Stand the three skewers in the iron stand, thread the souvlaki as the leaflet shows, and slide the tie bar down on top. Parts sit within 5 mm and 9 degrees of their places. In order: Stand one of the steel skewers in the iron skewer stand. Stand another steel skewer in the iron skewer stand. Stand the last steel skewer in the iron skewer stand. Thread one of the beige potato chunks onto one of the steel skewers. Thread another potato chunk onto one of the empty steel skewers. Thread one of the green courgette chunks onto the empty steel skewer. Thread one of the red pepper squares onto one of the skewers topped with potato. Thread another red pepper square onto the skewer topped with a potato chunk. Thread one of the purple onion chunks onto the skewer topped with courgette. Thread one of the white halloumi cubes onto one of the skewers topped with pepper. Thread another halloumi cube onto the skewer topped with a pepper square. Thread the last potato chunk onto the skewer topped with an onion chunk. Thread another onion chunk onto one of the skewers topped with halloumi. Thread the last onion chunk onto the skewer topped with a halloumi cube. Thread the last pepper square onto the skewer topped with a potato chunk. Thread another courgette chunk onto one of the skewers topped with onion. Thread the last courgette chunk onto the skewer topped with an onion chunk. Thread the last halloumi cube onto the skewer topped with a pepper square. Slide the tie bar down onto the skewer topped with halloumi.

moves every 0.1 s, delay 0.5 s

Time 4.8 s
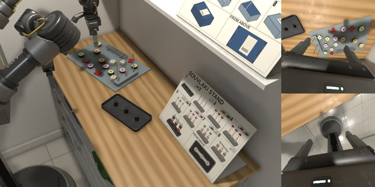C543 R403701488500600500531500405110e437613440 L440702567500600500469500595110e383620589

hold
R500497500 L500497500
R500490500e500491500 L500490500e500491500
R500482500e500482500 L500481500e500482500
R500475500e500476499 L500475499e500476500
R499474499e499475499 L499474499e499476499
R499474500e499475499 L499474499e499476499
R500478500e500478500 L500477500e500478500
R500483500e502481502 L500483500e501481501
R500491500e502488502 Le501487501
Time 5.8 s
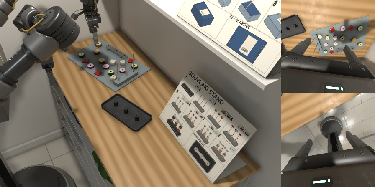C543 R403696488500600500531500405110e437610439 L440696567500600500469500595110e383616589

R500498500
hold
hold
L500498500
hold
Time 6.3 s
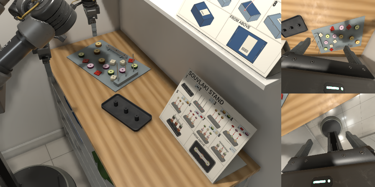C543 R403685488500600500531500405110e437597440 L440685567500600500469500595110e383603589

B500500492
L500500500 B499500477
L501500499 B498500458
R501500497 B498500444
L502499495 B498500434
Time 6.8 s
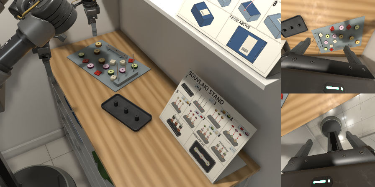C543 R403685488500600500531500405110e437597440 L440685567500600500469500595110e383603589

R501500496 B497500429
B497500430
B497500438
B498500450
R499499502 B499500466
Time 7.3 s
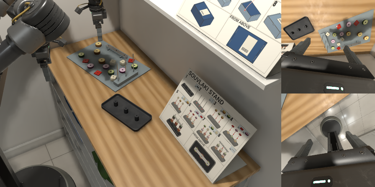C543 R405685479500600500519500402110e434597429 L451685552500600500481500598110e395603583

L499500502 B500500484
R500500503 L499500503
R500500503
hold
hold
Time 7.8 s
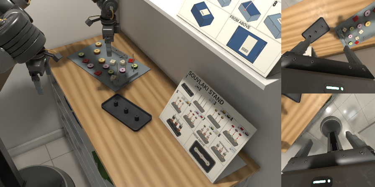C543 R405685460500600500497500400110e423597405 L466685522500600500503500600110e420603564

hold
hold
hold
hold
hold
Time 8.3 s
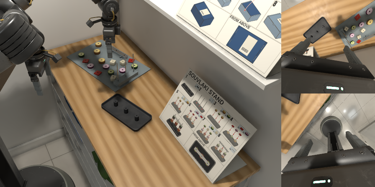C543 R405685460500600500496500400110e421597403 L467685521500600500504500600110e422603561

hold
L502503505500501500460
L505508511500504500500
L509516522500513501500
L512522531501524502500
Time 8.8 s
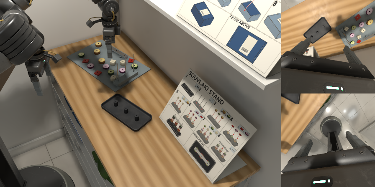C543 R405685460500600500496500400110e421597403 L467685521500600500504500600110e422603561

L514525535501535503500
L514524534502543504500e505506496
L512521530503547504500e506506493
L511519528504549503500e507509494
L510518526504548503500e507512497
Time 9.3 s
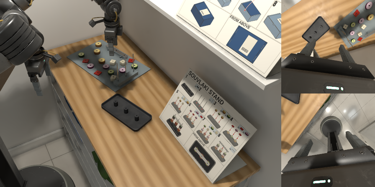C543 R405685460500600500496500400110e421597403 L470689527499600500516500599071e422605563

L511517527504548502500e506513501
L511518527505548501500e504515506
L512518528505548500500e501515511
L513519528505548500500e499517515
L514518528505547499500e497521521
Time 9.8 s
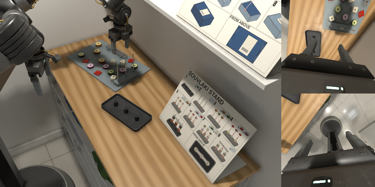C543 R405685460500600500496500400110e421597403 L476701543495600507581500559070e425610562

L514519530505543498500e495524525
L514519530504537498500e493523525
L514518529502528498500e494520520
L513516526501520498500e496521516
L509511519501511499500
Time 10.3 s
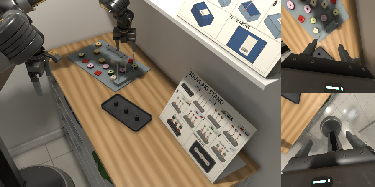C543 R405685460500600500496500400110e421597403 L483711559505598517596500472070e427620568

L505507512
L503502505
hold
hold
hold
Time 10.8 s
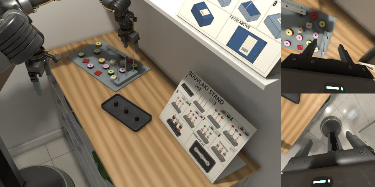C543 R405685460500600500496500400110e421597403 L489719572515598516575500434070e425629576

L500505500500500500460
L500510499500500500460
L500517499500500500460
L500521499500500500460e502519502
L500524500500500500467
L500522500
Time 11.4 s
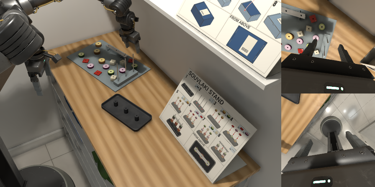C543 R405685460500600500496500400110e421597403 L490720574515597516574500432070e425631577

L500516500
L500510500
hold
L499501499
hold
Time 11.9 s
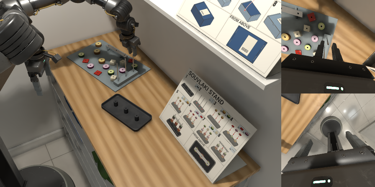C543 R405685460500600500496500400110e421597403 L490729573515597516574500432019e426638577

L500500500500500500486
hold
hold
hold
hold
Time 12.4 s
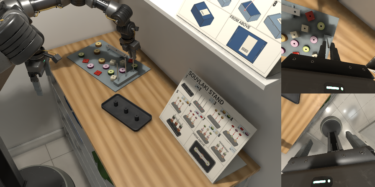C543 R405685460500600500496500400110e421597403 L490734574515597516574500432014e426641577

hold
hold
hold
L500494500
L500488500
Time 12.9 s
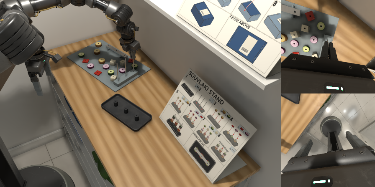C543 R405685460500600500496500400110e421597403 L490734574515597516574500432004e426641577

L500481499
L499479498
L500482490
L501487479
L502490463
L503491451
L504493440
L504496434e519497460
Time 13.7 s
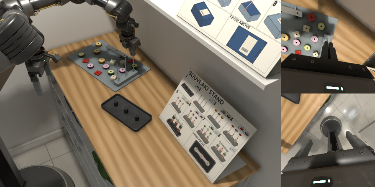C543 R405685460500600500496500400110e421597403 L490727573515597516574500432004e426636577

L504497431e519497455
L504498430e517498452
L504498430e515494446
L503499431e513496442
L504498431e510499440
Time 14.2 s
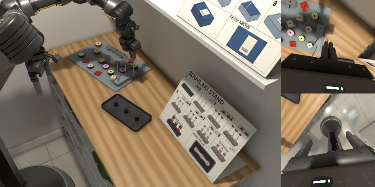C543 R405685460500600500496500400110e421597403 L492723554515597517574500432004e430634568

L503500433
L503502440
L503504449
L502505460
L502506469
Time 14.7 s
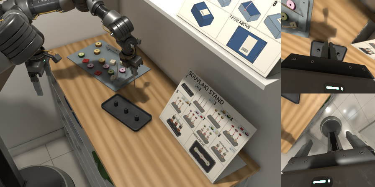C543 R405685460500600500496500400110e421597403 L494722519515597517574500432004e439632542

L501505479
L501504487
L501501495
L500501499
hold
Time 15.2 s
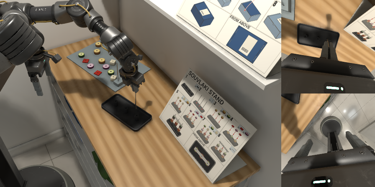C543 R405685460500600500496500400110e421597403 L495723489515597517574500432004e440637513

hold
L501500501500500500506
L501501502
L502503503
L502504503
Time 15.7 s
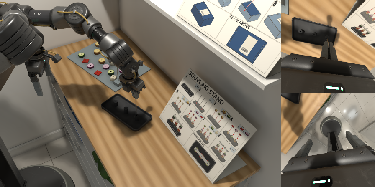C543 R405685460500600500496500400110e421597403 L495725484515597516574500432004e439639508

L501504502
L500504500
L499504500
L499504500
L500506500
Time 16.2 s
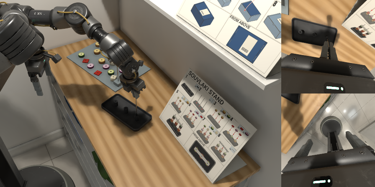C543 R405685460500600500496500400110e421597403 L496725485515597516574500432004e439639509

L500509500
L500512500
L500513501
L500512501
L500509501
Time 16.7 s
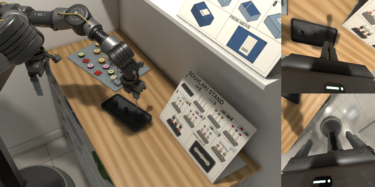C543 R405685460500600500496500400110e421597403 L496728485515597516573500432004e440641509

L500505501
L500503501
hold
hold
hold
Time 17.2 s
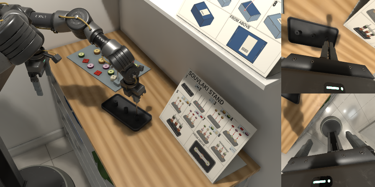C543 R405685460500600500496500400110e421597403 L496733485515598516573500432004e440645508

L500500500501500500522
hold
hold
hold
hold
hold
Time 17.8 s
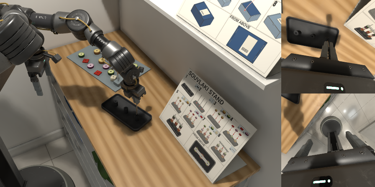C543 R405685460500600500496500400110e421597403 L496735485515598516573500432004e440646508

hold
hold
hold
L497495497
L494490494499500500500
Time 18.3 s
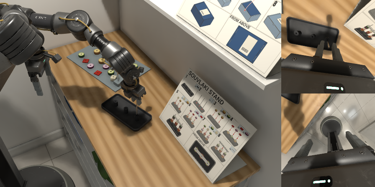C543 R405685460500600500496500400110e421597403 L496735485515597517574500432026e439646507

L490483490
L488480489
L488479497
L488482511e501477520
L489483530e501472536
L489485546e500475549
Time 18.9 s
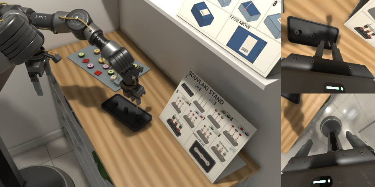C543 R406685460500600500496500400110e421597403 L495733484515597517573500432026e440645508

L490487559e497480561
L491489565e494485563
L491490567e490487562
L492491567e486488559
L492492567
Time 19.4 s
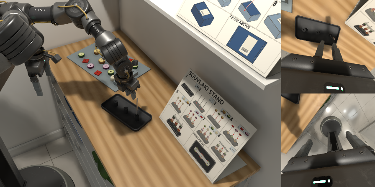C543 R405685459500600500496500400110e421597403 L489723489516597517573500432026e440631522

L492492566
L492493565
L492497564
L493502556
L494508547
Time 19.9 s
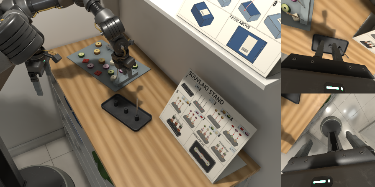C543 R405685460500600500496500400110e421597403 L485718519515598516574499432026e436626548

L496513535
L497516524
L498514514
L498510507
L499505503
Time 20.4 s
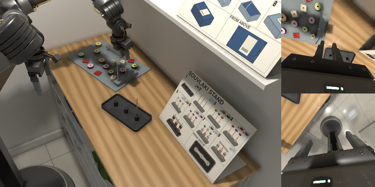C543 R405685460500600500496500400110e421597403 L481716553515598516573499432026e424625576

hold
hold
hold
hold
L500506500501500499496
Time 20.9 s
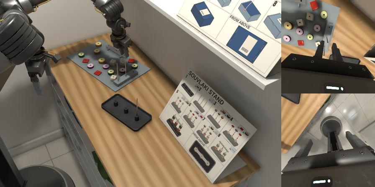C543 R406685460500600500496500400110e421597403 L480722563515598516574500432026e422629580

L501513500501500499488
L501521499e504516499
L501524499e504521500
L500521500e502520502
L500513501
L500506500
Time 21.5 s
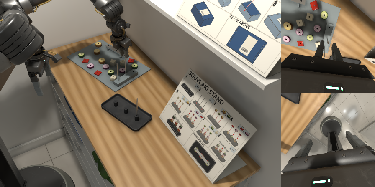C543 R405685460500600500496500400110e421597403 L480725563516597517573500432016e422631580

hold
hold
L500499500500499500486
hold
L500500500500500500500
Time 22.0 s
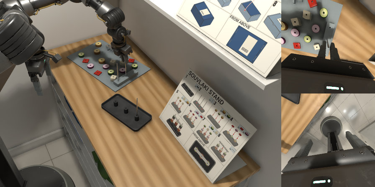C543 R406685460500600500496500400110e421597403 L480734563516597517574500432014e424638580

hold
hold
hold
L500494500
L500488500
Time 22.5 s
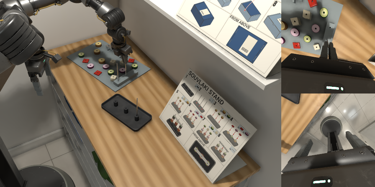C543 R405685460500600500496500400110e421597403 L480734563516597517574500433004e424638580

L500481499
L499479497
L500481488
L500487476
L502490459
L502491445
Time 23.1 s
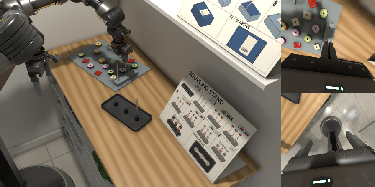C543 R406685460500600500496500400110e421597403 L480732563516597517574500433004e423637581

L502493435e522493458
L502495430e523487447
L502497428e521487442
L501499431499501501500
L501501437
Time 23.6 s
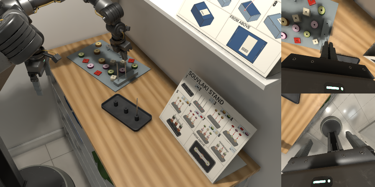C543 R405685460500600500496500400110e421597403 L480723551516597517574500433003e427632573

L502504446
L502506457
L501506466e505503466
L500505477e502497474
L500503486e500494483
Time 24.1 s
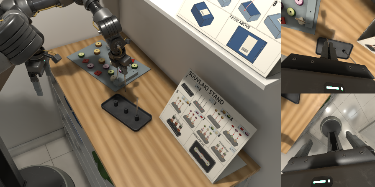C543 R405685460500600500496500400110e421597403 L481721519516597517574500432003e436628550

Le500498492
L500500498
L500500501
hold
L500500501500500500506
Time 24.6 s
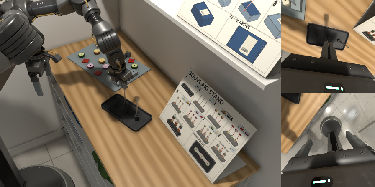C543 R406685460500600500496500400110e421597403 L482724498515597517573500432003e439630531

L500500501
L501501502
L502503503
L502504504
L501503502
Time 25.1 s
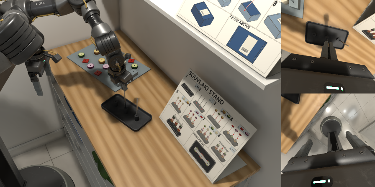C543 R405685460500600500496500400110e421597403 L482724497515598516573500432003e439630530

L500503501
L499504499
L499505500
L500506500
L500508500
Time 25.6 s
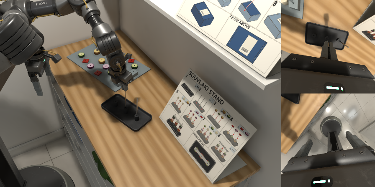C543 R405685460500600500496500400110e421597403 L483726498515598516573500432004e440631530

L500512500
L500513500501500500500
L500512500
L500509501
L500505501
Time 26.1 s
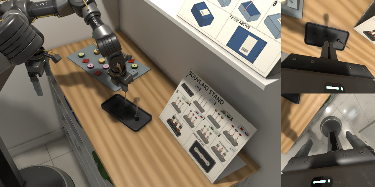C543 R405685460500600500496500400110e421597403 L482728498515598516573500432004e440632530

L500503501
hold
hold
hold
L500500500500500500522
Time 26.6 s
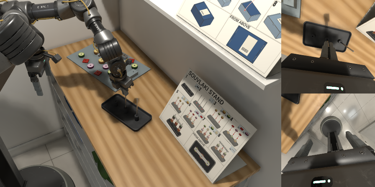C543 R405685460500600500496500400110e421597403 L483734498515597516573500432004e441636529

hold
hold
L500500500
hold
hold
hold
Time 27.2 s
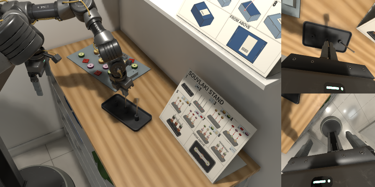C543 R405685460500600500496500400110e421597403 L483734498515598516573500432008e441637529

hold
hold
L497495497
L494490494
L490483489
L488479489
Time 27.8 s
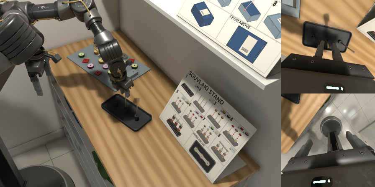C543 R405685460500600500496500400110e421597403 L483734498515597516573500432026e441637529

L488479498
L489482512
L491487531
L493490548
L494493561500499500500e488489553
L494495567e484491556
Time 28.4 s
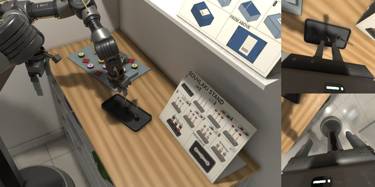C543 R405685460500600500496500400110e421597403 L479728494515597516573500432026e440632529

L494498566e481494555
L493500564
L492501558
L491502550
L492503540
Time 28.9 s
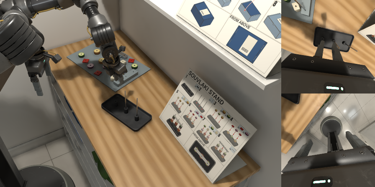C543 R406685460500600500496500400110e421597403 L475722512515597516573500432026e437626546

L493503531
L495502520
L497501511
L499500505
hold
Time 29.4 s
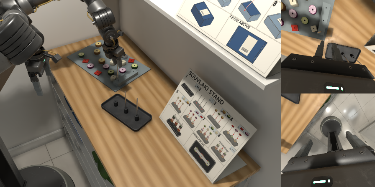C543 R405685460500600500496500400110e421597403 L471722542515597516574500432026e426626572

hold
hold
L500506500500500500496
L501513499500500500488
L501521500
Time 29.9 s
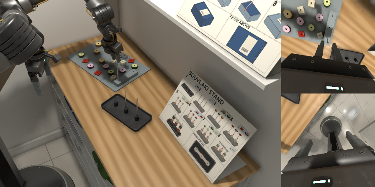C543 R405685460500600500496500400110e421597403 L469723552515597516574500432026e422627580

L501524500
L500521500
L500514500e502514501
L499506500e501509501
Le500503501
hold
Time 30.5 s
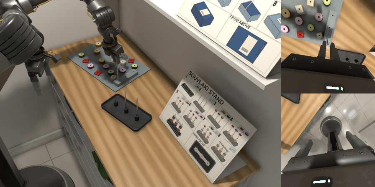C543 R405685460500600500496500400110e421597403 L470727552515597517574500432014e423630579

L500500500500500500486
hold
hold
hold
hold
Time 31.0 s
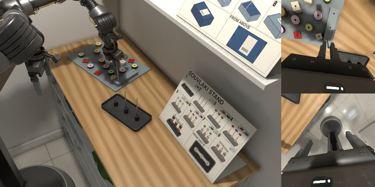C543 R405685460500600500496500400110e421597403 L469734553515597517574500432014e424635579

hold
L500494500
L500488499
L500482499
L500480498
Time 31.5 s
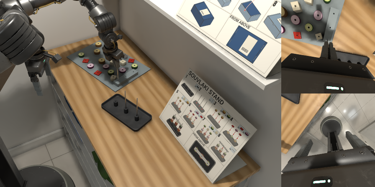C543 R405685460500600500496500400110e421597403 L470734553515597517574500432004e424635579

L499483492
L499487482
L498489468
L499489457
L498492447
L498495441
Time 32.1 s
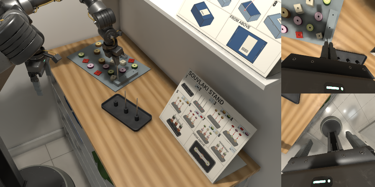C543 R405685460500600500496500400110e421597403 L470727552515597517574500432004e423630579

L497499444e519497456
L498502452e515499461
L498505463e511502469
L499507471e509504473
L499505480e505501483
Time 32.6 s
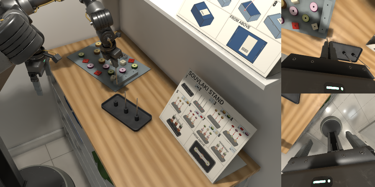C543 R405685460500600500496500400110e421597403 L469722532515597517574500432004e431628564

L499504488e503499487
L499502495
hold
L500499500
hold
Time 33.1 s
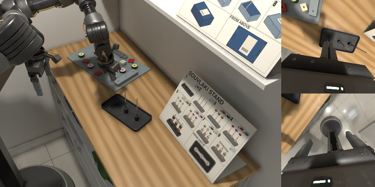C543 R405685460500600500496500400110e421597403 L468724511515597517574500432004e437628548

hold
L500500500
L501501500500500500506
L502501502
L502502503
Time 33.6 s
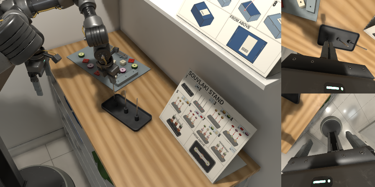C543 R405685460500600500496500400110e421597403 L468724509515597517574500432004e437628547

L502503503
L502504502
L501504501
L500504500
L500504500
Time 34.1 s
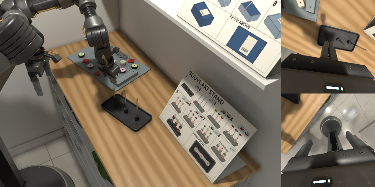C543 R405685460500600500496500400110e421597403 L468725510515597517574500432004e437628547

L500505500
L500507500
L500510500
L499513500
L499513500
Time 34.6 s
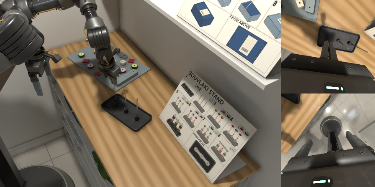C543 R405685460500600500496500400110e421597403 L469727510515597517574500432004e437630547

L500511500
L500507500
L500504500
hold
hold
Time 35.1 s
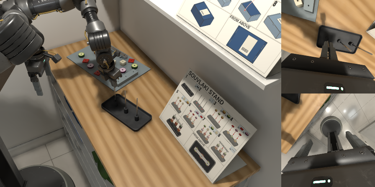C543 R405685460500600500496500400110e421597403 L469732510515597517574500432004e438633547

L499500500500500500522
hold
hold
hold
hold
hold
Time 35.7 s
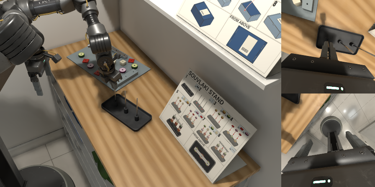C543 R405685460500600500496500400110e421597403 L469734510515597517574500432004e438635546

L501494500
L501486500
L500474500
L498468501e494474504
L493471506e493477509
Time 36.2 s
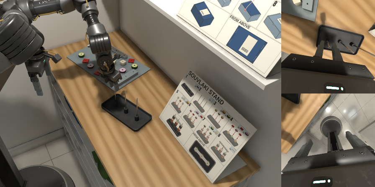C543 R405685460500600500496500400110e421597403 L469735511515597517574500432026e438635547

L487482513
L484496525501499499500
L483508539502498498528
L483518552504496497500
L483523561506495496500e487513538
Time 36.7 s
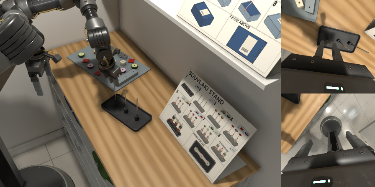C543 R406685460500600500496500400110e421597403 L469726511515597516574500432026e437629548

L484526565507493495500e486515536
L485525565508492494500e486516532
L484525566510491493500
L484524565510491493500
L484524566509491494500
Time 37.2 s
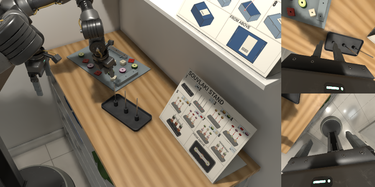C543 R405685460500600500496500400110e421597403 L460726529518596521576500435047e431629565

L484525565508493495500
L484525564506495496500
L484525562505496498500e462528541
L485523556e454532544
L486521549e451531539
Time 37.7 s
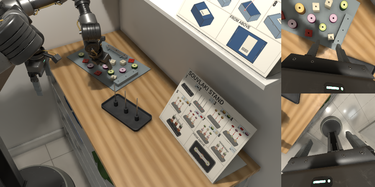C543 R405685460500600500496500400110e421597403 L453739562524589538585500447054e422639582

L489516539500500499500e457522530
L492512529
L495508518
L497506511
L499503504
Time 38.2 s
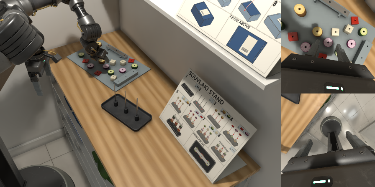C543 R405685460500600500496500400110e421597403 L446750591524585547589501454054e408650598

hold
hold
hold
L499502499
L499504499
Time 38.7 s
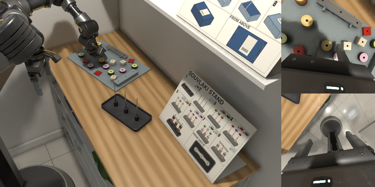C543 R405685460500600500496500400110e421597403 L442757605525585547589500454054e394656608

L499506499
L500506500
L500506500
L500506500
L500506500500500500497
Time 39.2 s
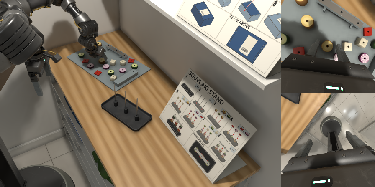C543 R405685460500600500496500400110e421597403 L441757605525585547589500454054e394656608

L500505500500500500496
L500505499
L500504499
L500502500500500500497
hold
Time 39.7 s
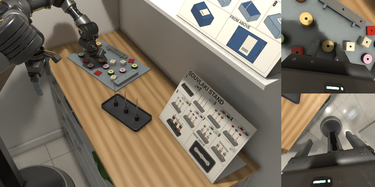C543 R405685460500600500496500400110e421597403 L441761605525585547589500454054e395658607

hold
hold
L500500499
hold
hold
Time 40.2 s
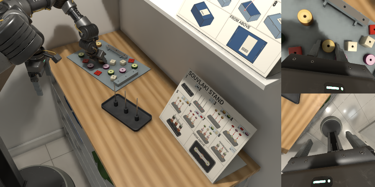C543 R405685460500600500496500400110e421597403 L441763605525585547589500454047e395659607

L500500500500500500497
L500500500500500500496
hold
L500499500500500500497
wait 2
L499500499500500500497
L499496499
L500490500
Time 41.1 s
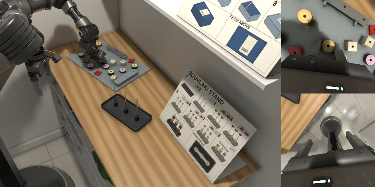C543 R405685460500600500496500400110e421597403 L441763605525585547589500454041e395659607

L502478495
L503467487
L505460473
L509458459500501500500e529478482
L513459447500502500500e546469469
L515462440501504501500e555456454
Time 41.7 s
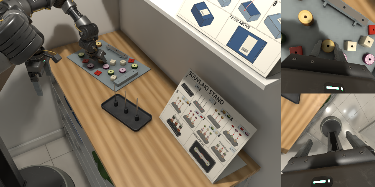C543 R405685460500600500496500400110e421597403 L441760605525585547589500454041e394657607

L514467438501506501500e557453442
L515469436501507501500e551454437
L514474435500508501500e543461432
L514479434500508501500e536469432
L515484432500508500500e530471430
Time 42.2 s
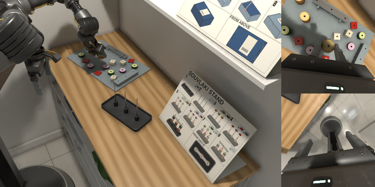C543 R405685460500600500496500400110e421597403 L445740587526585546587499451041e410644597

L516487432500508500500e524480431
L516490432500507500500e518488436
L515493432500506501500e513489435
L513496437500504501500e508489436
L512496445500502500500e504493445
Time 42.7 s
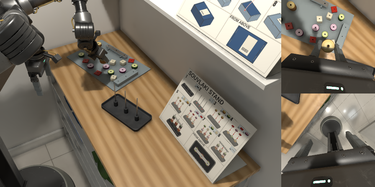C543 R405685460500600500496500400110e421597403 L452728557531585543581500441041e428627570

L510498454e502499458
L508499463
L506500474
L504500484
L502500492
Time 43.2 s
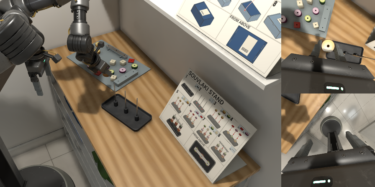C543 R406685460500600500496500400110e421597403 L460723523535585540574501433041e436620536

hold
hold
L501500501
L504500504
L507501507
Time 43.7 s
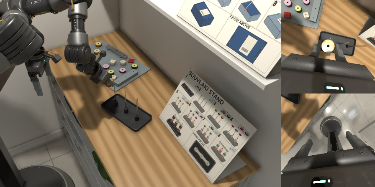C543 R405685460500600500496500400110e421597403 L464723506535585540574501432041e437620520

L510502511
L511502512
L510502511
L507503507
L503504503
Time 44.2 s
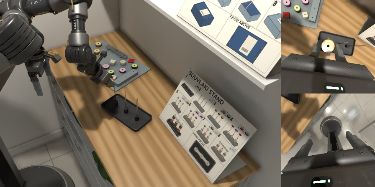C543 R405685460500600500496500400110e421597403 L465723506536585539574501432041e437621520

L501505500
L500506500
L500508500
L500514500
L500521500
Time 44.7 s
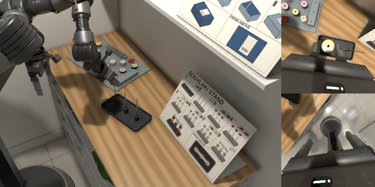C543 R405685460500600500496500400110e421597403 L469724511535585539574501432041e438622524

L500530501
L500537500e505527494
L500540500e505534495
L500540500e504539502
L499536500e503538503
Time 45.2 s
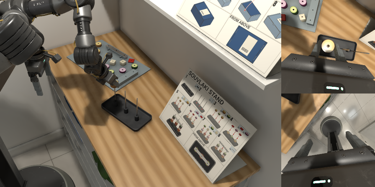C543 R405685460500600500496500400110e421597403 L469729511536585539574501432041e439625524

L499528501e502527501
L499519500e500516497
L499512500
L500504499
hold
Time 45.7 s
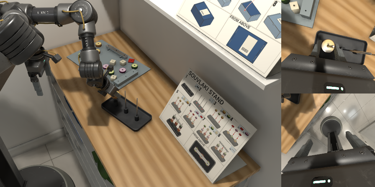C543 R406685460500600500496500400110e421597403 L470750511535585540574501432041e441645523

hold
hold
L500500500500500500519
hold
hold
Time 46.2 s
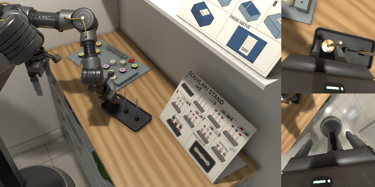C543 R405685460500600500496500400110e421597403 L469756511536585539574501432041e441650522

hold
hold
hold
L496496497
L492491493
L486484487
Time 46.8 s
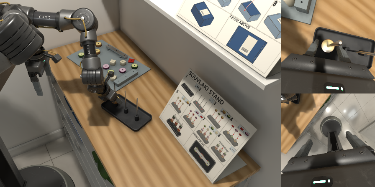C543 R405685460500600500496500400110e421597403 L469756511536585539574501432060e441650522

L481481485
L475482493
L470487506500500500500
L469493523
L470499536500499500494e501497522
Re500500500 L473502551500497500500e500498536
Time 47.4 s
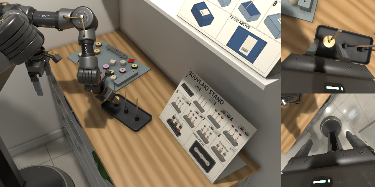C543 R405685460500600500496500400110e421597403 L464750507536585539573500432060e441646519

L478503561500496500500e498500547
L482504566500495501500e494500557
L486502569500494501500e489496564
L487504570500493500500
L489502569500493500500
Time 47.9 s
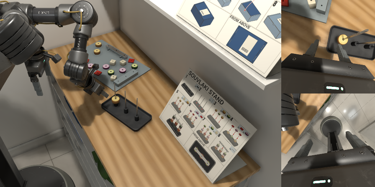C543 R405685460500600500496500400110e421597403 L451747517536585539574500433056e441643524

L490504569500493500500e467506578
L491503569500493500500e455511584
L491504570500493500500e444515584
L491503568500494500500e434518576
L491503570500495499500e426518568
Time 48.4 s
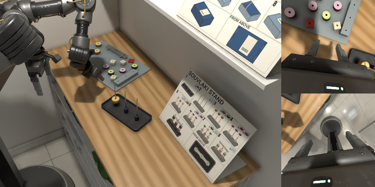C543 R406685460500600500496500400110e421597403 L443748551532585542580500440054e437643553

L490503570500496499500e422518558
L490504567500497500500e429514543
L490504567
L492507558
L493508549
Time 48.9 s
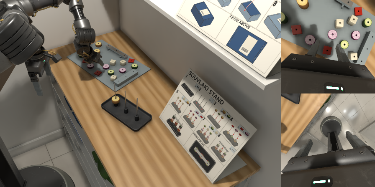C543 R406685460500600500496500400110e421597403 L439750586526585545587500450054e413648593

L493509538
L493509529
L495507518
L497505511
hold
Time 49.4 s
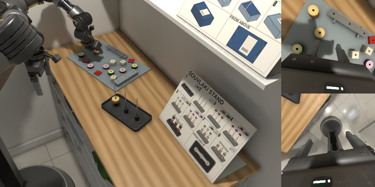C543 R405685460500600500496500400110e421597403 L434753619524585546589500454054e380653615

L499500501
hold
hold
hold
hold
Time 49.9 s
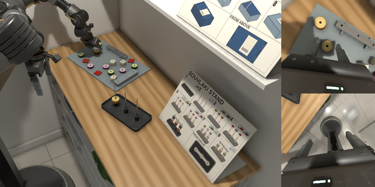C543 R405685460500600500496500400110e421597403 L431757631524585546588500453054e371654617

L501500499
hold
L500500499
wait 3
L500501500
L499503499501499499500
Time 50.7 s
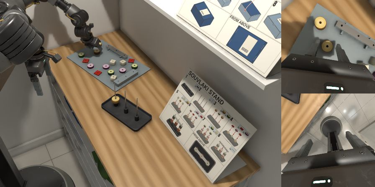C543 R405685460500600500496500400110e421597403 L431757630525585546588500453054e372654617

L499505499
L499505499501500500500
L500506499
L500506499
L500506500500500500497
L500506500500500500496
L500506500
L500504500500500500497
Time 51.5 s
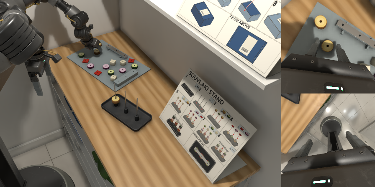C543 R405685460500600500496500400110e421597403 L431759630525585547589500454054e373655617

hold
hold
hold
hold
hold
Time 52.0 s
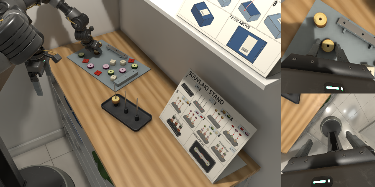C543 R405685460500600500496500400110e421597403 L431762630525585547589500454047e375656616

L500500500500500500497
L500500500500500500496
hold
L499500499500500500497
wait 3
L500496500
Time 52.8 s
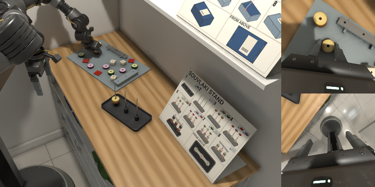C543 R405685460500600500496500400110e421597403 L431763630525585547589500454043e375657616

L500489500
L502478495
L505468487
L512462472
L517461458
L522463447
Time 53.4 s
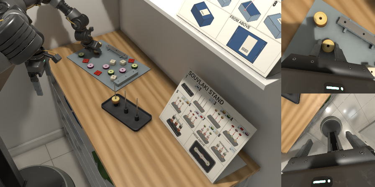C543 R405685460500600500496500400110e421597403 L431762630525585547589500454041e374656617

L525466441500501500500
Re500500501 L526470438500502500500e561480472
L525472438500502501500e567466462
L526471438501503500500e568455452
L525474437501504501500e562456446
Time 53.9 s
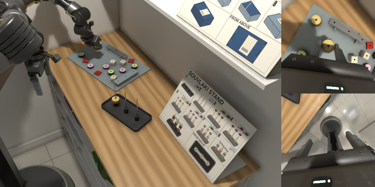C543 R405685460500600500496500400110e421597403 L435747620525585547589500454041e375652616

L526478436500505501500e555461441
L526481435500505501500e548466438
L526485436500505500500e541474437
L527488435500506500500e535481436
L527491434499506500500e529482434
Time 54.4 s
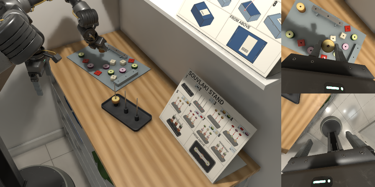C543 R405685460500600500496500400110e421597403 L448730587528584546586499450041e410636595

L526493434500506500500e524488436
L527494433500506500500e519493440
L526496433499505500500e515500443
L526498434499504500500
L526500434500504500500
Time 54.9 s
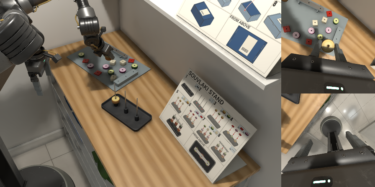C543 R405685460500600500496500400110e421597403 L461722557531584544582500442041e427624570

L526501435500504500500
L526502435
L524503441
L521504446e496516445
L518503457e494514454
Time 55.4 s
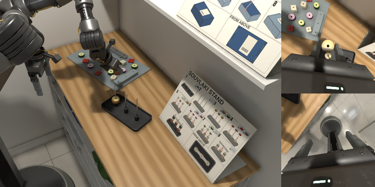C543 R405685460500600500496500400110e421597403 L475720520534585540576500435041e438623532

L514502466e493512462
L510502476
L506501484
L504500492
hold
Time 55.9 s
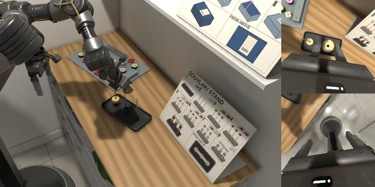C543 R406685460500600500496500400110e421597403 L487721492535585540574500433041e438630508

hold
hold
L500500500
L501500501
L504501504
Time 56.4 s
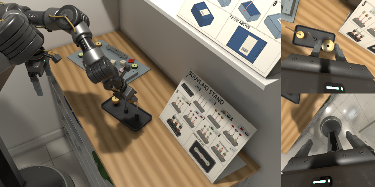C543 R405685460500600500496500400110e421597403 L491722480536585539574500433041e435634495

L508501509
L512502512
L513502513
L511503510
L507504506
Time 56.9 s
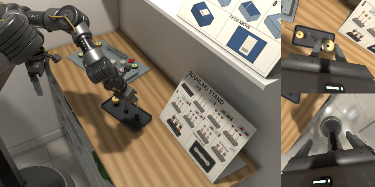C543 R405685460500600500496500400110e421597403 L492722480536585539574500433041e435635495

L503505503
L501505501
L500506500
L500509500
L499515500
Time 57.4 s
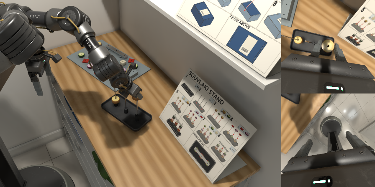C543 R406685460500600500496500400110e421597403 L497724485536585539574500433041e436637497

L499521500
L499530500
L500537499e500533498
Re500500500 L499542499500501500500e499541498
L499540500e497541499
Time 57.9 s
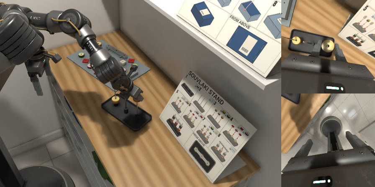C543 R405685460500600500496500400110e421597403 L498728486536585539574500433041e437641497

L500533501e495535497
L499529500e494530497
L500518500e496520497
L499511500e498512497
L500505500e499506499
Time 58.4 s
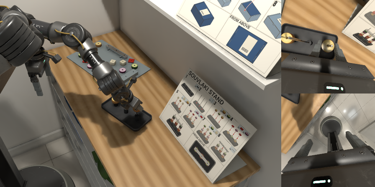C543 R406684460500600500496500400110e421596403 L498746486536585539574500432041e436657496

hold
hold
L500502500500500500519
L500501500
L500500500
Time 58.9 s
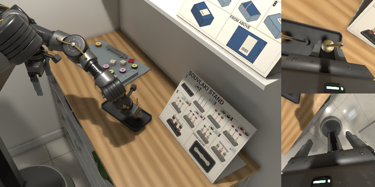C543 R405685460500600500496500400110e421597403 L497755486536585539574500432041e434666494

hold
hold
hold
hold
hold
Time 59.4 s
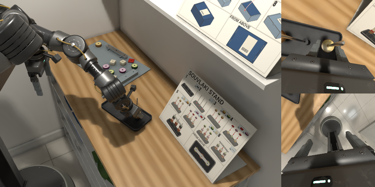C543 R405685460500600500496500400110e421597403 L497755486536584539574500432060e434667494

hold
hold
L500500501
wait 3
L496496496
L491493491
L485489484
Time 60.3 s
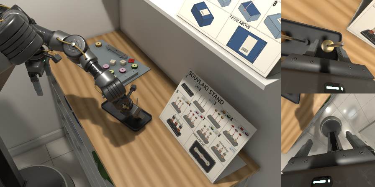C543 R405685460500600500496500400110e421597403 L497755486536584539574500432060e434667495

L480487482
L475486488
L469489500e508482516
L462492515e510472525
L454495529500499501492e510466528
Re500500500 L449497539500498501500e508464526
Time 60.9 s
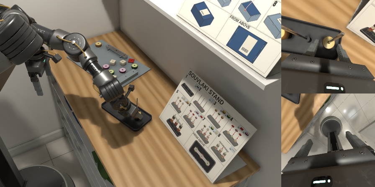C543 R406685460500600500496500400110e421597403 L494753483536584539574500432060e435664495

L447499546500497501500e505472527
L451499550500496501500e504475527
L456501555500495502500e504486533
L465501561500495501500e503491540
L474501565500495501500
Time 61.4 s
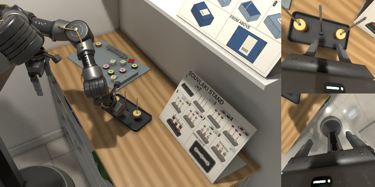C543 R406685460500600500496500400110e421597403 L477747485537584539573499432060e438652503

L484501569500496501500
L495500569500496501500
L504501568500496501500
L511501569e483503576
L515501566500498500500e475509580
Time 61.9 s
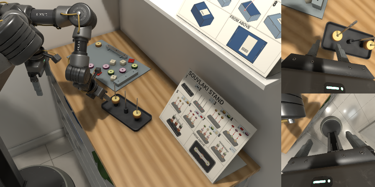C543 R405685460500600500496500400110e420598402 L453747514534585541578499437052e441641524

L515504565e467517580
L512509558e466522568
L508513550e468522553
L504516537e473523537
L501517525e480521524
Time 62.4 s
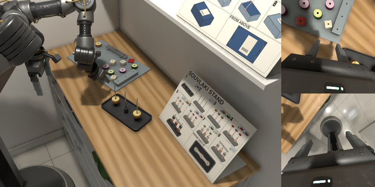C543 R405685460500600500496500400110e420597402 L453747545531585542581500442052e437640553

L500514514e487517514
L499511507e491514508
L499506502
hold
hold
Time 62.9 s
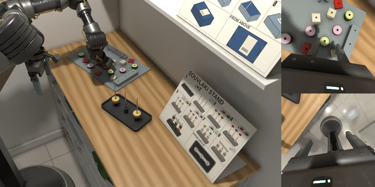C543 R405685460500600500496500400110e421597403 L458753573530585543582500443052e421651584

hold
hold
hold
L500501500501500500500
L500503499
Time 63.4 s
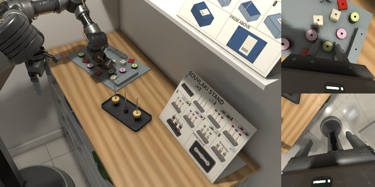C543 R405685460500600500496500400110e421597403 L458758577530585543582500443052e417656589

L500505498501500500500
L500506498
L500506499
L500506500
L500506500500500500497e498508501
L500506500
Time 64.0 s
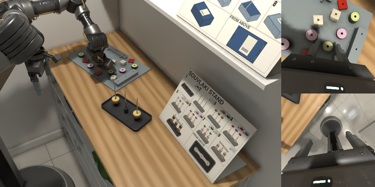C543 R405685460500600500496500400110e421597403 L458758577530585543582500442052e418657588

L499505500
L500503500500500500497
hold
hold
hold
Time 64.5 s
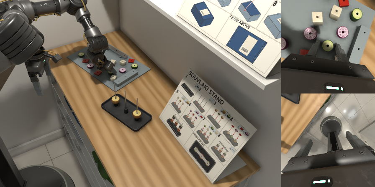C543 R405685460500600500496500400110e421597403 L458761577530585544582501442052e418659587

hold
hold
L500500500500500500497
L500500500500500500496
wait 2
L499499500500500500497
hold
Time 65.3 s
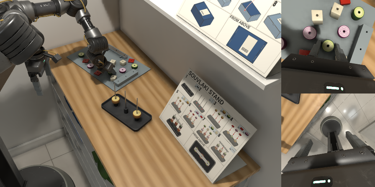C543 R405685460500600500496500400110e421597403 L458763577530585544582501443046e418661587

L500499499500500500497
L500500499
L500497499
L500490500
L501478496
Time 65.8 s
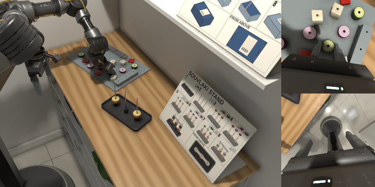C543 R405685460500600500496500400110e421597403 L458763577530585544582501443039e418661587

L502466489
L505456477e513473489
L509451464e525458469
L511449454501501500500e531446455
L513450448501503500500e529443447
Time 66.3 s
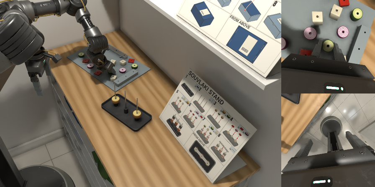C543 R406685460500600500496500400110e421597403 L458759576530585544582501442038e418658588

L513457444500504500500e524450441
L515461439500504500500e520456440
L515470436500505500500e516463435
L515478434500505500500e513475435
L517486432500504500500e511488437
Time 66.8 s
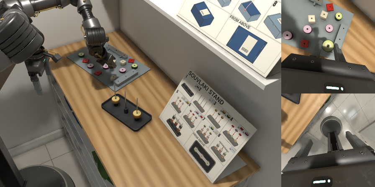C543 R405685460500600500496500400110e421596403 L461737561531585543581500441038e426642578

L517493430500504500500e509500440
L515499434e505501438
L513502441500502500500e500498440
L512503451
L509504461
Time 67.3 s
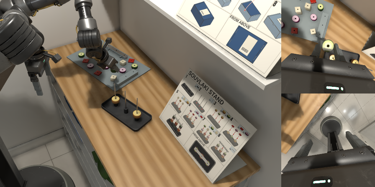C543 R405685460500600500496500400110e421597403 L470721526535584540576500435038e436621541

L506504472
L504504483
L503502491
hold
hold
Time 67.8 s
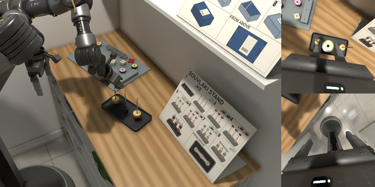C543 R405685460500600500496500400110e421597403 L476721497536584540574500432038e437623513

hold
L503500504
L508501508
L511502512
L512502512
L509503509
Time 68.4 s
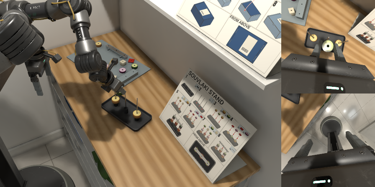C543 R405685460500600500496500400110e421597403 L478722492536585539574500432038e437625508

L506503506
L503504504
L502505502
L500507500
L500509499
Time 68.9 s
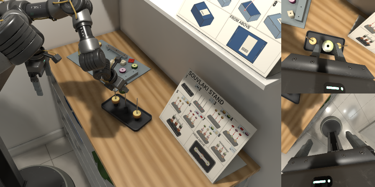C543 R405685460500600500496500400110e421597403 L481723496536585539574500432038e438626511

L500514500
L500520500
L499529500
L499536500
L500541501e503536499
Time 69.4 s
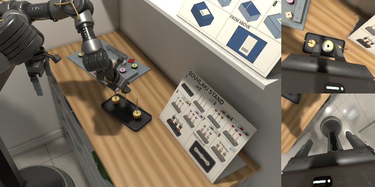C543 R405685460500600500496500400110e421597403 L483726498536584539574500432038e438628513

L500540500e502537500
L500535500e500534501
L500528500e500530501
L499519500e499519503
L499512500
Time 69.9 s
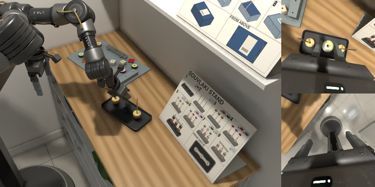C543 R405685460500600500496500400110e421597403 L483738498536585539574500432038e440638511

hold
L499503500
hold
hold
hold
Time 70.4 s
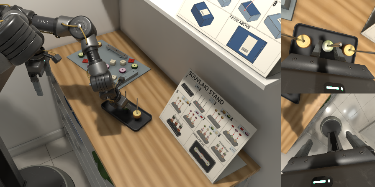C543 R405685460500600500496500400110e421597403 L483754498536585539574500432038e440654511

L499501500499500500522
L500500500
hold
L500499501
hold
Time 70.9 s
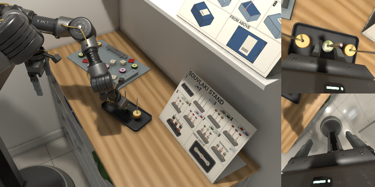C543 R405685460500600500496500400110e421597403 L483755498537584539574500432038e440655511

hold
hold
hold
L496496496501500500500
L492491491
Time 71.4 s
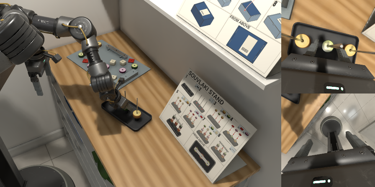C543 R405685460500600500496500400110e421597403 L483755498537585539574499432060e440655511

L486485486501500500500
L481482487
L473484496
Re499500500 L465488511e502481510
L456493529500498500500e502479517
L450497543500496501488e502480522
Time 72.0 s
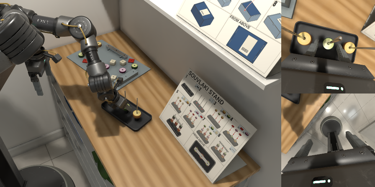C543 R406685460500600500496500400110e421597403 L480752496537584540574500432060e440652510

L451500554500495501500e503489533
L457500560500494501500e502494539
L465503566500493501500e500499546
L473505569500492501500
L482502570500493501500
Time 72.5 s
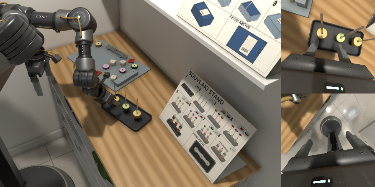C543 R405685460500600500496500400110e421597403 L464747501537584540574500433060e440645513

L486503571500494501500
L488506573500495501500
L490508570500496500500e473507577
L492512562e467516575
L492515553e462521567
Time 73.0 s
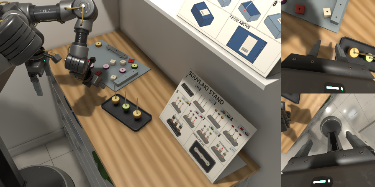C543 R406685460500600500496500400110e420597402 L446747536531585544582500443048e440642540

L492519540e466525553
L494519526e471527536
L495515515e479522523
L497510508e487515511
L499505502e494508504
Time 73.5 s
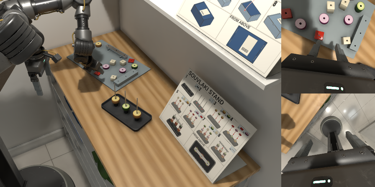C543 R405685460500600500496500400110e421597403 L441751567528585545585500447048e430645571

hold
L500500500
hold
hold
hold
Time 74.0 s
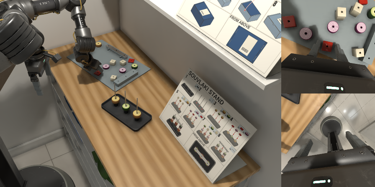C543 R405685460500600500496500400110e421597403 L438759577528585545585500447048e417656589

L500502499
L499504499
L499505500
L500503500500500500497
L500503500500500500496
L500504499e498506501
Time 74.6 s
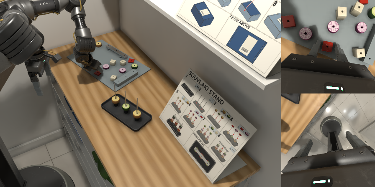C543 R405685460500600500496500400110e421597403 L438760578528585545585500447048e416657590

L500504499500500500497e497507502
hold
hold
L500500500
hold
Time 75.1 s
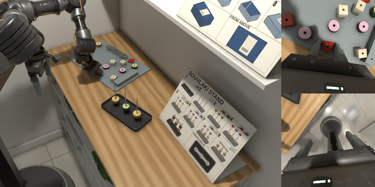C543 R405685460500600500496500400110e421597403 L438762577528585545585500447044e416658589

hold
L500500500500500500497
L500500500500500500496
L499500500500500500497
hold
L500500500500500500497
L500499500
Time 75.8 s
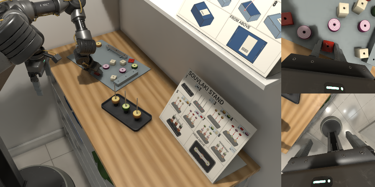C543 R405685460500600500496500400110e421597403 L438763577528585545585500447041e416660590

L500498500
L500493500
L500486498
L500475493
L501465485e512477489
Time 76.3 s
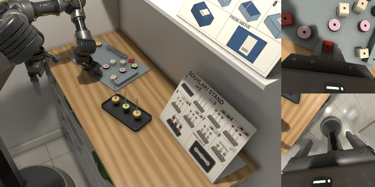C543 R405685460500600500496500400110e421597403 L438763577528585545585500447034e415660590

L502458472500501500500e528461470
L502455460500502500500e539445447
L503454452501503500500e540444433
L504457447501504500500e533446427
L507463444500505501500e522455431
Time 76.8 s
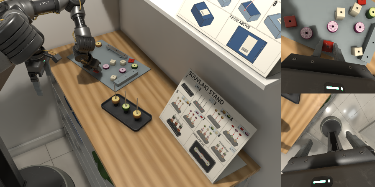C543 R405685460500600500496500400110e421597403 L438753575528585545585500447034e417654589

L511468443500507501500e514456430
L518474442500507500500e508465437
L525480442500507500500e504476446
L530487442500506500500
L532491446500505500500
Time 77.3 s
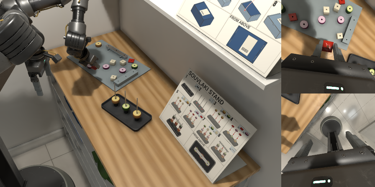C543 R406685460500600500496500400110e421597403 L440734554531585543582499442034e432633565

L531496453
L528499462
L523501471500501500500
L518500478
L512500485
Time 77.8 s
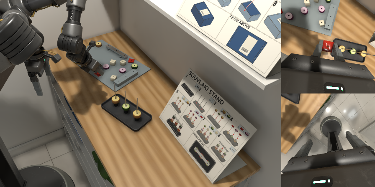C543 R405685460500600500496500400110e421597403 L451723524536584540575500434034e436618536

L507501490
L503501496
L501500499
hold
hold
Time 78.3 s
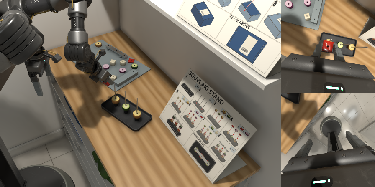C543 R405685460500600500496500400110e421597403 L463722508536585539573500432034e437619522

L503500504
L507501508
L510502512
L511503513
L509503511
L506503507e500500505
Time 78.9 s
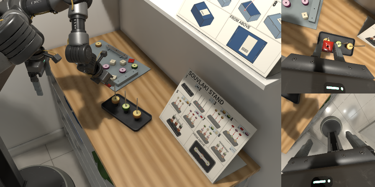C543 R405685460500600500496500400110e421597403 L465722506536585539573500432034e437620521

L503504503e500500501
L501505500
L500506499
L500508500
L500516500
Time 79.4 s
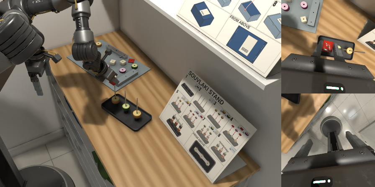C543 R406685460500600500496500400110e421597403 L469724512536585539573500432034e438621525

L499524500
L499534499
L500541499
L500541498e506541498
L499534498e504537501
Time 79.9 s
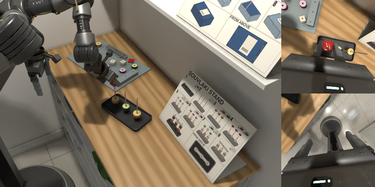C543 R405685460500600500496500400110e421597403 L470727512536585539573500432034e438623525

L499524500e502525501
L499516500
L500506500
hold
hold
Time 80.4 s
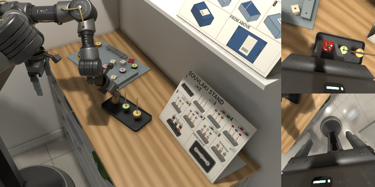C543 R406685460500600500496500400110e421596403 L470747511536585539573500432034e441642523

hold
L500500500499500500526
hold
L499500500500500500500
hold
hold
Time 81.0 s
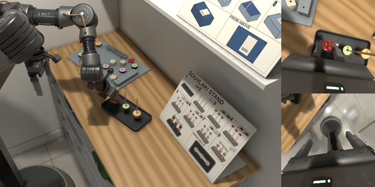C543 R405685460500600500496500400110e421596403 L470751511536584539573500432034e441646523

hold
hold
hold
L501493500
L501485500
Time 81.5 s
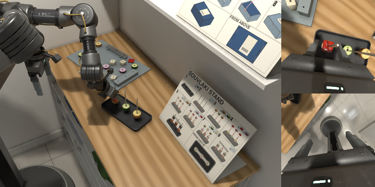C543 R405685460500600500496500400110e421596403 L470751511536585539573500432060e441646523

L500472500
L500462500
L500455500
L500455503501499500500
L502462512501498500500e494468512
L504473524500496501488e494475520
L508485540500494501500
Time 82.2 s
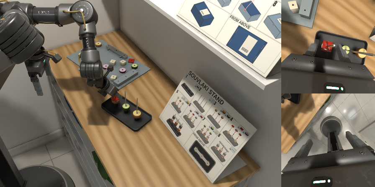C543 R406685460500600500496500400110e421596403 L470743511537585539573500432060e441638525

L510496554500491500500
L511507565500488500500
L511513567500486500500
L510518566500484500500e494515537
L510520565500484500500e494519533
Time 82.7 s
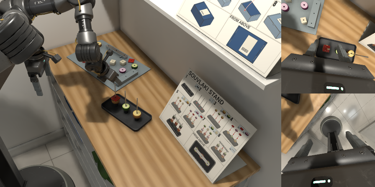C543 R405685460500600500496500400110e421596403 L471726516535585540575500434060e439625531

L511521564500484500500e492527536
L511523565500485500500e491534536
L510524566500487499500e490535533
L511524565500489499500e490534527
Re500500500 L511524562500492499500e489536523
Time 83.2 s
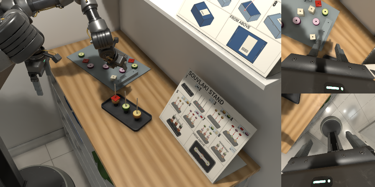C543 R405685460500600500496500400110e421596403 L476730550524585547589500454048e435630555

L511525558500495499500e489536519
L509526551e492534512
L509526542e495531504
L507525530e498527498
L506522520e499525495
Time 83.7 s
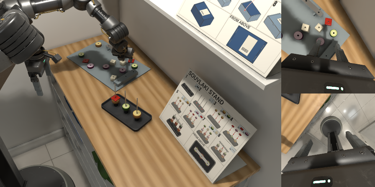C543 R405685460500600500496500400110e421596403 L481741580513585551597500474048e432644568

L504516511501501500500e500520493
L502511505
L501506501
hold
hold
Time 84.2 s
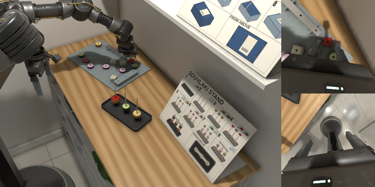C543 R405685460500600500496500400110e421596403 L486755605511585551598500479048e428663572

hold
L500500500
L501503500499500499500
L501505500
L500506500
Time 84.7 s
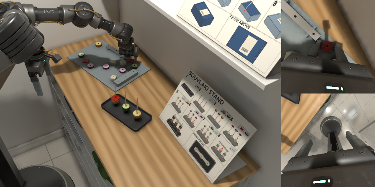C543 R405685460500600500496500400110e421596403 L487759608511585552598501478048e428666570

L500505500500500500497
L499505500500500500496
L500505500
hold
L500501500
L500500500500500500497
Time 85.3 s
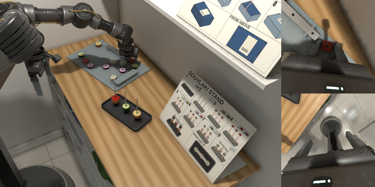C543 R405685460500600500496500400110e421596403 L487761608512585551598499479048e428668570

hold
hold
hold
L500499499500500500497
L500499499500500500496
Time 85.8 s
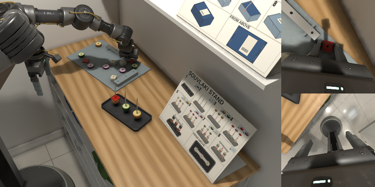C543 R405685460500600500496500400110e421596403 L487763608512585551598500479041e428669569

L500500500500500500497
hold
L499500500500500500497
hold
L500500500
hold
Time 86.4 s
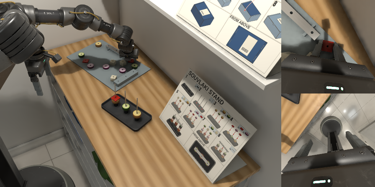C543 R405685460500600500496500400110e421596403 L487763608512585551598500479036e428670568

L500496500
L500491500
L500481496
L500471489
L501463475
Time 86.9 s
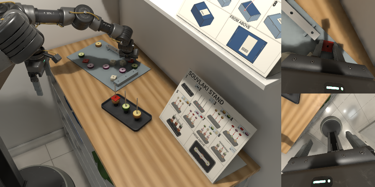C543 R405685460500600500496500400110e421596403 L487763608512585551598500479034e428669569

L501461459
L501463446500502500500
L503466439500504500500
L503471438501506501500e513475478
Re500500500 L503474436501508501500e515472471
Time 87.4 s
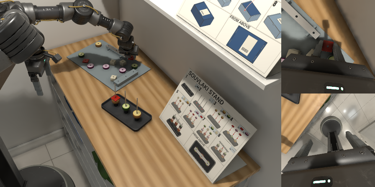C543 R405685460500600500496500400110e421596403 L487754605512585551598499478034e428663572

L503476435500511501500e516470466
L503479433500512500500e513472465
L504481432500513500500e512474461
L503484432500514501500e511480459
L504487432500514501500e509483457
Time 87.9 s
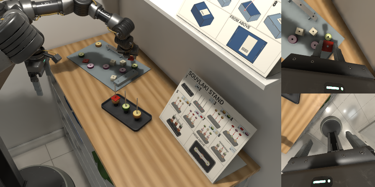C543 R405685460500600500496500400110e421596403 L488737577516585551596499472034e431650569

L504490431500514500500e508486453
L504492431500513500500e506490452
L503493431500512500500e504495452
L503494432500510500500
L503495433500507500500
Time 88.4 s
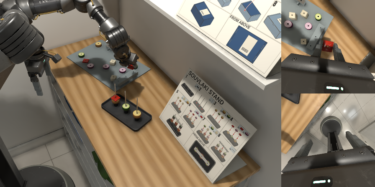C543 R405685460500600500496500400110e421596403 L490727544526585546587500451034e438636551

L502497438500504500500
L502499445
L501499456500501500500
L501499465
L500500474
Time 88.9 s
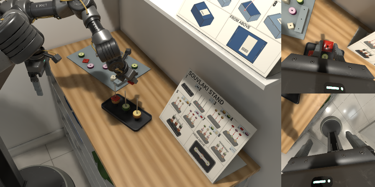C543 R405685460500600500496500400110e421596403 L492723505535584540575500434034e440633520

L500500483
L500500491
hold
hold
hold
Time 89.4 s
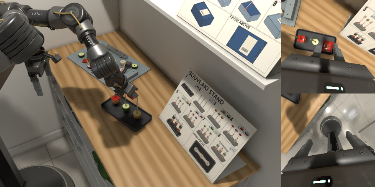C543 R405685460500600500496500400110e421596403 L492722484536584539573500432034e438636502

hold
L504500503
L508501507
L511502511
L512502512
L510503510
L506504506
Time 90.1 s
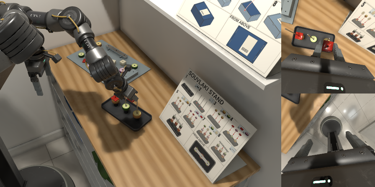C543 R405685460500600500496500400110e421596403 L492722481536584539573500432034e437638498

L503505503
L501505501
L500506500
L500509500
L500516500
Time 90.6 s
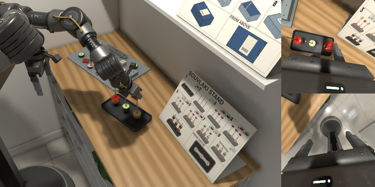C543 R406685460500600500496500400110e421596403 L497723485536584539573500432034e437639499

L499524500
L498534499
L499541499
L499541499
L499535500e495534496
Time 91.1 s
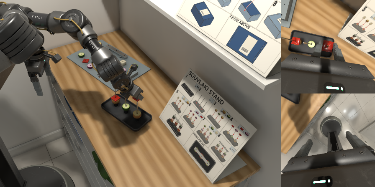C543 R405685460500600500496500400110e421596403 L498726486536585539573500432034e437642499

L498524500e497526498
L499515501
hold
L500502499
hold
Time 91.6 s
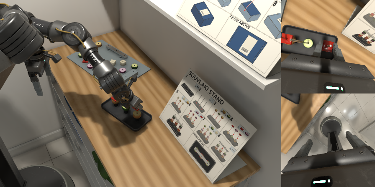C543 R406685460500600500496500400110e421596403 L498745486536584539573500432034e436659496

hold
L500500501500500500526
hold
hold
hold
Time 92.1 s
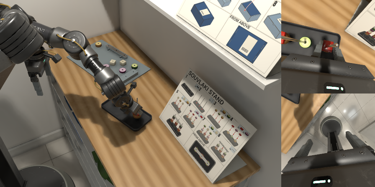C543 R405685460500600500496500400110e421596403 L497751486536584539573500432034e435663495

hold
hold
hold
hold
L499492499
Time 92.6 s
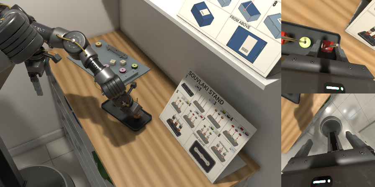C543 R405685460500600500496500400110e421596403 L497751486536584539573500432060e435663495

L499483498
L498468497
L497457497
L497448497
L496448500e503457509
L494455509e502454516
L492466523500500501494e503458526
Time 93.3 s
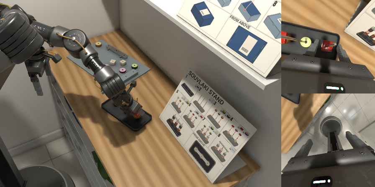C543 R406685460500600500496500400110e421596403 L497748486536584539573500432060e436660496

L488480542e503461542
L487490559e503466553
L484504569
L484510571499499500500
L485515570
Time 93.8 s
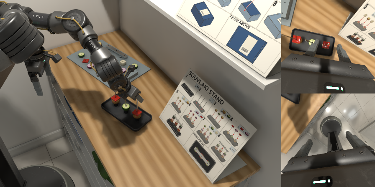C543 R405685460500600500496500400110e421596403 L496724486537584539573500432060e438640502

L485518569
L485520568
L485521568
L486522569e480519565
L486524569e474529568
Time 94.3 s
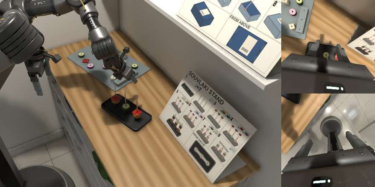C543 R405685460500600500496500400110e421596403 L489721514536585539573500432054e439627529

L487528565e469535564
L487532562e466540558
L489535552
L491536540
L495535525500500500500
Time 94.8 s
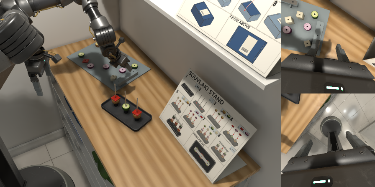C543 R405685460500600500496500400110e421596403 L481731549536585539573500432054e433633562

L497531513e492526506
L499524505e495522503
L499515502
L500506500
hold
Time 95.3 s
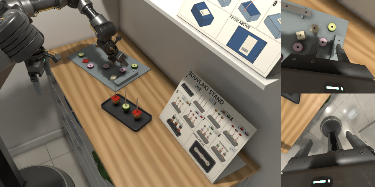C543 R405685460500600500496500400110e421596403 L476748578536585539574500432054e419650587

hold
hold
hold
hold
hold
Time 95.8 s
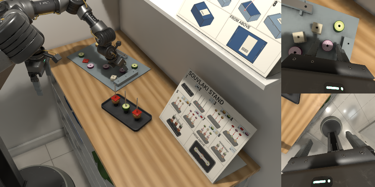C543 R406685460500600500496500400110e421596403 L475759582535585539574500432054e417658589

L500499499
hold
hold
L500500500
L500501500
L500504501
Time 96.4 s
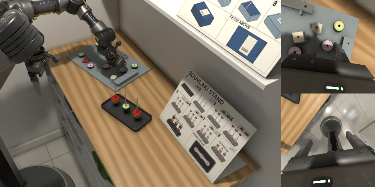C543 R405685460500600500496500400110e421596403 L475759582536585539574500432054e417658588

L501506501
L500506500
L500506499501500500497
L500506500501500500496
L500506500
L500504500
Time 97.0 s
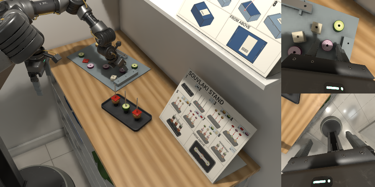C543 R405685460500600500496500400110e421596403 L475759582536585539574500432054e417659588

hold
hold
L499499500500500500497
hold
hold
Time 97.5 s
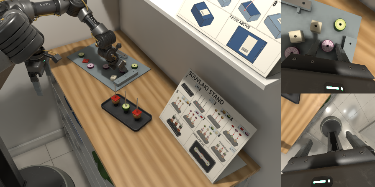C543 R405685460500600500496500400110e421596403 L475762582536585539574500432054e418660587

hold
L500500500500500500497
L500500500500500500496
L500500499500500500497
hold
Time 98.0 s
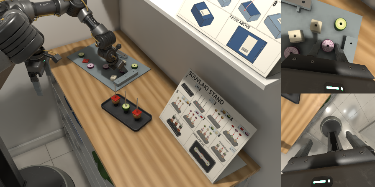C543 R405685460500600500496500400110e421596403 L475763582536585539574500432047e418661587

L500500499500500500497
L500500500
hold
hold
L500498500
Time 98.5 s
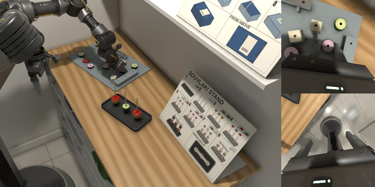C543 R405685460500600500496500400110e421596403 L475763582536585539574500432041e418661587

L500493500
L500485499
L500473494
L500463485
L501455472
L501453461500500500500e516473484
L502453452e523471474
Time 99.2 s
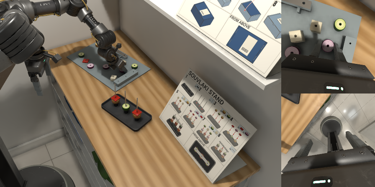C543 R406685460500600500496500400110e421596403 L475761582536585539574500432040e418660587

L502456447500500500500e526460462
L502460444e529456451
L502465442e527454443
L502471439e524458436
L501478436e520469435
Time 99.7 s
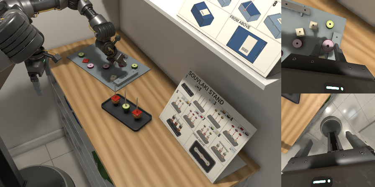C543 R405685460500600500496500400110e421596403 L475741570536585539573500432040e420650586

L501485435e515476434
L502491435e512486433
L502496436e509495434
L502500438e504496436
L502503445e501499443
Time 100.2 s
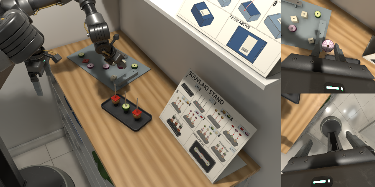C543 R405685460500600500496500400110e421596403 L476723541537585539573499432040e433629561

L501503454
L500504463
L501504473
L501504482
L501502489
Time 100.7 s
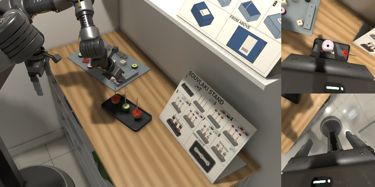C543 R405685460500600500496500400110e421596403 L477720508536585539574500432040e438623528

hold
hold
L499500500
hold
L501500501
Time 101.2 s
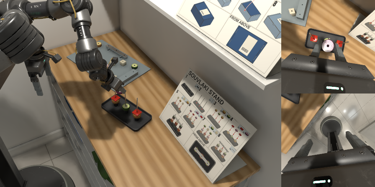C543 R405685460500600500496500400110e421596403 L478722493536585539574500432040e438626511

L504500505
L508501509
L510502512
L511502512
L509503510
L506504506
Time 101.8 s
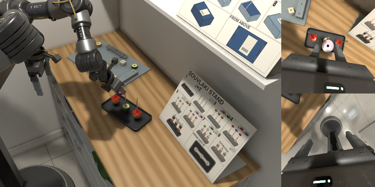C543 R405685460500600500496500400110e421596403 L478722493536585539573500432040e438626510

L502505503
L500505501
L500507500
L500509500
L500514500
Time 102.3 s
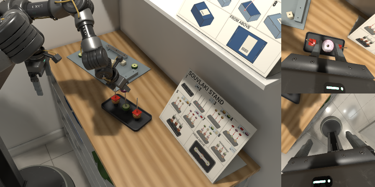C543 R405685460500600500496500400110e421596403 L483724498536585539574500432040e439628514

L500519500
L500528499
L500533499e501522492
L500536500e502530496
L500533500e502533501
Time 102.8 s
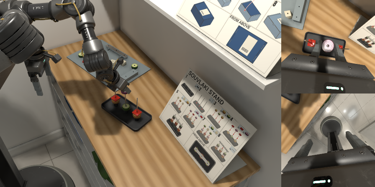C543 R405685460500600500496500400110e421596403 L483728498536585539574500432040e439631514

L499528500
L499523500
L500514500
L500508500
L500503500
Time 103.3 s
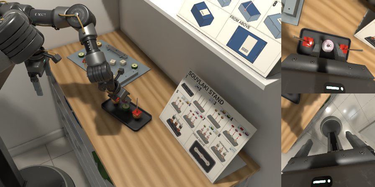C543 R405685460500600500496500400110e421596403 L483743498536585539574500432040e440641511

hold
hold
hold
hold
hold
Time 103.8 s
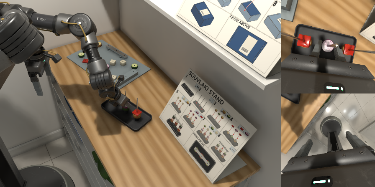C543 R405685460500600500496500400110e421596403 L483751498536585539573500432040e440651511

hold
L499500500500500500520
hold
hold
hold
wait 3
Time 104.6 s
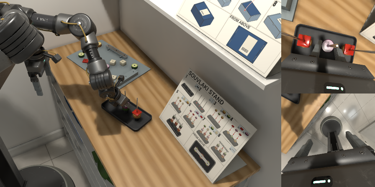C543 R405685460500600500496500400110e421596403 L483751498536585539573500432040e440651511

hold
hold
L500500500
hold
hold
L500494500
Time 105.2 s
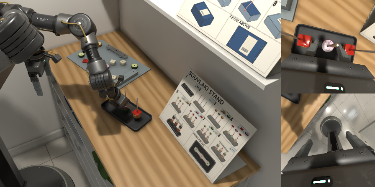C543 R405685460500600500496500400110e421596403 L483752498536585539573500432060e440651511

L501485500
L501471500
L500461500
L499454501
L499454503
L499461513e498468515
L498471526500501500482e498473526
L497484542e498481540
L496494557e497488552
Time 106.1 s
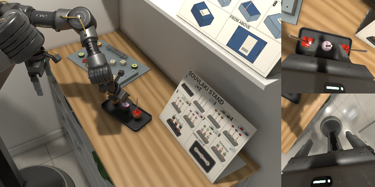C543 R405685460500600500496500400110e421596403 L483739498536585539573499432060e440640514

L495504566e495496558
L494510568500501501500e492500558
L494515567
L495517566500501500500e485515563
L494519566500501500500e479527570
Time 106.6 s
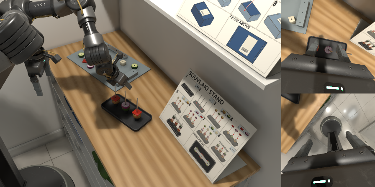C543 R405685459500600500496500400110e421596403 L482724511537585538573499431044e439627531

L494520567500502500500e473533571
L494520567e467534567
L494520566e464529558
L494522566
L495522561e466521542
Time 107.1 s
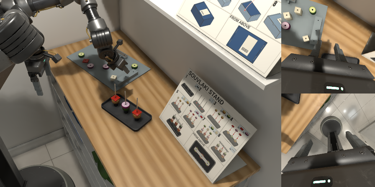C543 R405685460500600500496500400110e421596403 L480729542537585538572500430042e435629556

L495524553e470521533
L496525544
L497525534
L499522523
L500516512
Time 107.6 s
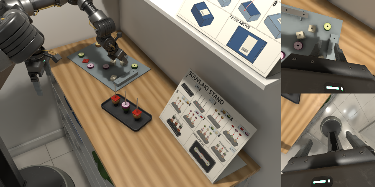C543 R405685460500600500496500400110e421596403 L477740576537585537571500429042e419644587

L499511506
L499505502
hold
hold
hold
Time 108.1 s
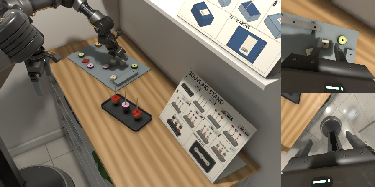C543 R405685460500600500496500400110e421596403 L475752597537585537571500429042e409653597

hold
hold
L500499499
hold
hold
hold
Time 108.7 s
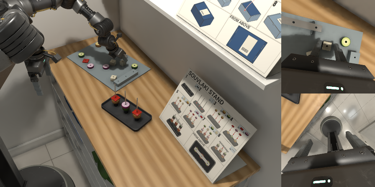C543 R405685460500600500496500400110e421596403 L475755599537585537571500429042e408655597

L499501500
L499503500
L498505500501499500500
L499506500
L499506500
L500506500
L500506500
L500506499500500500497
L500506499500500500496
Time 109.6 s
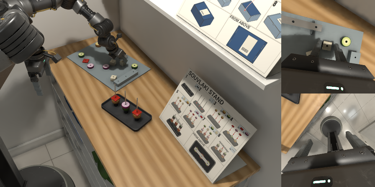C543 R405685460500600500496500400110e421596403 L475756598537585538571500430042e409655597

L500504499
L500502500
hold
hold
L499500500500500500497
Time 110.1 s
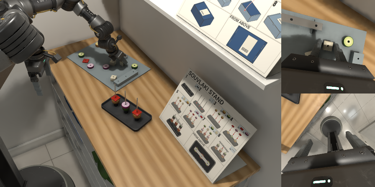C543 R405685460500600500496500400110e421596403 L475759599537585538571500430042e409657596

hold
hold
hold
L500499500500500500497
L500499500500500500496
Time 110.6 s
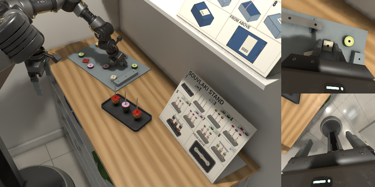C543 R405685460500600500496500400110e421596403 L475761599537585538571500430038e410658596

L500500500500500500497
hold
L500500500500500500497
hold
hold
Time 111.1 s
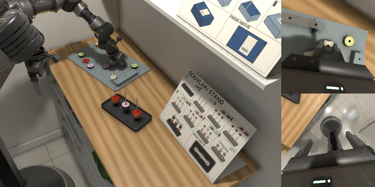C543 R405685460500600500496500400110e421596403 L475760599537585538571500430031e410658596

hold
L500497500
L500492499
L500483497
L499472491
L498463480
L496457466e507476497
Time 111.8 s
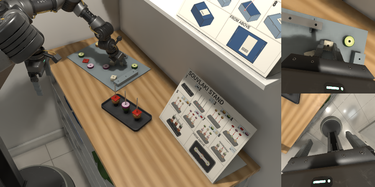C543 R405685460500600500496500400110e421596403 L475760599537585538571500430028e410658596

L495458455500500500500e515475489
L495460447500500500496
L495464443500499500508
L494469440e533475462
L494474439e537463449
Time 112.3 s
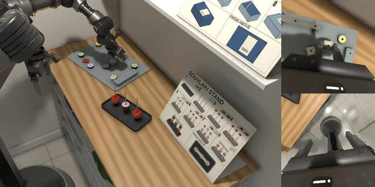C543 R405685460500600500496500400110e421596403 L474746591537585538571500430029e409650597

L493478437500499501500e537458438
L492481434500498501500e534462430
L492484433e528468429
L492488434e522471425
L493492437500499500500e516480430
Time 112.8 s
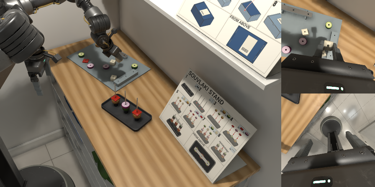C543 R405685460500600500496500400110e421596403 L471730566538585538571499430028e419641587

L493495440e511488435
L494497447e506491441
L495498456e502492452
L496499465e501498465
L496500474e500501476
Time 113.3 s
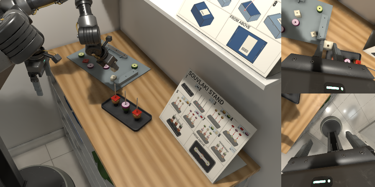C543 R405685460500600500496500400110e421596403 L468721533537585539573500431028e434623553

L498500484
L499500491
L500500496
hold
hold
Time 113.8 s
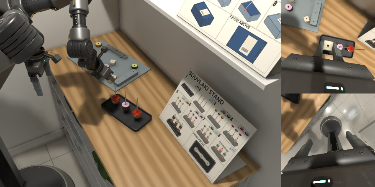C543 R405685460500600500496500400110e421596403 L465720509537585539573500432028e437619524

hold
hold
hold
L500500501
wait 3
L503500503
L507501506
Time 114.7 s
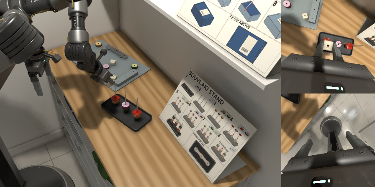C543 R405685460500600500496500400110e421596403 L465720506537585539573499432028e437619521

L510501509
L511502510
L509503509
L506503506
L503504503
L501505501
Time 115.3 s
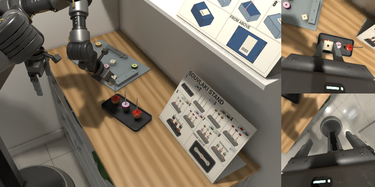C543 R405685460500600500496500400110e421596403 L467721508537585539573499432028e437619524

L500506500
L500508500
L499515500
L499522499
L499532499
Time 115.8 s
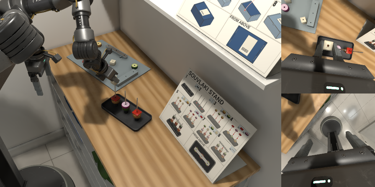C543 R405685460500600500496500400110e421596403 L470723511537585539573499432028e438621526

L499538499e505528491
L498538499
L499531499
L499521499
L499513500
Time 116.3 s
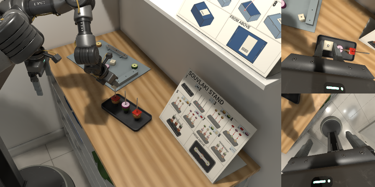C543 R405685460500600500496500400110e421596403 L470730511537585539573499432028e439626525

L499506500500500500500
hold
hold
hold
L500500500500500500526
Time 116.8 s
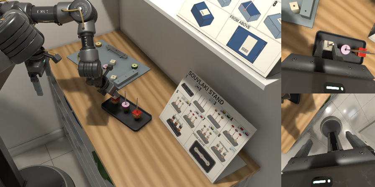C543 R406685460500600500496500400110e421596403 L469746511537585539573499432028e441639522

hold
hold
hold
hold
hold
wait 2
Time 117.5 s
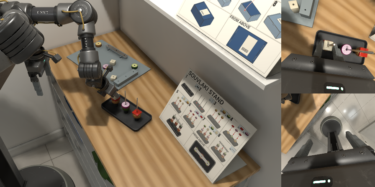C543 R405685460500600500496500400110e421596403 L469747511537585539573500432038e441641521

L497496497
L493491493
L486485487
L480482485
L474482492
L470487505500499501500
L470494520500498501500
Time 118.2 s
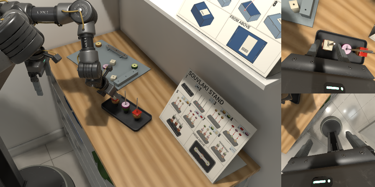C543 R406685460500600500496500400110e421596403 L468745510537585539573500432054e441640521

L475499533500496500488e501496520
L482504548500494500500e500499531
L491507559500491500500
L497510566500489501500
L503509569500488501500
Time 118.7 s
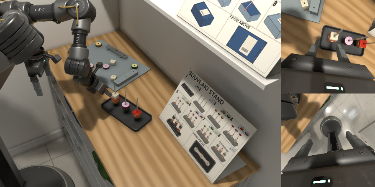C543 R405685459500600500496500400110e421596403 L457738508536585539574500432054e440635519

L507510569500487501500
L509511569500486500500e483513564
L510511568501487500500e478517564
L511510567501489500500e473520562
L511511567500492500500e470520558
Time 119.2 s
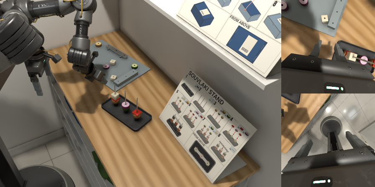C543 R405685460500600500496500400110e421596403 L451741535530585543582500443042e440635538

L510511564500495499500e468519552
L507512557500498499500e467522546
L504512549e469522537
L503511539e475518527
L501509529e481514518
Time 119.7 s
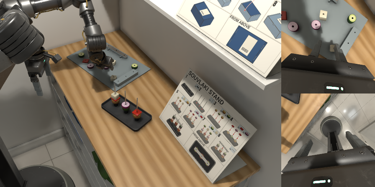C543 R405685460500600500496500400110e421596403 L456747570519585549593501462042e430641570

L500507519
L500505511
hold
hold
L500499499
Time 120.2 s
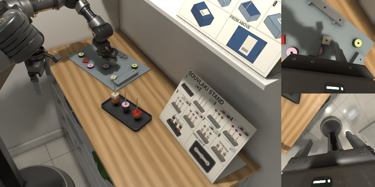C543 R405685460500600500496500400110e421596403 L459753596518585550594500465042e415651591

hold
L500500500
hold
L500501499
L501503499500499500500
L501505499
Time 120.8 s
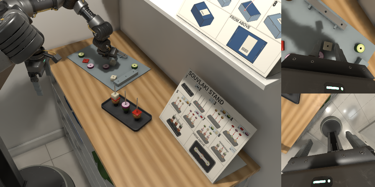C543 R405685460500600500496500400110e421596403 L459755600518585550594500465042e412654595

L501506499
L500506499
L500506500
L499506500
L499506500500500500497
L500506500
L500505500
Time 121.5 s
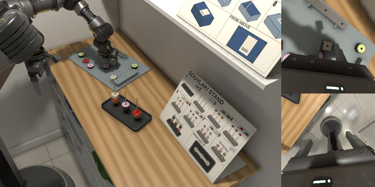C543 R405685460500600500496500400110e421596403 L459757600518585550594500466042e412655594

L500503499500500500497
hold
L500500500
hold
hold
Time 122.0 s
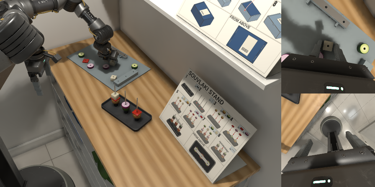C543 R405685460500600500496500400110e421596403 L459760600518585550594500466039e413657593

hold
L500500500500500500497
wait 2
L500499499500500500497
hold
L500500499500500500497
L500500500
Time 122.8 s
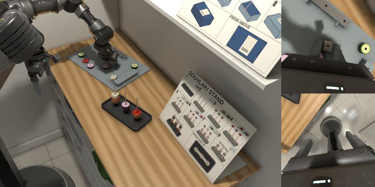C543 R405685460500600500496500400110e421596403 L459761600518585550594500466036e413658593

hold
hold
hold
L500497500
L500492500
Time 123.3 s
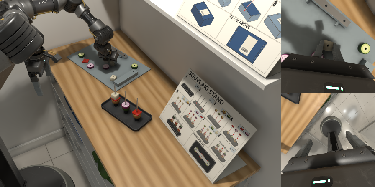C543 R405685460500600500496500400110e421596403 L459761599518585550594500466029e413658593

L500483497
L502472491
L505462480
L510457465
L513458453500501500500e525472474
L516461446500503500500e531464463
L517463443501505501500e532459455
L516466442501506501500e529460451
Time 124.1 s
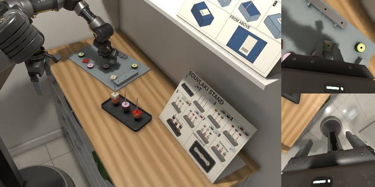C543 R405685460500600500496500400110e421596403 L459754598518585550594500466029e413654594

L516469441500507500500e525464449
L517473440500509500500e521469448
L518478438500510500500e518477449
L519482436500511501500
L519487434500511501500e513490450
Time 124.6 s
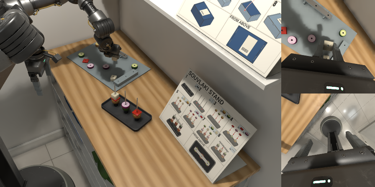C543 R406685460500600500496500400110e421596403 L466734576520585549592500462029e424639580

L520490434500511500500e511488443
L519494435500510500500e508491442
L519496434500509500500
L518499434499507500500
L518501436499506499500
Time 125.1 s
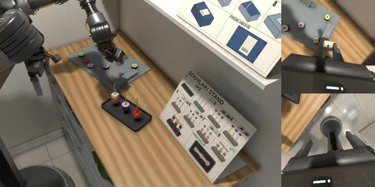C543 R405685460500600500496500400110e421596403 L476720541528585545584501446029e436624549

L517503441
L515504447500502500500
L512503456
L509504465
L507503475
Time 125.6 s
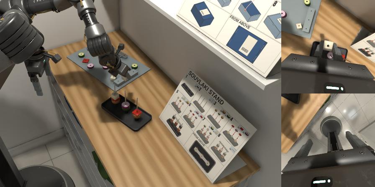C543 R405685460500600500496500400110e421596403 L485718508534585540575501434029e439625520

L504502484
L503500492
L501500497
hold
hold
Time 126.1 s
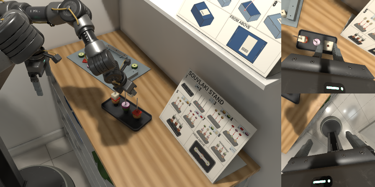C543 R405685460500600500496500400110e421596403 L491720485535585539573501432029e437631501

hold
L503500503
L507501507
L510502510
L510502511
L508503509
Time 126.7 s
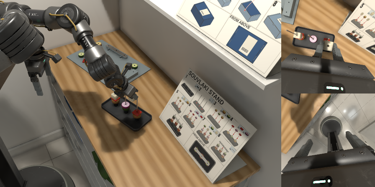C543 R405685460500600500496500400110e421596403 L493721481536585539573500432029e436634496

L506503506
L503504503
L501505501
L500507500e499501497
L500509500e499502498
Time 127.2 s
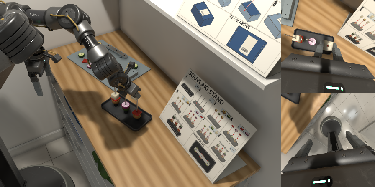C543 R405685460500600500496500400110e421596403 L496721485536585539573500432029e436635498

L499514500
L499522500
L499532499e502528498
L499538499e500539500
L499538500e499539500
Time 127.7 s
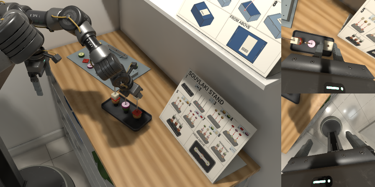C543 R405685460500600500496500400110e421596403 L498724486536585539573500432029e436637498

L499532501e498532499
L499522500e498523499
L499513499
L500505499
hold
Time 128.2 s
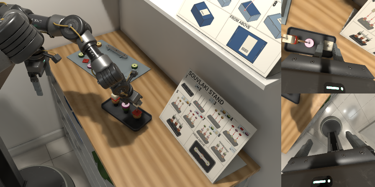C543 R405685460500600500496500400110e421596403 L497739486535585539573500432029e437652497

hold
L499500500500500500525
hold
hold
hold
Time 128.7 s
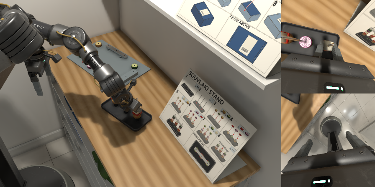C543 R405685460500600500496500400110e421596403 L497747486536585539573500432029e436658496

hold
hold
L497497496
L493493491
L487489485
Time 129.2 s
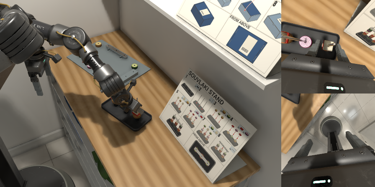C543 R405685460500600500496500400110e421596403 L497747486536585539573500432054e436658496

L481487482
L474487488
L468489500
L460492518500500500500e510478529
Re500500500 L453495531e508468530
L448497542500499500500e505462527
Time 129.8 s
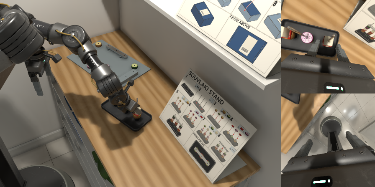C543 R406685460500600500496500400110e421596403 L493744481536585539573500432054e436656495

L447499547500498501500e502466522
L452501553500497501500e503478530
L457502558501496501500e504489537
L465505562501496501500e504498544
L471507566500495501500e502501548
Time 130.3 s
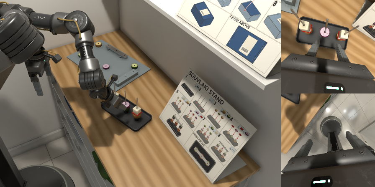C543 R406685460500600500496500400110e421596403 L474740487537585538573499432054e439645504

L476507567500495501500e499503551
L479506567500495501500e496502554
L483506568500495500500e491507564
L487506569500494500500e485508571
L489509569500494501500
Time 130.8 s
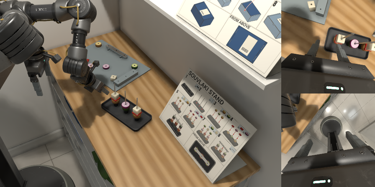C543 R405685460500600500496500400110e421596403 L451741519534585541577499436054e441636526

L492508569500495500500e469511578
L494509568500495500500e457519584
L494509569500495500500e446521584
L495508569500496500500e437520576
L495507569500496499500e430522567
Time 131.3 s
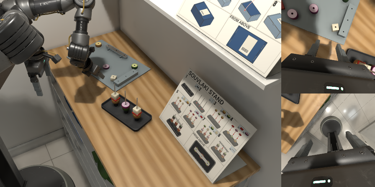C543 R405685460500600500496500400110e421596403 L444744550530585543582500443054e437638552

L496508569501497499500e430523556
L495508570501497499500e432519545
L494508570
L494507568500499500500
L493507567
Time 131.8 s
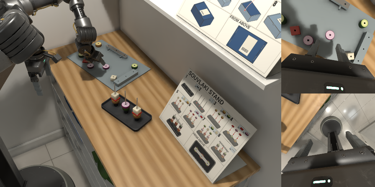C543 R405685460500600500496500400110e421596403 L441749585526585545586500450054e414646593

L492507563
L490507557
L490507549
L491505539
L492504530
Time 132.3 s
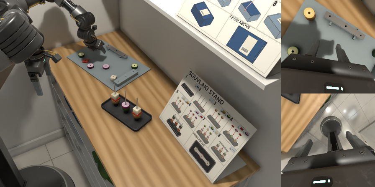C543 R405685460500600500496500400110e421596403 L438753621524585547589501454054e383653613

L494502518
L495502511
hold
hold
hold
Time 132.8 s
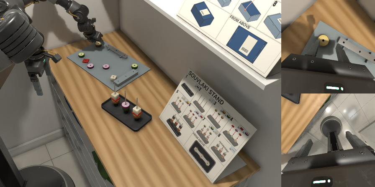C543 R405685460500600500496500400110e421596403 L433756647524585547589500454054e370654617

hold
hold
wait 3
L500501499
L500503499
L499505500
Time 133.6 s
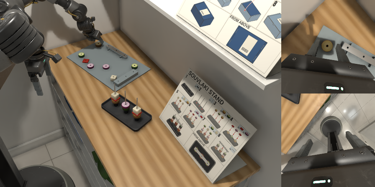C543 R405685460500600500496500400110e421596403 L431757651525585547588500453054e369654618

L499506500
L499506500
L500506499
L500505499
L500506499500500500497
L500506500500500500496
L500505500
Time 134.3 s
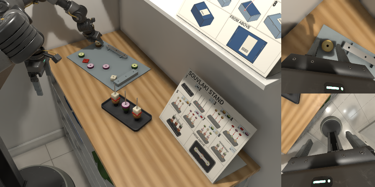C543 R405685460500600500496500400110e421596403 L431759651525585547588500453054e370655618

L500502500500500500497
hold
hold
hold
hold
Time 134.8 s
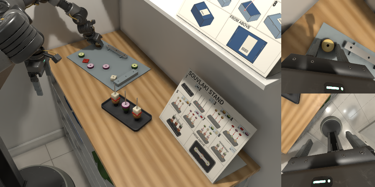C543 R405685460500600500496500400110e421596403 L431762651525585547588500453050e372656617

L500499500500500500497
L500499500500500500496
L500500500500500500497
hold
L500500500500500500497
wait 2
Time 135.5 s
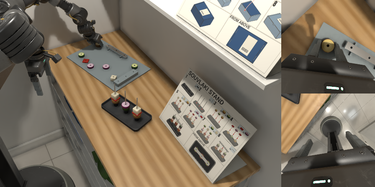C543 R405685460500600500496500400110e421596403 L431762651525585547588500453043e372656617

hold
L500496500
L500491500
L501481495
L503470487
L507462473
L512460458
L517462445
L519466439
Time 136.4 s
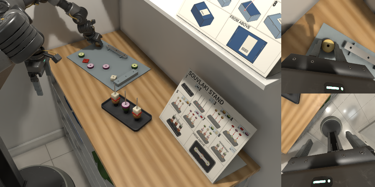C543 R405685460500600500496500400110e421596403 L431761651525585547588500453041e371656617

L520470436500501500500
L520472436500502500500e543491486
L520473435500503500500e551484480
L520475433500504501500e559476473
L520478432500505501500e564466464
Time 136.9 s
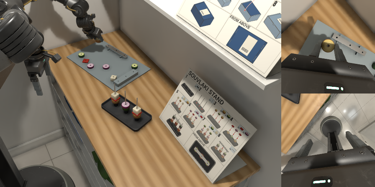C543 R405685460500600500496500400110e421596403 L436742632525585547588500453041e370650618

L520481431500505501500e566457453
L520484432501505501500e563458446
L520487432501505501500e558462439
L520490431500506500500e551471435
L520493431500506500500e544475431
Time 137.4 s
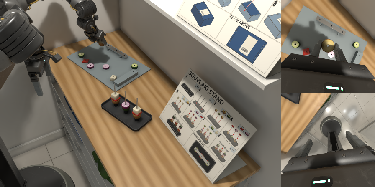C543 R405685460500600500496500400110e421596403 L445729603528585545586499449041e389645611

L519495431500505501500e537483433
L520496430500505500500e531489434
L520498429499505500500e525489430
L521500430500504500500e520492430
L521500431500503500500e515499433
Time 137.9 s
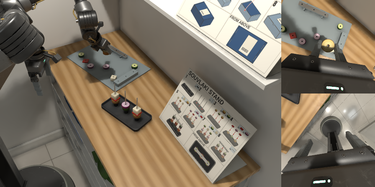C543 R406685460500600500496500400110e421596403 L456721568532584543581500441041e420626582

L519502432500503500500e511507438
L518503436e507509443
L517503442e504511448
L514504450e501511455
L512503461
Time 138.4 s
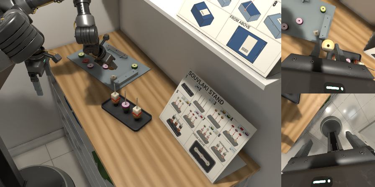C543 R405685460500600500496500400110e421596403 L466720533535584540576500434041e435619546

L508502472
L505501482
L503501490
hold
hold
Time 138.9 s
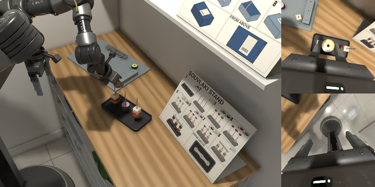C543 R405685460500600500496500400110e421596403 L476722499536584540574500433041e438625514

hold
L500499500
hold
hold
L500499501
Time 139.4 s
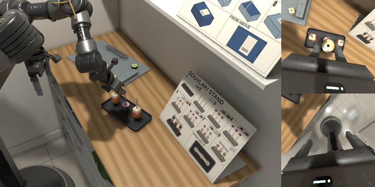C543 R405685460500600500496500400110e421596403 L478722492536584540574500433041e438627509

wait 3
L503500504
L507501508
L510502511
L511503512
L509504510
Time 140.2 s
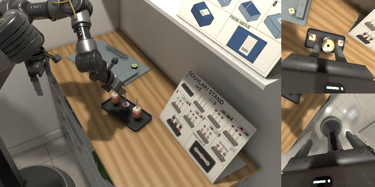C543 R405685460500600500496500400110e421596403 L478722493536584540574500432041e438626510

L506505507
L503505503
L501505501
L500506500
L500508500
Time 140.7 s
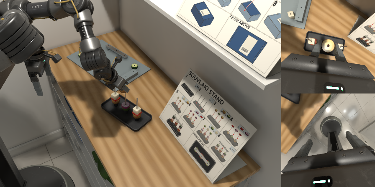C543 R405685460500600500496500400110e421596403 L482723497536584540574500433041e438627512

L500514500
L499522499
L499532499
L500538500
L500537500
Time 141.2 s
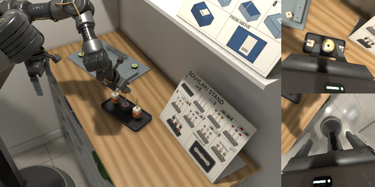C543 R405685460500600500496500400110e421596403 L483726498536584540574500433041e439629514

L500530500
L499521500
L500513500e500514503
L499506499
hold
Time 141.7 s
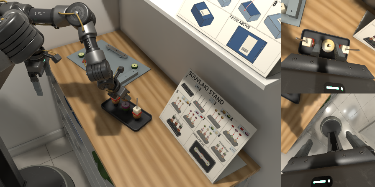C543 R405685460500600500496500400110e421596403 L483740498536584540574500433041e440639512

hold
hold
L500500500500500500519
hold
hold
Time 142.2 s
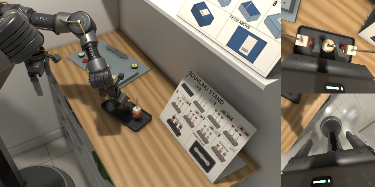C543 R405685460500600500496500400110e421596403 L483748498536584540574500433041e440649511

hold
hold
hold
hold
hold
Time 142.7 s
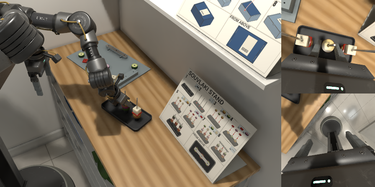C543 R405685460500600500496500400110e421596403 L483748498536584540574500432050e440649511

L496496496
L492491492
L487485487
L481482487
L473483496
L465488511e501481512
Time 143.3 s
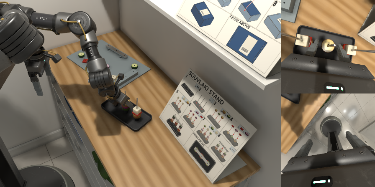C543 R405685460500600500496500400110e421596403 L483748498536584540574500433060e440648511

L457493528e501477518
L452496542500500501494e502482528
L454501555e502491538
L462503562
L473506567
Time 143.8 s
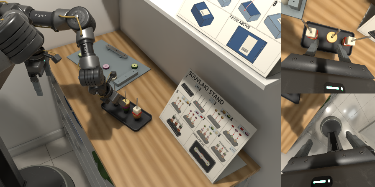C543 R405685460500600500496500400110e421596403 L473741494536584540574500432060e440643510

L483506569
L490508572e490502570
L495509571499500501500
L499509572e471509588
L502509571e458522596
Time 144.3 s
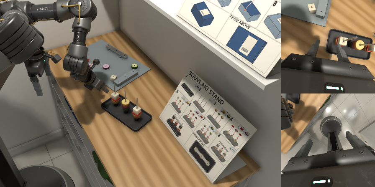C543 R405685460500600500496500400110e421596403 L452740518536585539573500432054e441637525

L503510571e445528595
L503511569e437529584
L501515561e438530564
L500517552e445528547
L499519538e461521528
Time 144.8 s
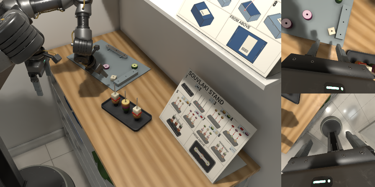C543 R406685460500600500496500400110e421596403 L449745554535585538573500432054e434639563

L499520526
L499516514
L499511507
L499506502
hold
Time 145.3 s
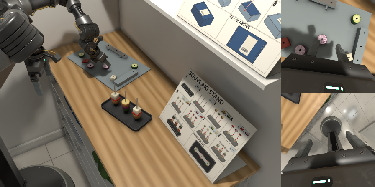C543 R405685460500600500496500400110e421596403 L450752585535585539574501432054e405653600

hold
hold
hold
hold
L500500499
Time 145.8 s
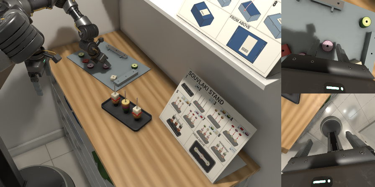C543 R405685460500600500496500400110e421596403 L449759591535585538574500432054e398657605

hold
L500500499
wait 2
L500501500
L500503500
L500504500501500499500
L500505500
L499506500
L500506500500500500497
L500506500500500500496
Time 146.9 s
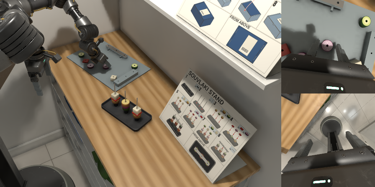C543 R405685460500600500496500400110e421596403 L449759591535585538573500432054e398658605

L500504500
L500502500500500500497
hold
L500500499
hold
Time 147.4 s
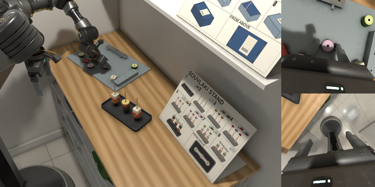C543 R405685460500600500496500400110e421596403 L449762591536585539573500432050e399659604

hold
hold
L500500500500500500497
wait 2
L499500500500500500497
hold
L500500500500500500497
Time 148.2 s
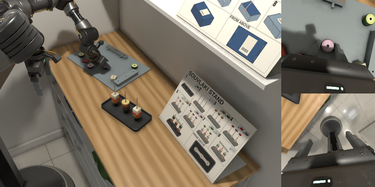C543 R405685460500600500496500400110e421596403 L449763591536585539573500432047e399660604

hold
hold
L500499500
hold
L500496499
L500490499
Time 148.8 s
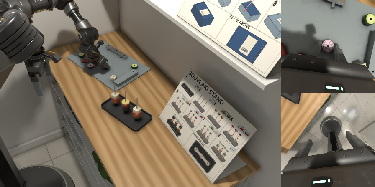C543 R405685460500600500496500400110e421596403 L449763591536585539574500432040e399660604

L500478498
L500464494
L500454482e509476497
L501451465
L501453450e543471468
L502460441e557459449
L503467436e563449431
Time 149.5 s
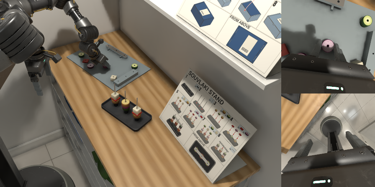C543 R406685460500600500496500400110e421596403 L449759591536585539573500432040e398658605

L504472432e561445413
L506477431e549453409
L509480430e536462410
L512485430e525472415
L516489431e516481424
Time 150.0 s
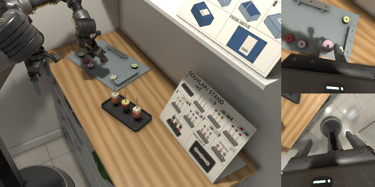C543 R405685460500600500496500400110e421596403 L450734569537585538573499432040e419638587

L518493435
L518496442e505494443
L516497452e501492450
L514498461e499495461
L510499473e499500475
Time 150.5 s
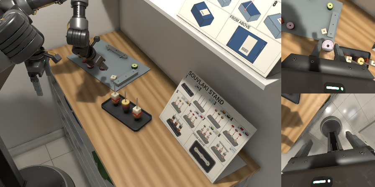C543 R405685460500600500496500400110e421596403 L454724534536584539574500432040e436621543

L507500482
L504500491
hold
hold
hold
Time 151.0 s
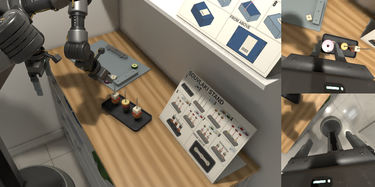C543 R405685460500600500496500400110e421596403 L462722509536585539574500432040e437619520

hold
hold
hold
L500500501
hold
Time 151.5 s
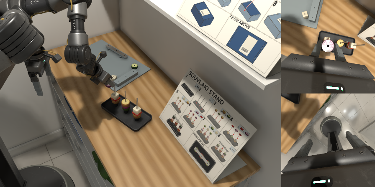C543 R405685460500600500496500400110e421596403 L464723505536585539574500432040e437619518

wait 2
L503500504
L507501508
L511502512
L512502513
L510503511
L506503506
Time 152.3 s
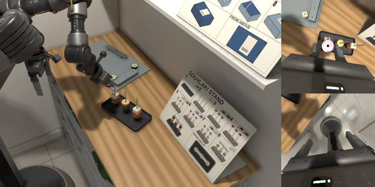C543 R405685460500600500496500400110e421596403 L464723505536585539574500432040e437619518

L503504503
L501504501
L500506500
L500508500
L500513500
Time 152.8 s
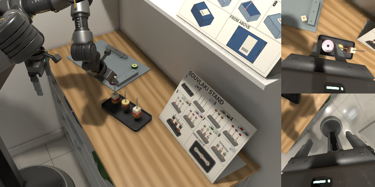C543 R406685460500600500496500400110e421596403 L469724511536585539574500432040e438620524

L499517500
L499523499
L499527499
L500526499
L499522499
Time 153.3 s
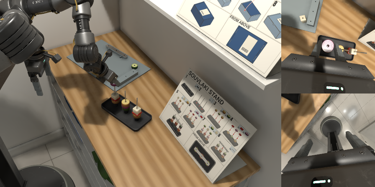C543 R405685460500600500496500400110e421596403 L470726511536585539574500432040e438623524

L500515500e502516503
L499509500e502515506
hold
hold
L500500500
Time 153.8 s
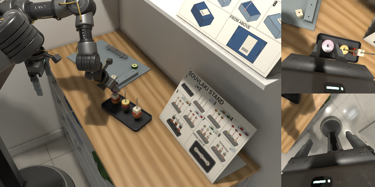C543 R405685460500600500496500400110e421596403 L469738511536585539574500432040e440632522

hold
L500500500500500500520
hold
hold
hold
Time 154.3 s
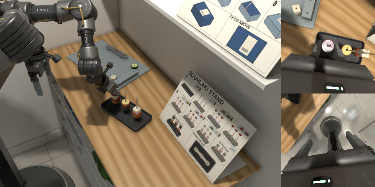C543 R405685460500600500496500400110e421596403 L469743511536585539574500432040e441638523

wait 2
L496495496
L491490491
L485484486
L478481485
L471482496e497482493
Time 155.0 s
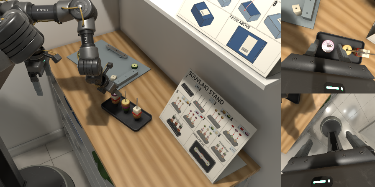C543 R405685460500600500496500400110e421596403 L469743511536585539574500432060e441638523

L466488511500499500500e496479496
L465498531500497501500e498486509
L466505547500496501494e500497523
L470512560500494501500
L473516565500492500500
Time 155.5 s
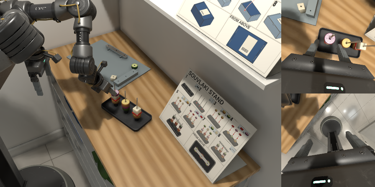C543 R405685460500600500496500400110e421596403 L460735506536585539573500432060e440632519

L476518568500490500500
L478519569500490500500
L480519569500491500500
L481519568500492500500e478521574
L482520569500493500500e467523582
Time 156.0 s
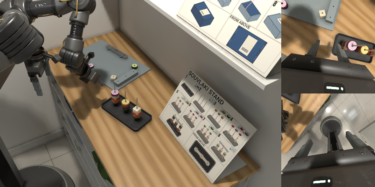C543 R405685460500600500496500400110e421596403 L446737527533585541578500437054e440630528

L482521567500495500500e455525585
L483519561500497500500e446526581
L483518552e440527572
L485515542e441525556
L488511532e450519540
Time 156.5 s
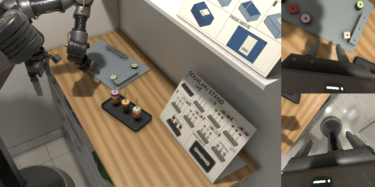C543 R405685460500600500496500400110e421596403 L434748565526585546587500451054e431642569

L491509520e465515524
L494505512e478508514
L498502505e489503506
Le496501502
L500500500
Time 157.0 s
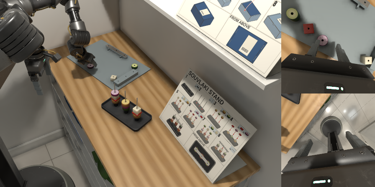C543 R405685460500600500496500400110e421596403 L427756589524585546589500454054e408652598

hold
hold
L500500499501500500500
hold
L500501499
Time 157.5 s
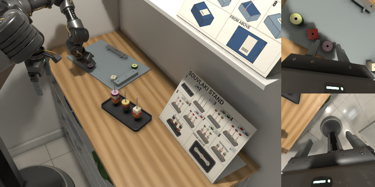C543 R405685460500600500496500400110e421596403 L425758593525585546589500454054e397656605

L500503499e499504500
L500505499e498506501
L500506500e497508499
L500507500e498507500
L500506500500500500497e498506500
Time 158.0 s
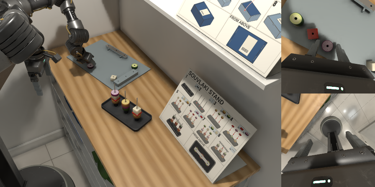C543 R405685460500600500496500400110e421596403 L425758593525585547589500454054e398656605

L500506499500500500496
L500504499
L500502500500500500497
hold
L500500500
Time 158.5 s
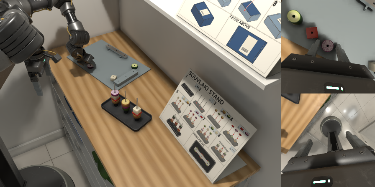C543 R405685460500600500496500400110e421596403 L425761593524585547589500454054e398659605

hold
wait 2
L500499500500500500497
L500499500500500500496
hold
hold
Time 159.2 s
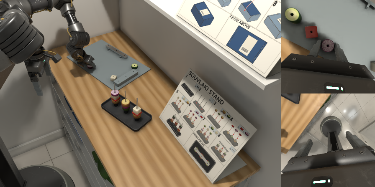C543 R405685460500600500496500400110e421596403 L425763593524585547589500454046e398660605

L499500500500500500497
hold
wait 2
L500500500500500500497
L500500500500500500496
L500497500500500500508
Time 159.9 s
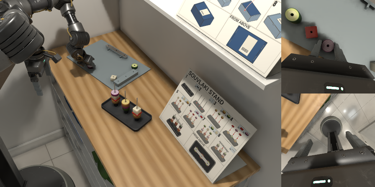C543 R405685460500600500496500400110e421596403 L425763593524585547589500454041e398660605

L500491500
L502482496500500500508
L506470489
L513461478e527478484
L521457465e549465466
L527458454e562452447
Re500500500 L531461449501501500500e560446435
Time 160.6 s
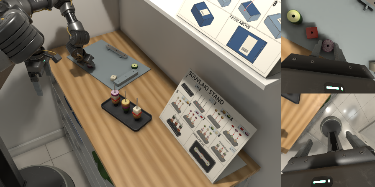C543 R405685460500600500496500400110e421596403 L425759593524585547589500454040e397659605

L532464446501503500500e551446431
L531467447501504501500e536457437
L532467445500505501500e526463442
L532474443499506500500e520467441
L534480442499507500500e516474443
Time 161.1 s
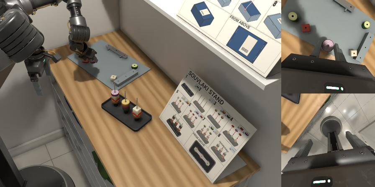C543 R405685460500600500496500400110e421596403 L434741577525585547588500453039e413646593

L536483440500508500500
L537487439500507500500
L536491439500507499500
L535494439499507499500
L536496438499506500500e505503448
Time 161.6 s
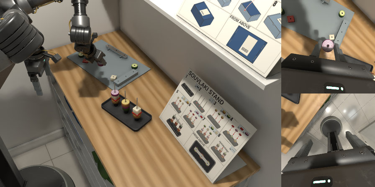C543 R405685460500600500496500400110e421596403 L452725546529585544583500445039e433621555

L536499439500505500500
L535501439500504499500
L533503442500503499500
L530503450
L525504459
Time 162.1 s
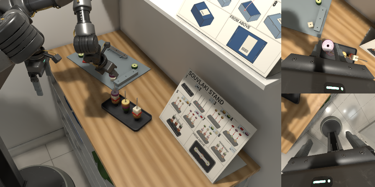C543 R405685460500600500496500400110e421596403 L469720518534585541577500436039e437620535

L520503468
L515503476
L510502485
L506501492
L502500497
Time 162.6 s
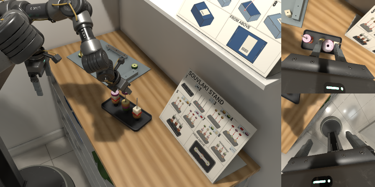C543 R406685460500600500496500400110e421596403 L486721489535585539574501432039e437627508

hold
hold
hold
L504501504
L508501509
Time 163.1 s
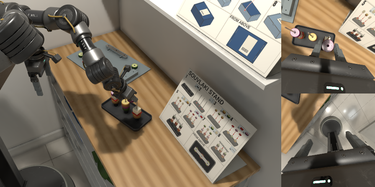C543 R405685460500600500496500400110e421596403 L491722480536585539574500432039e435634494

L512502513
L513502514
L511504511
L507504508
L503504504
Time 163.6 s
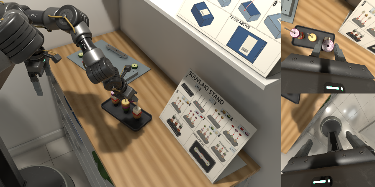C543 R405685460500600500496500400110e421596403 L493723481536585539574500432039e435634495

L501505501
L500507500
L500508500
L500512500
L499517499
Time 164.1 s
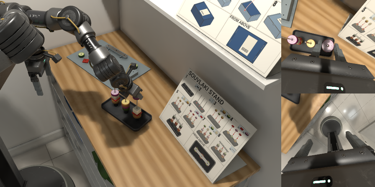C543 R406685460500600500496500400110e421596403 L497724486536585539574500432039e436636497

L499523499e501522499
Re500500501 L499527499e501529502
L499526499e500529502
L499522500
L499515500
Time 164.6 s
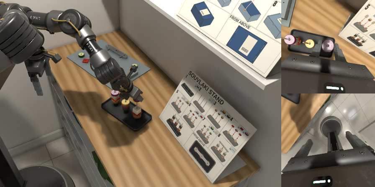C543 R405685460500600500496500400110e421596403 L498729486536585539574500432039e437639497

L500507499
L499504499
hold
hold
hold
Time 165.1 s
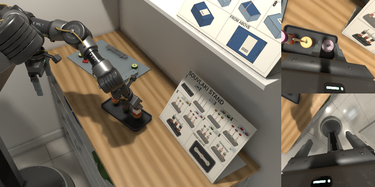C543 R406685460500600500496500400110e421597403 L497742486536585539574500432039e437652497

L500500500500500500521
hold
hold
hold
hold
hold
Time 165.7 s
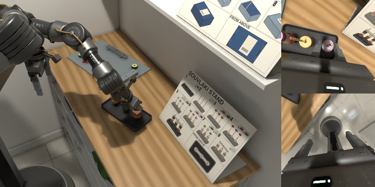C543 R405685460500600500496500400110e421597403 L497743486536585539574500432039e436653496

hold
L500500500
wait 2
L496497496
L491493491
L485488484
L479486481
L472487488
L465489502
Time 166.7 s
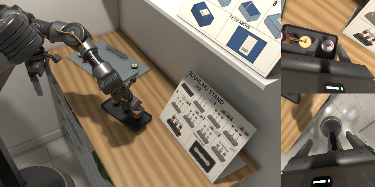C543 R405685460500600500496500400110e421597403 L497743486536585539574500432060e436653496

L457492520500499500500e507473528
L451495535499498500488e506467529
L449499546500495501500e503466528
L449502553500492501500e502475527
L454505557500490501500
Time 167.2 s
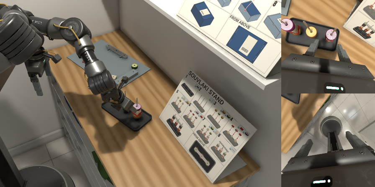C543 R405685459500600500496500400110e421597403 L487737479536584539573500432060e436648495

L459507561500488501500
L464510564500487502500
L466511567501486502500e502506545
L469512566501486501500e500506546
L470512565500485500500e497508549
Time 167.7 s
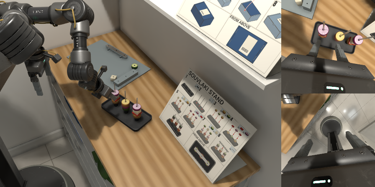C543 R405685460500600500496500400110e421597403 L462736499534585541578499437048e439634509

L472512566500485500500e494509555
L474513566500486501500
L476514566500488501500e484513563
L476515567500489501500e478514565
L476514567500491500500
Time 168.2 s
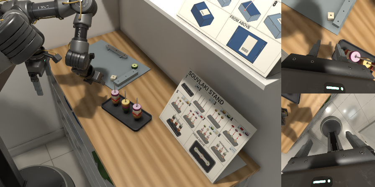C543 R406685460500600500496500400110e421597403 L445741531523585547590500457048e440635532

L477513566500493500500
L477513565500496500500e456514569
Re500500500 L478514561e445521570
L478515555e438525564
L480514548e439524551
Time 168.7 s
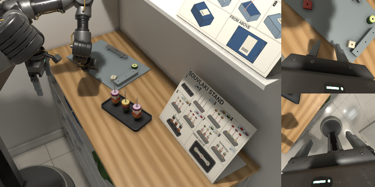C543 R406685460500600500496500400110e421597403 L432749568511585551598500479048e431642569

L483512538501500499500e447522538
L486510529e456518527
L490507518e470512516
L494505510500500500500e483506509
L498502504e493503502
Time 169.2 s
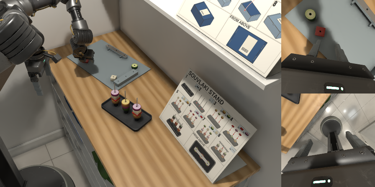C543 R405685460500600500496500400110e421597403 L421756598508585551598501483048e404651602

L499501501
hold
hold
hold
hold
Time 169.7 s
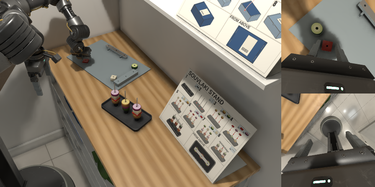C543 R405685460500600500496500400110e421597403 L416760608509585552598500483048e390657610

hold
L500500499
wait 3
L500501499
L500503500500499500500
L500504500
L500504500
L500503499500500499497
L500503500500500499496
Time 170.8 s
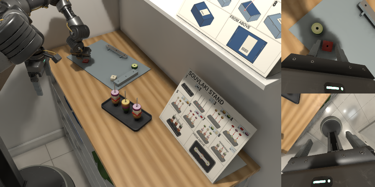C543 R405685460500600500496500400110e421597403 L416760607509585552599500483048e390657610

L500504500
L500503500500500500497
hold
hold
hold
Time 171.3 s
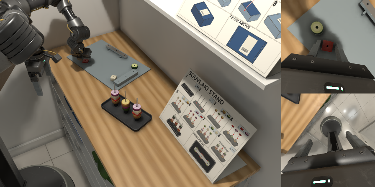C543 R405685460500600500496500400110e421597403 L416762607509585552599500484048e391658609

hold
L499499500500500500497
hold
L500500500500500500497
hold
L500500500500500500497
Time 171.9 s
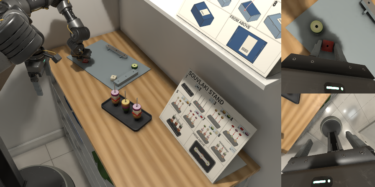C543 R405685460500600500496500400110e421597403 L416763607509585552599500484041e391659609

hold
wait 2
L500498500
L500493500
L501486498
L506475491
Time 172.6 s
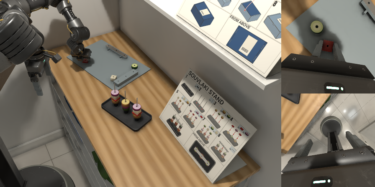C543 R405685460500600500496500400110e421597403 L416763607509585552599500484034e390659609

L513466482
L524462468e536479481
L531464458501501501500e556470465
L538466451501503501500e564462452
L539469448501505501500e559456446
L538471448500508500500e550457442
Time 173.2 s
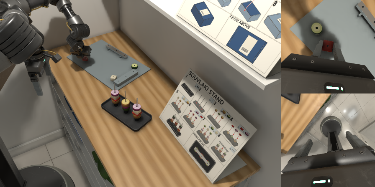C543 R405685460500600500496500400110e421597403 L417755605509585552599499484034e390656610

L538472448500511500500e539463445
L537474447500513500500e530473450
L537477445500514501500e526474447
L537480442500516501500e523474445
L535483441500516500500e518481449
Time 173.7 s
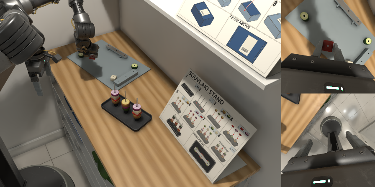C543 R406685460500600500496500400110e421596403 L434738583512585552598500478034e414641592

L534486438500516500500e515488453
L531489437500515500500e513493453
L529492437500513500500e512497451
L527494437500511500500e510500450
L527497436500509500500e508503449
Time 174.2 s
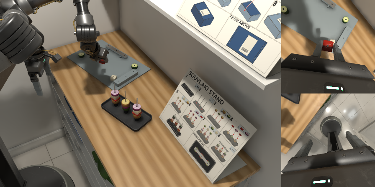C543 R406685460500600500496500400110e421597403 L455726552525585547588501453034e432623559

L524499438499506499500e505505449
L520500443499503499500
L516501451
L513502462500501500500
L510502471
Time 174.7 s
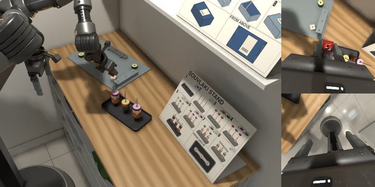C543 R405685460500600500496500400110e421597403 L468722523533585541577501436034e437621539

L506501481
L503501488
L502500495
hold
hold
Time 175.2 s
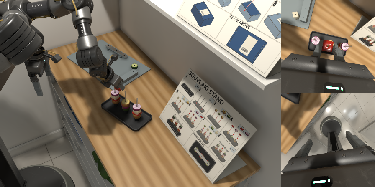C543 R405685460500600500496500400110e421597403 L478722496535585540574501432034e438626513

hold
hold
hold
L500500501
hold
hold
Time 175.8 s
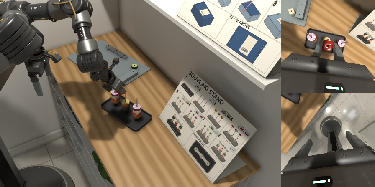C543 R405685460500600500496500400110e421597403 L479723493536585539573501432034e438627510

L500500501
L502500503
L505500506
L508501509
L510502511
L508503509
L505504506
L502504503
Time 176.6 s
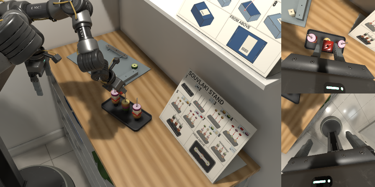C543 R405685460500600500496500400110e421597403 L479723494536585539573501432034e438627511

L501505501
L500506500
L500509500
L500513500
L500518500
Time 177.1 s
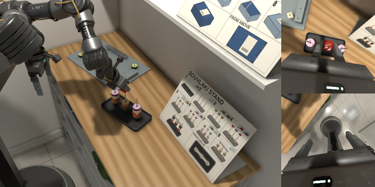C543 R405685460500600500496500400110e421597403 L483724499536585539574501432034e439629514

L500525499
L500530499
L500529500e501519493
L499524500e501517495
L499516500e500511496
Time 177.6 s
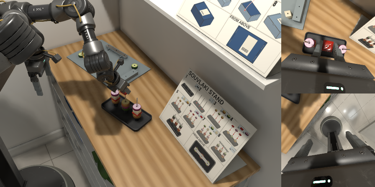C543 R405685460500600500496500400110e421597403 L483730499536585540574501432034e439633514

L499510500e500507497
L500504500e500503500
hold
hold
hold
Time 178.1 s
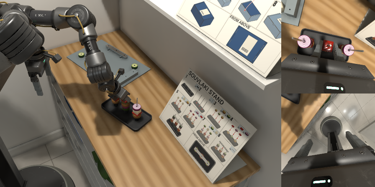C543 R406685460500600500496500400110e421596403 L483743498535585540574501432034e440643511

hold
L500500500500500500526
hold
hold
hold
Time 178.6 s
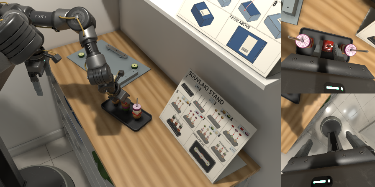C543 R405685460500600500496500400110e421597403 L483744499536585539573501432034e440643511

hold
hold
hold
L499493500
L499485500
L500471500
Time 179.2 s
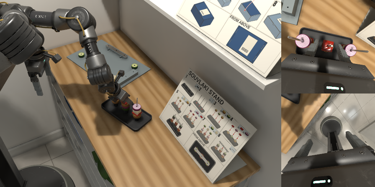C543 R405685460500600500496500400110e421597403 L483744499536585539573501432060e440643511

L500462500
L500460503
L500466507
L502476520
L504488535500500500492e499485529
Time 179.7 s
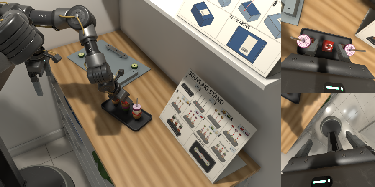C543 R406685460500600500496500400110e421597403 L483741499536585539573501432060e440641511

L506503551
L507512561
L506520567e499517560
L506524566e496526563
L506527566e492533563
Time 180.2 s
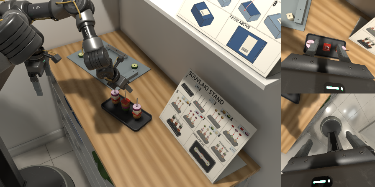C543 R405685460500600500496500400110e421597403 L483724502536585539573500432060e439628518

L506527564e487535561
L506528564e482534557
L506528565e478534553
L506528564e479529546
L506527563e480523536
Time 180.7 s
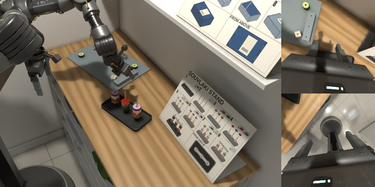C543 R405685460500600500496500400110e421597403 L487732535536585539573501432052e437636550

L506525556e482522528
L505521547e484520522
L504517537
L503514529
L503509519
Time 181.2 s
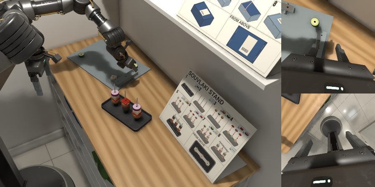C543 R405685460500600500496500400110e421597403 L490747568535585539573501432052e428652575

L501506512
hold
L500501502
hold
hold
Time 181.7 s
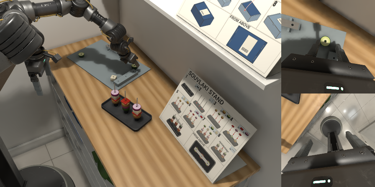C543 R405685460500600500496500400110e421597403 L492756588535585539573501432052e423658581

L500499499
hold
L500499499
L500499499
hold
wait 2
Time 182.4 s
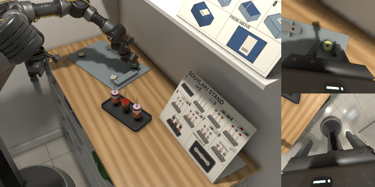C543 R405685460500600500496500400110e421597403 L492757592536585539573501432052e422659582

L500501500
L500503500499499500500
L500505500
L501506500
L500506500
L500506500
L500506500500500500497
L500506499500500499496
L500506499500500499497
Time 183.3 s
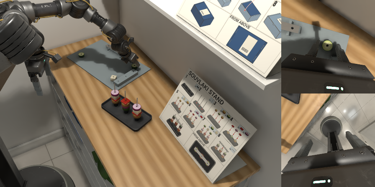C543 R405685460500600500496500400110e421597403 L493758591535585539574500433052e422660581

L500504500
hold
L499500500
hold
L499500500500500500497
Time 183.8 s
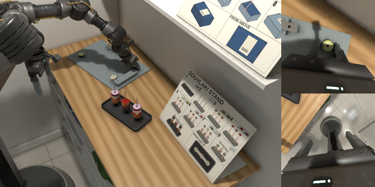C543 R405685460500600500496500400110e421597403 L493762591536585539574499433046e423663580

L500500500
L500500500500500500497
hold
L500500500500500500497
hold
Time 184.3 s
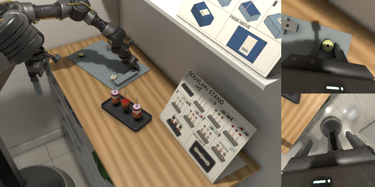C543 R405685460500600500496500400110e421597403 L493763591536585539574499433043e423663580

hold
hold
L500499500
L500495500
L500490500
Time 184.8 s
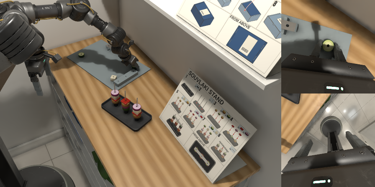C543 R405685460500600500496500400110e421597403 L493763592536585539574499433038e423663580

L499479498
L499466495
L496454487e497468509
L492448475e499465506
L488447462500500501497e502466499
L485452454500500501508e505471493
L482459447e510474485
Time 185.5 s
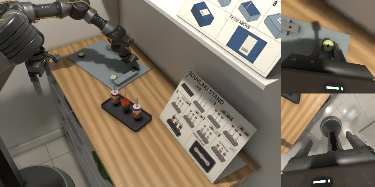C543 R406685460500600500496500400110e421597403 L493759591536585539574499433038e422661582

L482464443e515470475
L481472440e520463462
L480478438501500501500e522462452
L478484435e522464443
L478491435e520471438
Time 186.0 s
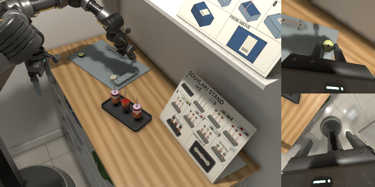C543 R405685460500600500496500400110e421597403 L488734577536585538574499432038e422645584

L478496435e517475433
L478500436e514484433
L480503441e510492439
L482505448e505493443
L485506457e502495452
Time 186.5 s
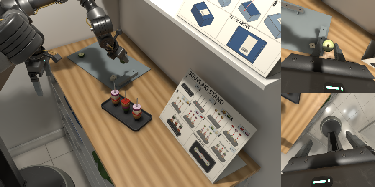C543 R405685460500600500496500400110e421597403 L478721547536585539573499432038e431628564

L488505466
L492504476
L495502485
L497501493
hold
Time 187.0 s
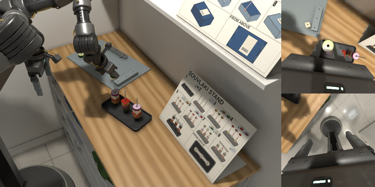C543 R405685460500600500496500400110e421597403 L468721517536585539574500432038e437620532

L500500499
hold
L500500500
L502500503
L506501506
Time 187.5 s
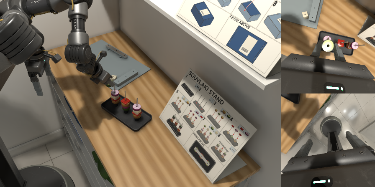C543 R405685460500600500496500400110e421597403 L464722505536585539574500432038e437621520

L509501510
L511502512
L511503511
L508504508
L504504505
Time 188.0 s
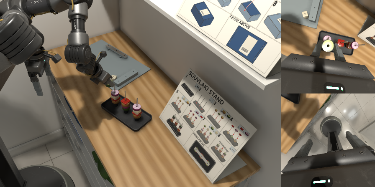C543 R405685460500600500496500400110e421597403 L464722505536585539574500432038e437621521

L501505502
L500506500
L500507500
L500512500
L500518500
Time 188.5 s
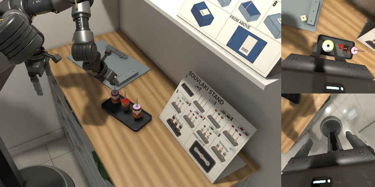C543 R405685460500600500496500400110e421597403 L469724510536585539574500432038e438622525

L499524499
L499526499e504520494
L499523500e503517495
L500516500e502512497
L500508500e501507498
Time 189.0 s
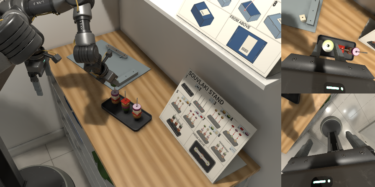C543 R405685460500600500496500400110e421597403 L469727511536585539574500432038e439625525

Le500502499
hold
hold
hold
hold
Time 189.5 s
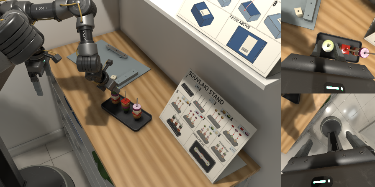C543 R406685460500600500496500400110e421596403 L469739511536585539574500432038e440634523

hold
L500501501
hold
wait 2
L499500500500500500522
hold
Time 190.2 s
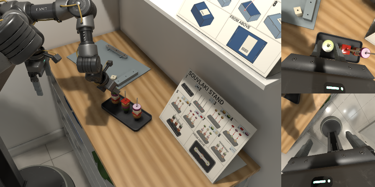C543 R405685460500600500496500400110e421597403 L469739511536585539574500432038e440635523

hold
hold
hold
hold
hold
hold
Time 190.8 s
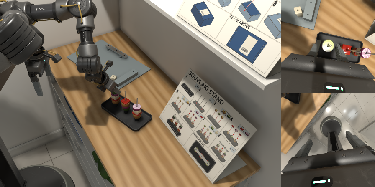C543 R405685460500600500496500400110e421597403 L469740511536585539574500432060e440635523

L501493500
L501485500
L501471500
L500461501
L498460506
L495467513e492470515
L491481524
L487494536500498500492
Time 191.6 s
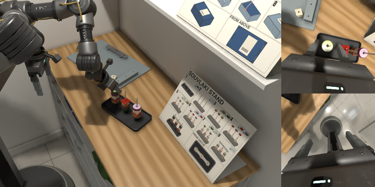C543 R406685460500600500496500400110e421597403 L469736511536585539574500432060e440633524

L481506549500496500500
L476512559500493500500
L471516564500490501500e492508547
L469516564500488501500
L469516564501487500500
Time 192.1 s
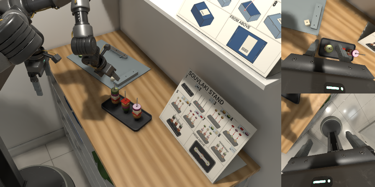C543 R405685460500600500496500400110e421596403 L467720518536585539574500432060e437619531

L468516564501486500500
L468517565501486500500
L468517564500485500500
L468518564500486500500
L468518563500487500500e459523559
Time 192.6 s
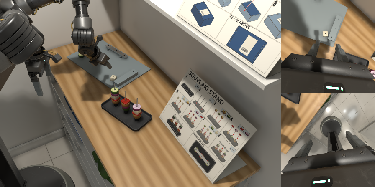C543 R405685460500600500496500400110e421597403 L454727548529585544583500444052e433621554

L466520561500489500500e451527560
L465521558500491500500e445532556
L463523555e435536554
L463525552501497500500e427540547
L463525546e430535536
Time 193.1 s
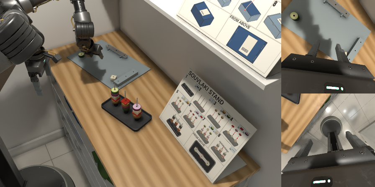C543 R406685460500600500496500400110e421597403 L438736581518585550594500467052e421629581

L467523538e439526525
L472520527e451518516
L478516519e463511511
L485511511
L490508506
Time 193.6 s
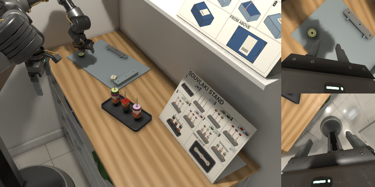C543 R405685460500600500496500400110e421596403 L418749612511585552598501478052e384649613

L496504502
hold
hold
hold
hold
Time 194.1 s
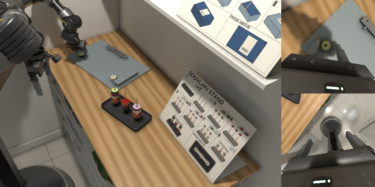C543 R405685460500600500496500400110e421597403 L408756621511585552597501478052e369655618

hold
L500500499
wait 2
L500499499
hold
L500500500
L500502500
L499505500
L499506500
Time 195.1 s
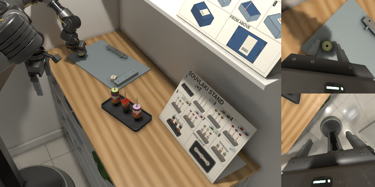C543 R405685460500600500496500400110e421597403 L407757621512585552597500478052e368655618

L499506500
L500505500
L500506500
L500506500500500499497
L499506499500500499496
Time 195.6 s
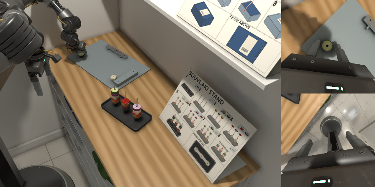C543 R405685460500600500496500400110e421597403 L407758621511585552597501478052e368655618

L500504499
L500502500
L500501500500500500497
hold
hold
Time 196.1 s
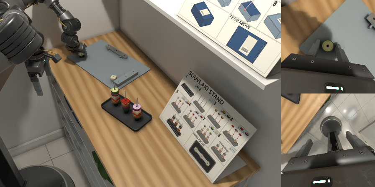C543 R405685460500600500496500400110e421597403 L407762621512585552598500478052e369656618

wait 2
L500499500500500500497
hold
L500500499500500500497
L500500499
L500500499500500500497
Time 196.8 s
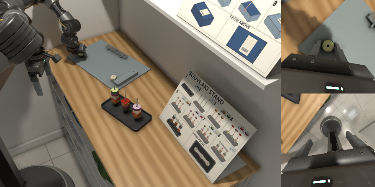C543 R405685460500600500496500400110e421597403 L407763621512585552598500478045e370657618

L500500500
hold
L500499500
L500496500
L500491500
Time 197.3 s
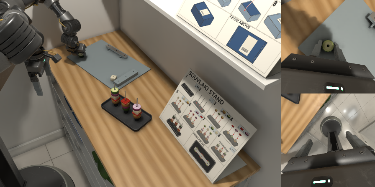C543 R405685460500600500496500400110e421597403 L407763621512585552598500478038e370657618

L502482497
L508470491
L516464482
L526464473
L534469464500500501500e552490484
L541472457500501501500e570476474
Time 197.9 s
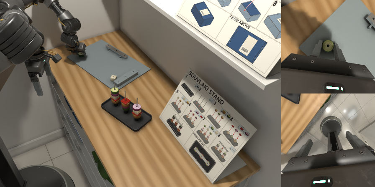C543 R405685460500600500496500400110e421597403 L407759621512585552597500478038e368655618

Re500500500 L545473454501502501500e577465463
L548473451501504500500e573465456
L547476449500505500500e564466451
L545479446500507500500e556466448
L543481446500509501500e549467444
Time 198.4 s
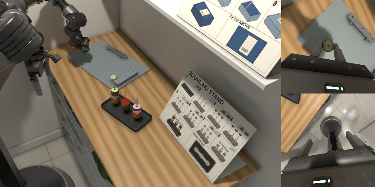C543 R405685460500600500496500400110e421596403 L418744609512585551597499477038e378653615

L542483443500511501500e541476446
L541486440500511500500e535484448
L538489438499512500500e530487446
L536490436499512500500e527483440
L534490435500512500500e523487441
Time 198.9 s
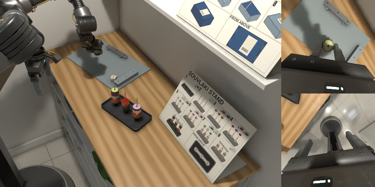C543 R405685460500600500496500400110e421597403 L442732583517585550595500469038e412635593

L533491434500512500500e519494445
L532494434500511500500e516501447
L531496434499510500500e513502445
L529497434499509500500
L528497434499508500500
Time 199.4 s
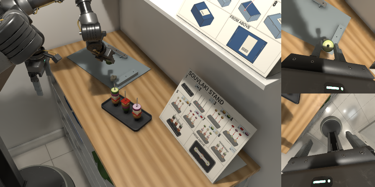C543 R405685460500600500496500400110e421597403 L461726552526585546587500450038e430625564

L527497433500505499500
L525498434500503499500
L522499440
L518500448500501500500
L515500459e492510455
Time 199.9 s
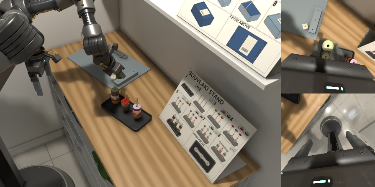C543 R406685460500600500496500400110e421597403 L477723519533585540577501436038e438625536

L512500468
L508499479
L504500486
L502499494
hold
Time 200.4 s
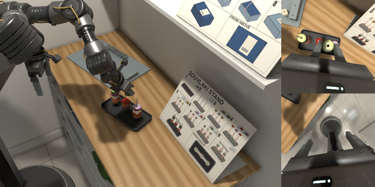C543 R406685460500600500496500400110e421596403 L488722488535585539574501433038e438631507

hold
L500500501
hold
hold
L500500501
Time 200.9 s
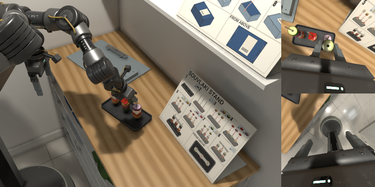C543 R405685460500600500496500400110e421597403 L491722479535585539574501433038e435635495

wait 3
L503501504
L508501509
L512502513
L512502514
L510503512
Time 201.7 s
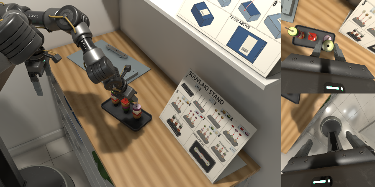C543 R405685460500600500496500400110e421597403 L491722480535585539574500432038e435635495

L507504508
L504504503
L501505501
L500506500
L500509500
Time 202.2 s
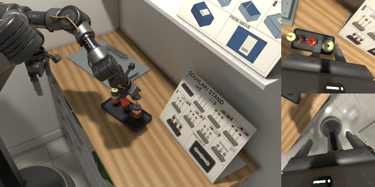C543 R406685460500600500496500400110e421597403 L496723485535585539574501432038e436636497

L499514499
L499521499
L499525499
L498526499
L498520499
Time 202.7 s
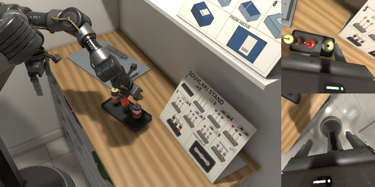C543 R405685460500600500496500400110e421597403 L498727486535585539574500432038e437639498

Re500500501 L499513499e500514501
hold
hold
L500500500
hold
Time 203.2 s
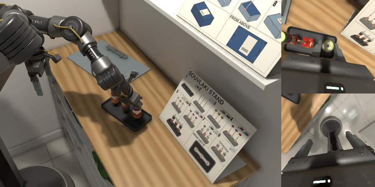C543 R405685460500600500496500400110e421597403 L497737486535585539574501433038e437646497

L500500499500500500522
hold
L499500500
hold
hold
hold
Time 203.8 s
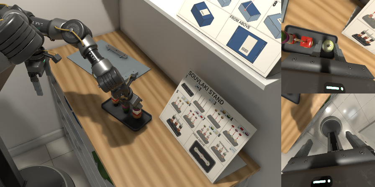C543 R405685460500600500496500400110e421597403 L497740486535585539574500432038e437650497

L500493500
L500485499
L498472498
L496463497
L495460499500501500500
L494464503500502500500
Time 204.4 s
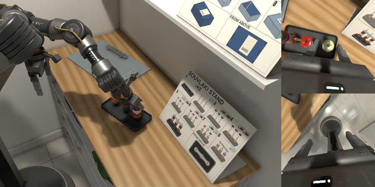C543 R405685460500600500496500400110e421597403 L497740486535585539574500432060e437649497

L491475514500505500500
L487486527500508500478
L482498541500515500500
L479507549500521500500e502481572
L479514550500525500500e497487575
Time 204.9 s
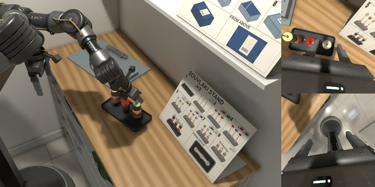C543 R405685460500600500496500400110e421597403 L496726485536585539573500432060e437639499

L479516545500526501500e494502576
L481517540500526501500e489514581
L482518538500527500500e482525586
L483519539500527500500e473526585
L482520541500527500500e462529586
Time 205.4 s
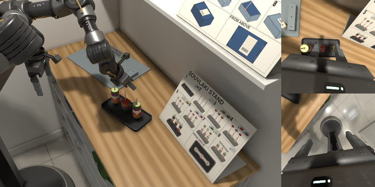C543 R406685460500600500496500400110e421597403 L488720502545585529554500416038e439626531

L480521545499527500500e450532586
L477523549500526500500e442532580
L476526553500522500500e437530568
L477528553500516500500e439531555
L480529547499509499500e449526538
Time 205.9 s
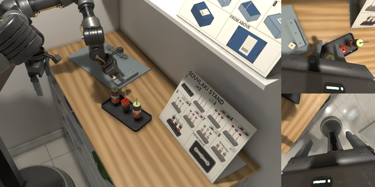C543 R406685460500600500496500400110e421597403 L479729521553585508514500401038e432634565

L483528540e464516523
L487527530500501500500e477512514
L491524522e487510507
L494518512e494507503
L496512507e497505501
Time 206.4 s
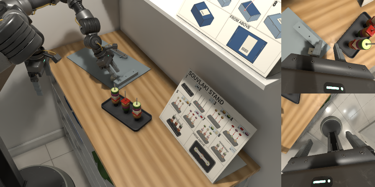C543 R405685460500600500496500400110e421596403 L467742549551585486474500403038e399651605

hold
hold
hold
hold
hold
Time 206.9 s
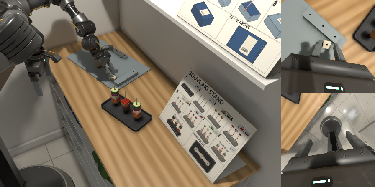C543 R405685460500600500496500400110e421597403 L462754561551585485472500404038e393656608

hold
L500500499
hold
L500500499
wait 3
L501502499
L501504499
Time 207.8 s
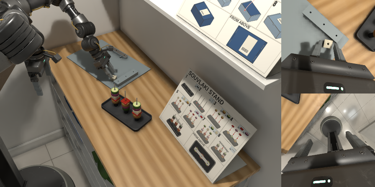C543 R405685460500600500496500400110e421596403 L462755561551585485473500404038e393656608

L501506499500499500500
L500506499
L500506499
L499506500501500500497
L499506500501500500496
L500505500
hold
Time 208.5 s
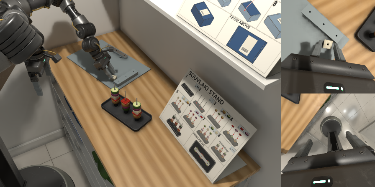C543 R405685460500600500496500400110e421596403 L462757561551585485473500404038e394658608

hold
hold
hold
hold
L500500500500500500497
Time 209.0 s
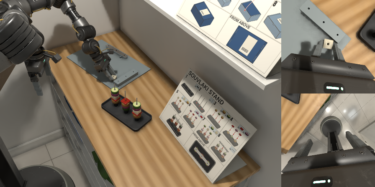C543 R405685460500600500496500400110e421596403 L462759561551585486473500404034e395659607

hold
hold
L500499500500500500497
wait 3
L500499499500500500497
L499497499500500500496e496503502
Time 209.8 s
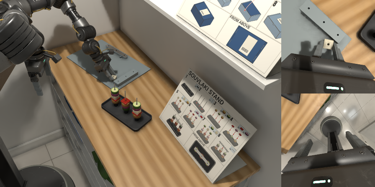C543 R405685460500600500496500400110e421596403 L462760561551585486473500404031e395659607

L499491500500500500508e493501504
L500481500
L502465496
L503454489500498500500
L505445477500493500500
L508445468500487501500
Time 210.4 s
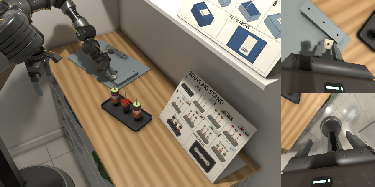C543 R405685460500600500496500400110e421597403 L462759560551585486473500404028e393659608

L510451462500480501500
L511461462500474501500e561468454
L510469463500472501500e566464440
L509476465501472501500e561461431
L508480465501472500500e556460419
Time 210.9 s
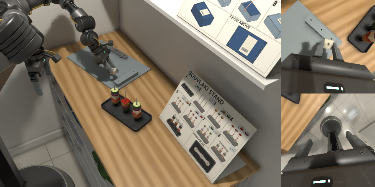C543 R405685460500600500496500400110e421597403 L463741557552585488477500403028e392652609

L508484463501472500500e547459411
L508488461501472500500e536459406
L509491456501472500500e526466403
L511495451500473500500e517480407
L511499446500477500500e509490413
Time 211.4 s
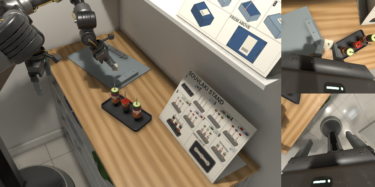C543 R406685460500600500496500400110e421597403 L468721537551585511523499403028e424632578

L511502447500485500500e504500427
L510504453500492500500e501507444
L508505462
L506505472
L504503482
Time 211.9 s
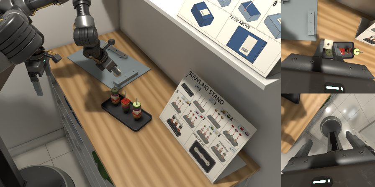C543 R405685460500600500496500400110e421596403 L472717517541585533562500422028e436619540

L502502490
L501501496
hold
hold
hold
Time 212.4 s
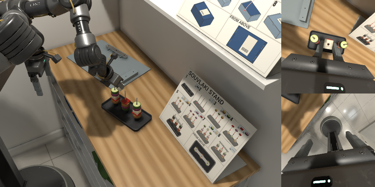C543 R405685460500600500496500400110e421597403 L477719495536585539574500432028e437622513

hold
hold
hold
L499500501
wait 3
L503500502
L506501505
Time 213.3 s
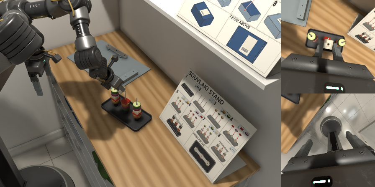C543 R405685460500600500496500400110e421597403 L478719493536585539573500432028e437623510

L509502509
L509502510
L508503509
L506504506
L503505503
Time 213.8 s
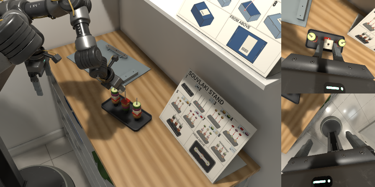C543 R405685460500600500496500400110e421597403 L478719493536585539573500432028e437623511

L501505500
L500506499
L499508499
L499513500
L500517500
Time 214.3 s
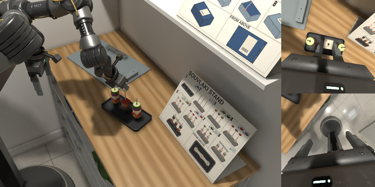C543 R405685460500600500496500400110e421597403 L482721498536585539573500432028e438625514

L500522500
L500526500
L500525500
L500521500
L500514500
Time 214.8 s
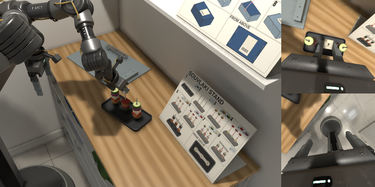C543 R405685460500600500496500400110e421597403 L482727497536585539573500432028e439629513

L500508500
L500504499
hold
hold
hold
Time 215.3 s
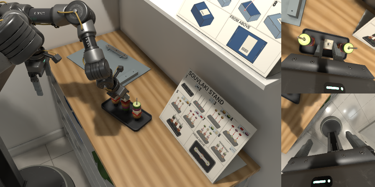C543 R406685460500600500496500400110e421597403 L482737497536585539573500432028e440637511

L500500500500500500526
hold
hold
hold
hold
hold
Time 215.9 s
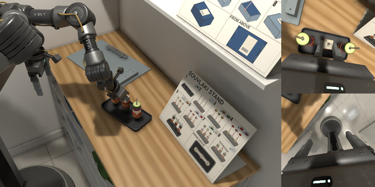C543 R405685460500600500496500400110e421597403 L482739497536585539573500432028e440639511

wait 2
L499493501e499491500
L499485501
L499473500
L499466500
L500463503
L499468508
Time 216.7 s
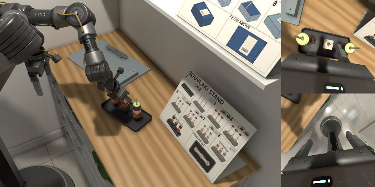C543 R405685460500600500496500400110e421597403 L482739497536585539573500432054e440638511

L497478521
L495488535499503500492
L494499551499509501500e497486555
L492507560499514502500e494494573
L491512562498520502500e490513591
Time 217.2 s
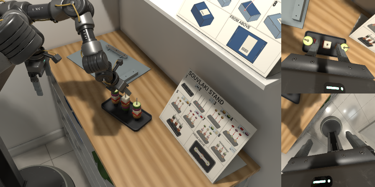C543 R405685460500600500496500400110e421597403 L482726498536585539573500432054e438629513

L492515557498524503500e481526602
L493516552498526503500e471535599
L494515548499526503500e463533588
L494514543499527502500e458523574
L493514540499527503500e456517562
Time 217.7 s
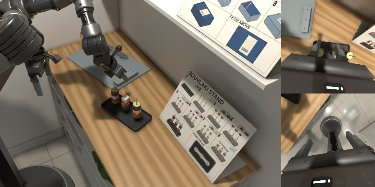C543 R405685460500600500496500400110e421597403 L480721517539586534565500424046e437621536

L493513538499527503500e455516553
L493514539500527503500e456521546
L493515541500527503500
L493515541501527503500
L492515542501527503500e470512522
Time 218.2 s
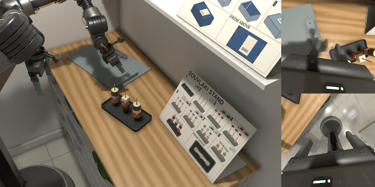C543 R406685460500600500496500400110e421597403 L476729543545589512526500403046e422635581

L491515543501527503500e476513517
L491516548501527503500
L490518554502526502500
L489520559502523502500
L489519564502519502500e500511501
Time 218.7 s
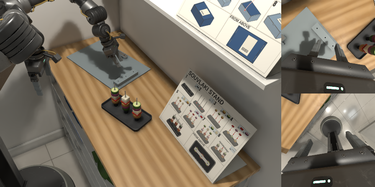C543 R405685460500600500496500400110e421597403 L472737565539591490475500403046e399644605

L490518564501513501500e503515499
L490517562501507500500e504517497
L491514557e506518496
L493511550
L495508540
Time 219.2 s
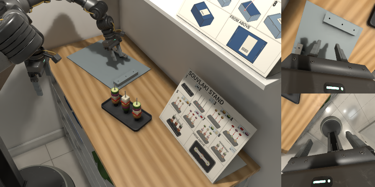C543 R405685460500600500496500400110e421596403 L468746592527593477437500423046e394650608

L496505532
L498503521
L498501513
L499500505
L499500502
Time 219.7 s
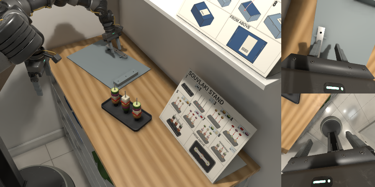C543 R405685460500600500496500400110e421597403 L463753619525594475430500429046e397657606

hold
hold
L501503500
L501507500500500501484
L501512499
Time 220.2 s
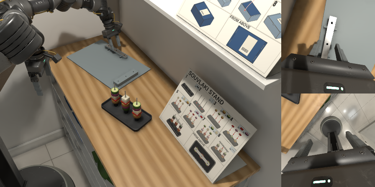C543 R405685460500600500496500400110e421597403 L462755629525594476430500429046e400661603

L501513499
L500511500
L500507500
hold
L500501500
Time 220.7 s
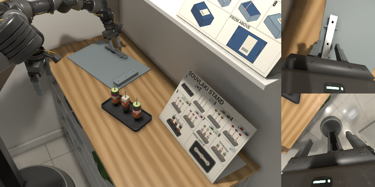C543 R405685460500600500496500400110e421597403 L462757630524594476430499429041e401663602

hold
hold
L500500500501501500486
hold
L499499500500500500500
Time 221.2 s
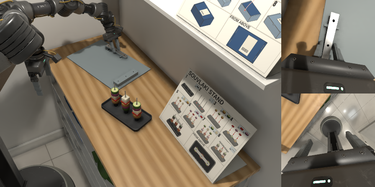C543 R405685460500600500496500400110e421597403 L463761629524594476430499429030e403668600

hold
hold
hold
hold
hold
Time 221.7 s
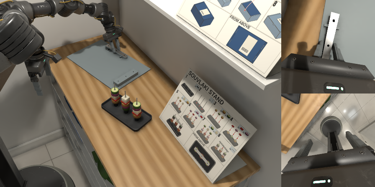C543 R405685460500600500496500400110e421597403 L463761629524594476429500429030e403668599

L500499499
L500494499
L501486499
L501473494
L501463485
L503457468
L505458453
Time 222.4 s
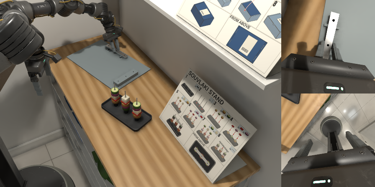C543 R405685460500600500496500400110e421597403 L462761629524594476430500429024e403667600

L506461443
L507465439
L508469435
L508473435
L508476433
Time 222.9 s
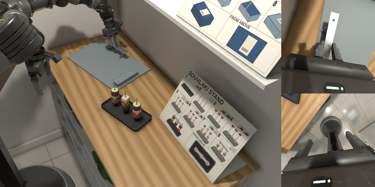C543 R406685460500600500496500400110e421597403 L463747623524594476430500429024e397654606

L508479433499499500500
L508482432e520488487
L508486432500499500500
L508488430
L508492431
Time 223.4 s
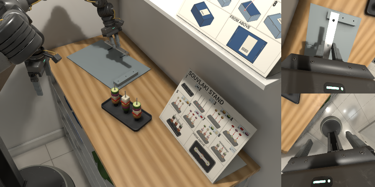C543 R405685460500600500496500400110e421597403 L467730593524594477430500429024e391644610

L508495430500499500500
L508497431
L508498430
L508499431e538496456
L507502431e536496453
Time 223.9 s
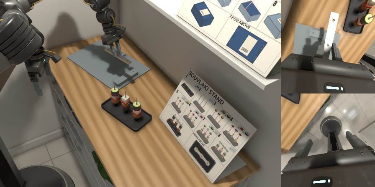C543 R405685460500600500496500400110e420597403 L471722559525594477431500428024e401639603

L507502435
L506504440
L506503448
L504503458
L503502468
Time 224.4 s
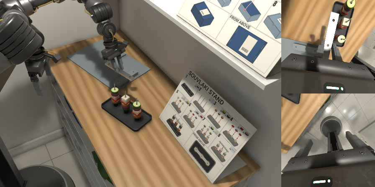C543 R406685460500600500496500400110e421596403 L475721520525594478432501427024e424637579

L502501479
L501501487
L501500494
hold
hold
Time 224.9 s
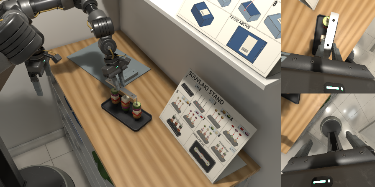C543 R406685460500600500496500400110e421597403 L478723493525594477432501427024e435638559

hold
L502500506500499500500
L505501513
L508501519500499500500
L509502520500499500500
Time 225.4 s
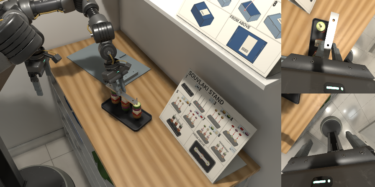C543 R405685460500600500496500400110e421597403 L479723488525594477432500427024e436639556

L507503517500499500500
L504504511500499500500
L503503506
L501504501
L500506500
L499507500
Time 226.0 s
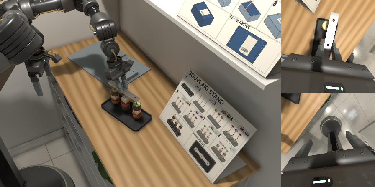C543 R405685460500600500496500400110e421597403 L482724495525594478433500426024e434640561

L499510500
L499513500e501504498
L499516500
L500516499
L499514500
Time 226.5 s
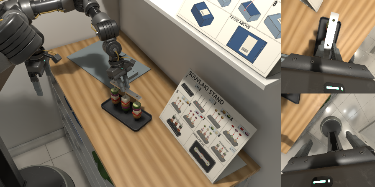C543 R405685460500600500496500400110e421597403 L483727497525594478433500425024e434642562

L500510500
L500505501
L500502500
L499500500500501500500
hold
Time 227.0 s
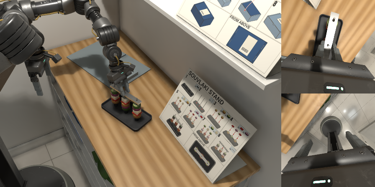C543 R405685460500600500496500400110e421597403 L483733497525594478433500426024e435645561

hold
hold
hold
L500500500500500500522
hold
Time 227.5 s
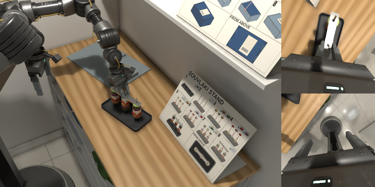C543 R405685460500600500496500400110e421597403 L483736497525594478433500426024e435647561

hold
hold
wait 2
L500496499
L500491499
L500481500
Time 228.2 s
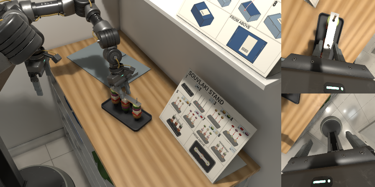C543 R405685460500600500496500400110e421597403 L483736497525594478433500426046e435647561

L499470501
L497462497
L492459491
L484460481500500500534
L474463471
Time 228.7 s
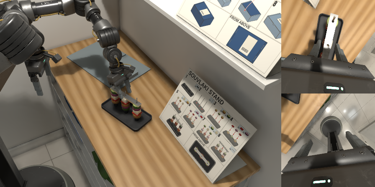C543 R406685460500600500496500400110e421597403 L483733497525594478433500426046e435645561

L468469465
L469476466
L473482470e503482479
L479488476
L484492483
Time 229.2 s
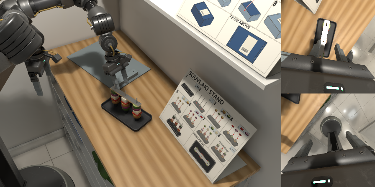C543 R405685460500600500496500400110e421597403 L477713491526594477433500426046e434632560

L490495489
L494497494
hold
hold
hold
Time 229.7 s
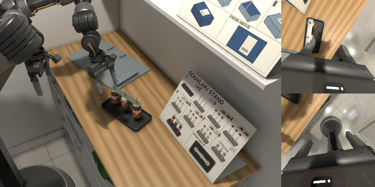C543 R405685460500600500496500400110e421597403 L464704477526594478433501426080e435625550

hold
hold
hold
hold
hold
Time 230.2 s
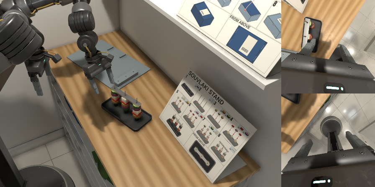C543 R405685460500600500496500400110e421597403 L462704475525594478433501426080e435624549

hold
hold
hold
hold
hold
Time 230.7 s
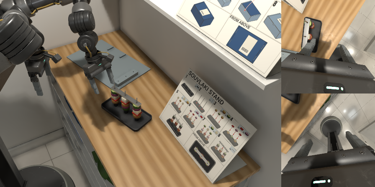C543 R405685460500600500496500400110e421597403 L462704475525594478433500426080e435624549

done
